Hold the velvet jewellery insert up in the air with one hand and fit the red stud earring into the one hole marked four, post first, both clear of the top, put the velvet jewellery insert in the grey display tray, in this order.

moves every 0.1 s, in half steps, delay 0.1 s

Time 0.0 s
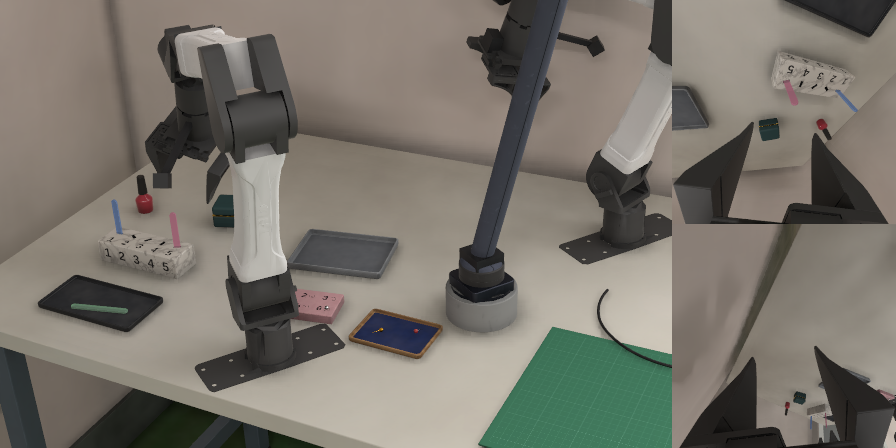C529 R561683672468593518522525406075 L430694626487593535410474536075

hold
L503498499498496499500
L506496497496488495500
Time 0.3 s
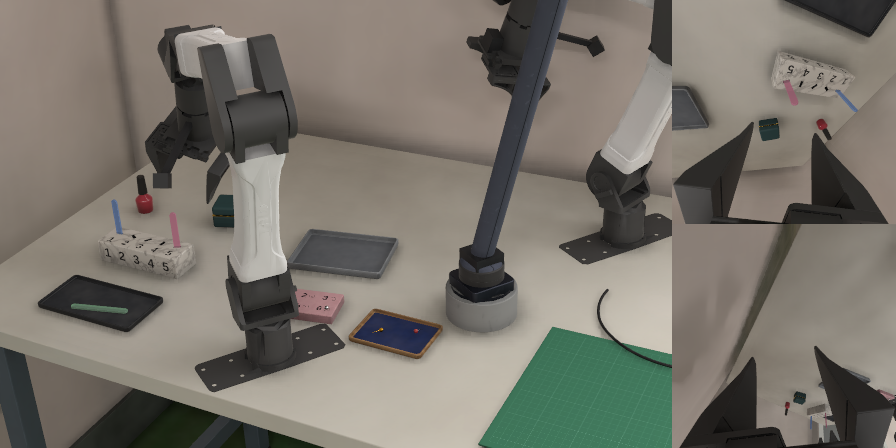C529 R561683672468593518522525406075 L430694626487593535410474536075

L509494496493478492500
L514492496491472491500
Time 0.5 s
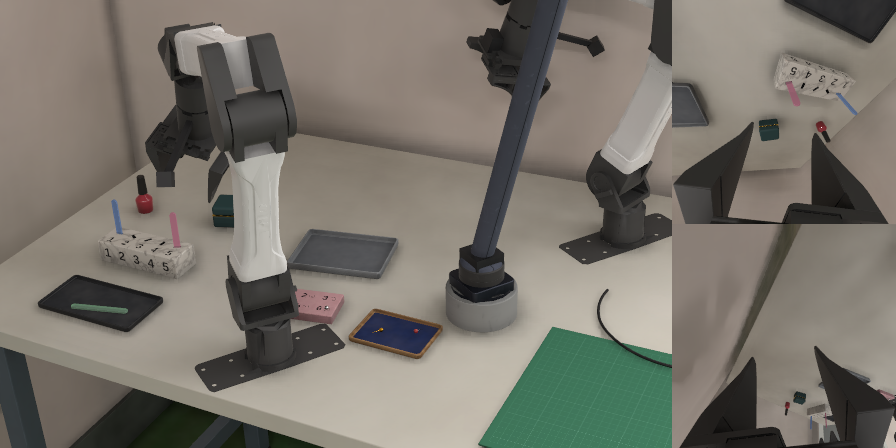C529 R561683672468593518522525406075 L431693625488594533408477531075

L517492493490468490500
L519494490488466489500
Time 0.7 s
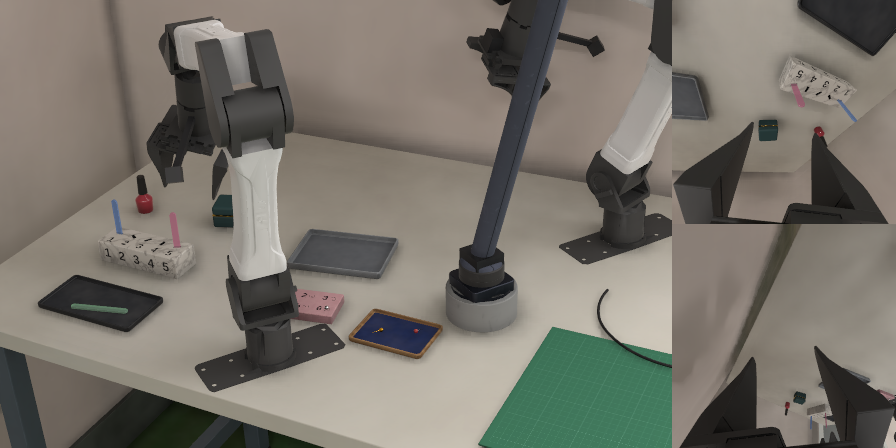C529 R561683672468593518522525406075 L432693624488595529404481522075

L520496488486464488500
L521498486486464488500
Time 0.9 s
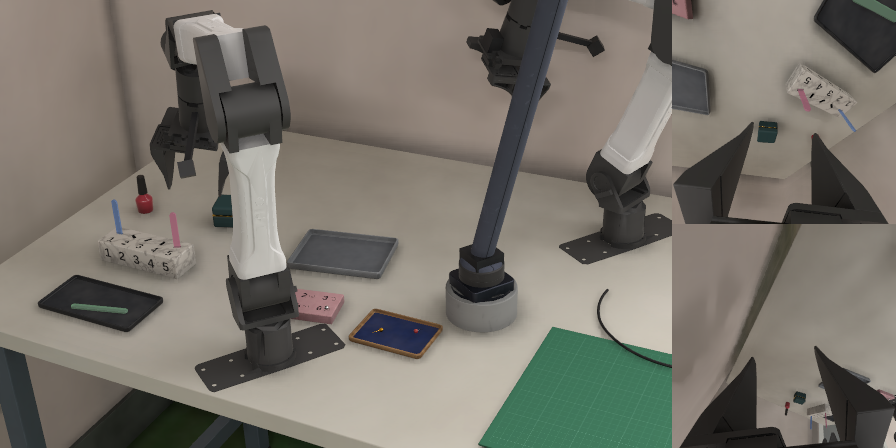C529 R561683672468593518522525406075 L434692623489597523402486511075

L522500484488466489500
L523502483488466489500
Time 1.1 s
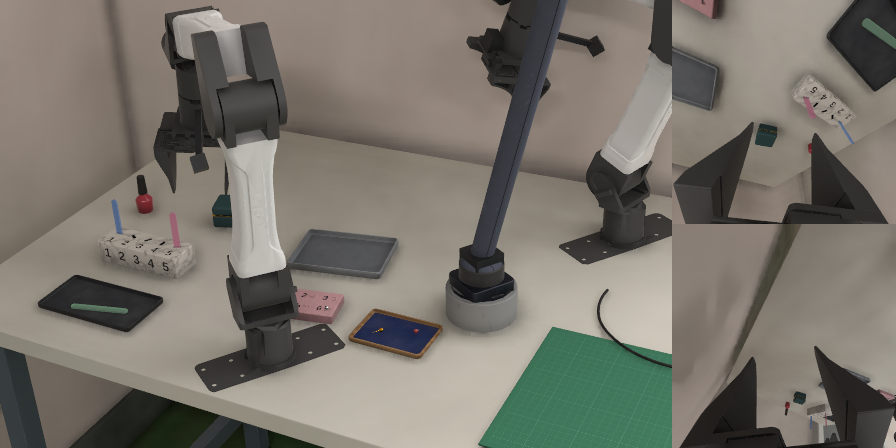C529 R561683672468593518522525406075 L436692622490598517400490499075

L524502481488464489500
L526504480488464489500
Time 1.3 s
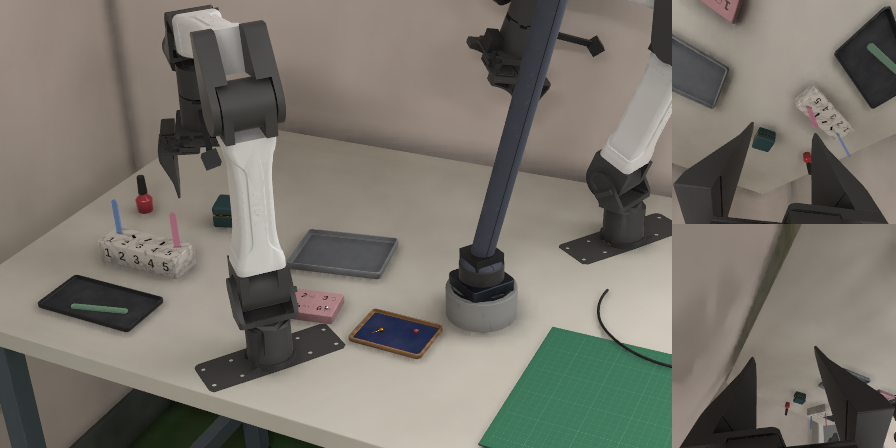C529 R561683672468593518522525406075 L439693619493599511401495484075

L529504479488466489500
L527506478488466489500
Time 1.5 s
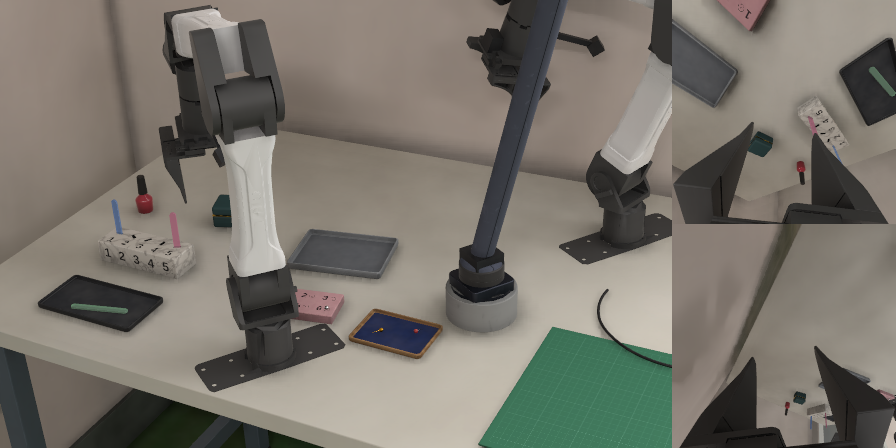C529 R561683672468593518522525406075 L441693618495600507403497476075

L530510477486466488500
L534514475487464486500
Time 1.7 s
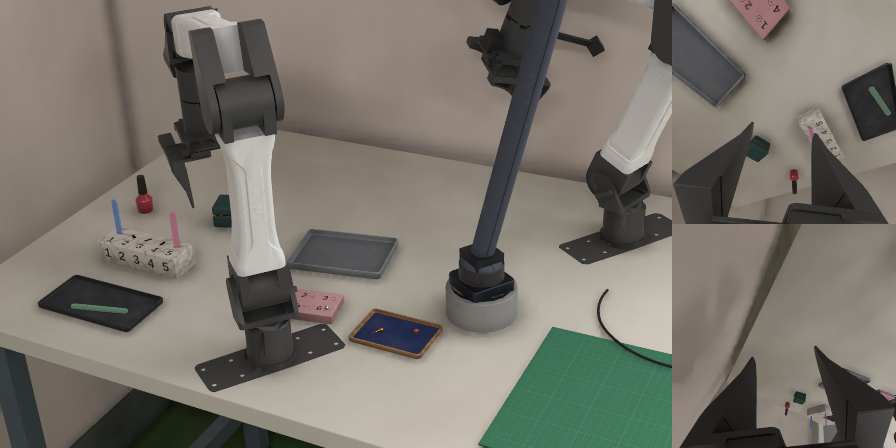C529 R561683672468593518522525406075 L443693616498600503407499464075

L534516470487464486500
L533516468487464486500
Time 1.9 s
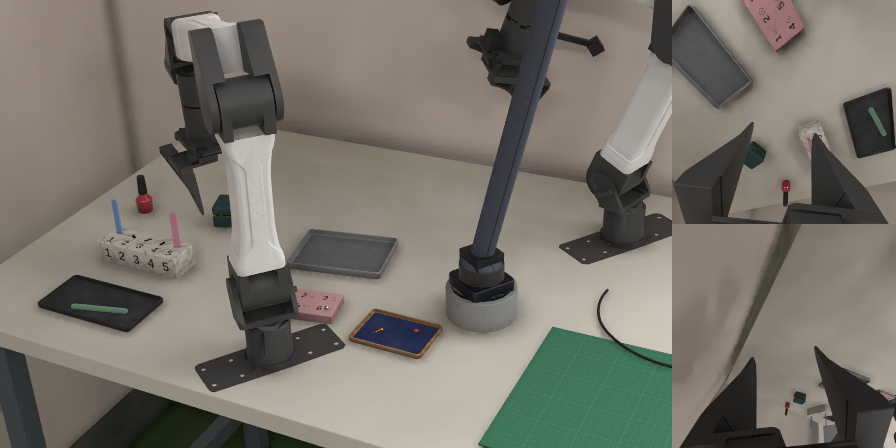C529 R561683672468593518522525406075 L447695613502600499412501453075

L532514465489464487500
L532516465489464487500
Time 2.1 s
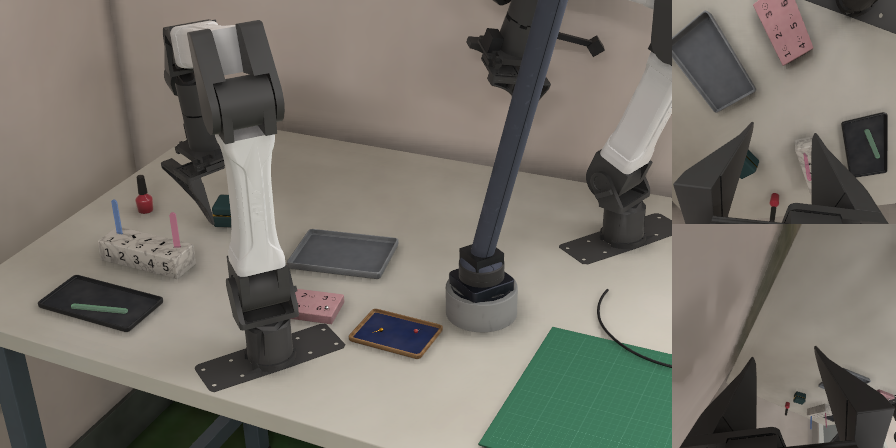C529 R561683672468593518522525406075 L450697610507600494418503443075

L532518465488464489500
L531522462488464489500
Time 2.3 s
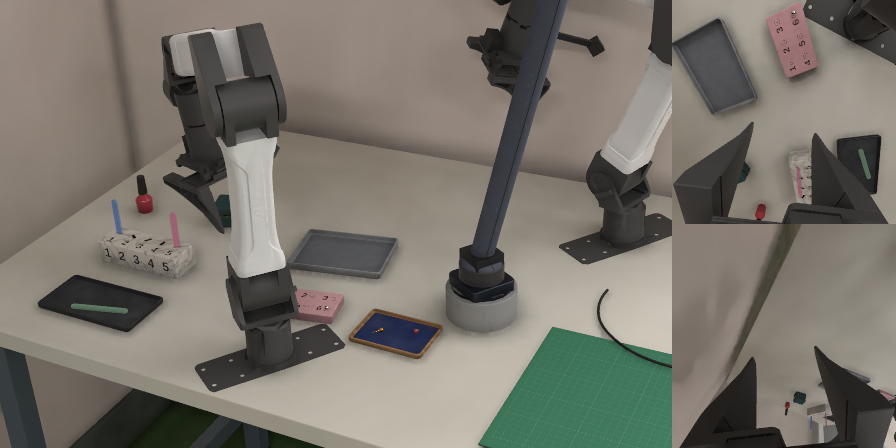C529 R561683672468593518522525406075 L453698607512599492426503433075

L533522459489464487500
L531524458489464487500
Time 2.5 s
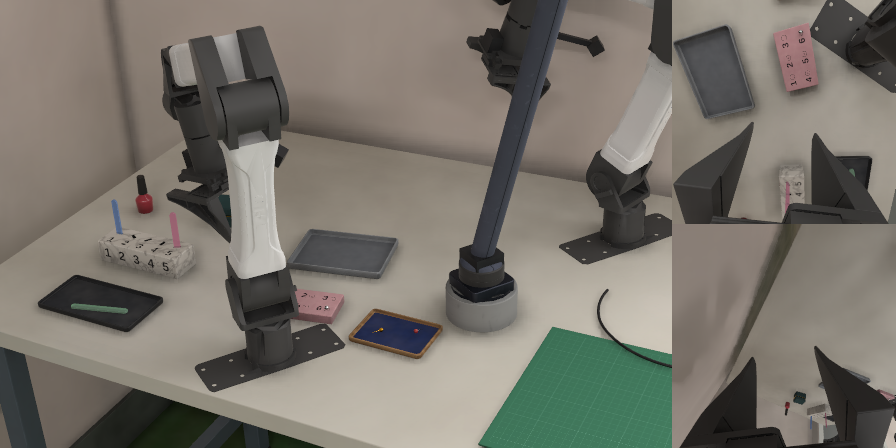C529 R561683672468593518522525406075 L457701602518598489437503422075

L528524460489466487500
L525526461490468488500
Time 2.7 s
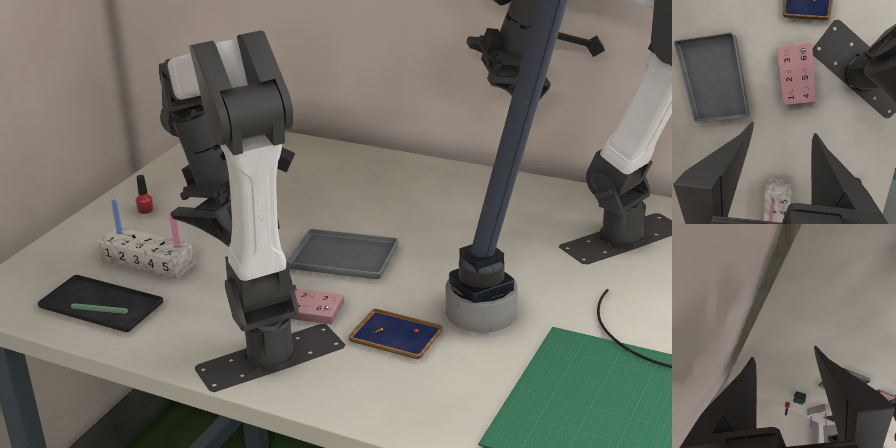C529 R561683672468593518522525406075 L459703599522597487444502417075

L522526467491470491500
L519524472490474493500
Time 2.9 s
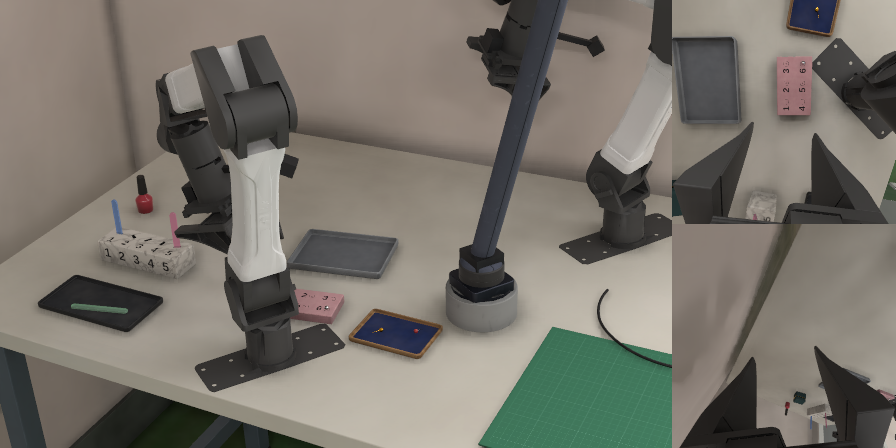C529 R561683672468593518522525406075 L461706595527595487453501412075

L515526481492478494500
L507530490494480494500
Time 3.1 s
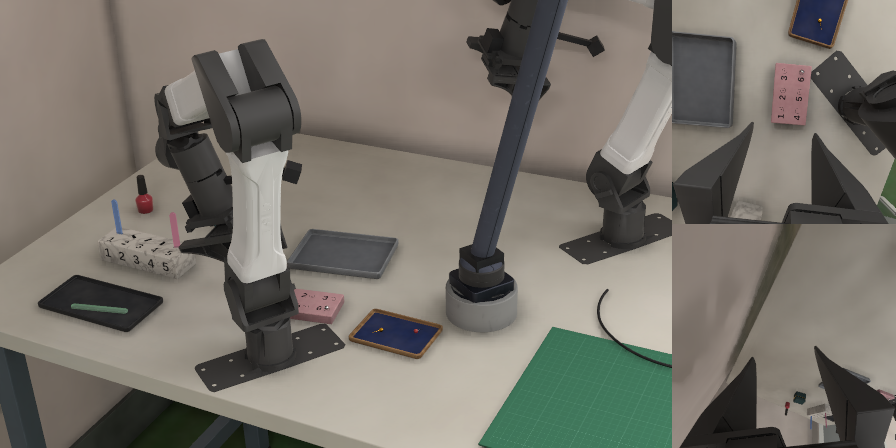C529 R561683672468593518522525406075 L463708592531594485461498408075

L503526495495486497500
hold
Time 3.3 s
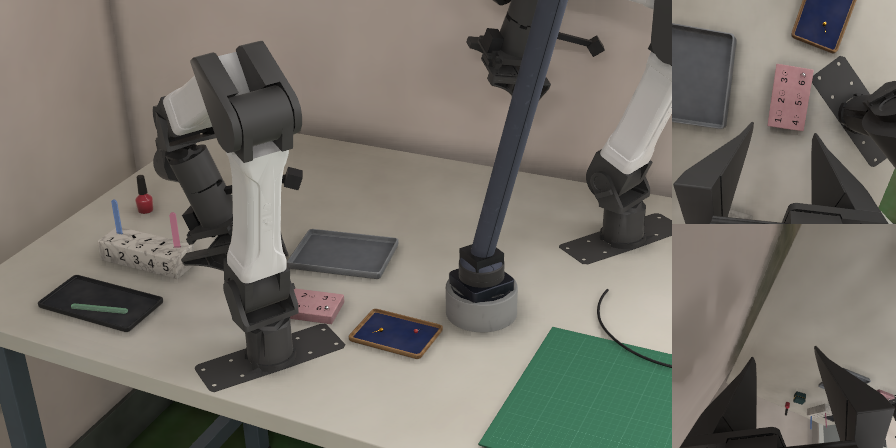C529 R561683672468593518522525406075 L463711592533593486467497406075

hold
hold
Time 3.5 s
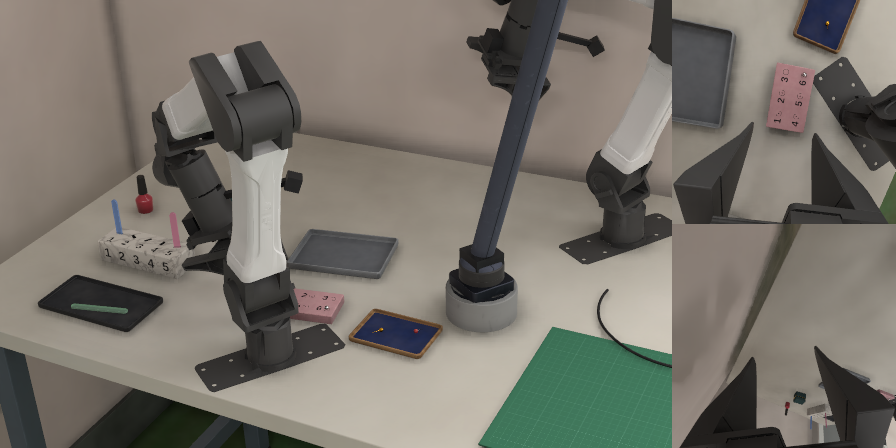C529 R561683672468593518522525406075 L464712591533593485468496405075

L507518495496498500500
L512534490492498502500
L511542488492498502500
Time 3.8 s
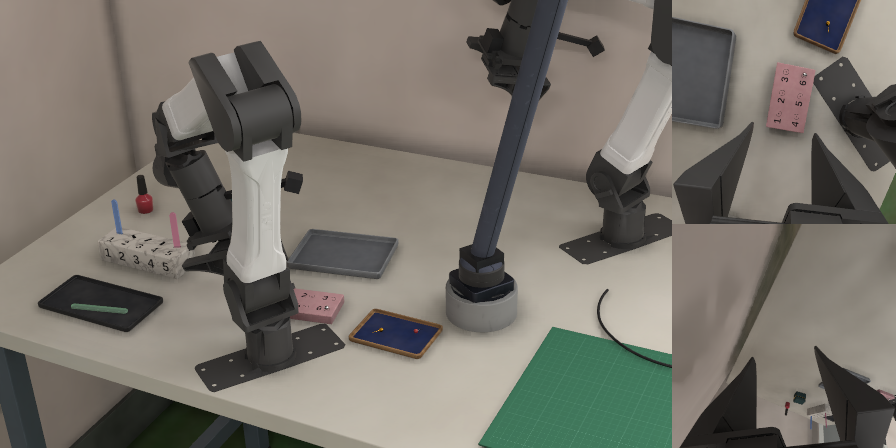C529 R561683672468593518522525406075 L464714591533593484468495405075

L506542492
L505538496497500501500
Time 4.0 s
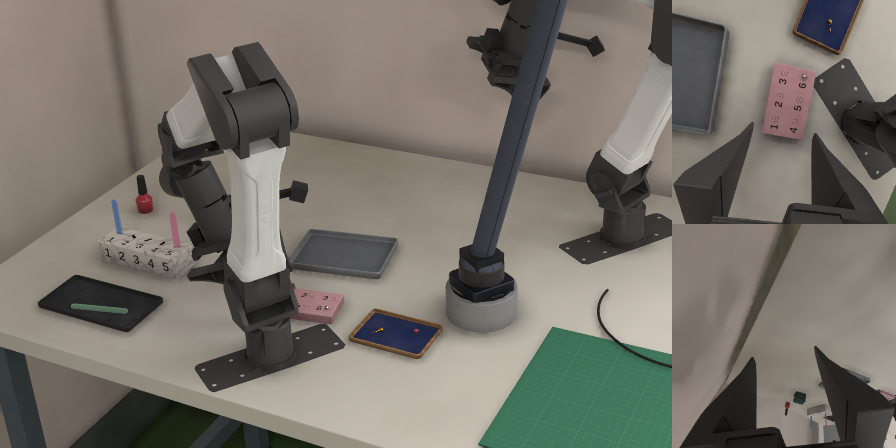C529 R561683672468593518522525406075 L465717590532593482469493405075

L505532496
L504520497
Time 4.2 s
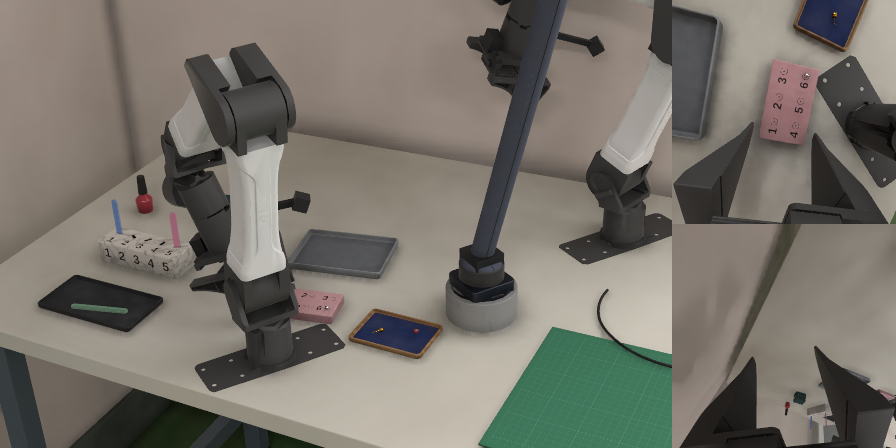C529 R561683672468593518522525406075 L466720590532593482469492405075

hold
L501504498499500502500
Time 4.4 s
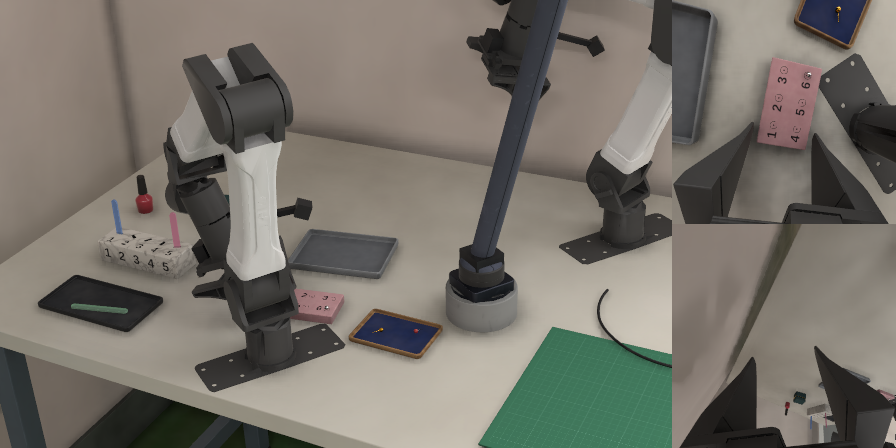C529 R561683672468593518522525406075 L466722589532593481469492405075

hold
L501502498499500502477
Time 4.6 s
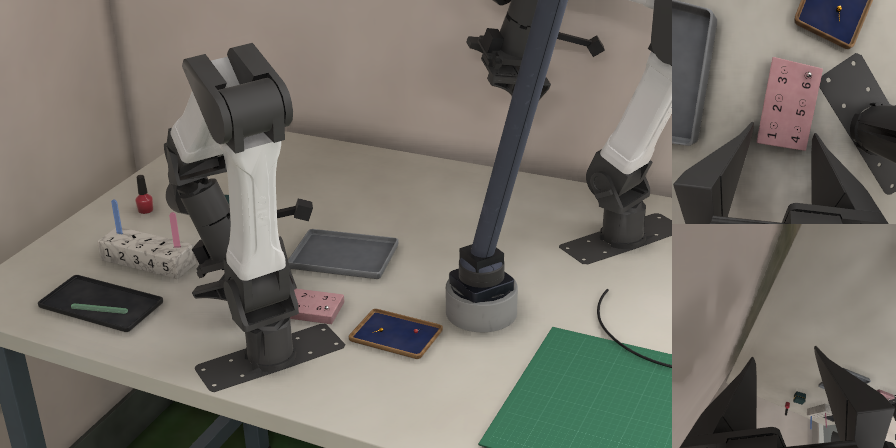C529 R561683672468593518522525406075 L466723589532593481469492405075

hold
hold
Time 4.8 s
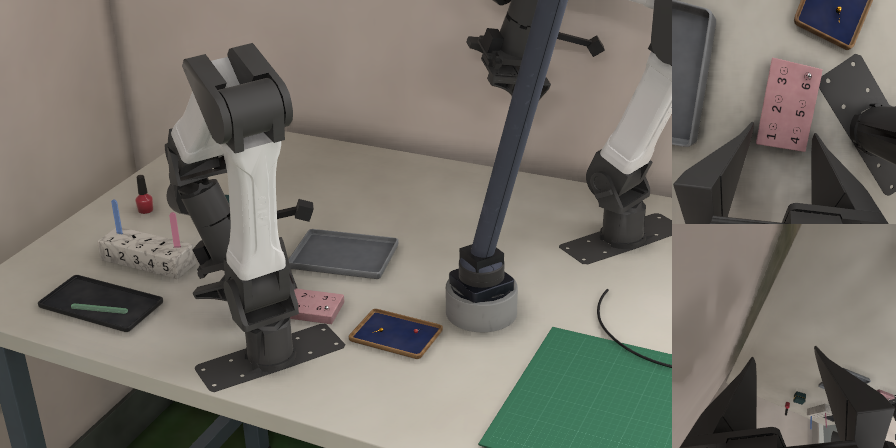C529 R561683672468593518522525406075 L466723589532593481469491405059

hold
L499498502
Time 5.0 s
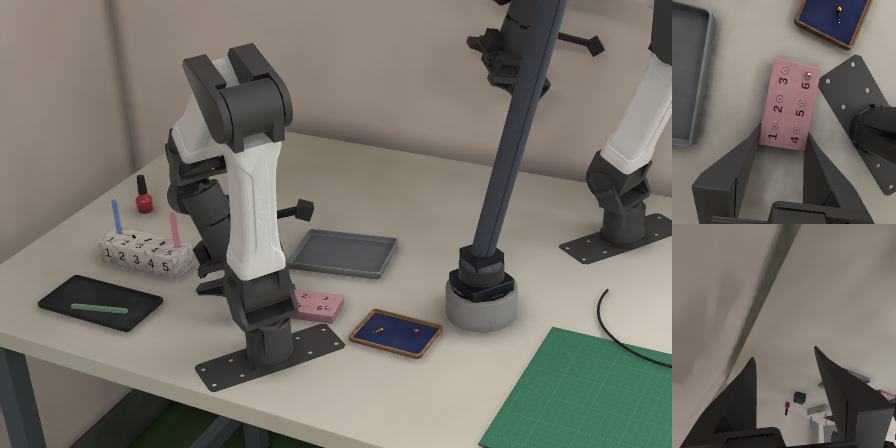C529 R561683672468593518522525406075 L466723589532593481469491405056

L502480505500500500494
L507460513
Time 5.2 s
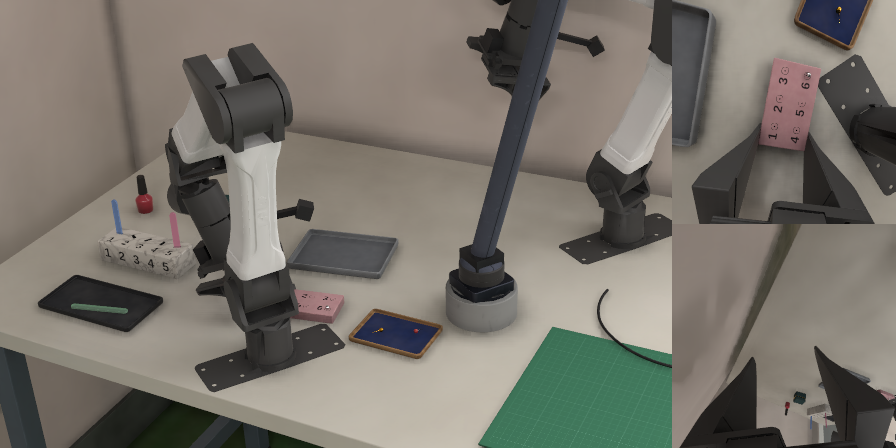C529 R561683672468593518522525406075 L466723589532593481469491405056

L515440531502500501500
L528436546
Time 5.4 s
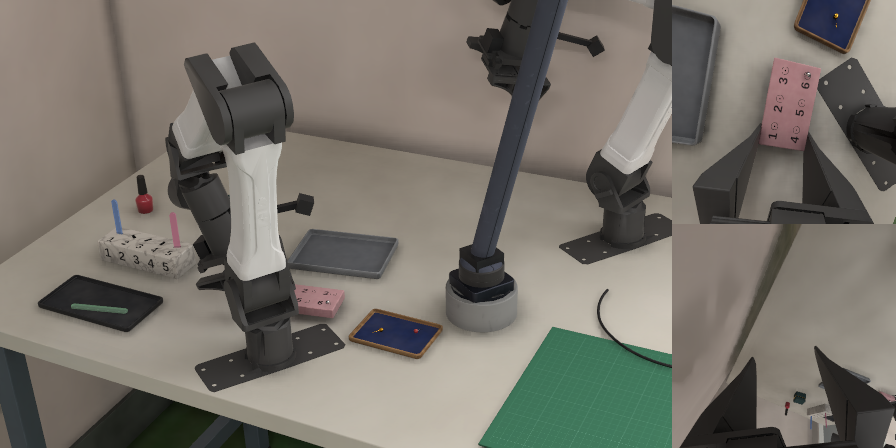C529 R561683672468593518522525406075 L467718591532593481469491405055

L542454570
L555478588500498500500
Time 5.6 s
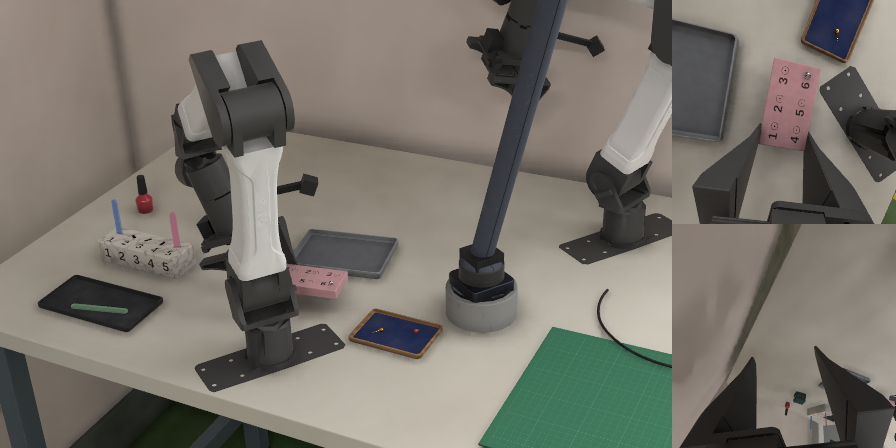C529 R561683672468593518522525406075 L470712596531593482469492405055

L562494596500498500500
L562496596
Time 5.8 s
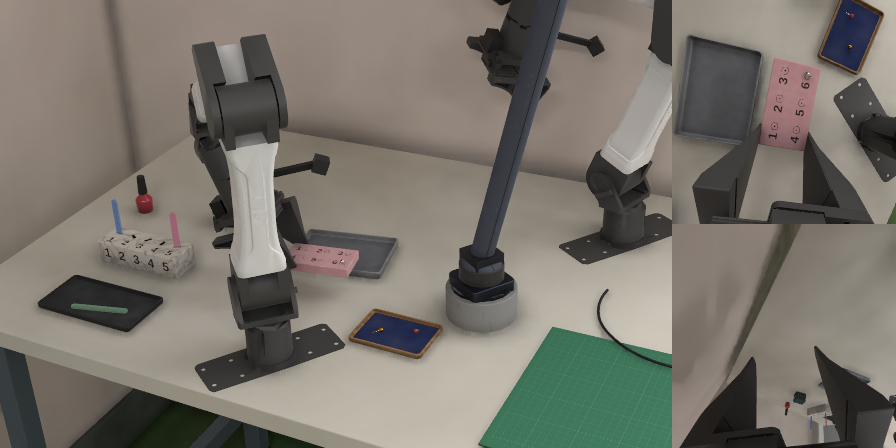C529 R561683672468593518522525406075 L474711603531593482469492405055

L565500600503498499500
L565502600
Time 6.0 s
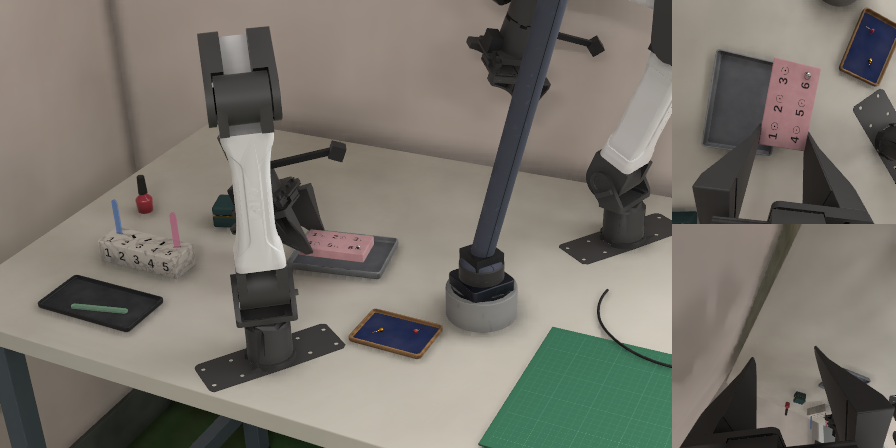C529 R561683672468593518521525406075 L481711615530594482469492405055

L568504602
L569504600501500498500
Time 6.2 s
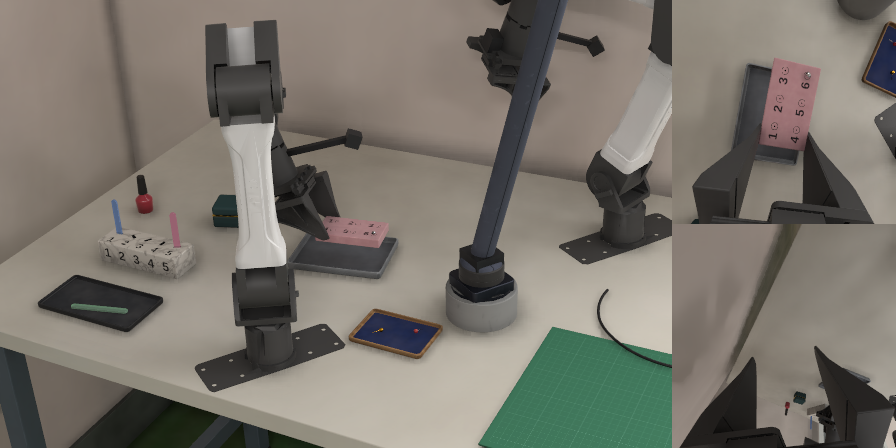C529 R561683672468593518522525406075 L487711625530594483470493405055

L568506597503500499500
L567506592
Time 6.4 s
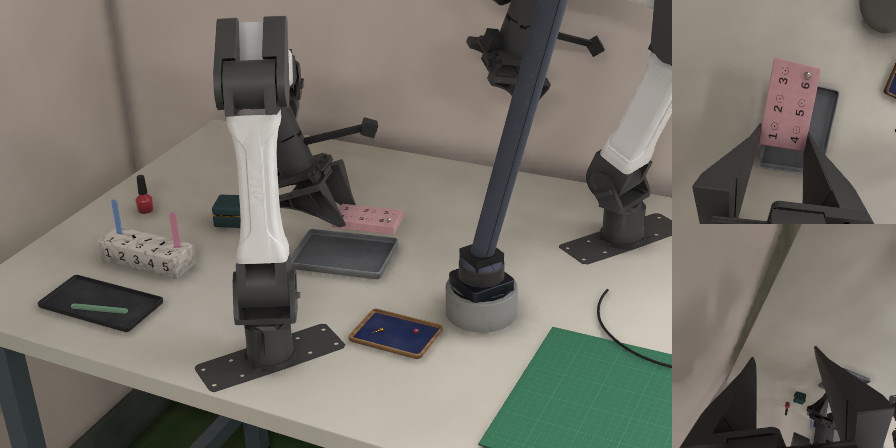C529 R561683672468593518522525406075 L493712635530594484470493405055

L559506577
L553508567
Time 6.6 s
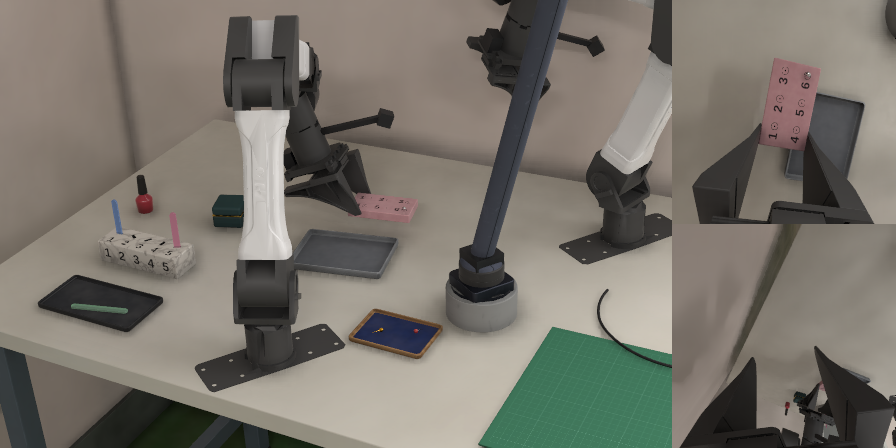C529 R561683672468593518522525406075 L498712642530594485470494405055

L543514552500498500500
L533518540
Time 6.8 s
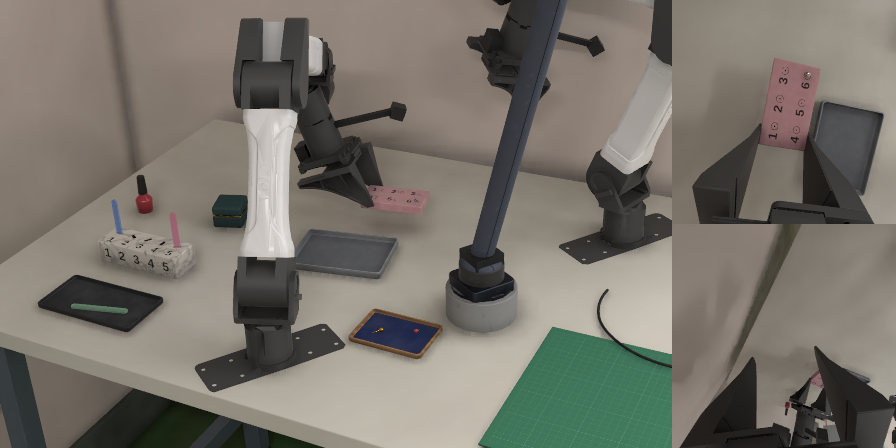C529 R561683672468593518522525406075 L503713649530594485470495405055

L520514522498500499500
L510506510
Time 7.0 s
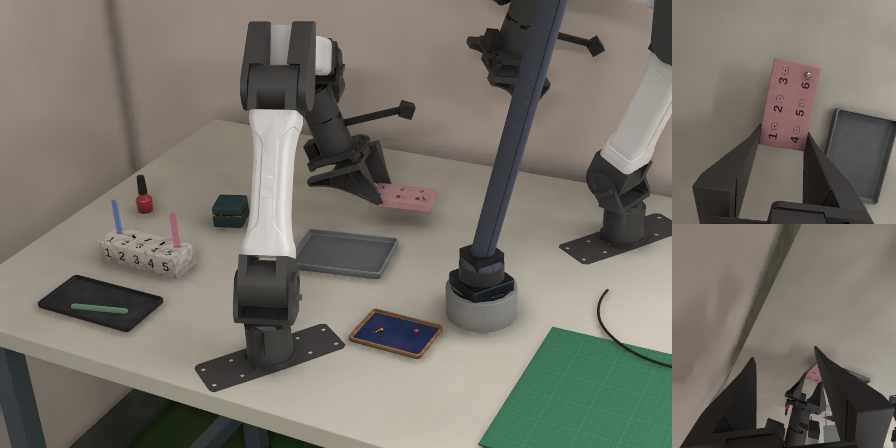C529 R561683672468593518522525406075 L506715653529595486471495405055

hold
hold
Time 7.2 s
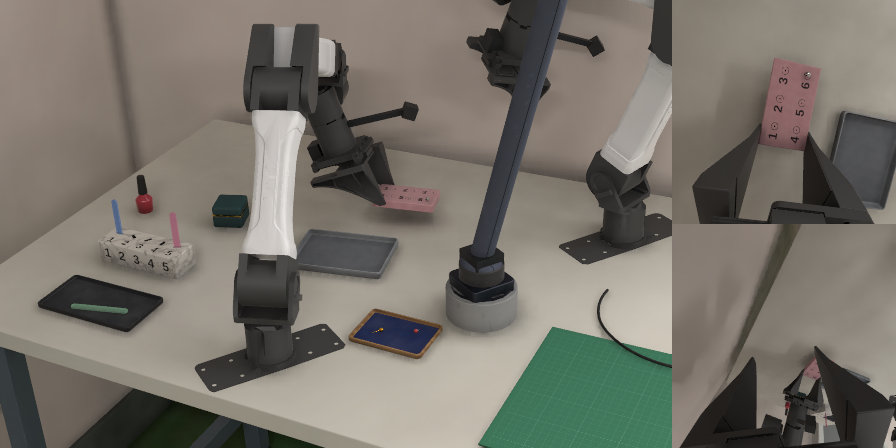C529 R561683672468593518522525406075 L507716654529594485470494405055

L504516500
L505534498497502496500
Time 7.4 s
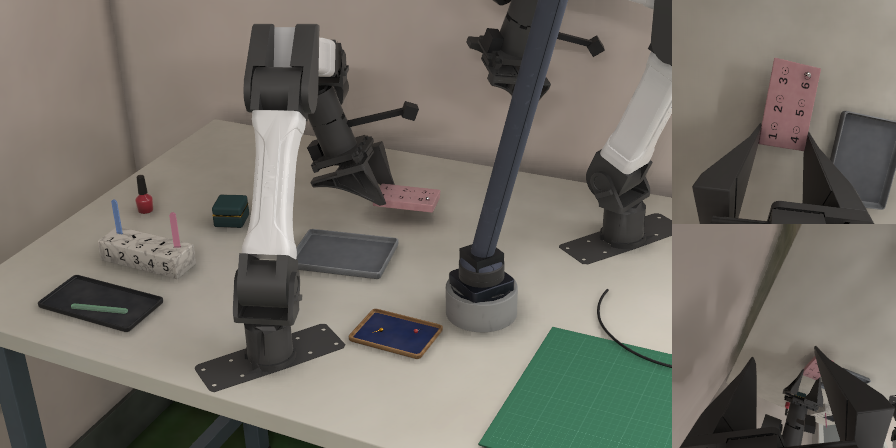C529 R561683672468593518522525406075 L507717655529595486470495405055

L506544497
L509542496
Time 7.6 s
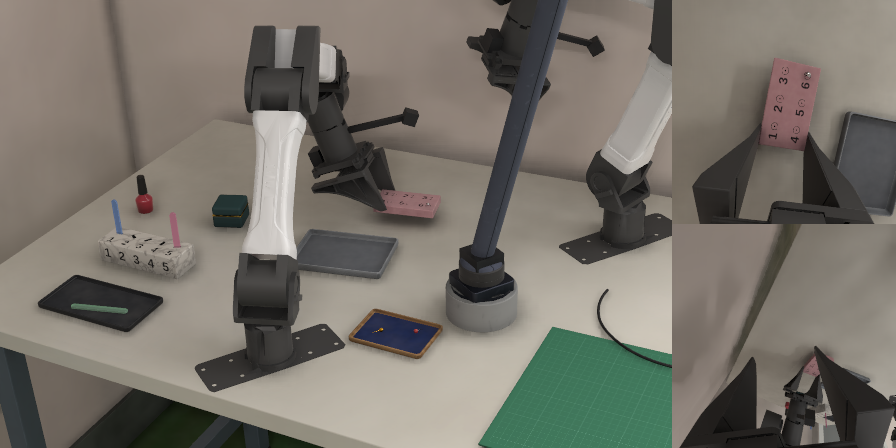C529 R561683672468593518522525406075 L507720655530594485470494405055

L505534498
L505526498
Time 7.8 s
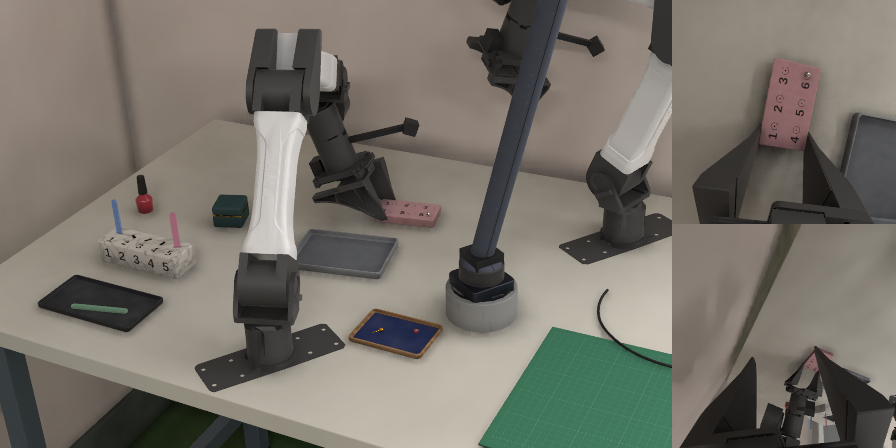C529 R561683672468593518522525406075 L508723655530594484470494405055

L502524496
hold
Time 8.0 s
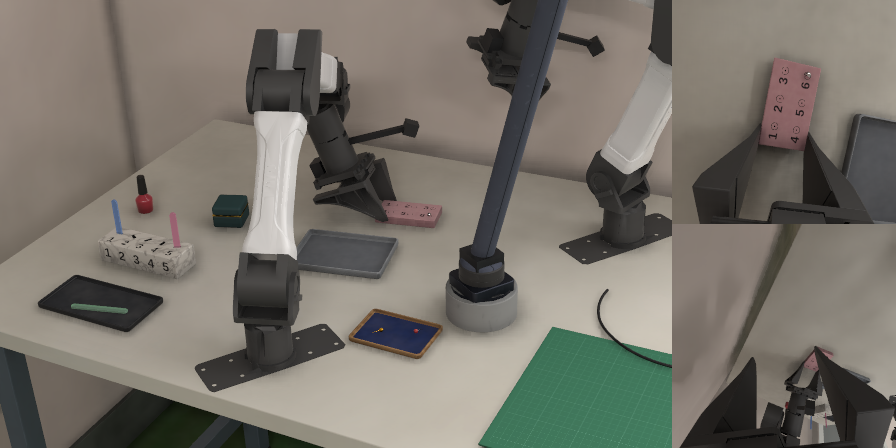C529 R561683672468593518522525406075 L508724655531594485470494405055

L502526496
hold
L502524496497500501514
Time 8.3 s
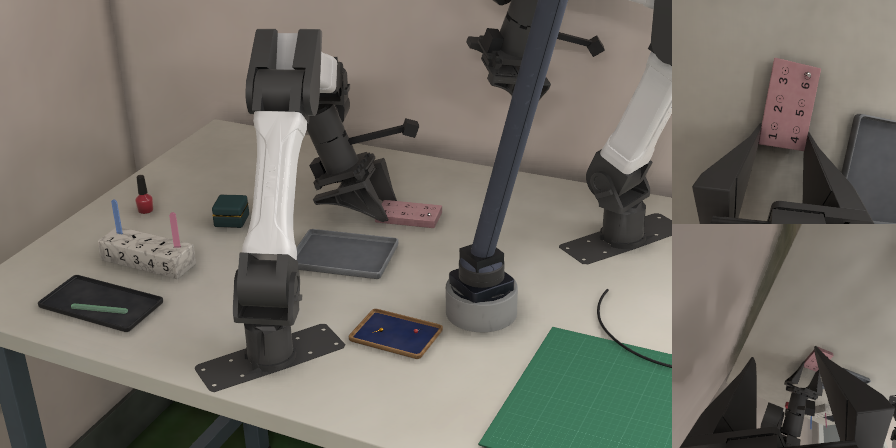C529 R561683672468593518522525406075 L508724655531594485470495405055

L502518496
L502510496
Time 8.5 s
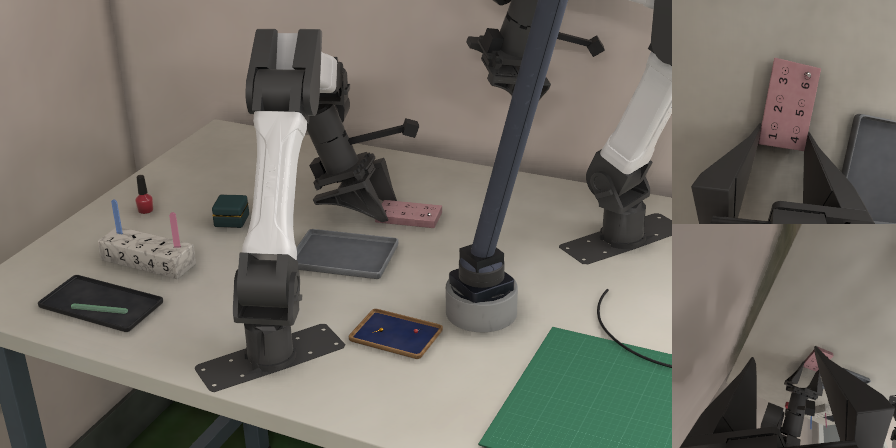C529 R561683672468593518522525406075 L508723655531594485470495405066

L500490496
L498468490499502502500
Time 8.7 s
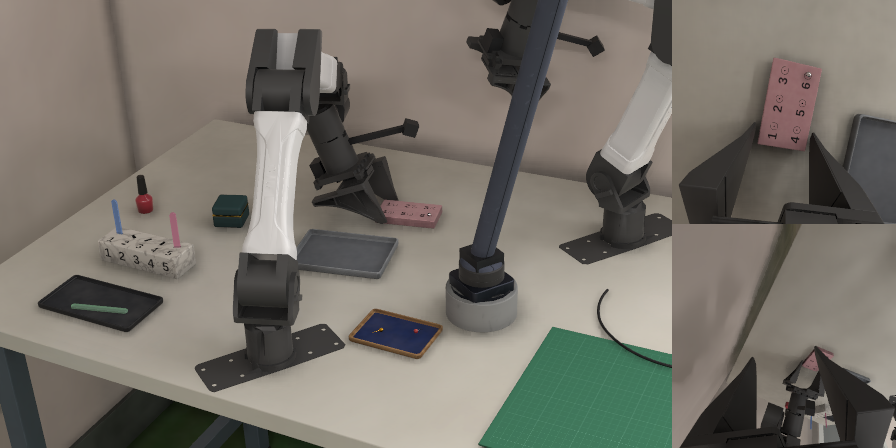C529 R561683672468593518522525406075 L508723655531594485470494405069

L498446474505506503500
L490432459512512502500
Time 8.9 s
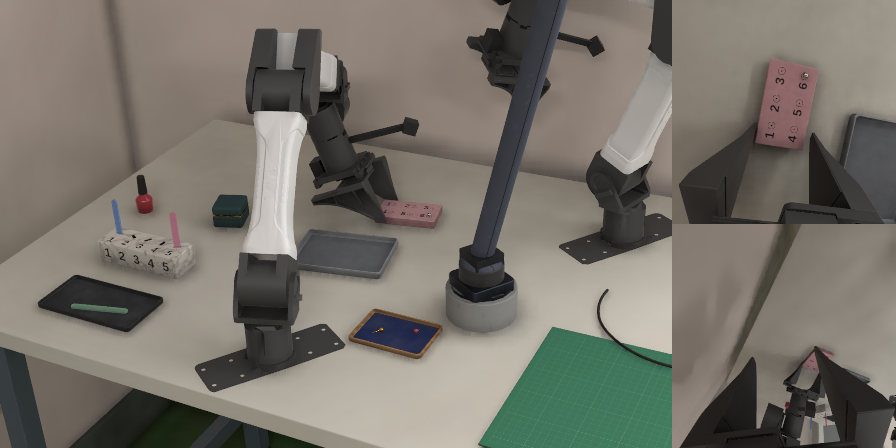C529 R561683672468593518522525406075 L507721653530594483469492405069

L480442440520520506500
L471464426522526509500
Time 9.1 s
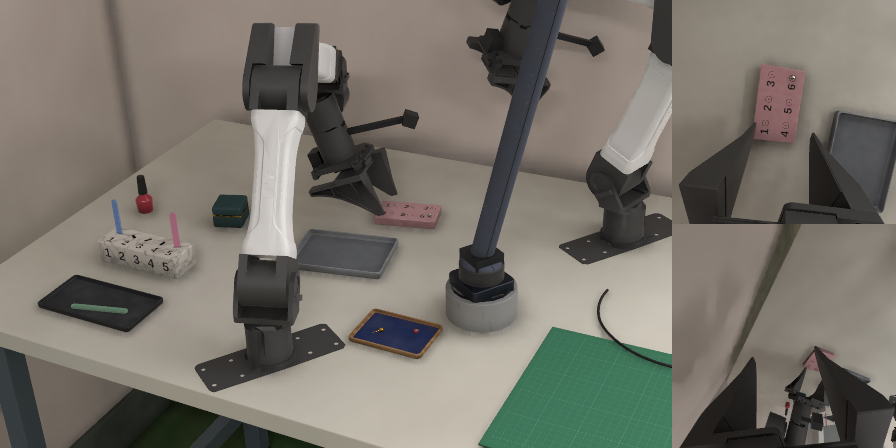C529 R561683672468593518522525406075 L506716650529595485466496406069

L471480414523528512500
L474482412523528512482
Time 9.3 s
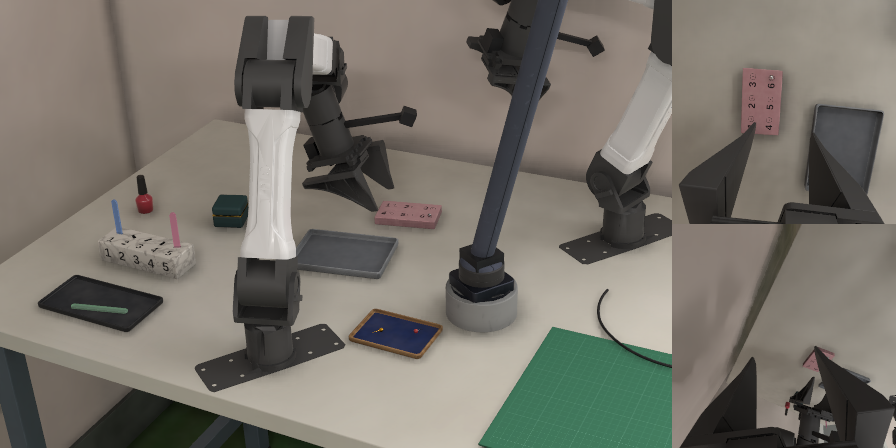C529 R561683672468593518522525406075 L504711643525596491459502409069

L475480410523528512500
L475482414523528512480
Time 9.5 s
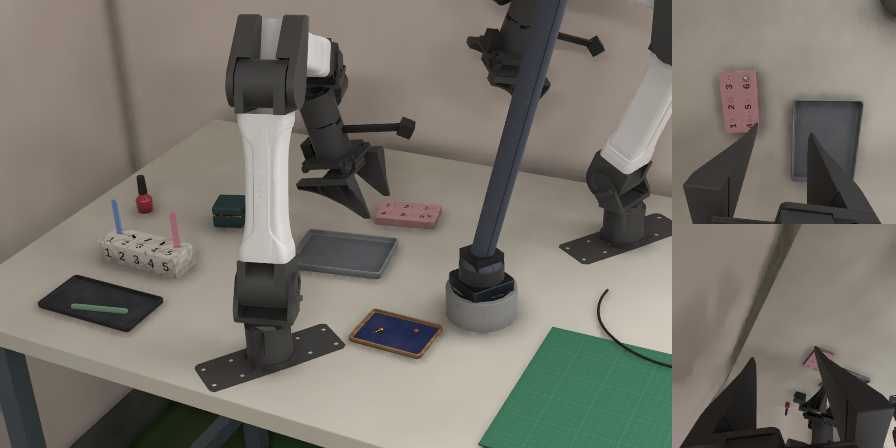C529 R561683672468593518522525406075 L501709632520598498448509415051

L473484415524528510500
L472486420524528510482
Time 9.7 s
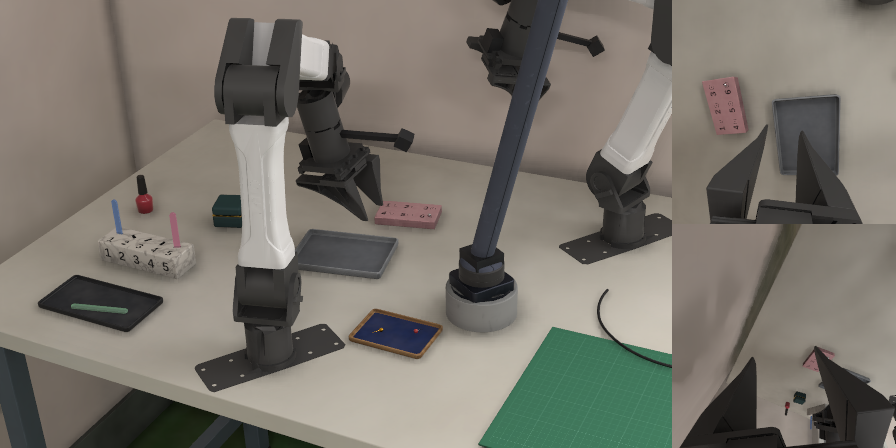C529 R561683672468593518522525406075 L499708626517599503441512420034

L474486421523528512500
L478488430521530511500
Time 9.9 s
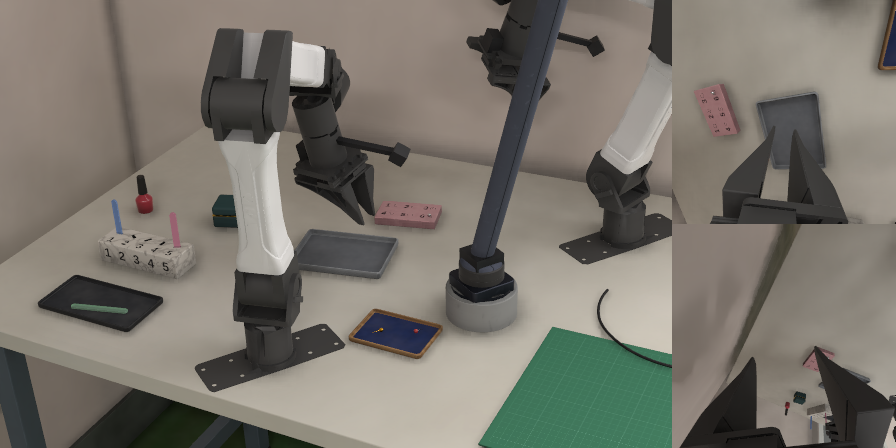C529 R561683672468593518522525406075 L495706616514598511432518429016

L486494454516552513500
L492500477514580516500
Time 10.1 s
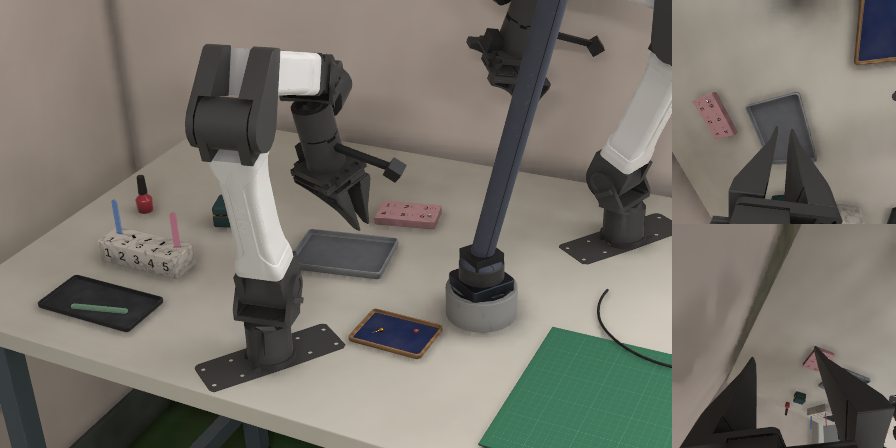C529 R561683672468593518522525406075 L494704610512598517423520439016

L497504494512600520500
L498500499512610520500
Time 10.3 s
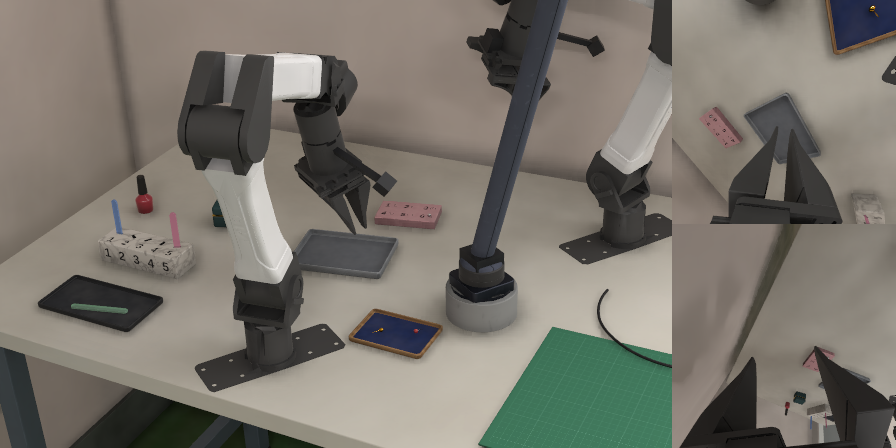C529 R561683672468593518522525406075 L493705608511598518408517466016

L501498503514614521500
L499500502514614521500
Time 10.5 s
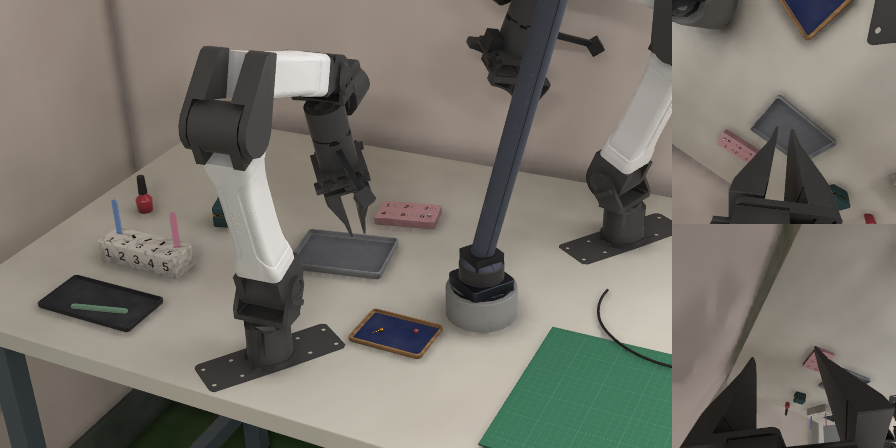C529 R561683672468593518521525406075 L493705608511598517401513494016

L499500502514612521500
L501500503514612521500
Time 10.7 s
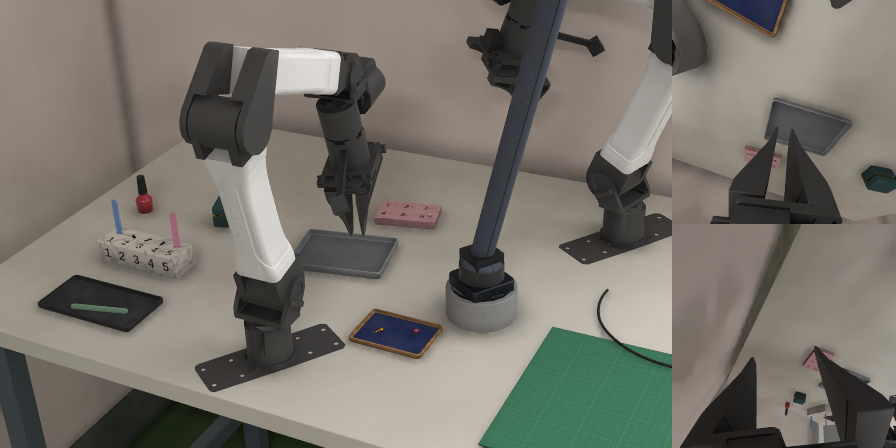C529 R561683672468593518522525406075 L493705608511598517406505534016

L503500504514614521500
R496502498500502500500 L501502503514614521500
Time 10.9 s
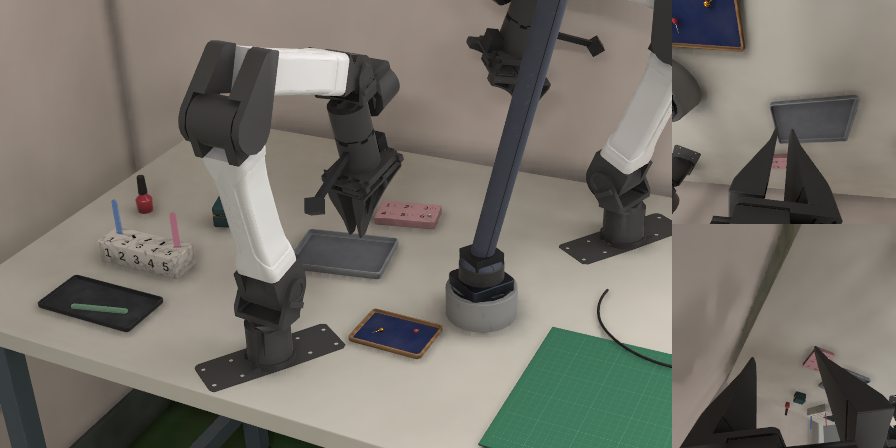C529 R561683672468593518522525406075 L493705608511598517426497567016

R480512487496508503500 L499502502514616521500
R458524473491516504500 L498500499514612521500
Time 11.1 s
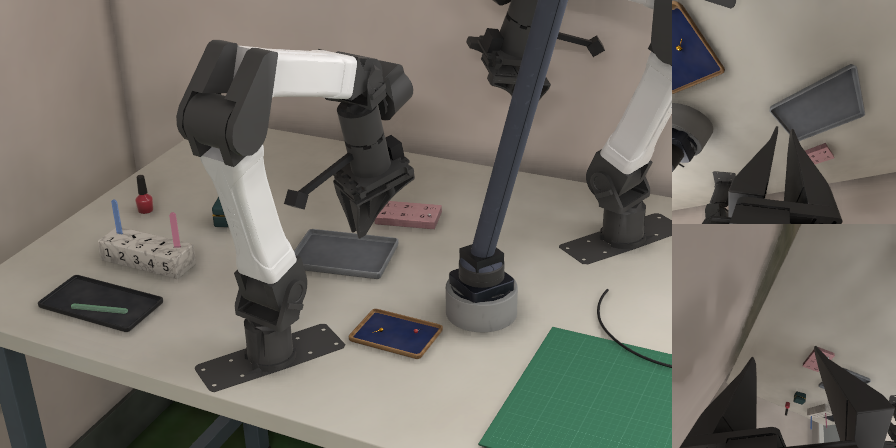C529 R561683672468593518521525406075 L493705608511598517459489590016

R436540462487526507500 L500500500514614521500
R423550457485532508500 L500500500514614521500
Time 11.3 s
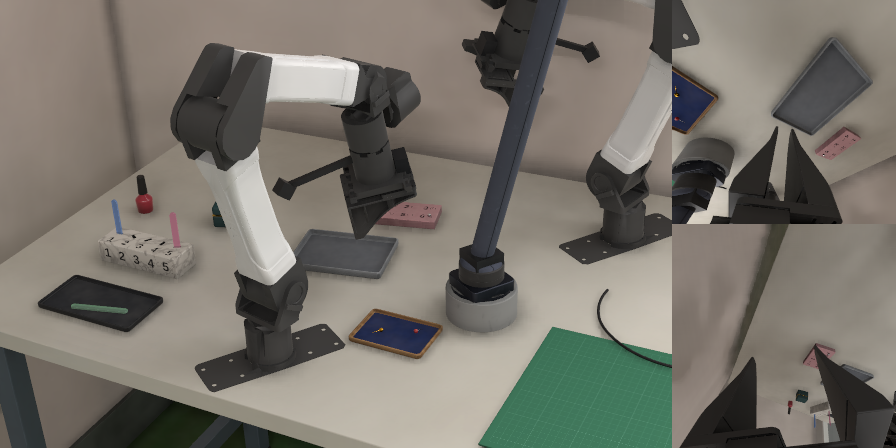C529 R557685669467593517516523404075 L493705608511598517497483598016

R417556451484534509500 L498500499513614523500
R414556448482534509500 L496500498513612523500
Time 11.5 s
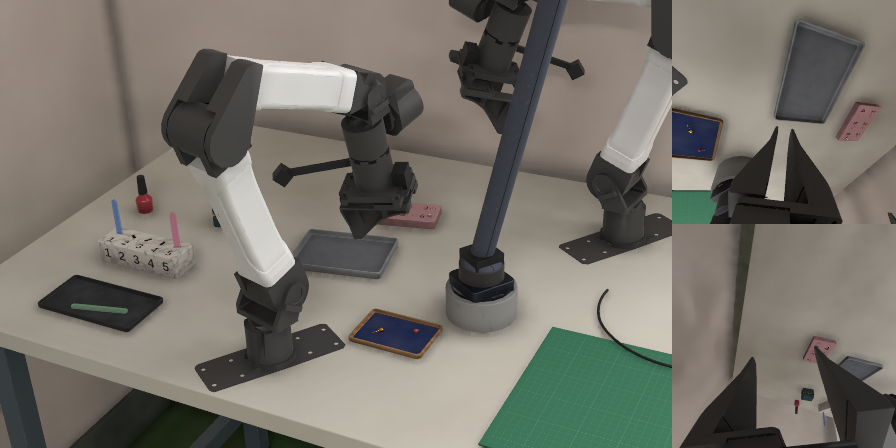C529 R550690665467593516505518402075 L493705608512598518536479591016

R420554446482534509500 L497502496510600519500
R426550452485532508500 L500502491508584515500
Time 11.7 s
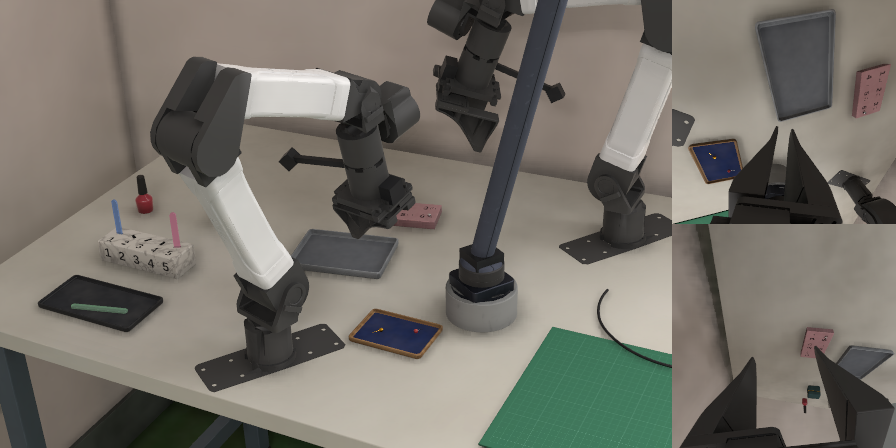C529 R539697659465593513490510401075 L493705608511598518576480562016

R432548457485530508500 L512504468504566514500
R439546465487526507500 L523508444498548512500
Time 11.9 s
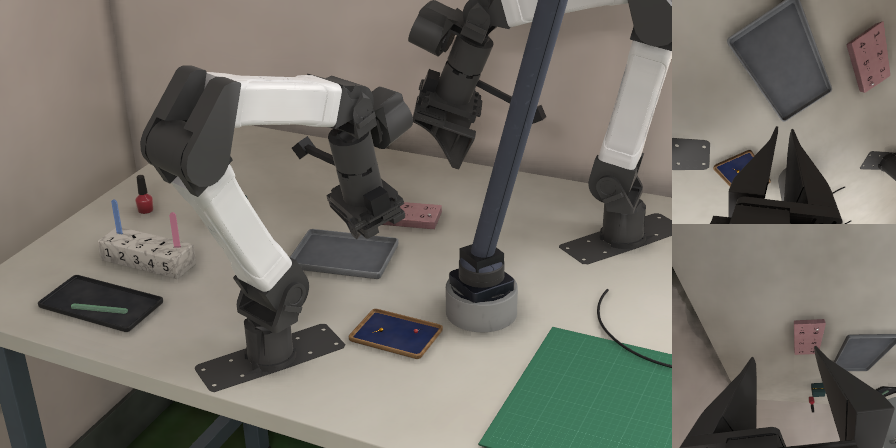C529 R533700655463592513481506402075 L493705608511598517588482544016

R460546477491518504500 L529510429493538512500
R479546484495512502500 L531508424493536512500
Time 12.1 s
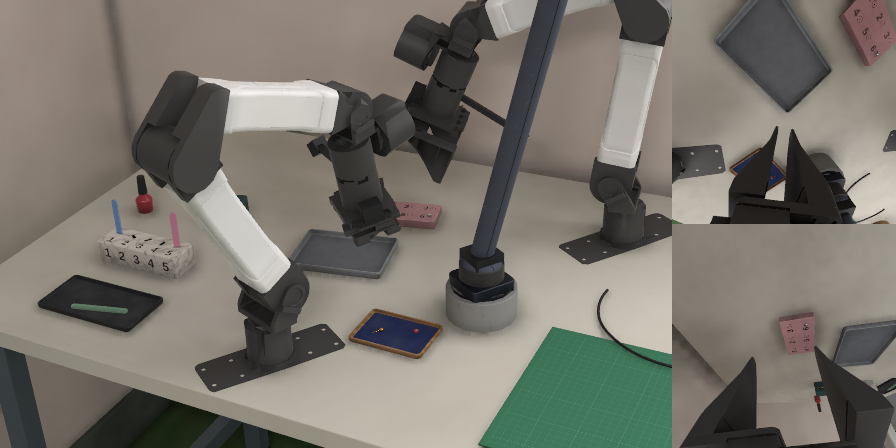C529 R527704651462592512472501404075 L495705603510598516595486527016

R493534492 L530508426493536512500
R497518496498502499500 L529510427493536512500
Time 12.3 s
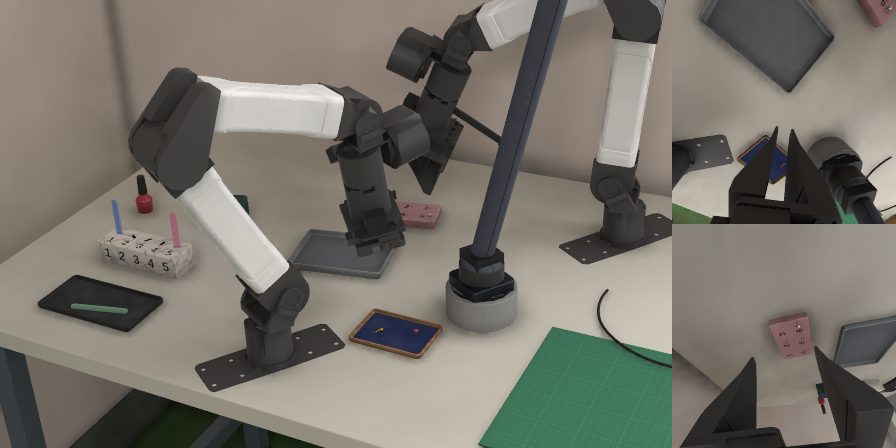C529 R524709650462592512467498405075 L499706596509599512598490515016

L527512433493536512500
L526510439494536511500
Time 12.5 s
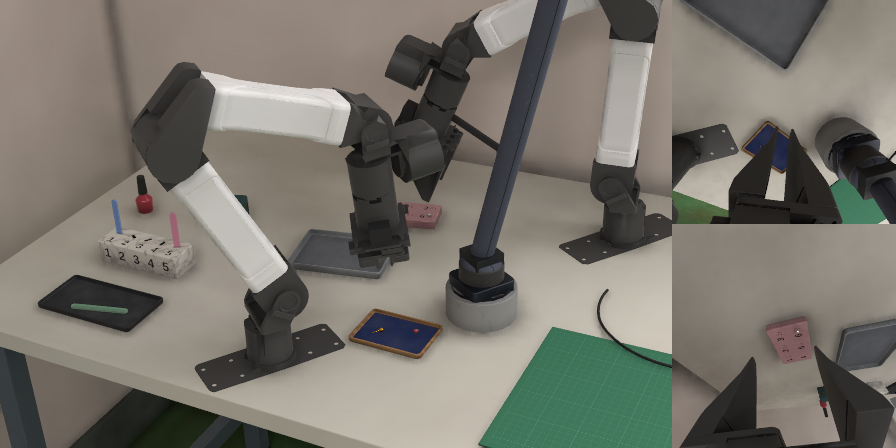C529 R524710650462592511467498406075 L502707588506599509600494502016

L523510440494536511500
L519508442494532511500
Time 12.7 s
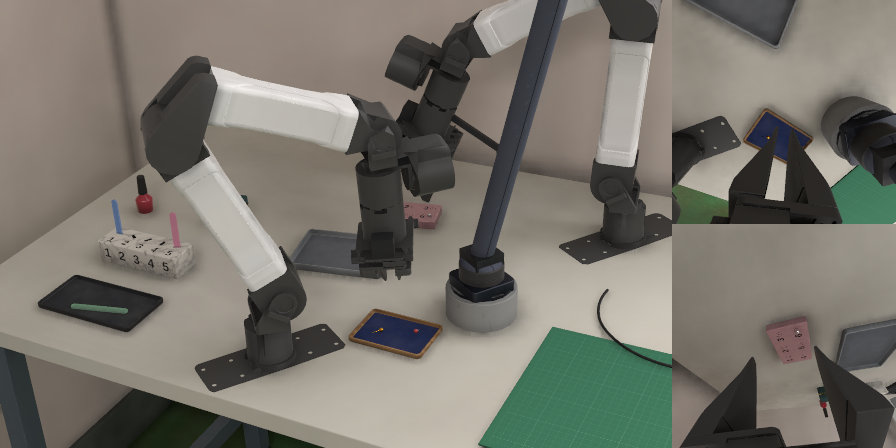C529 R524710650462592511467498406075 L504708582503600507599498489016

L519510447494530511500
L517512455494528508500
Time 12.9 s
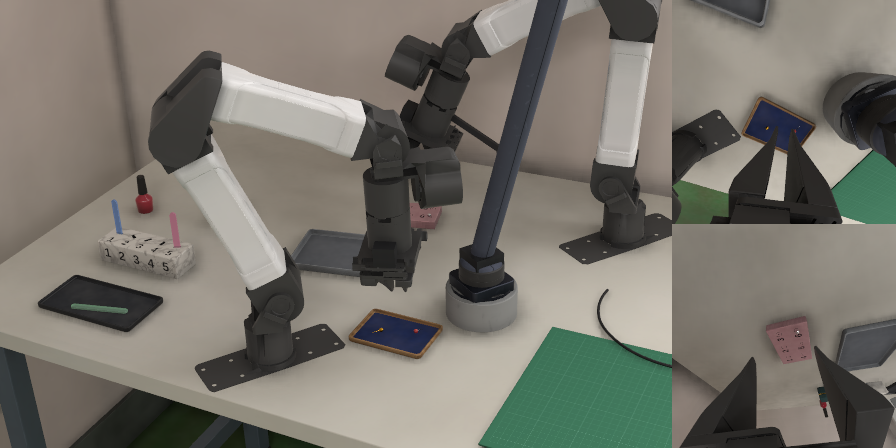C529 R524710650462592511467498406075 L506709576500600505598501478016

L515516463494524506500
L512516473495520504500
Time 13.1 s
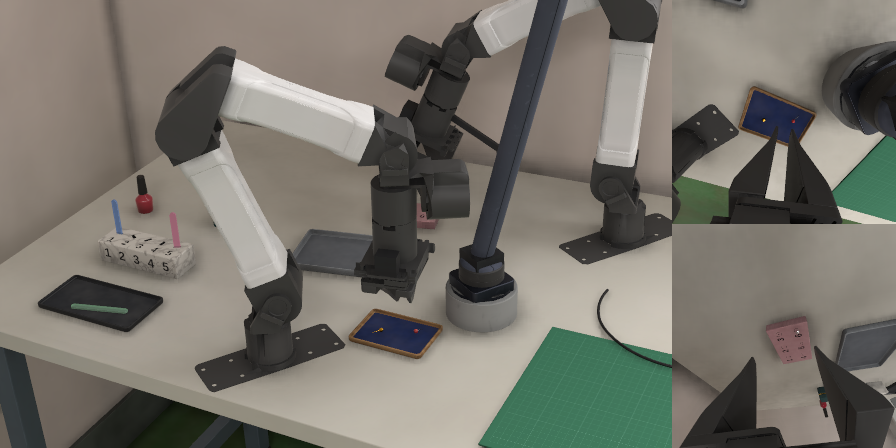C529 R524710650462592511467498406075 L508711572497600503595504469016

L508514484
hold
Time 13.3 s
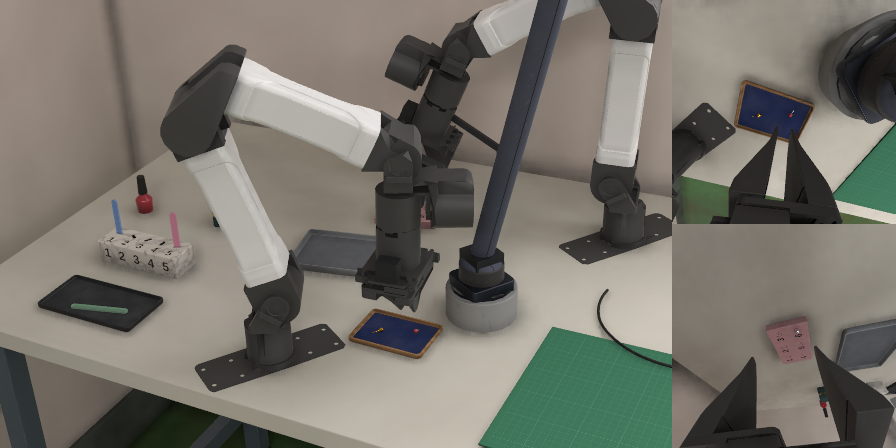C529 R524710650462592511467498406075 L509712569496600502592505462016

L500504496499502502500
hold
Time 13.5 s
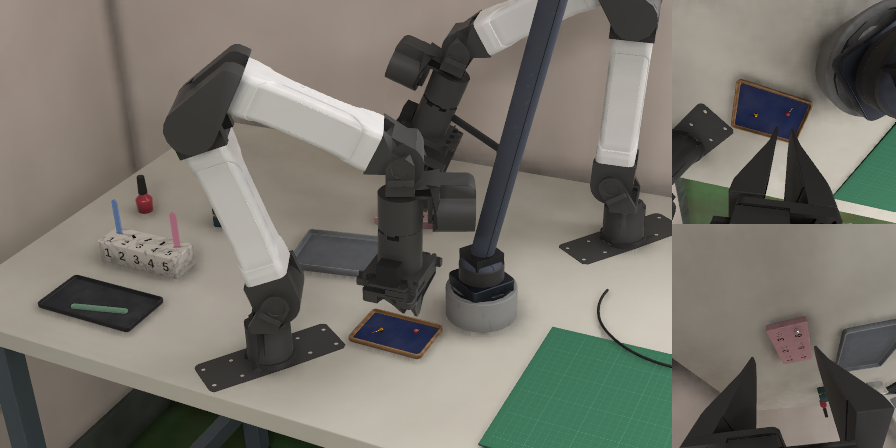C529 R524710650462592511467498406075 L509713569496600502592505461016

R499506497
R498522492500496500500
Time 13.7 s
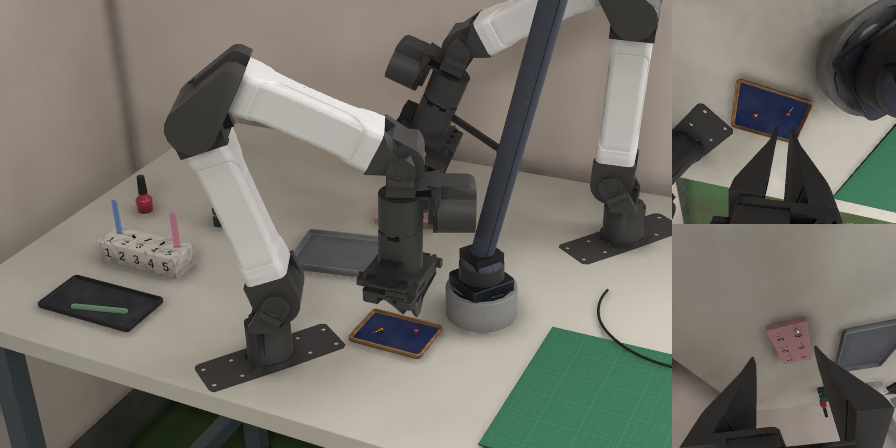C529 R524710649462592511467498406075 L509713569495600502592506461016

R498540487497492501500
R499548488498492499500
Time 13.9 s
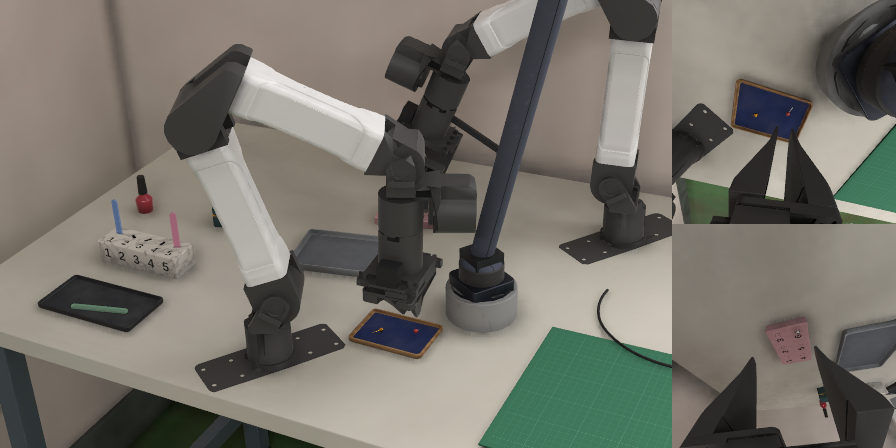C529 R524712649461592511468498405075 L509713569495600502592505461016

R499544493498494499500
R498536495
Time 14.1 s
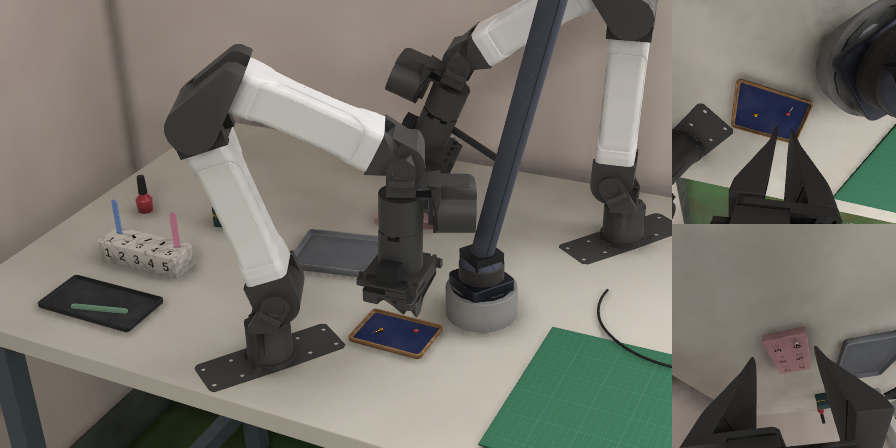C529 R524716648461592509470497405075 L509713569495600502592505461016

R497530496
R499520497500498500500
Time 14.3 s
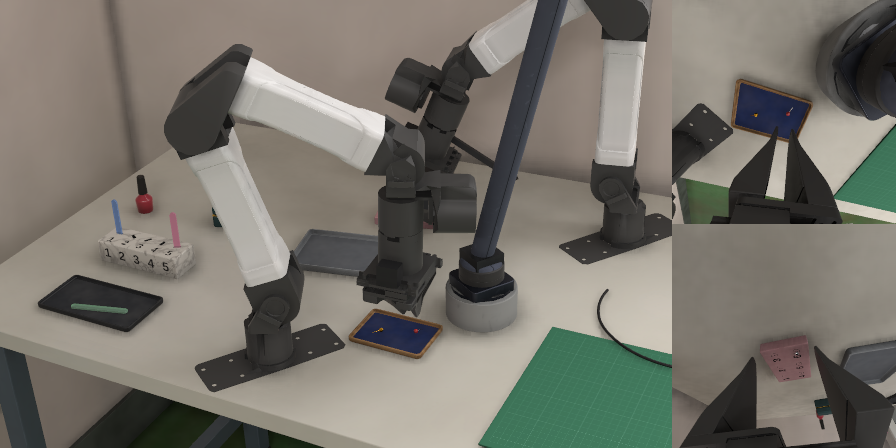C529 R524720647461592509471497404075 L509713569495600502592505461016

hold
hold
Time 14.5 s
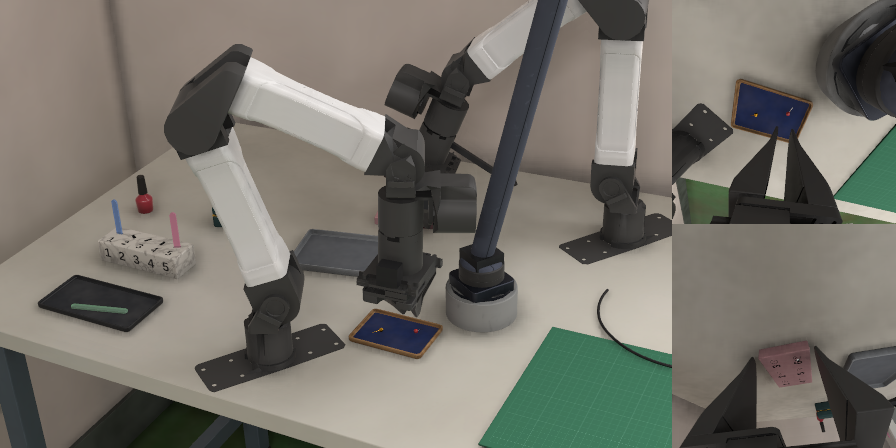C529 R524722648461592509471497404075 L509713569495600502592505461016

hold
R499504497500498500477
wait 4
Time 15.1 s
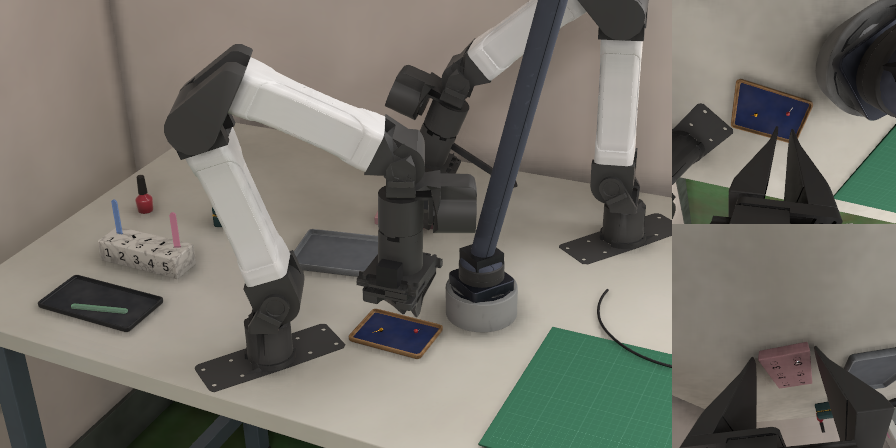C529 R524722648461592509471497404075 L509713569495600502592505461016

hold
hold
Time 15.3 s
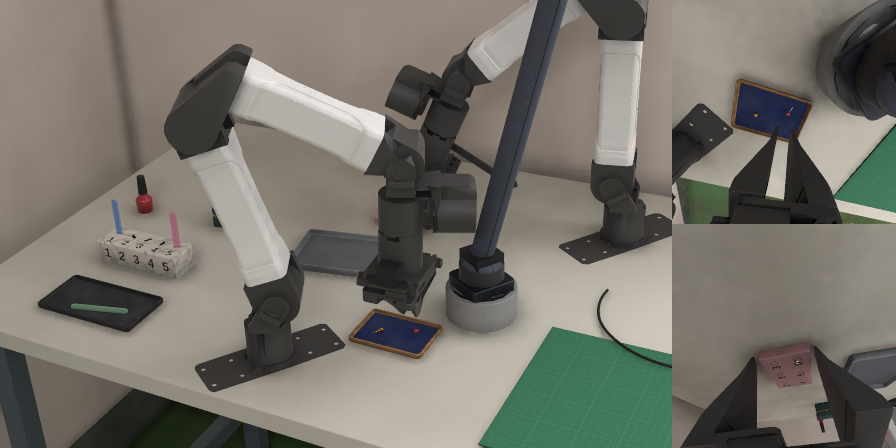C529 R524722648461592509471497404064 L509713569495600502592505461016

hold
R501494498
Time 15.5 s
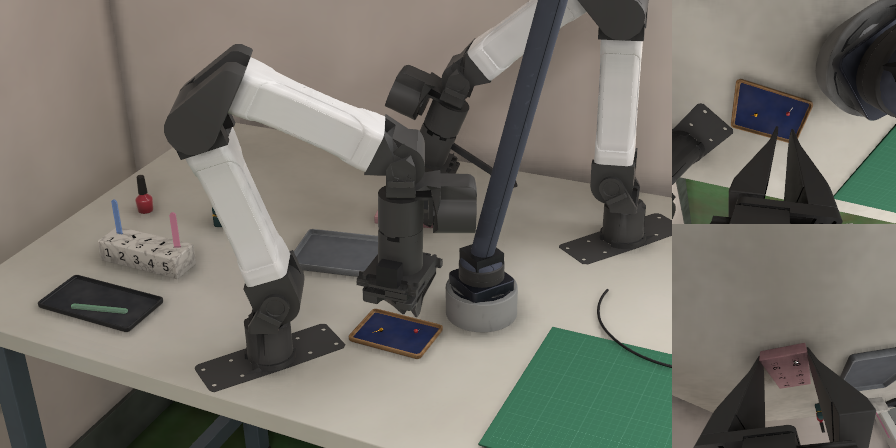C529 R524722648461592509471497404056 L509713569495600502592505461016

R501474498500498500494
R498448499500494500500
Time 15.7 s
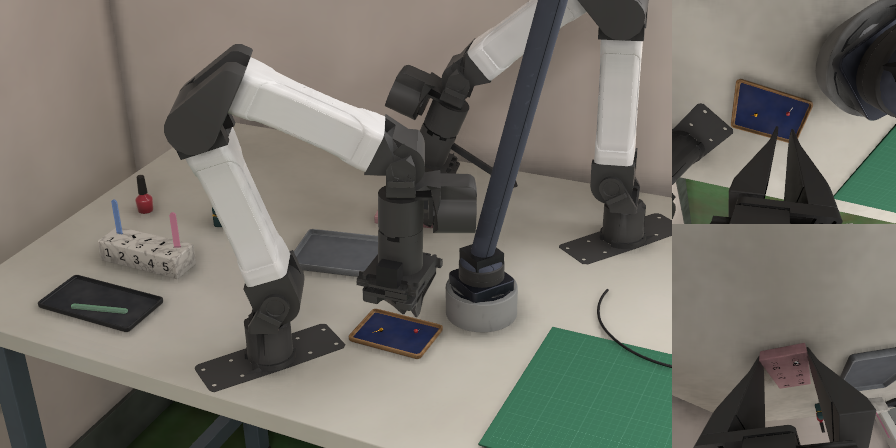C529 R524722648461592509471497404056 L509713569495600502592505461016

R492422507501486503500
R491412513500480504500
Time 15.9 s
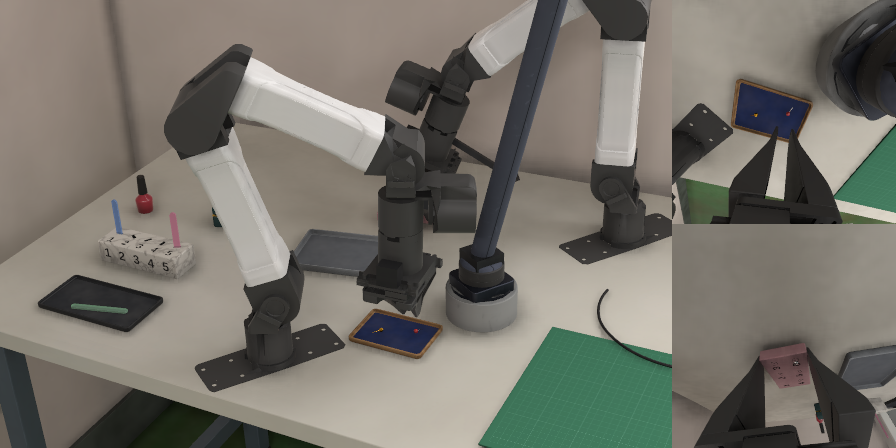C529 R525718648463592508472497404055 L509713569495600502592505461016

R499416520500474504500
R505426521501472503500 L503510499498502499500
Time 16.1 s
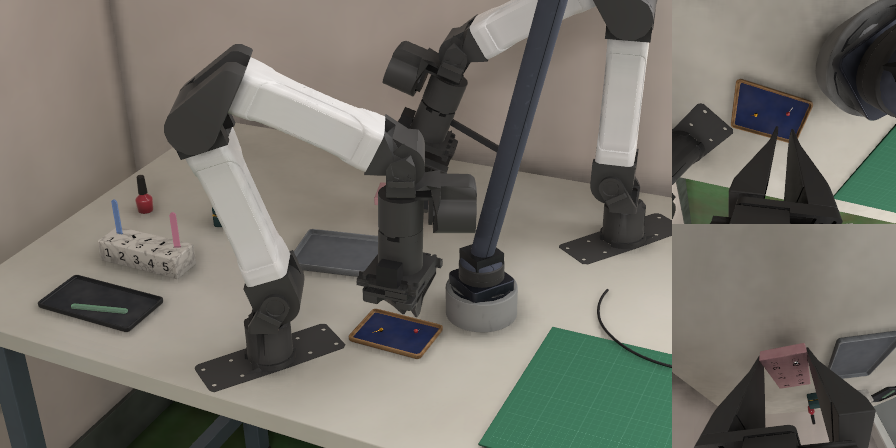C529 R524710649461592505478497402055 L509713569495600502592505461016

R508438520501472503500 L507528504496502498500
R505448516501476503500 L506538506496502498500
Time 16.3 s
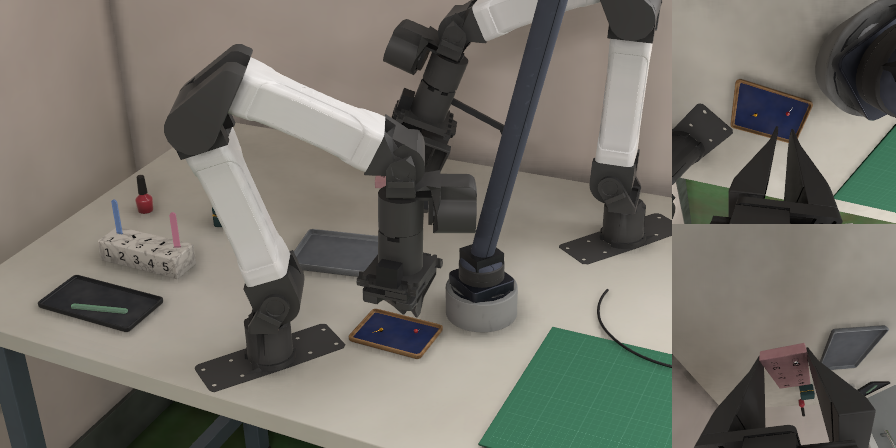C529 R524703651461592502488497401055 L510713569496600502592505461016

R503452515501480503500 L503536506496500498500
R499462511501486503500 L501524503
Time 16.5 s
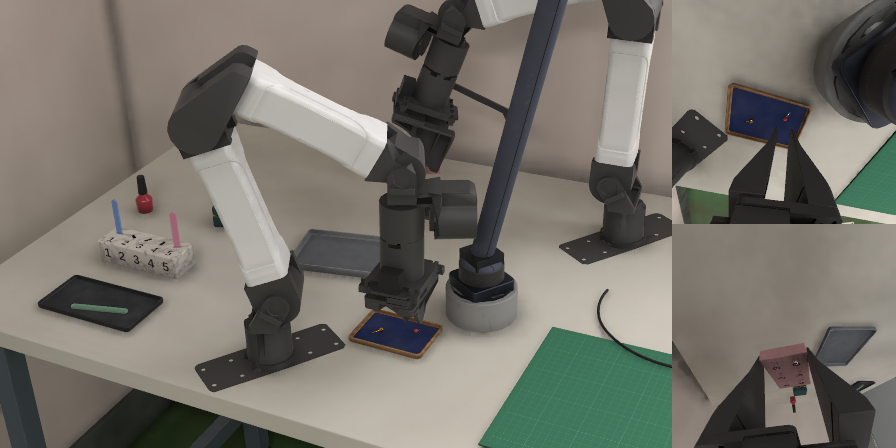C529 R525698653461592497498497400055 L510718569497600501592504460016

L500514500
L500506500500502500500
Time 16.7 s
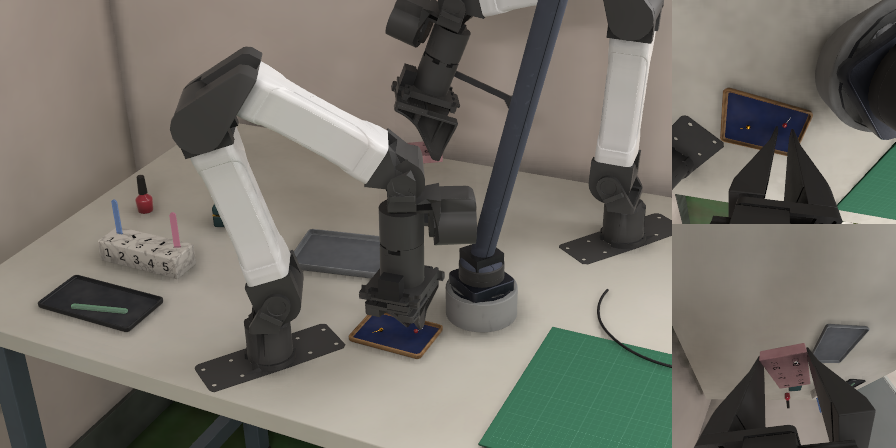C529 R525694654460592496503497400055 L511720570497600500592503460016

R499498502 L500504500
hold
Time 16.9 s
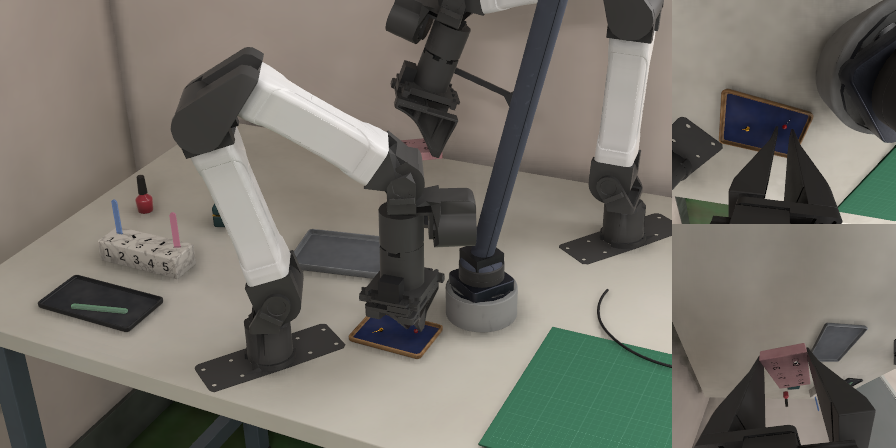C529 R525694654460592496503497400055 L511720570497600501592503460016

hold
L500506500
L501508498
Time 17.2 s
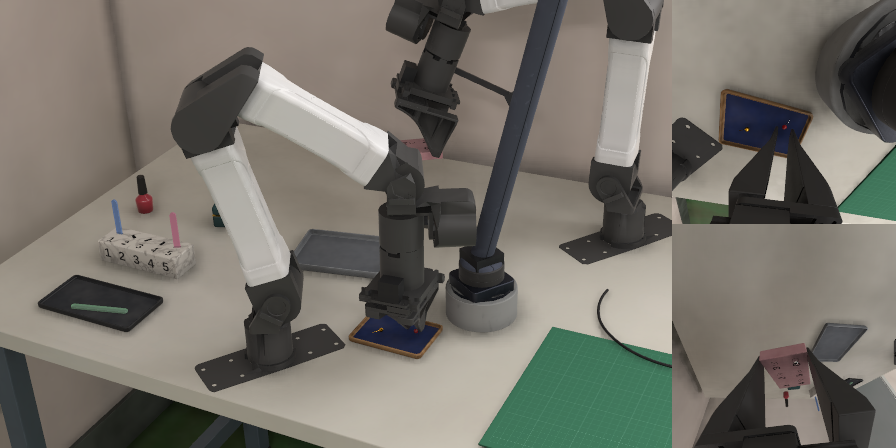C529 R525694654460592496503497400055 L511720570498600501591503460016

L501510498
L502510501
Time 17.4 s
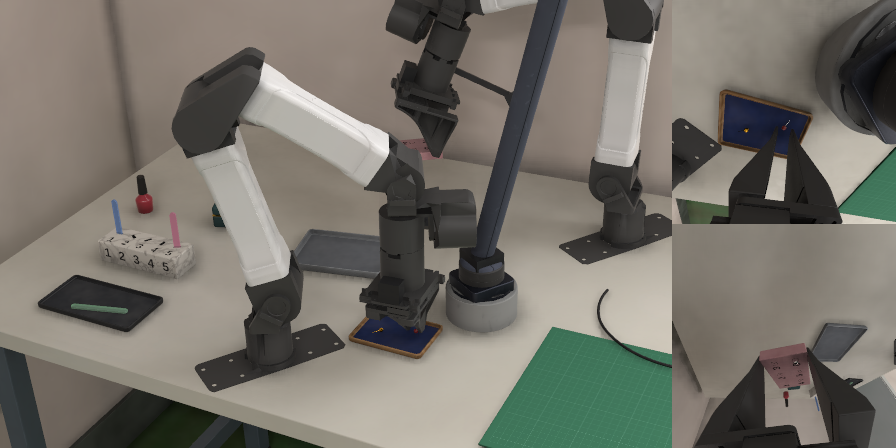C529 R525694654460592496503497400055 L511720570497600501591503459016

L502508501
L501506498500500500500
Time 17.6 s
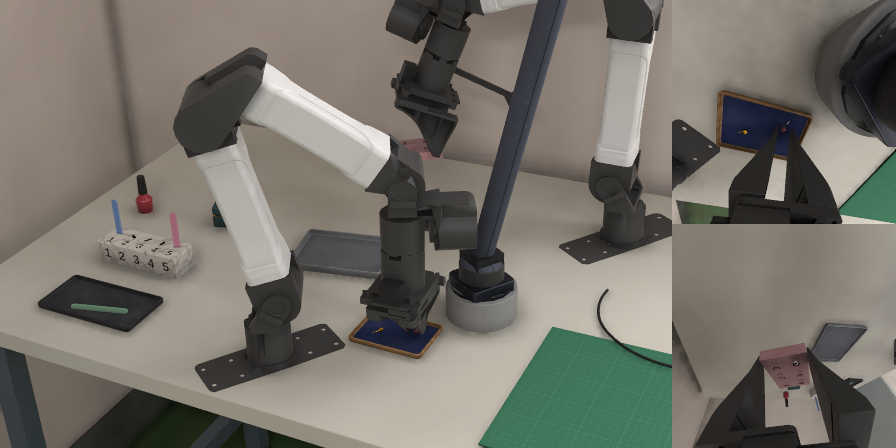C529 R525694654460592496503497400055 L511721570497600501591503460016

hold
L498504499
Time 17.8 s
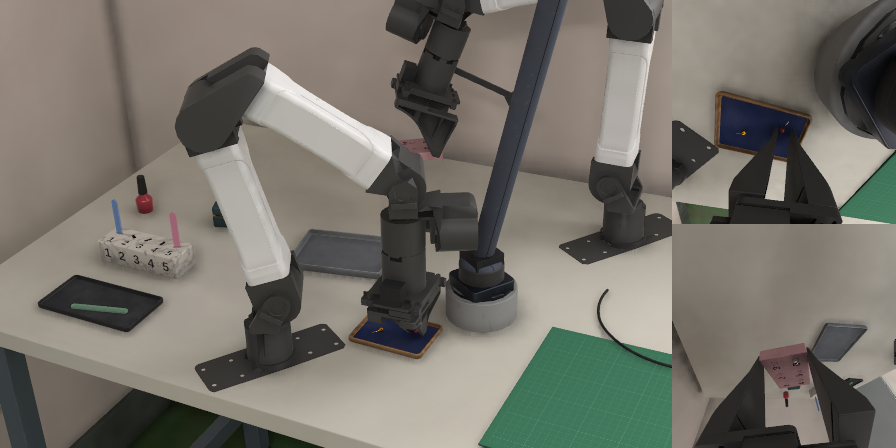C529 R525694654460592496503497400055 L511722570498600501591502459016

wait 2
L500500500
L501496498500500500497
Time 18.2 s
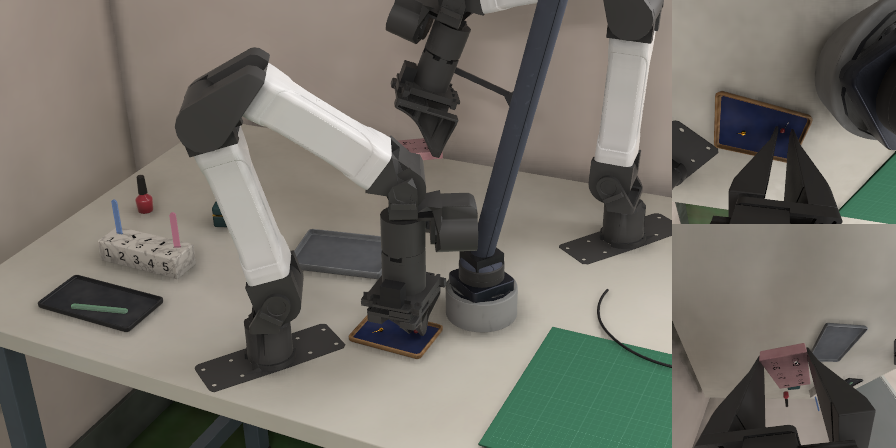C529 R525694654460592496503497400055 L511722570498600501592502460016

hold
L503496499500500500497
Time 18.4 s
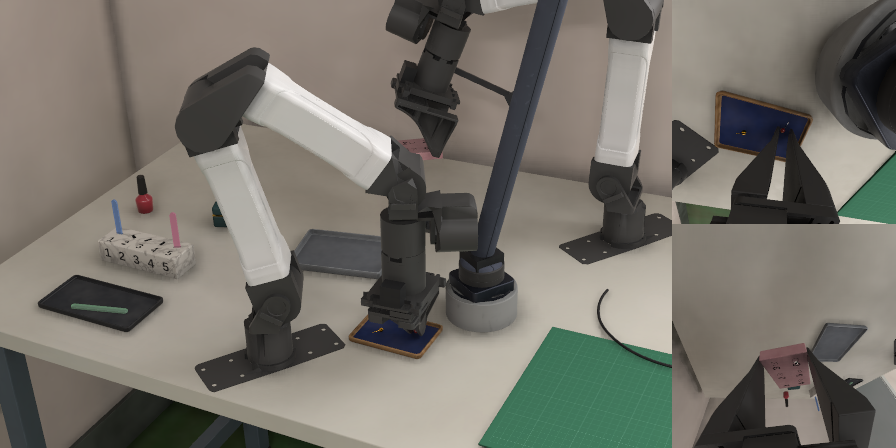C529 R525694654460592496503497400055 L511721569497600501591503460013

hold
L503498499501500498497
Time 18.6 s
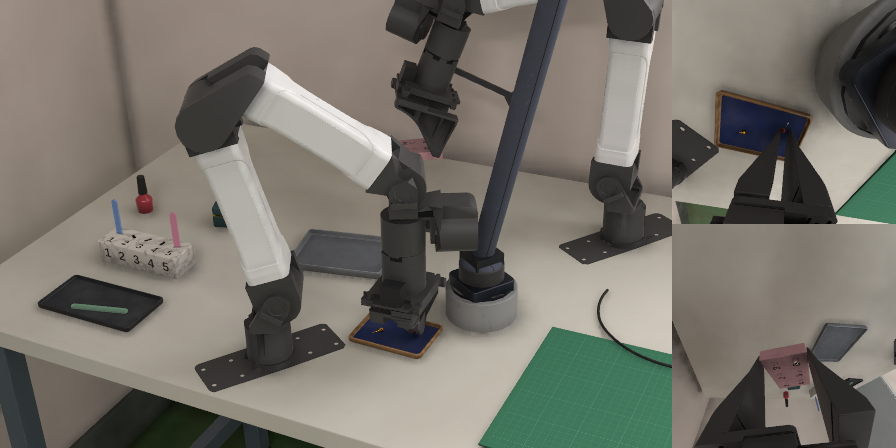C529 R525694654460592496503497400055 L511721570497600501591503460010

hold
L500500500500500500500
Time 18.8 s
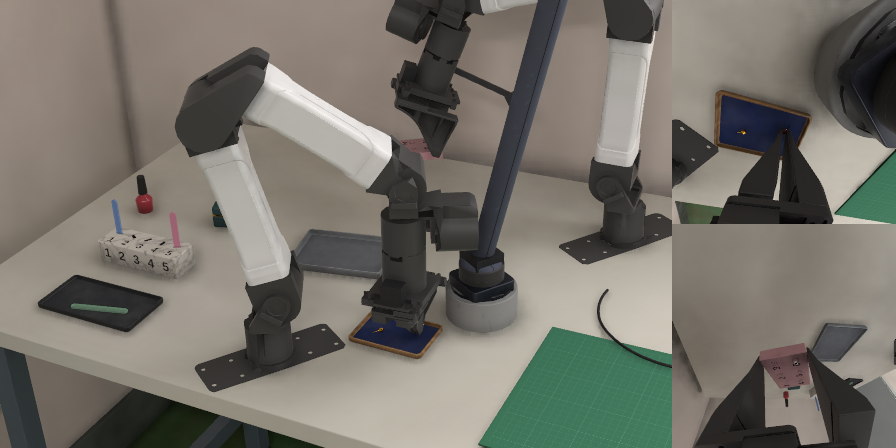C529 R525694654460592496503497400055 L511721570498600501592502460005

hold
hold
L500500500500500500508
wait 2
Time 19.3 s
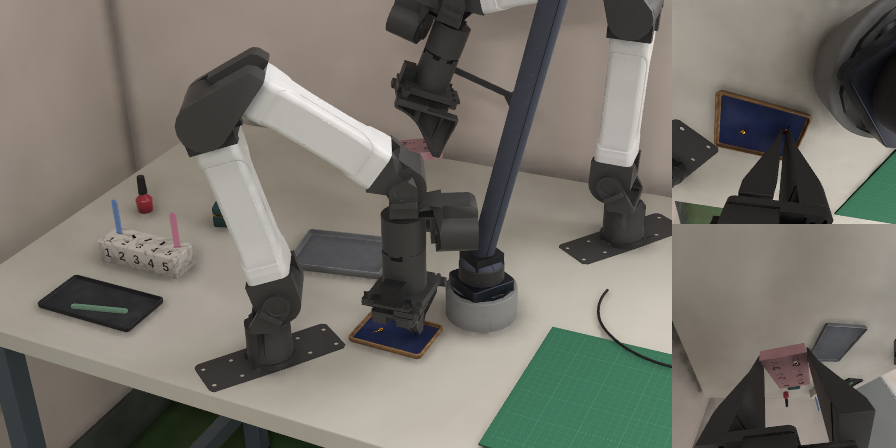C529 R525694654460592496503497400055 L511721570498600501592502460013

hold
hold
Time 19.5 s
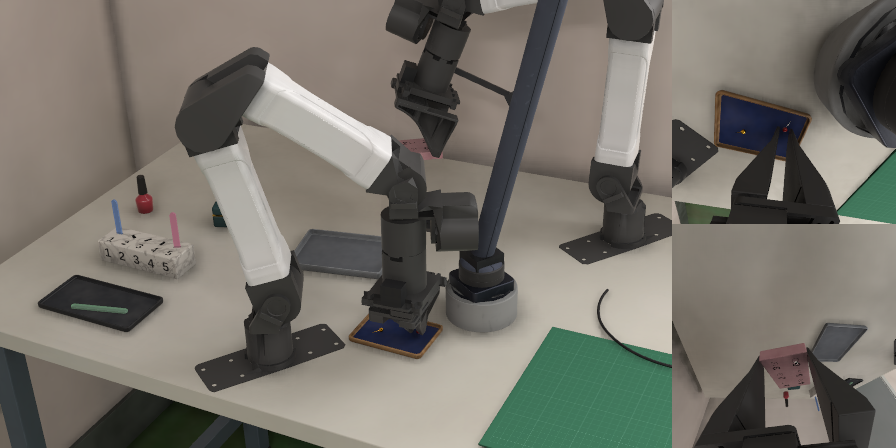C529 R525694654460592496503497400055 L511721570498600501592502460013

hold
L500500500500500500497
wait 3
L500500500500500500496
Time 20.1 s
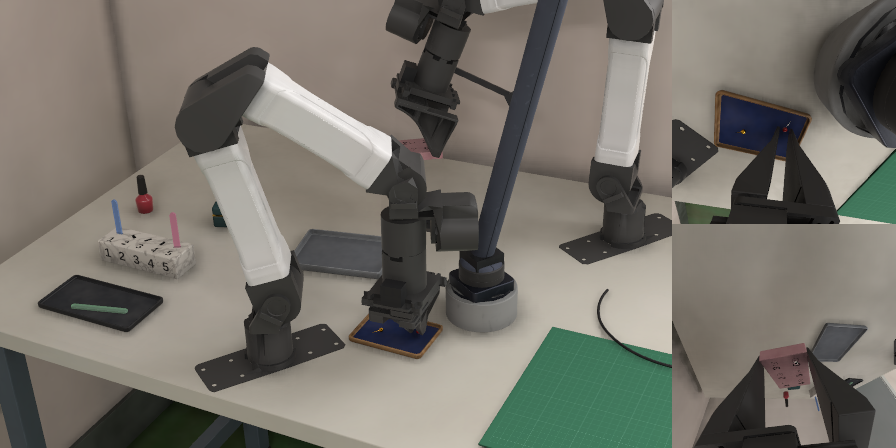C529 R525694654460592496503497400055 L511721570498600501592502460013

hold
L500502500500500500497
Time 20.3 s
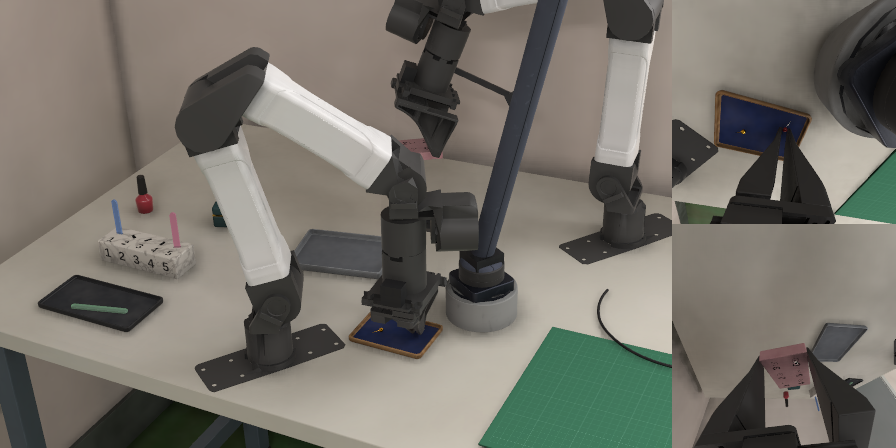C529 R525694654460592496503497400055 L511721570498600501592502460008

hold
hold
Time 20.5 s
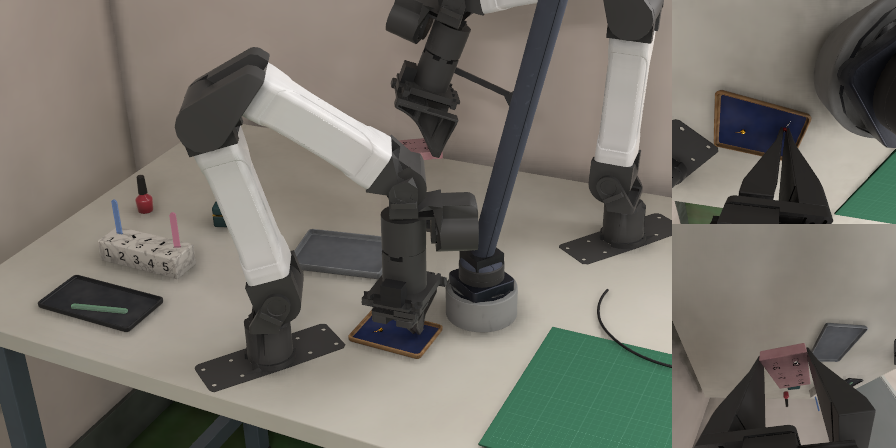C529 R525694654460592496503497400055 L512721569498600501591502460004

hold
L499486502499492497497
L500470504497482494500
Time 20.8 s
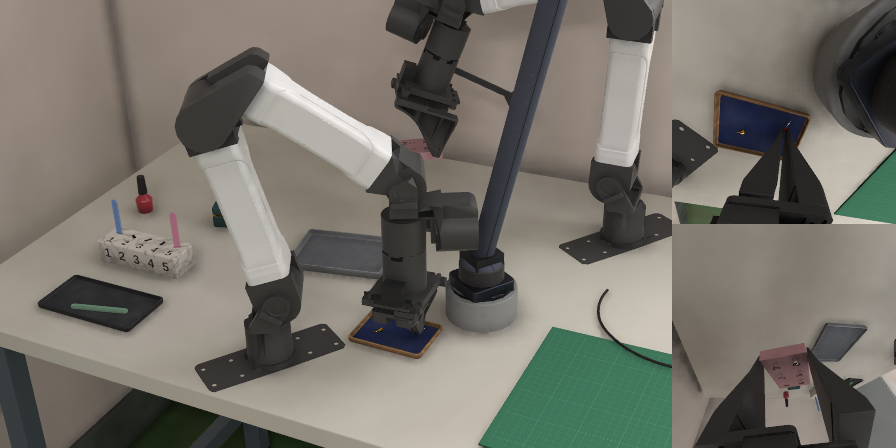C529 R525694654460592496503497400055 L512721569498600501592502460004

L501456507495474488500
L500454509492466485504
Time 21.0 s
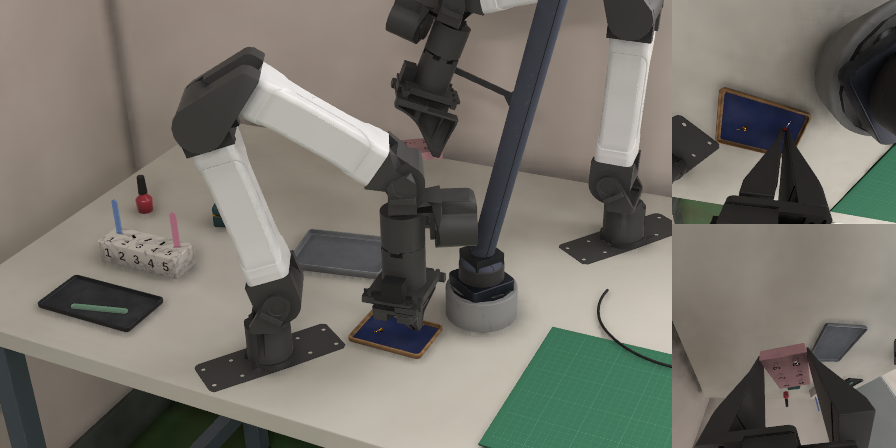C529 R525694654460592496503497400055 L511718570500600499594500467004

L495456513491464484500
L491460518491462484500
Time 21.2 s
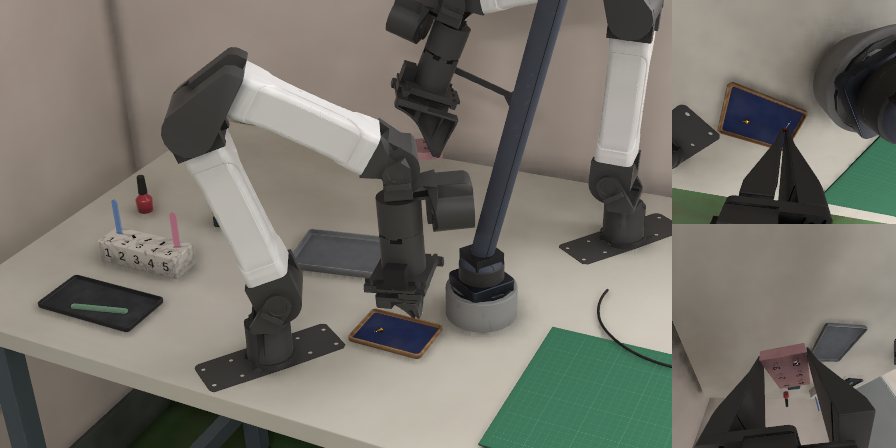C529 R525694654460592496503497400055 L511713571506600497597494479004

L487466525492462485500
L488472527491462484500
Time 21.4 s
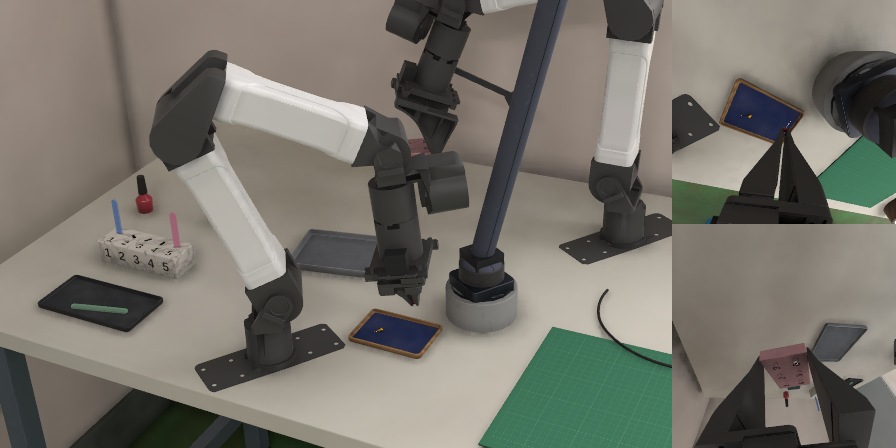C529 R525694654460592496503497400055 L510711573510599495599489488004

L489474530491462484500
L488474532491462484500
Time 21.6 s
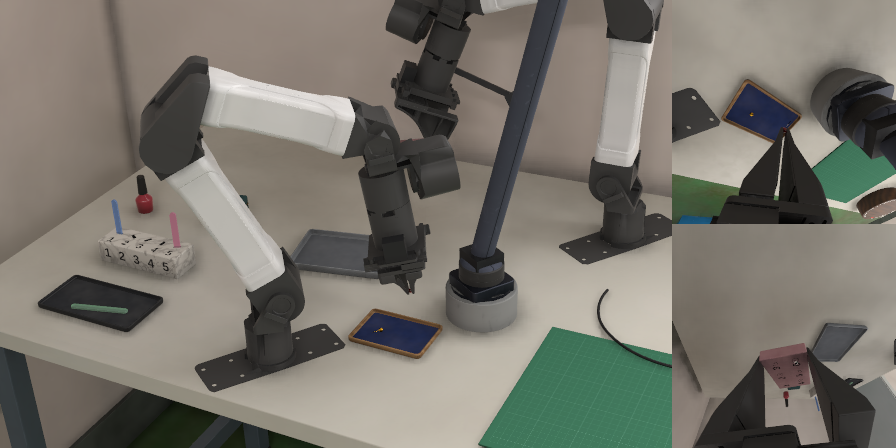C529 R525694654460592496503497400055 L509708575516599494599484501004

L487478534491464484500
L487480536491464484500
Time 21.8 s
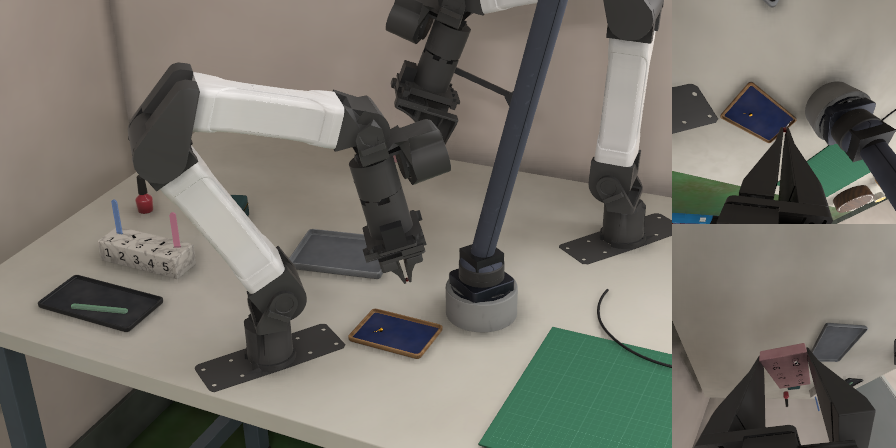C529 R525694654460592496503497400055 L508706578522597493597479514004

L487480538489462483500
L487478538489462483500
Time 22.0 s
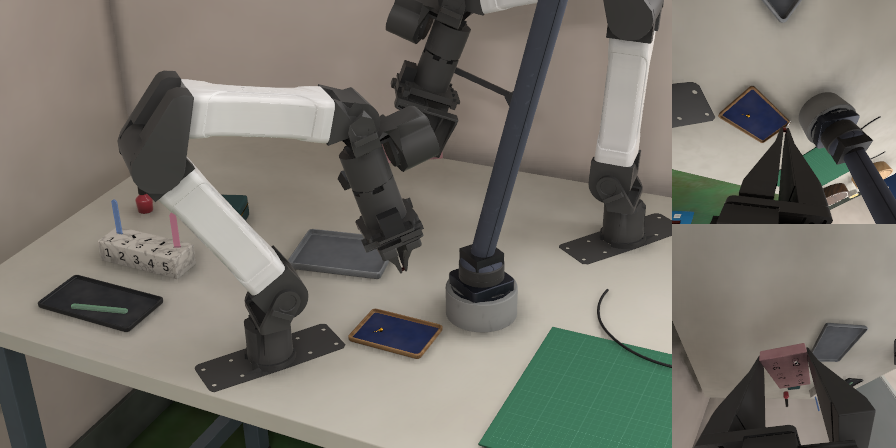C529 R525694654460592496503497400055 L507704582528596493593475527004

L487480541490462481500
L487480541491464482500
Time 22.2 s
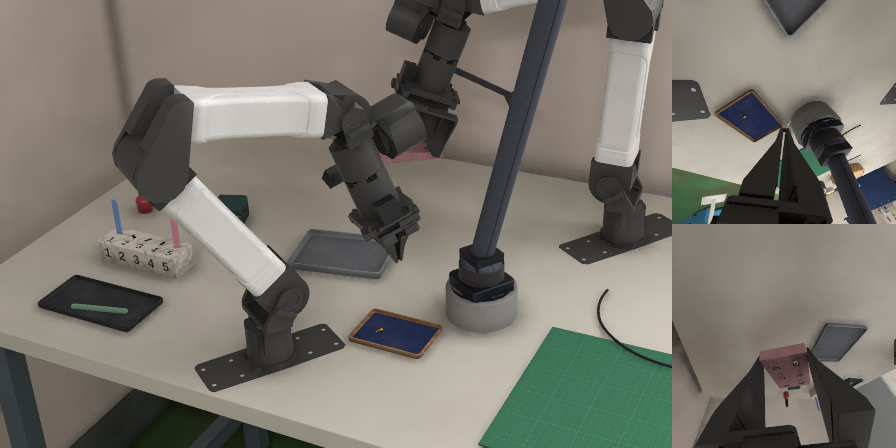C529 R525694654460592496503497400055 L505702586534594493587471540004

L488480544490464481500
L489478542490464481500
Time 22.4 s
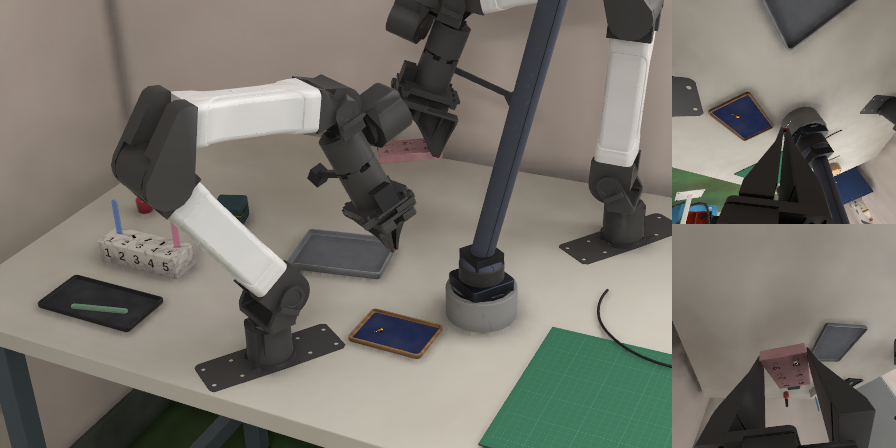C529 R525694654460592496503497400055 L504701590540591495579468552004

L489478542490464481500
L491476543490464481500
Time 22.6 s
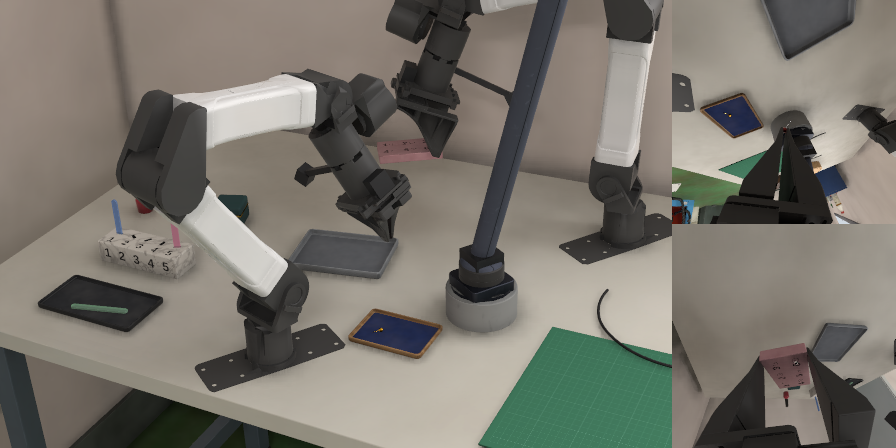C529 R525694654460592496503497400055 L503699594546589497570466562004

L493478544490466481500
L492478545490466481500
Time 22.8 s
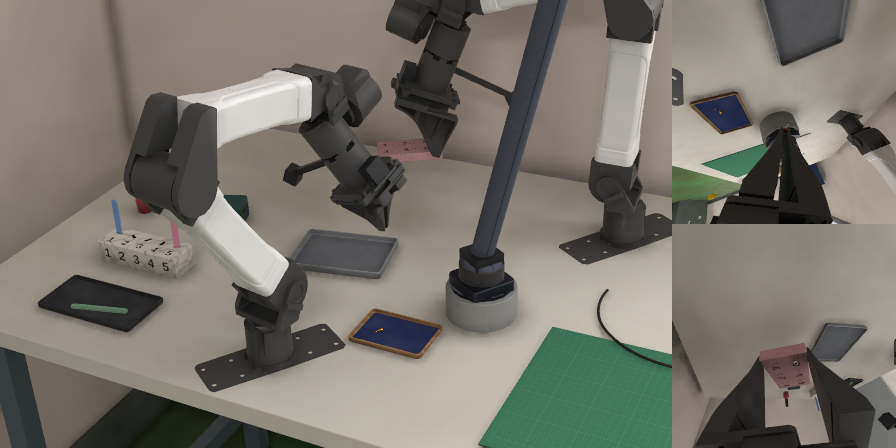C529 R525694654460592496503497400055 L501697598552586499560464572004

L492480545488464480500
L492482545489464478500
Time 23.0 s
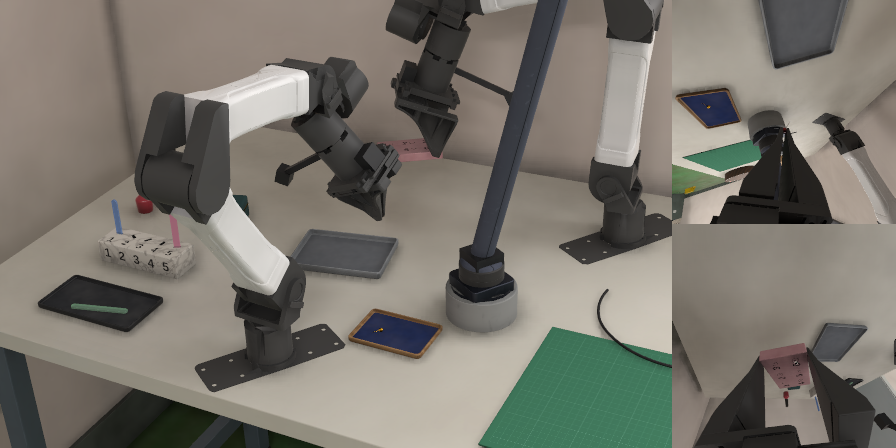C529 R525694654460592496503497400055 L501696602557582502549464579004

L491482543489466478500
L491482543489466478500
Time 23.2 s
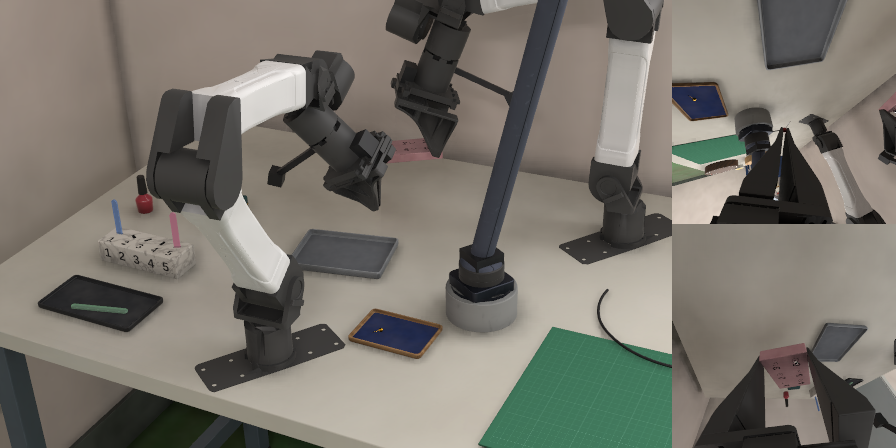C529 R525694654460592496503497400055 L500694606562578506536465586004

L494482542489466478500
L495484540489466478500
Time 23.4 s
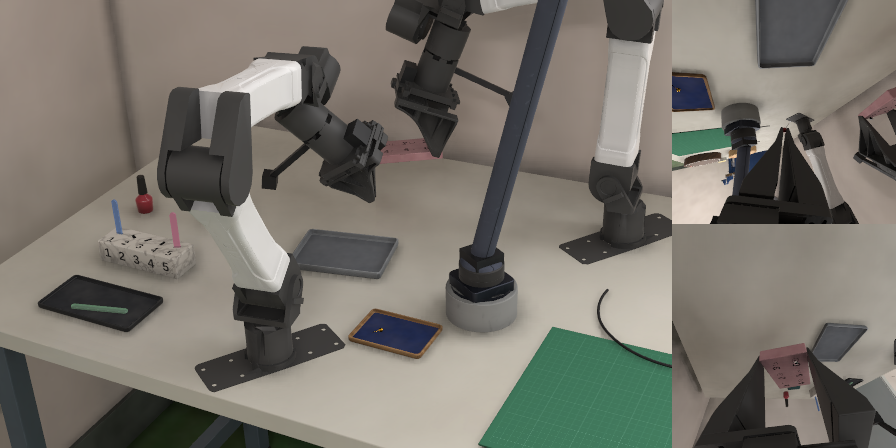C529 R525694654460592496503497400055 L498692611567573512520467592004

L496484538489468478500
L496484538489468478500
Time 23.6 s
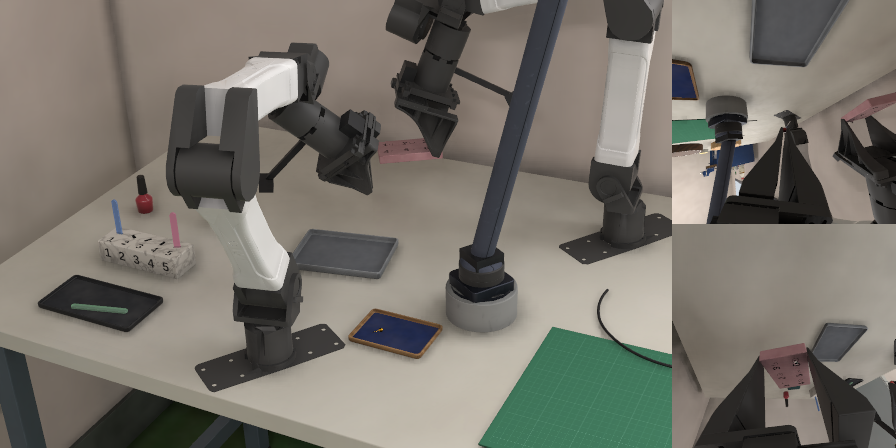C529 R525694654460592496503497400055 L498691614570570516510469595004

L496484541490468476500
L496482541490468476500
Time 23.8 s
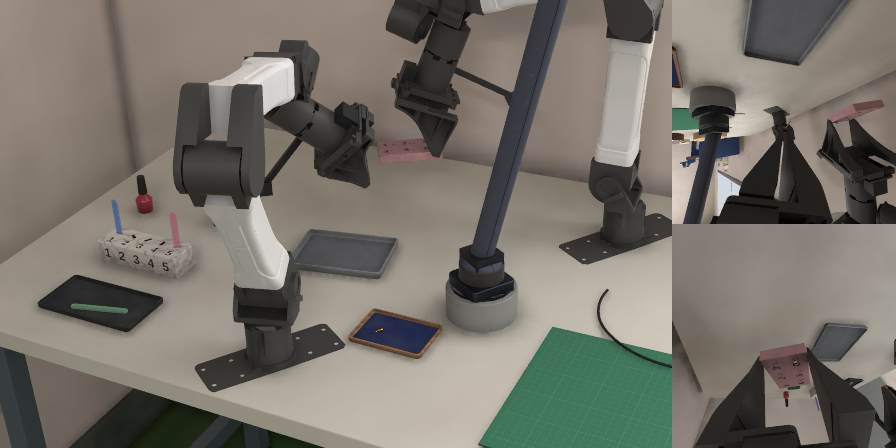C529 R525694654460592496503497400055 L498690617572566520497473596004

L496486538490468476500
L494490537488468476500
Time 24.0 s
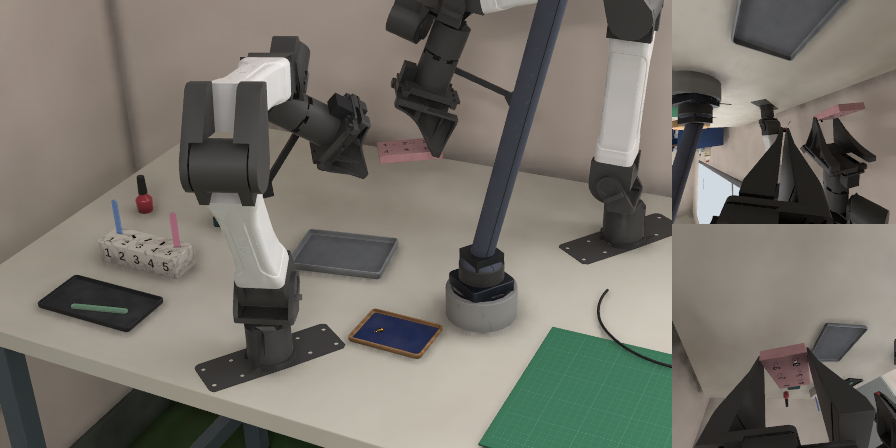C529 R525694654460592496503497400055 L497688621575561527484477596004

L495494536488470476500
L497494535488470476500
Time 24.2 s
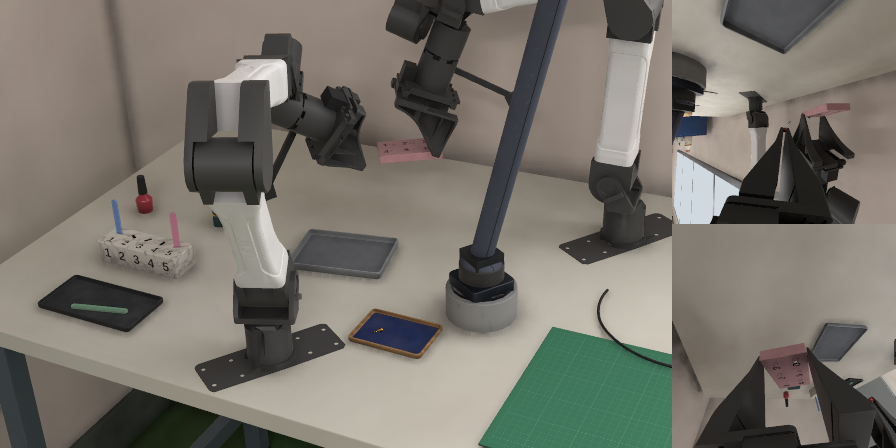C529 R525694654460592496503497400055 L497687625576555533472482594004

L501494532489468474500
L501494532489470474500
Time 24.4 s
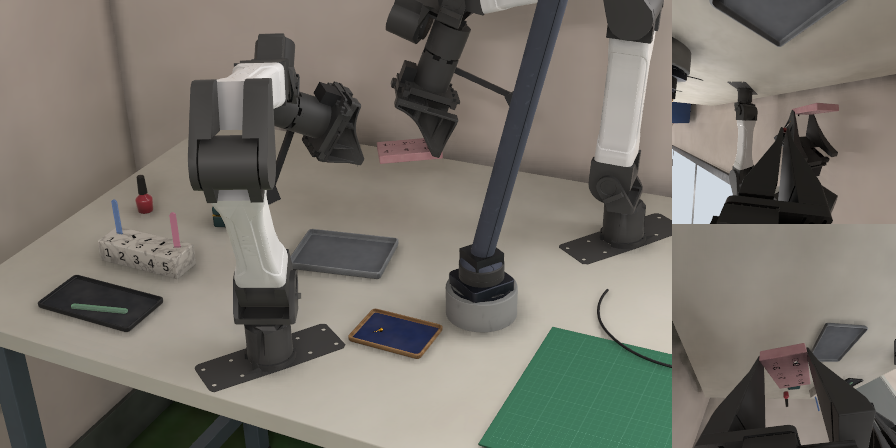C529 R525694654460592496503497400055 L496686629577550539461489591004

L501494532489470474500
L500492530489470474500
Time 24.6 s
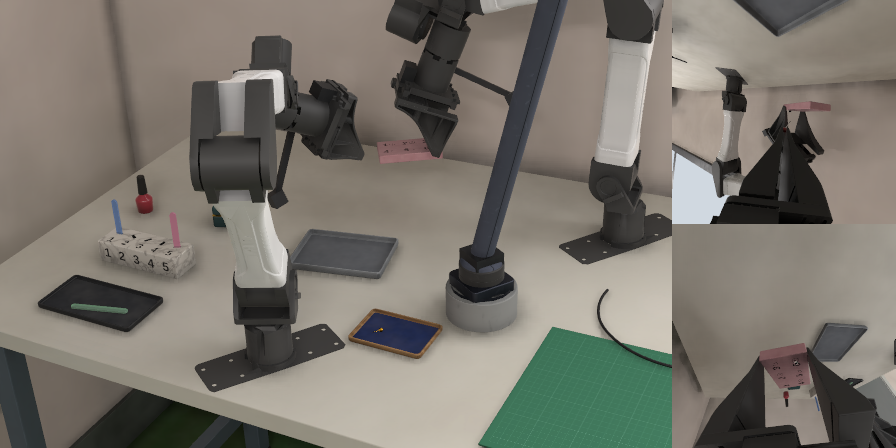C529 R525694654460592496503497400055 L497685633576544547448498586004

L502494526490470472500
L503496524490472472500
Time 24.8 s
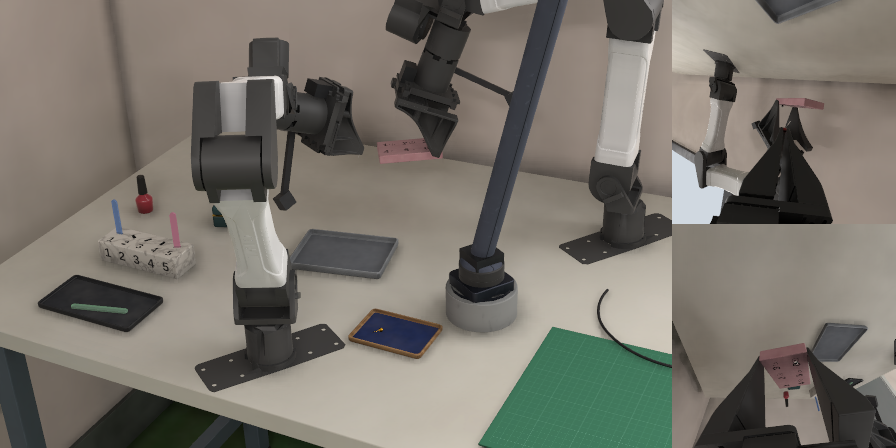C529 R525694654460592496503497400055 L497684635576540552442505581004

L506496523490472472500
L507496524492472473500
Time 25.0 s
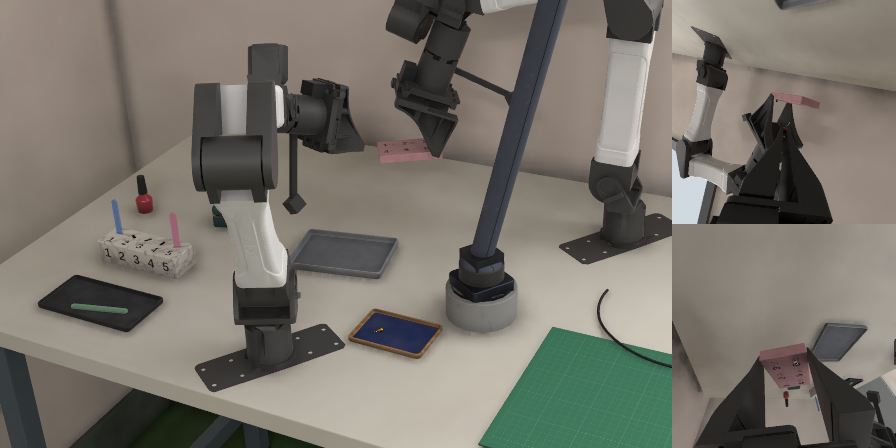C529 R525694654460592496503497400055 L497684637574535558435514575004

L509498525493472471500
L516500522493474471500
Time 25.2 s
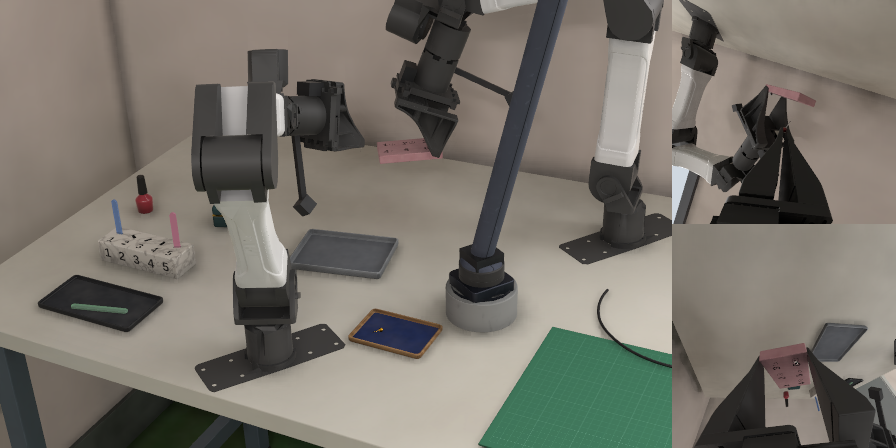C529 R525694654460592496503497400055 L498684640571530564430522567004

L518504521493476474500
L520506517494482481500
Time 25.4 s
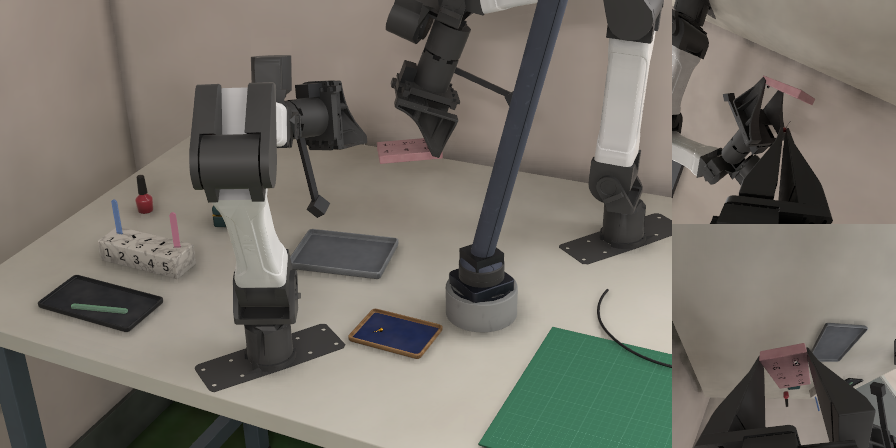C529 R525694654460592496503497400055 L499683642567524570427531560004

L514506512497490489500
L506504506498496495500
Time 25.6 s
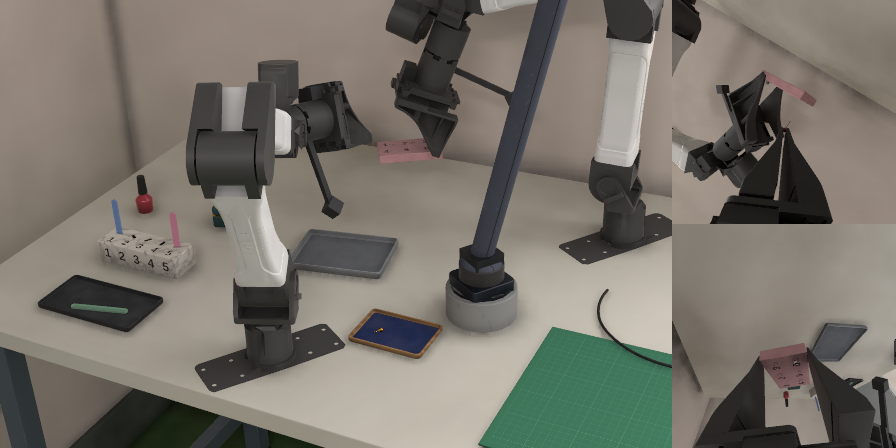C529 R525694654460592496503497400055 L501683644564521574425538555004

hold
hold
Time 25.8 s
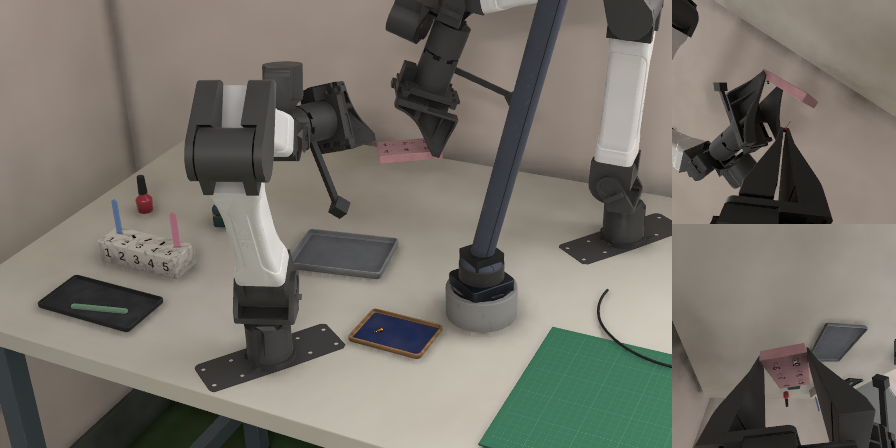C529 R525694654460592496503497400055 L502684645564520575425540553004

L515508515498496499500
L530512529498494499500
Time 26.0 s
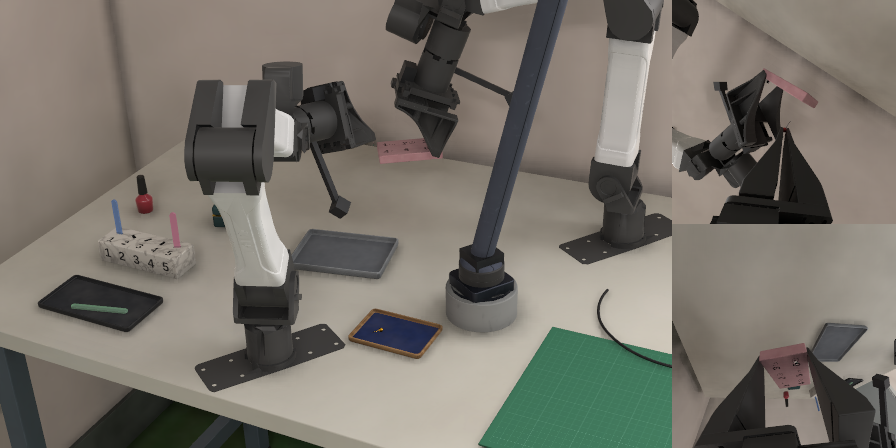C529 R525694654460592496503497400055 L502683645564519575425540553004

R497500501 L538514538498494499500
L537508538501494498500
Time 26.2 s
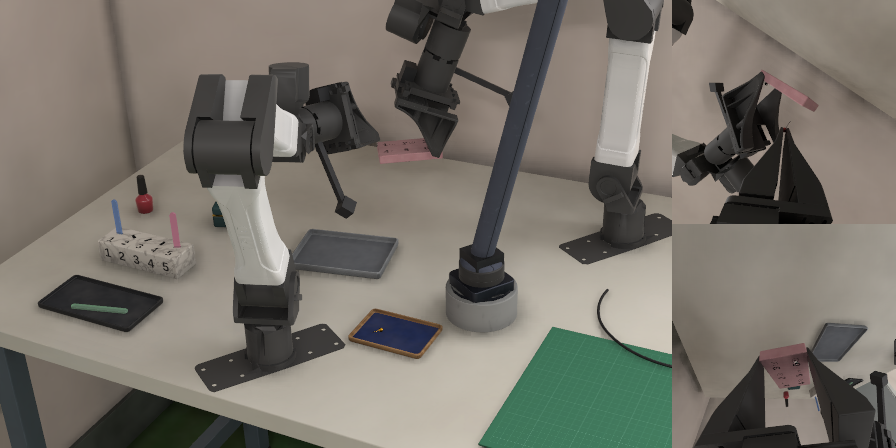C529 R525694654460592496503497400055 L505685647562520576424540551004

L528510528
L516514517
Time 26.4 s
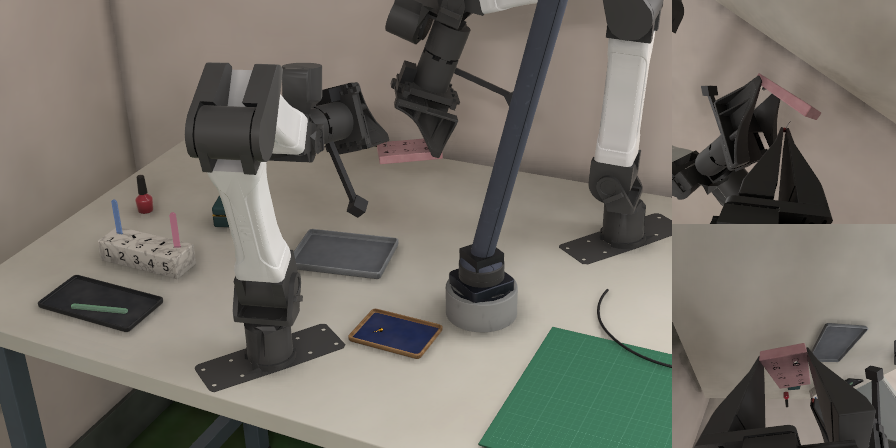C529 R525694654460592496503497400055 L509687652560520577423541549004

L507510508
hold
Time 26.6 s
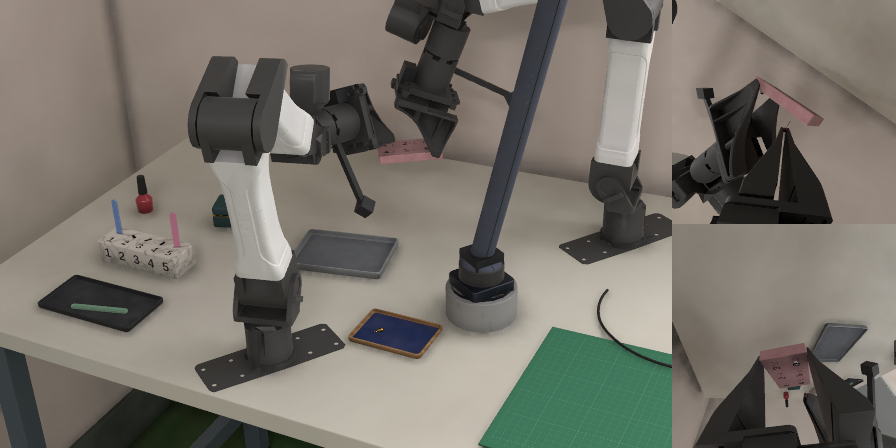C529 R525694654460592496503497400055 L510688653560520577423541550004

hold
hold
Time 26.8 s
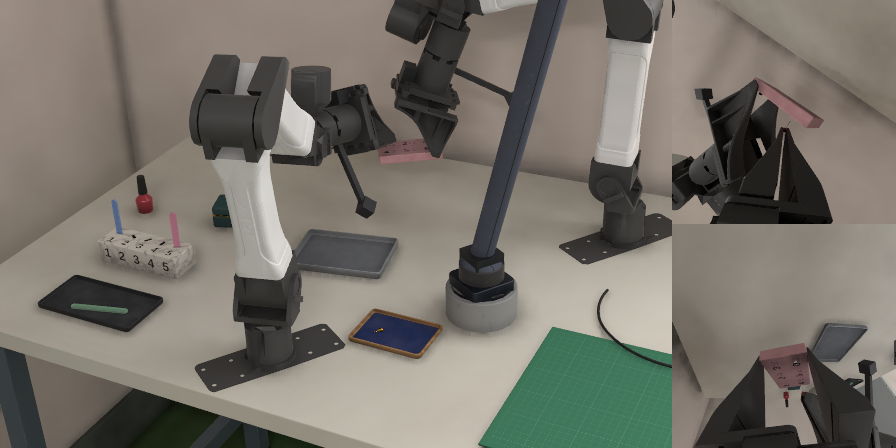C529 R525694654460592496503497400055 L510688653561519577423540550004

L500510500
L497514501499500497500
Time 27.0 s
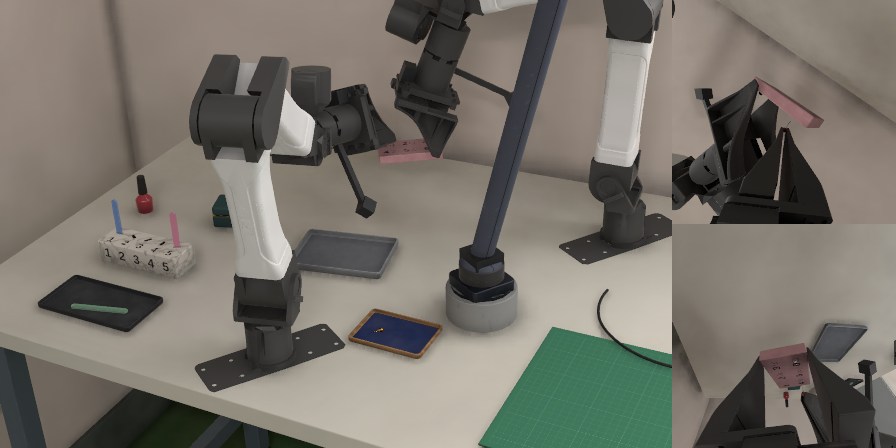C529 R525694654460592496503497400055 L510688653561519577423540550004

L500516500
L500512500
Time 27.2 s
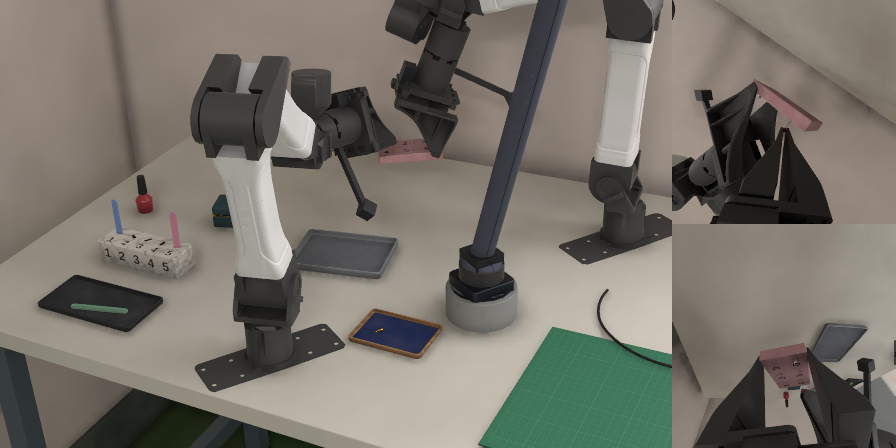C529 R525694654460592496503497400055 L510690653561519577424541550004

L497510501
R496498503 L498510499
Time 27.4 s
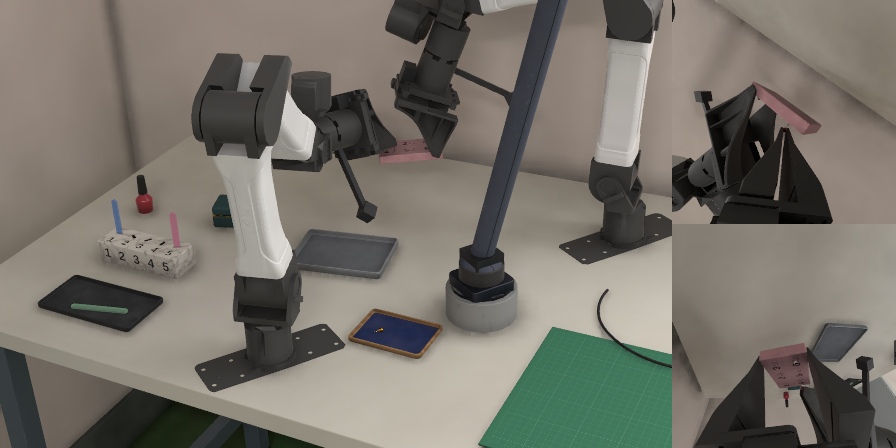C529 R525694654460592496503497400055 L510690653561518577424541550004

R495498502 L499512497496500500500
L497512496
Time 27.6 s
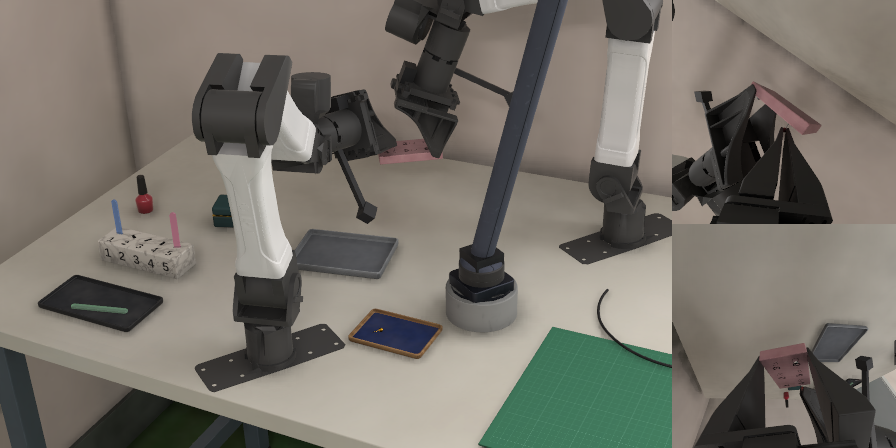C529 R525694654461592496503497400055 L510690653561518577424541551004

R495496502501500503500
L499512497
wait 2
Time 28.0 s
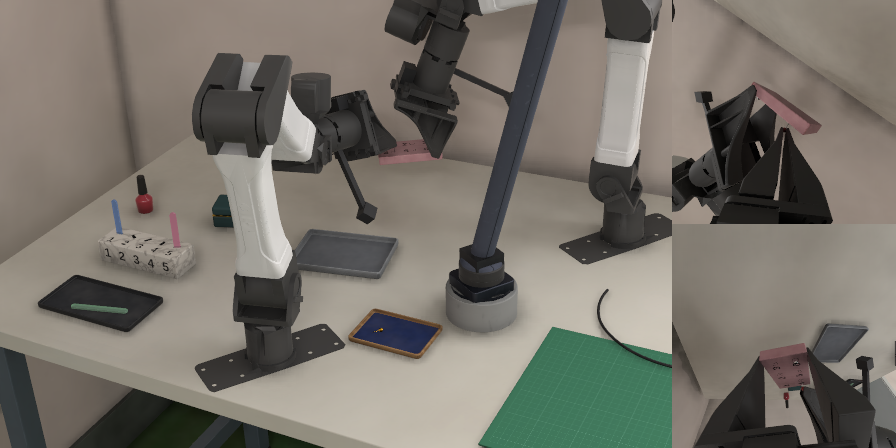C529 R525694653461592496503497400055 L510690653561518577424541550004

L495514497495498502500
R494494499 L494514499
R494496499500498504500 L491514500
R493496501
L491516500
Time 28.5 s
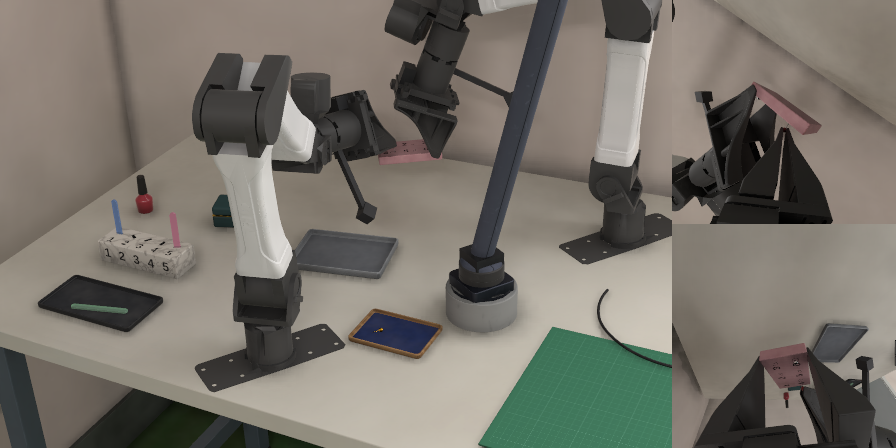C529 R525695654460592496503497400055 L510691653561518577424541550004

hold
L496516500
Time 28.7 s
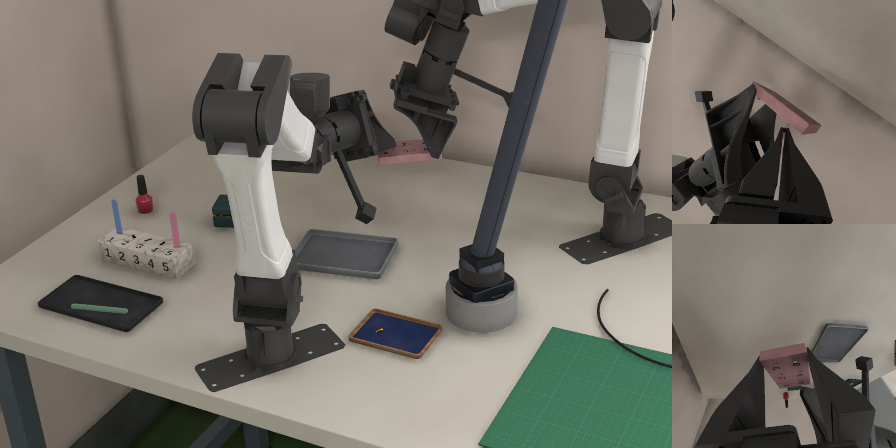C529 R525695654461592496503497400055 L510691653561518577424541550004

R497494501501500503500
L496516498
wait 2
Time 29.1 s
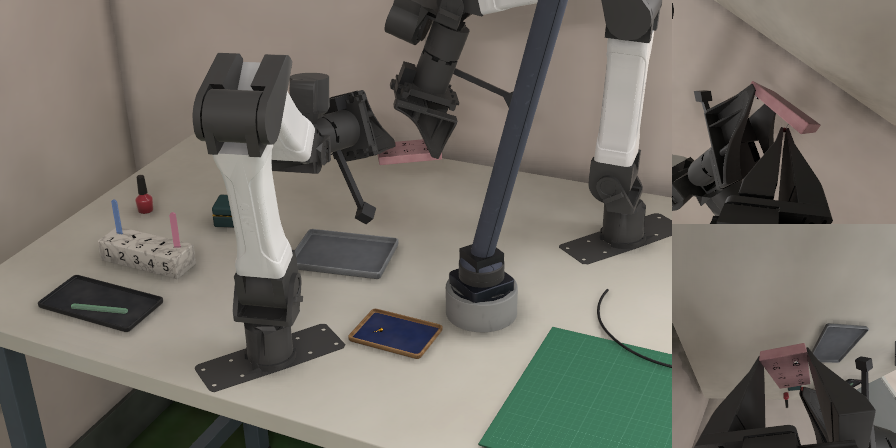C529 R525695654461592496503497400055 L510691654561518577424541550004

L496518498
L497522496493498501500
R496494500500500504500 L496526495
L498530495492498502500
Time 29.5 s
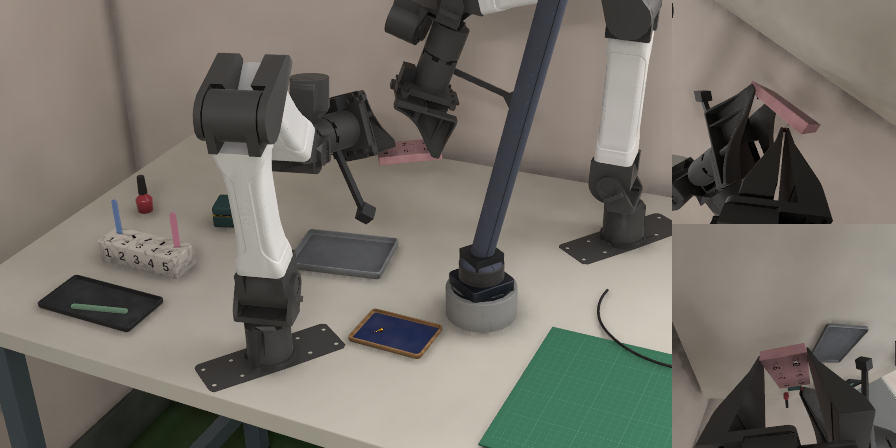C529 R525695654461592496503497400055 L510691654561518577424541550004

R493492501 L496534495491498504500
R491490500 L494536494489498503500
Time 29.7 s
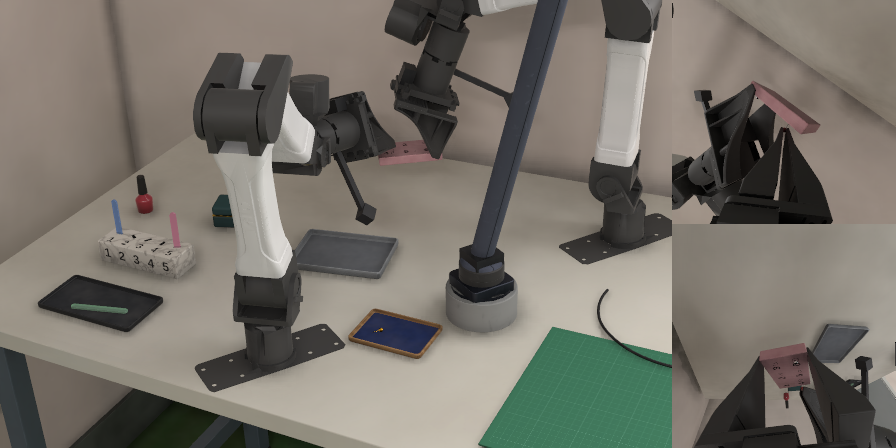C529 R525695654461592496503497400055 L510691653561518577424541551004

hold
L496534491
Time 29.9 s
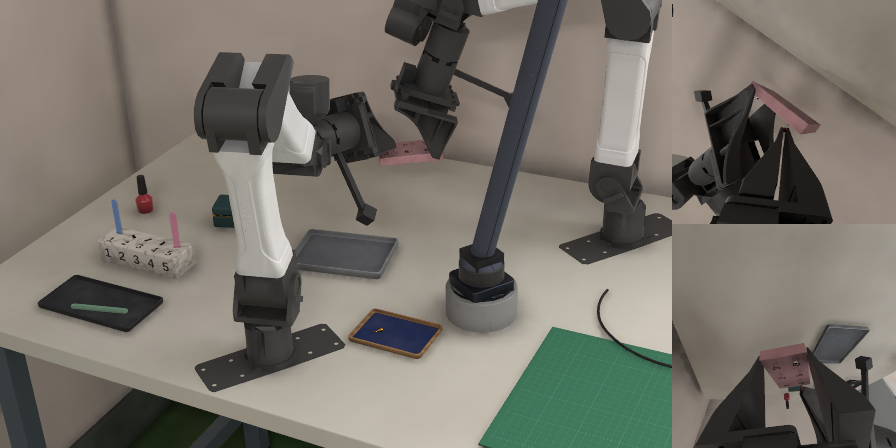C529 R525695654461592496503497400055 L510692654561518577424542550004

R492490502501500507500
hold
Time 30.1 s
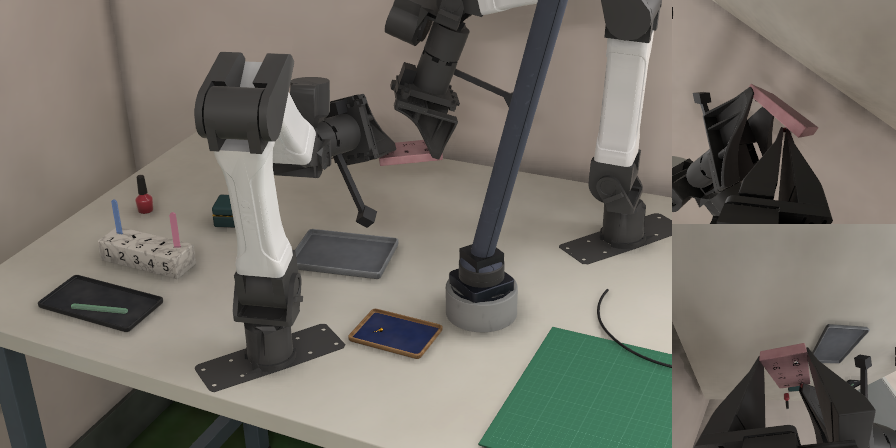C529 R525695654461592496503497400055 L510692654561518577424542550004

hold
L495530493
R490488502 L496532491
L496534491
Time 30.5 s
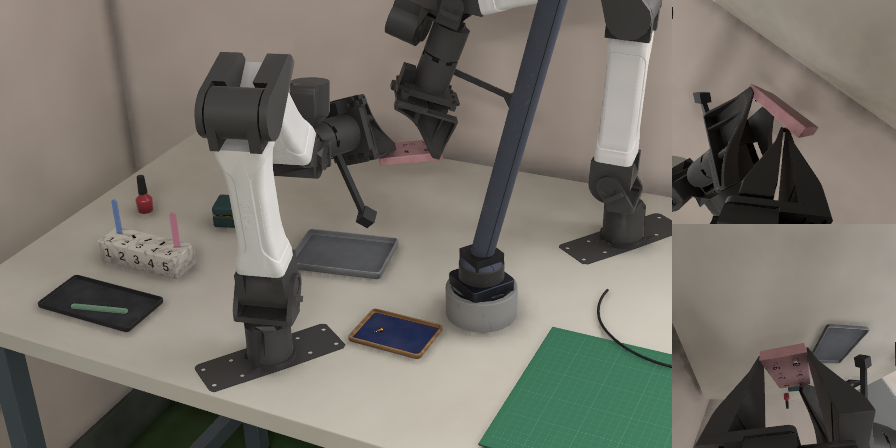C529 R525695654461592496503497400055 L510692654561518577424542550004

L493536492488498505500
R488488501 L496538491
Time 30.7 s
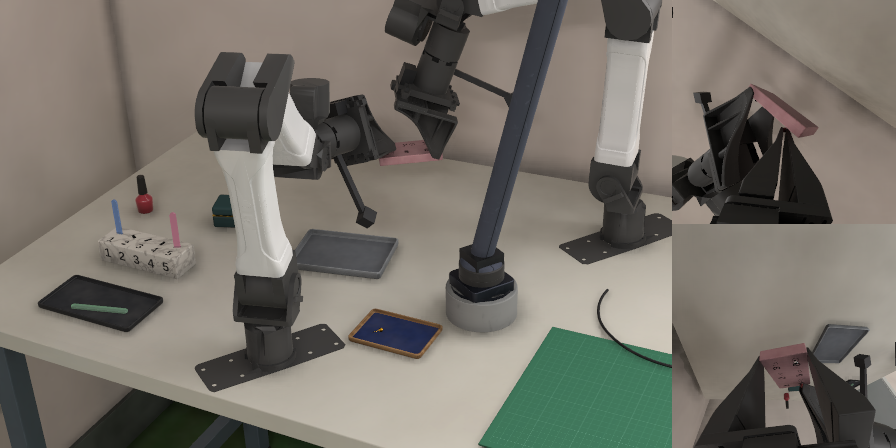C529 R525695654461592496503497400055 L510692653561517577424541551004

hold
hold
hold
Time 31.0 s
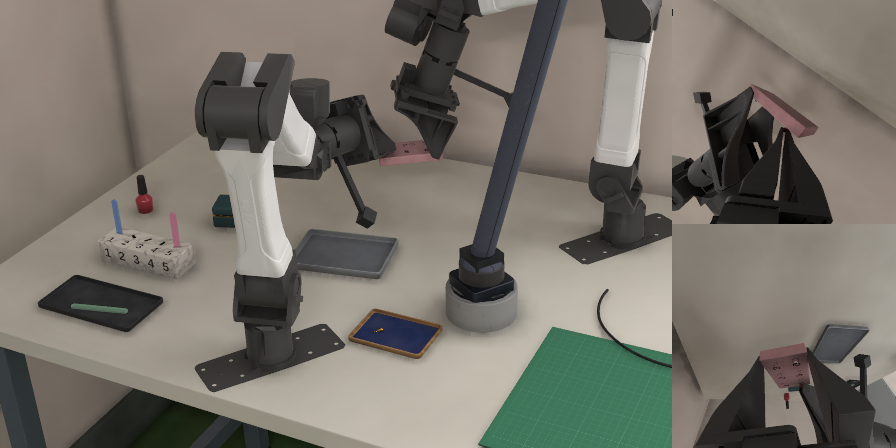C529 R525695654461592496503497400055 L510692654561517577424541551004

L494538490485498508500
L495538488480500512500
L493538487479500514500
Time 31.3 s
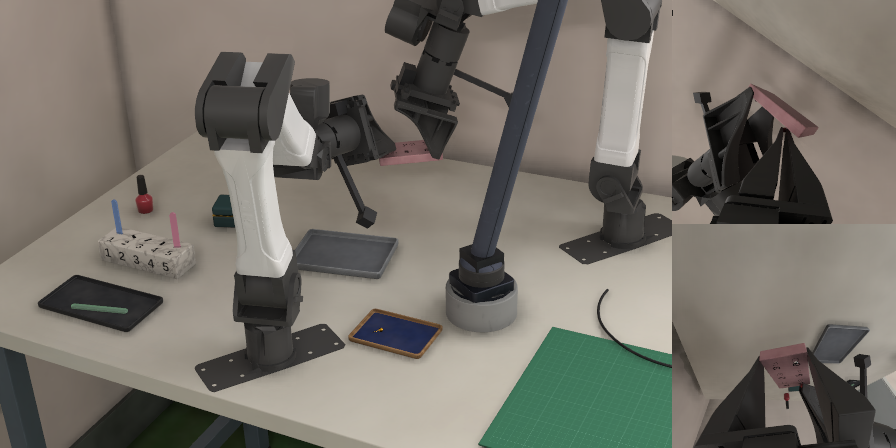C529 R525695654461592496503497400055 L510692654561518577424541551004

L492538485479498514500
L494536486483498511500
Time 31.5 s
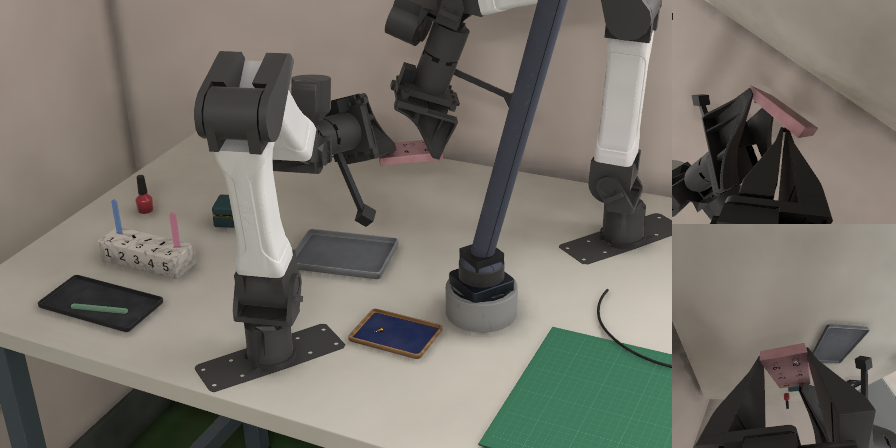C529 R525695654461592496503497400055 L510693654561522576424541550004

L493534487
L493532487
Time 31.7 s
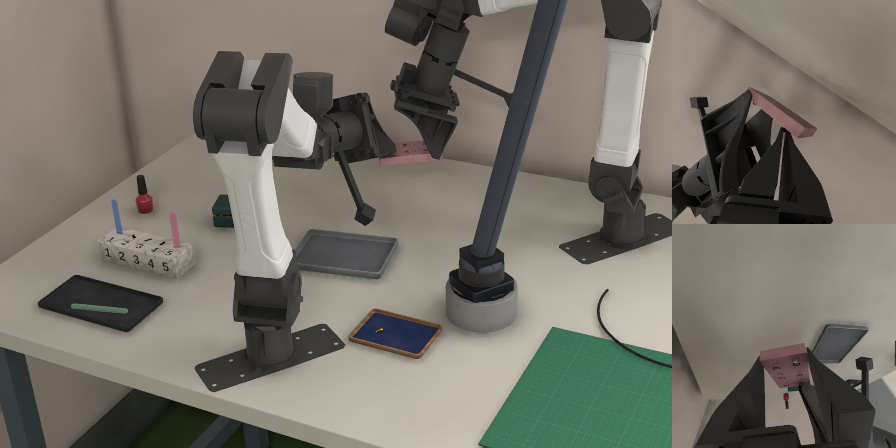C529 R525695654461592496503497400055 L510693653560524576422540549004

hold
L495530488488498505490
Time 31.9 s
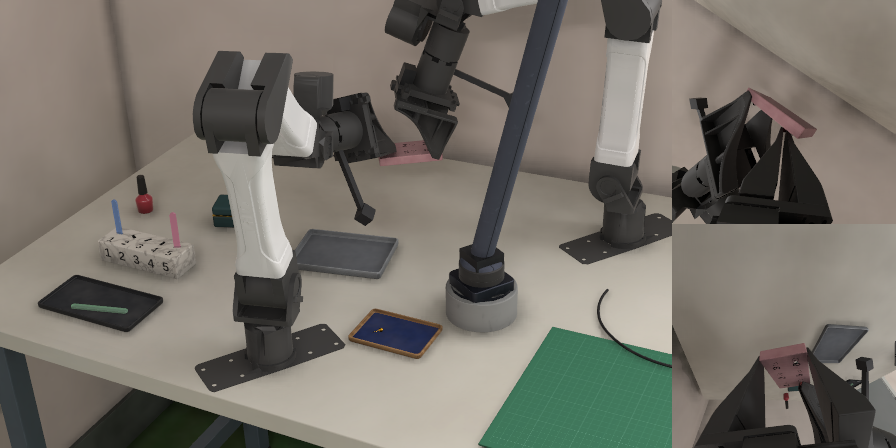C529 R525695654461592496503497400055 L510693653560525576422540549004

R493490501502500505500 L496524491
R496492500501500503500 L497520494491498504512
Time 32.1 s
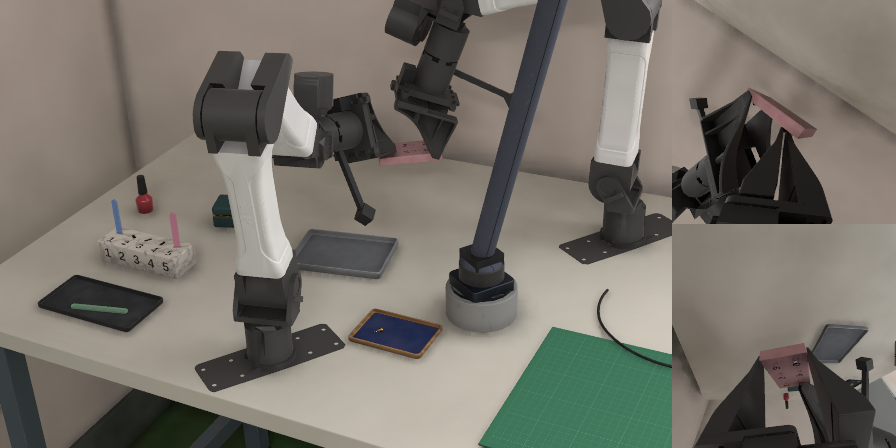C529 R525695654461592496503497400055 L510693653560525576422540549004

R496492503 L497518494494500503500
hold
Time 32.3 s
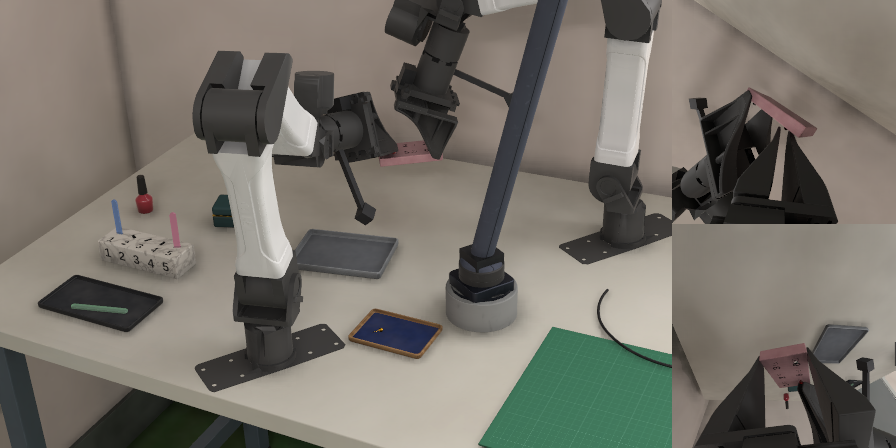C529 R526695654461592496503497400056 L510693653560525576422540549016

hold
L496516491
L488506484
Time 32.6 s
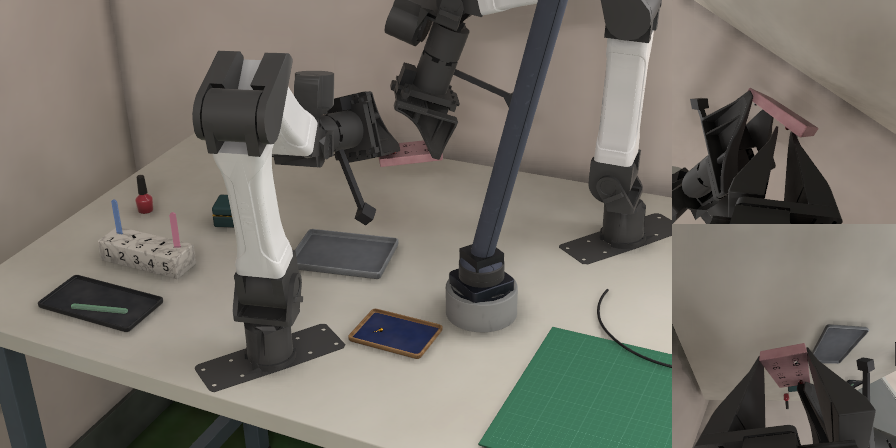C529 R525695654461592496503497400055 L510693653560525576422540549016

L482492475
L468484463
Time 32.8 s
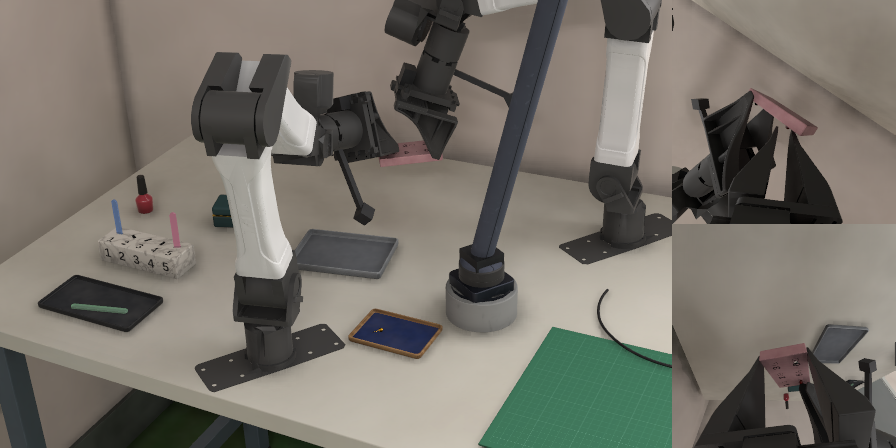C529 R525695654461592496503497400055 L509692651560527575422540548016

L458484451
L457490448
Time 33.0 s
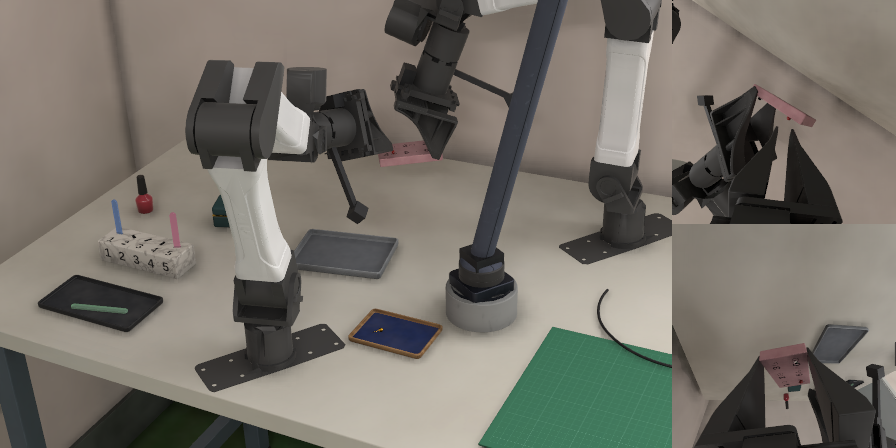C529 R525695654461592496503497400055 L506690648560527575422540548016

L465494454
L477498470
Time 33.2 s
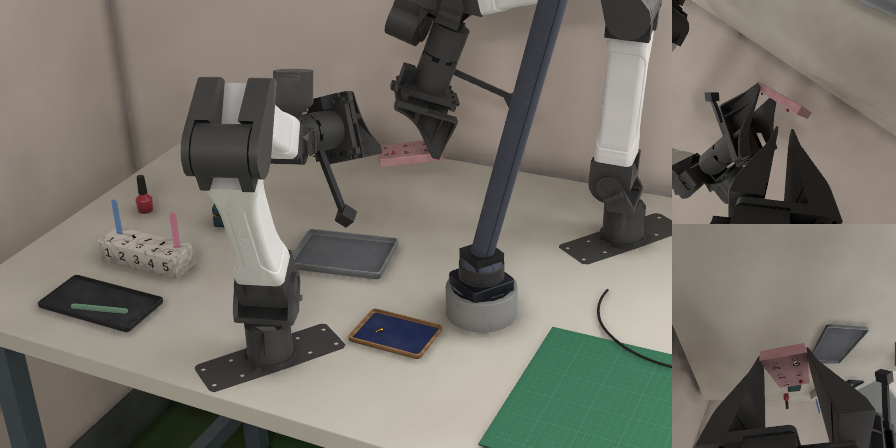C529 R525695654461592496503497400055 L502689643560527576422540547016

hold
hold
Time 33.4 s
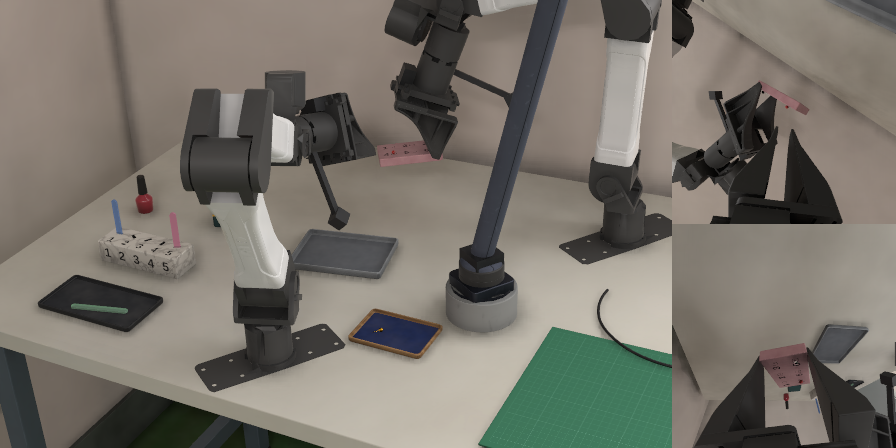C529 R525695654461592496503497400055 L500688641560527575422540547016

hold
L483502489494494503500
L466500482489488508500
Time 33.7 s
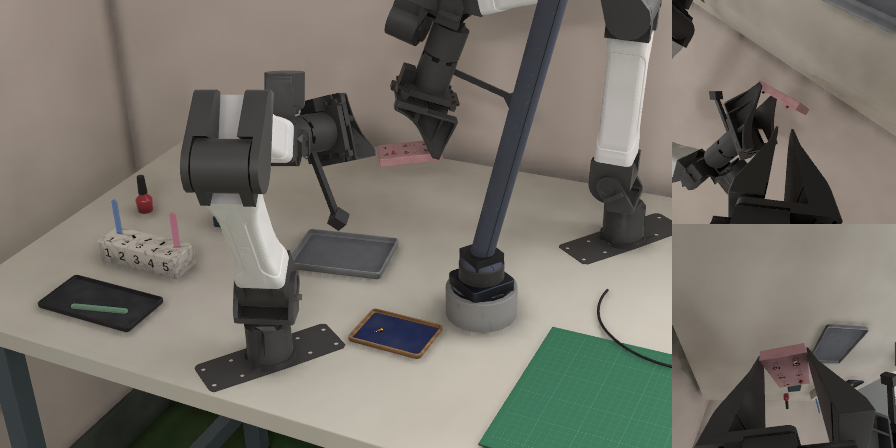C529 R525695654461592496503497400055 L500689641559528576421540547016

L453494477485482510500
R495492497 L444488477483478511500
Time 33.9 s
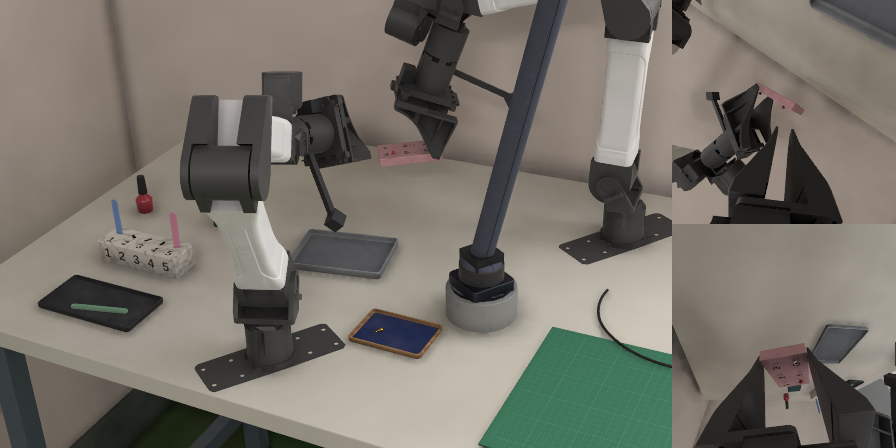C529 R525695654461592496503497400055 L496689639555533577418540541016

R483498482501504503500 L436484475482474513500
R470504463501510503500 L433484473481474515500
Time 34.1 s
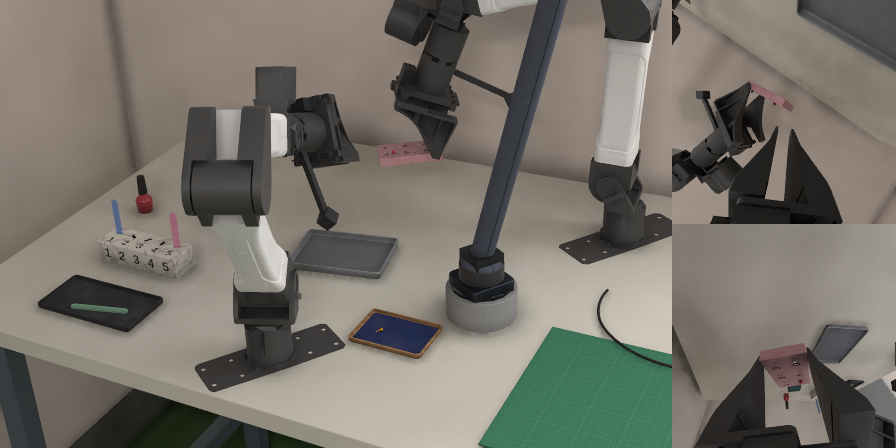C529 R525695654461592496503497400055 L492689637549539578415539534016

R453514443501516503500 L429486471481472515500
R444526430500520500500 L428488473479472514500
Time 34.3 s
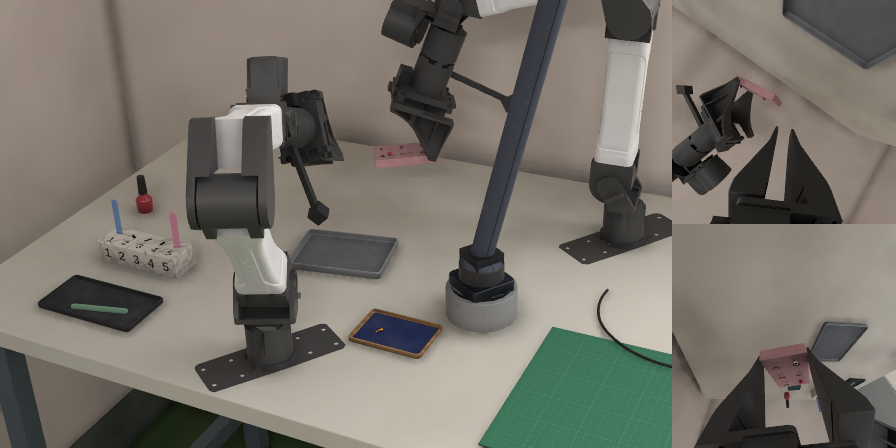C529 R523695650460592497500497400055 L485687634540546579410537524016

R437534422498522499500 L426488472479474514500
R433534417499524497500 L426486472481474515500
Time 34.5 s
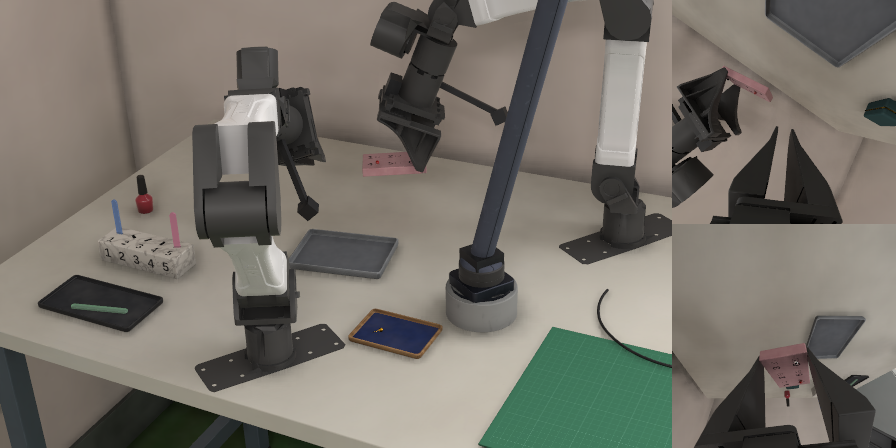C529 R517697644460592500493497400055 L478686632530554579407534513016

R432528419500524500500 L431488472481474515500
R435524422501522503500 L436488471482476513500
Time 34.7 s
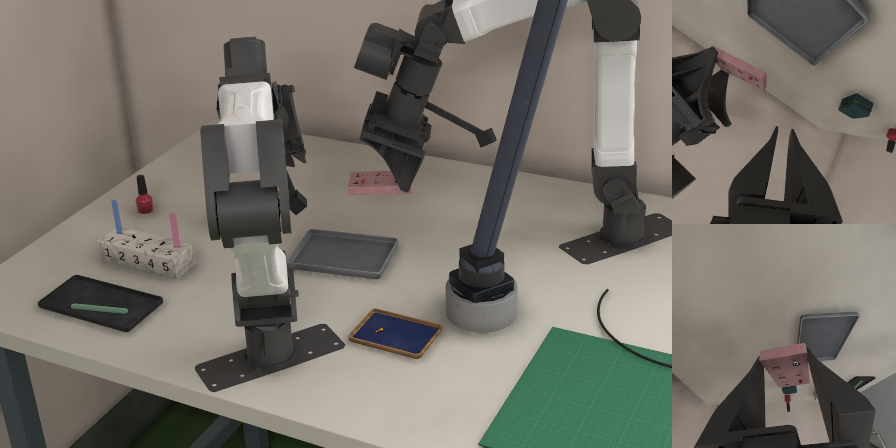C529 R510702633463593504483497402055 L469685628518562577404528499016

R444524430501518503500 L441488471482478513500
R451528442501514503500 L446488474484480512500
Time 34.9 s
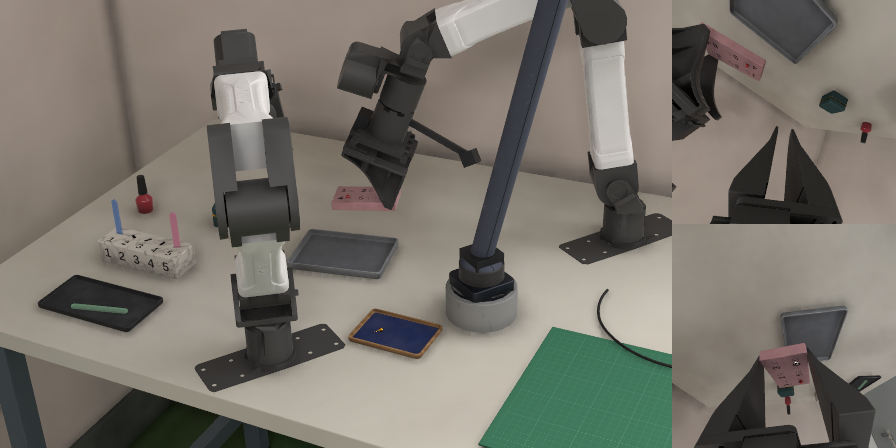C529 R506704628462592506477497403055 L465684626511566574404525492016

R462534460 L453490477485482510500
R475538475 L457490482489484508500
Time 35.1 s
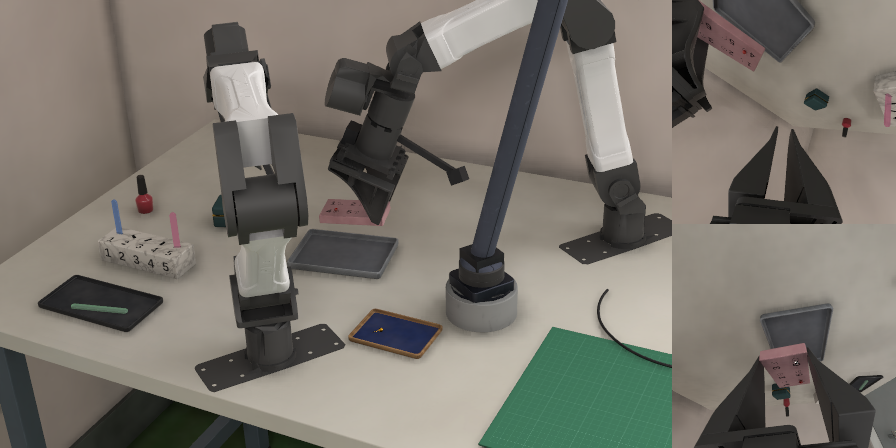C529 R501707622463592508472497404055 L459683623503570571403520484016

R486524488 L474494489493490505500
hold
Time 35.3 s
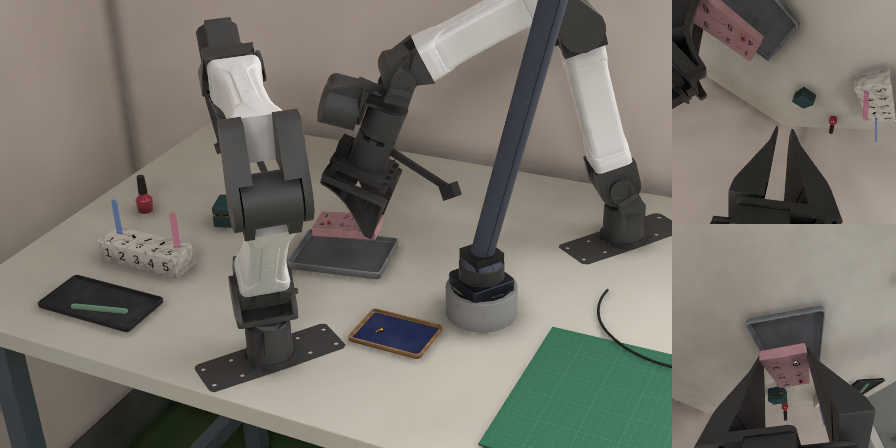C529 R499711619463592508471497404055 L455683622497573568404517478016

hold
R496502498500502500500
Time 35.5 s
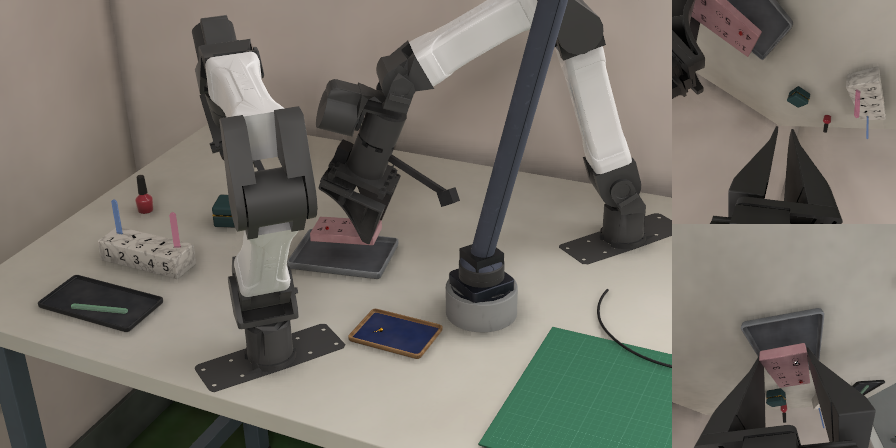C529 R498712619462592508471497404055 L454682621496574567404516476016

hold
hold
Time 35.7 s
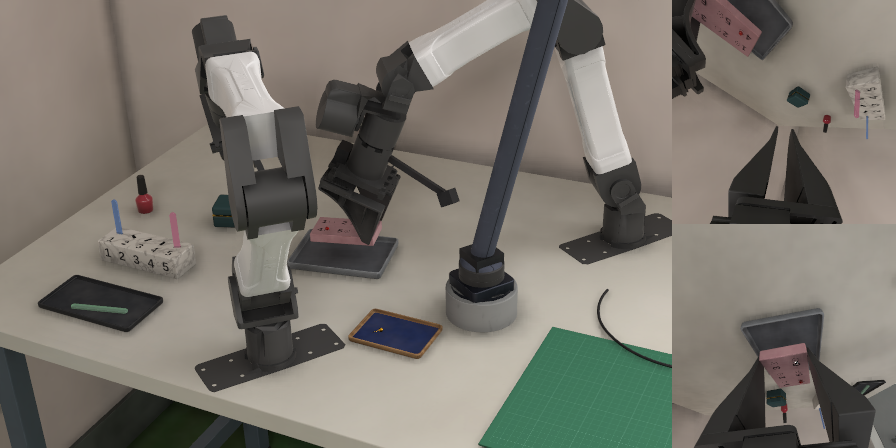C529 R498712619463592508471497404055 L454682621496574567404516476016

R495514497501502503500
R493530496503504504500
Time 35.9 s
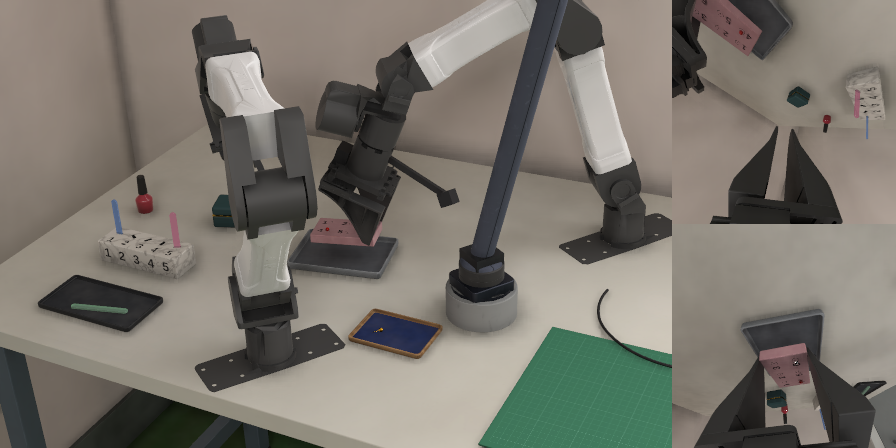C529 R498713619463592508470497405055 L454682621496574567404516476016

R496540495
R496536498502504501500
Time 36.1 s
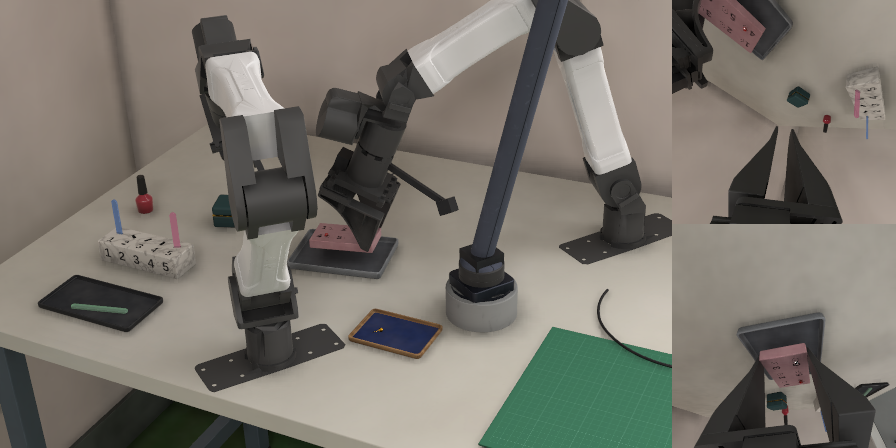C529 R498717618462592510469497405055 L454682621496574567404516476016

R496526500
R496518500
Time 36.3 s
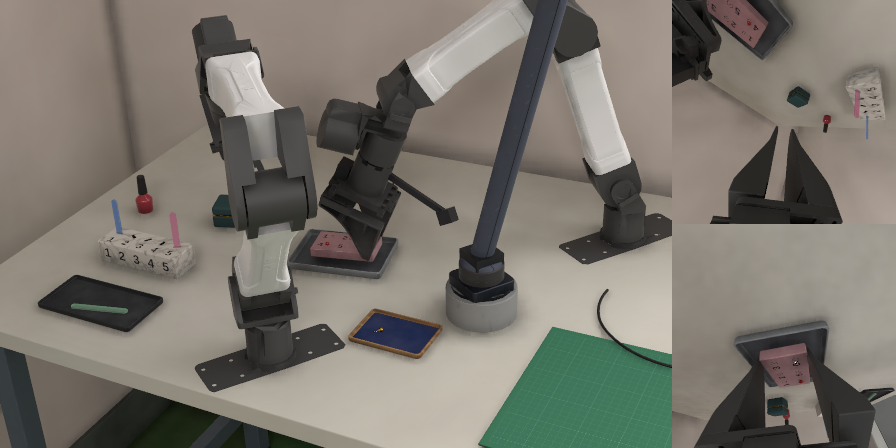C529 R498719618462592510468498405055 L454682621496574567404516476016

R496512500
hold
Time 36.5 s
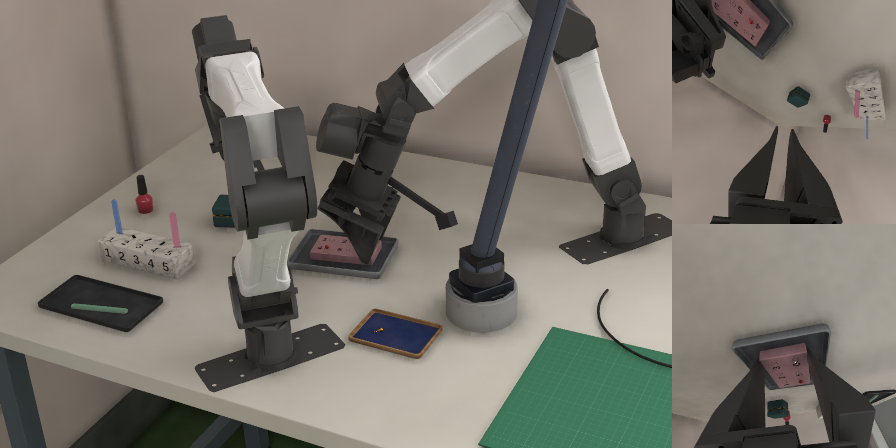C529 R498720618462592510468497405055 L454682621496574567404516476016

hold
hold
R498504499500500500514
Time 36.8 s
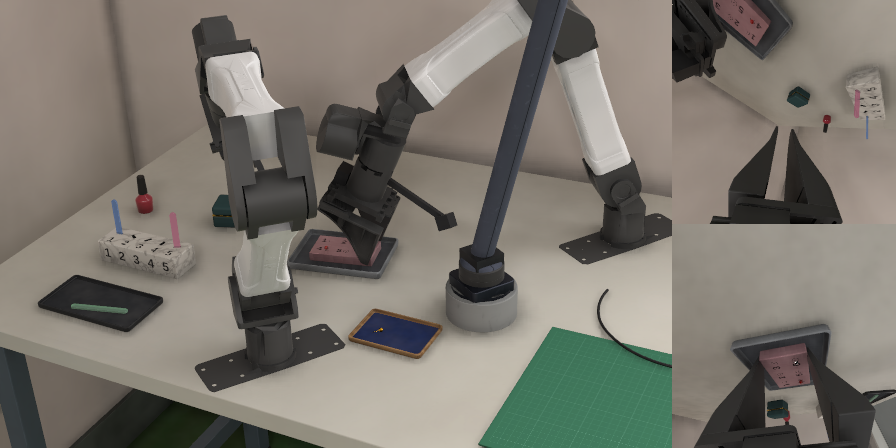C529 R498721618462592510468497405055 L454682621496574567404516476016

hold
hold
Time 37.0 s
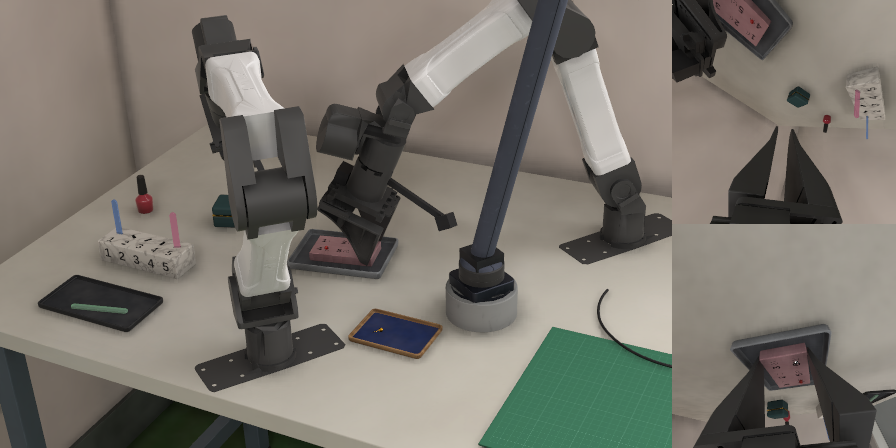C529 R497721618462592510468497405066 L454682621496574567404516476016

hold
R498496499
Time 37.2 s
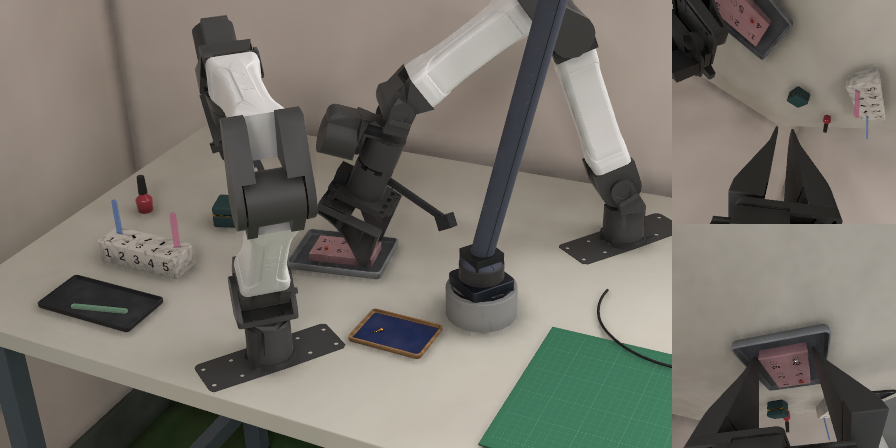C529 R498720618462592510468497405069 L454682621496574567404516476016

R501482498
R504462500
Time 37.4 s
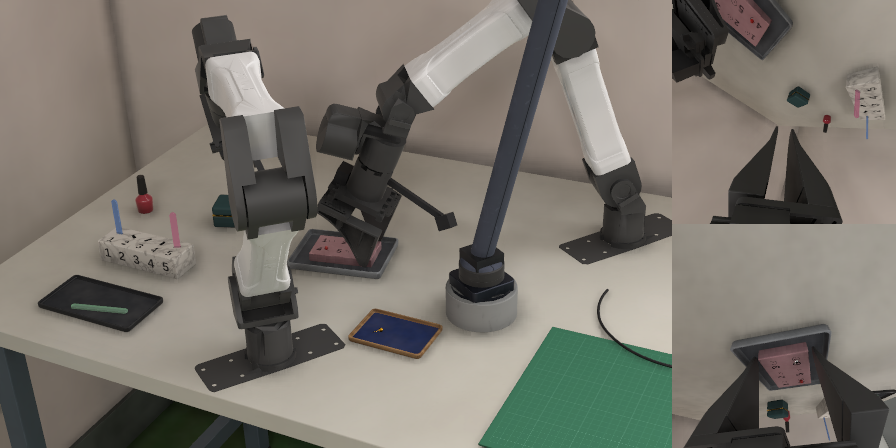C529 R497720618462592510468497405069 L454682621496574567404516476016

R508444502500500504500
R514434499499500511500
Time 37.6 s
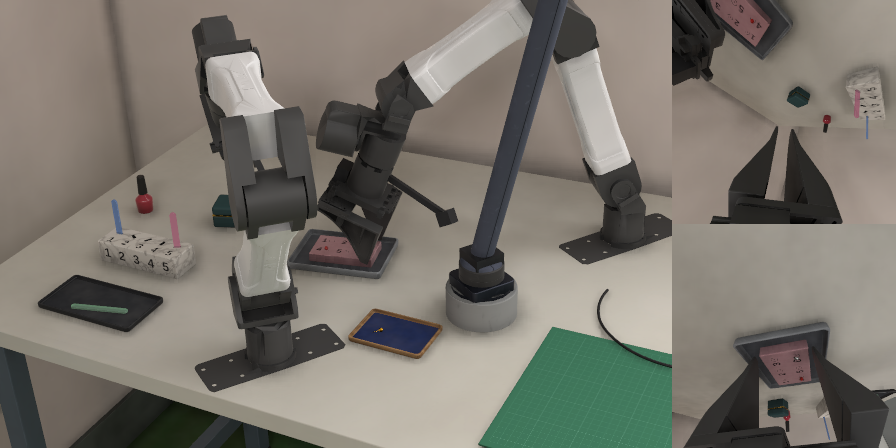C529 R498718619463592510468498405069 L454682621496574567404516476016

R523432499500500513500
R529442502501500512500
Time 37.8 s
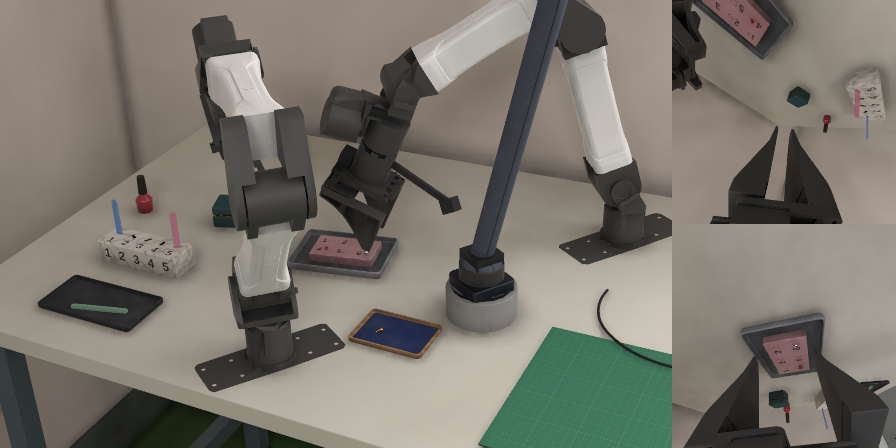C529 R499712618460591510468496405069 L454682621496574567404516476016

R533454502500500509500
R527468501499500506500
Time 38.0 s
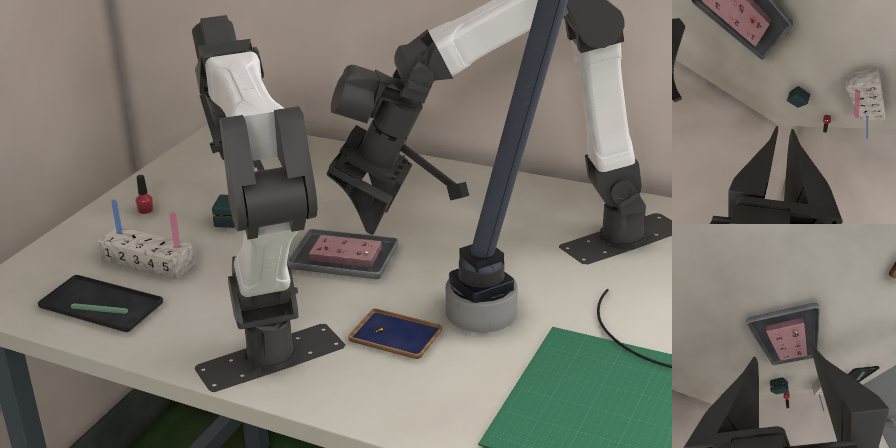C529 R502705619456589510469495405069 L454682621496574567404516476016

R518484500
hold
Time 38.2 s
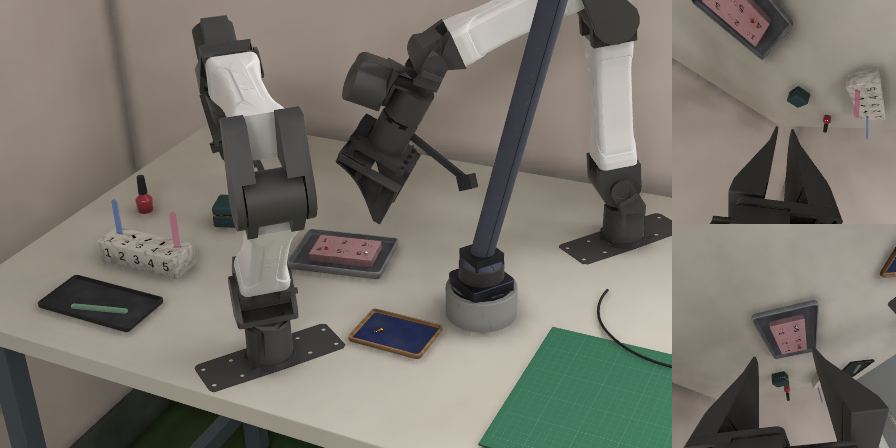C529 R504702619453588509469494405069 L454682621496574567404516476016

hold
hold
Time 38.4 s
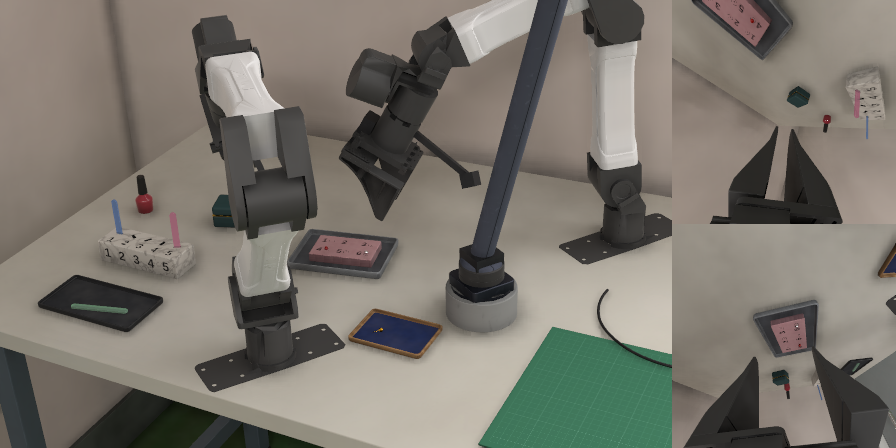C529 R505701619453588510469494405069 L454682621496574567404516476016

hold
hold
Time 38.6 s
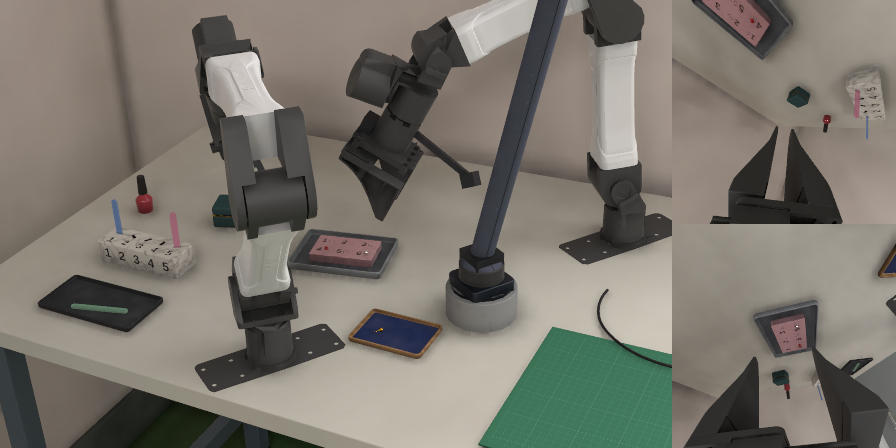C529 R505701619453588510469494405069 L454682621496574567404516476016

hold
hold
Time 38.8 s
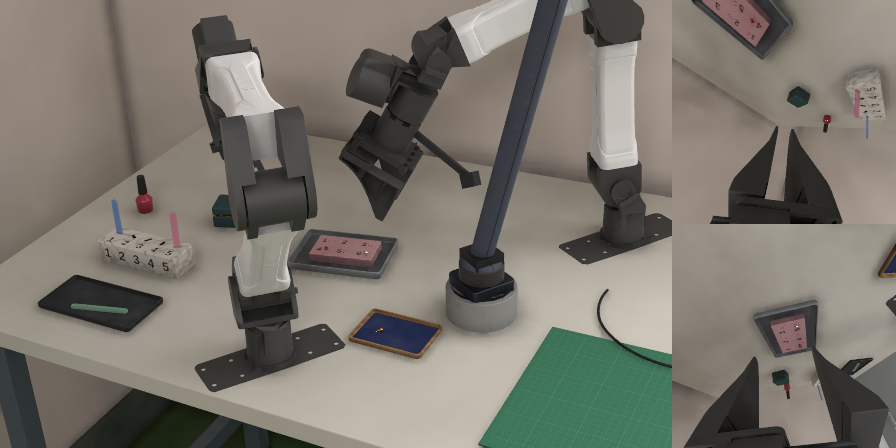C529 R505701619453588510469494405069 L454682621496574567404516476016

hold
hold
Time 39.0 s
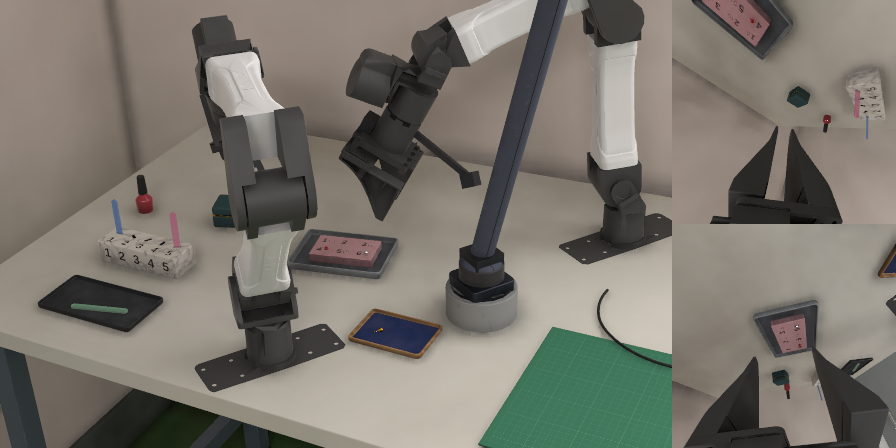C529 R505701619453588510469494405069 L454682621496574567404516476016

done
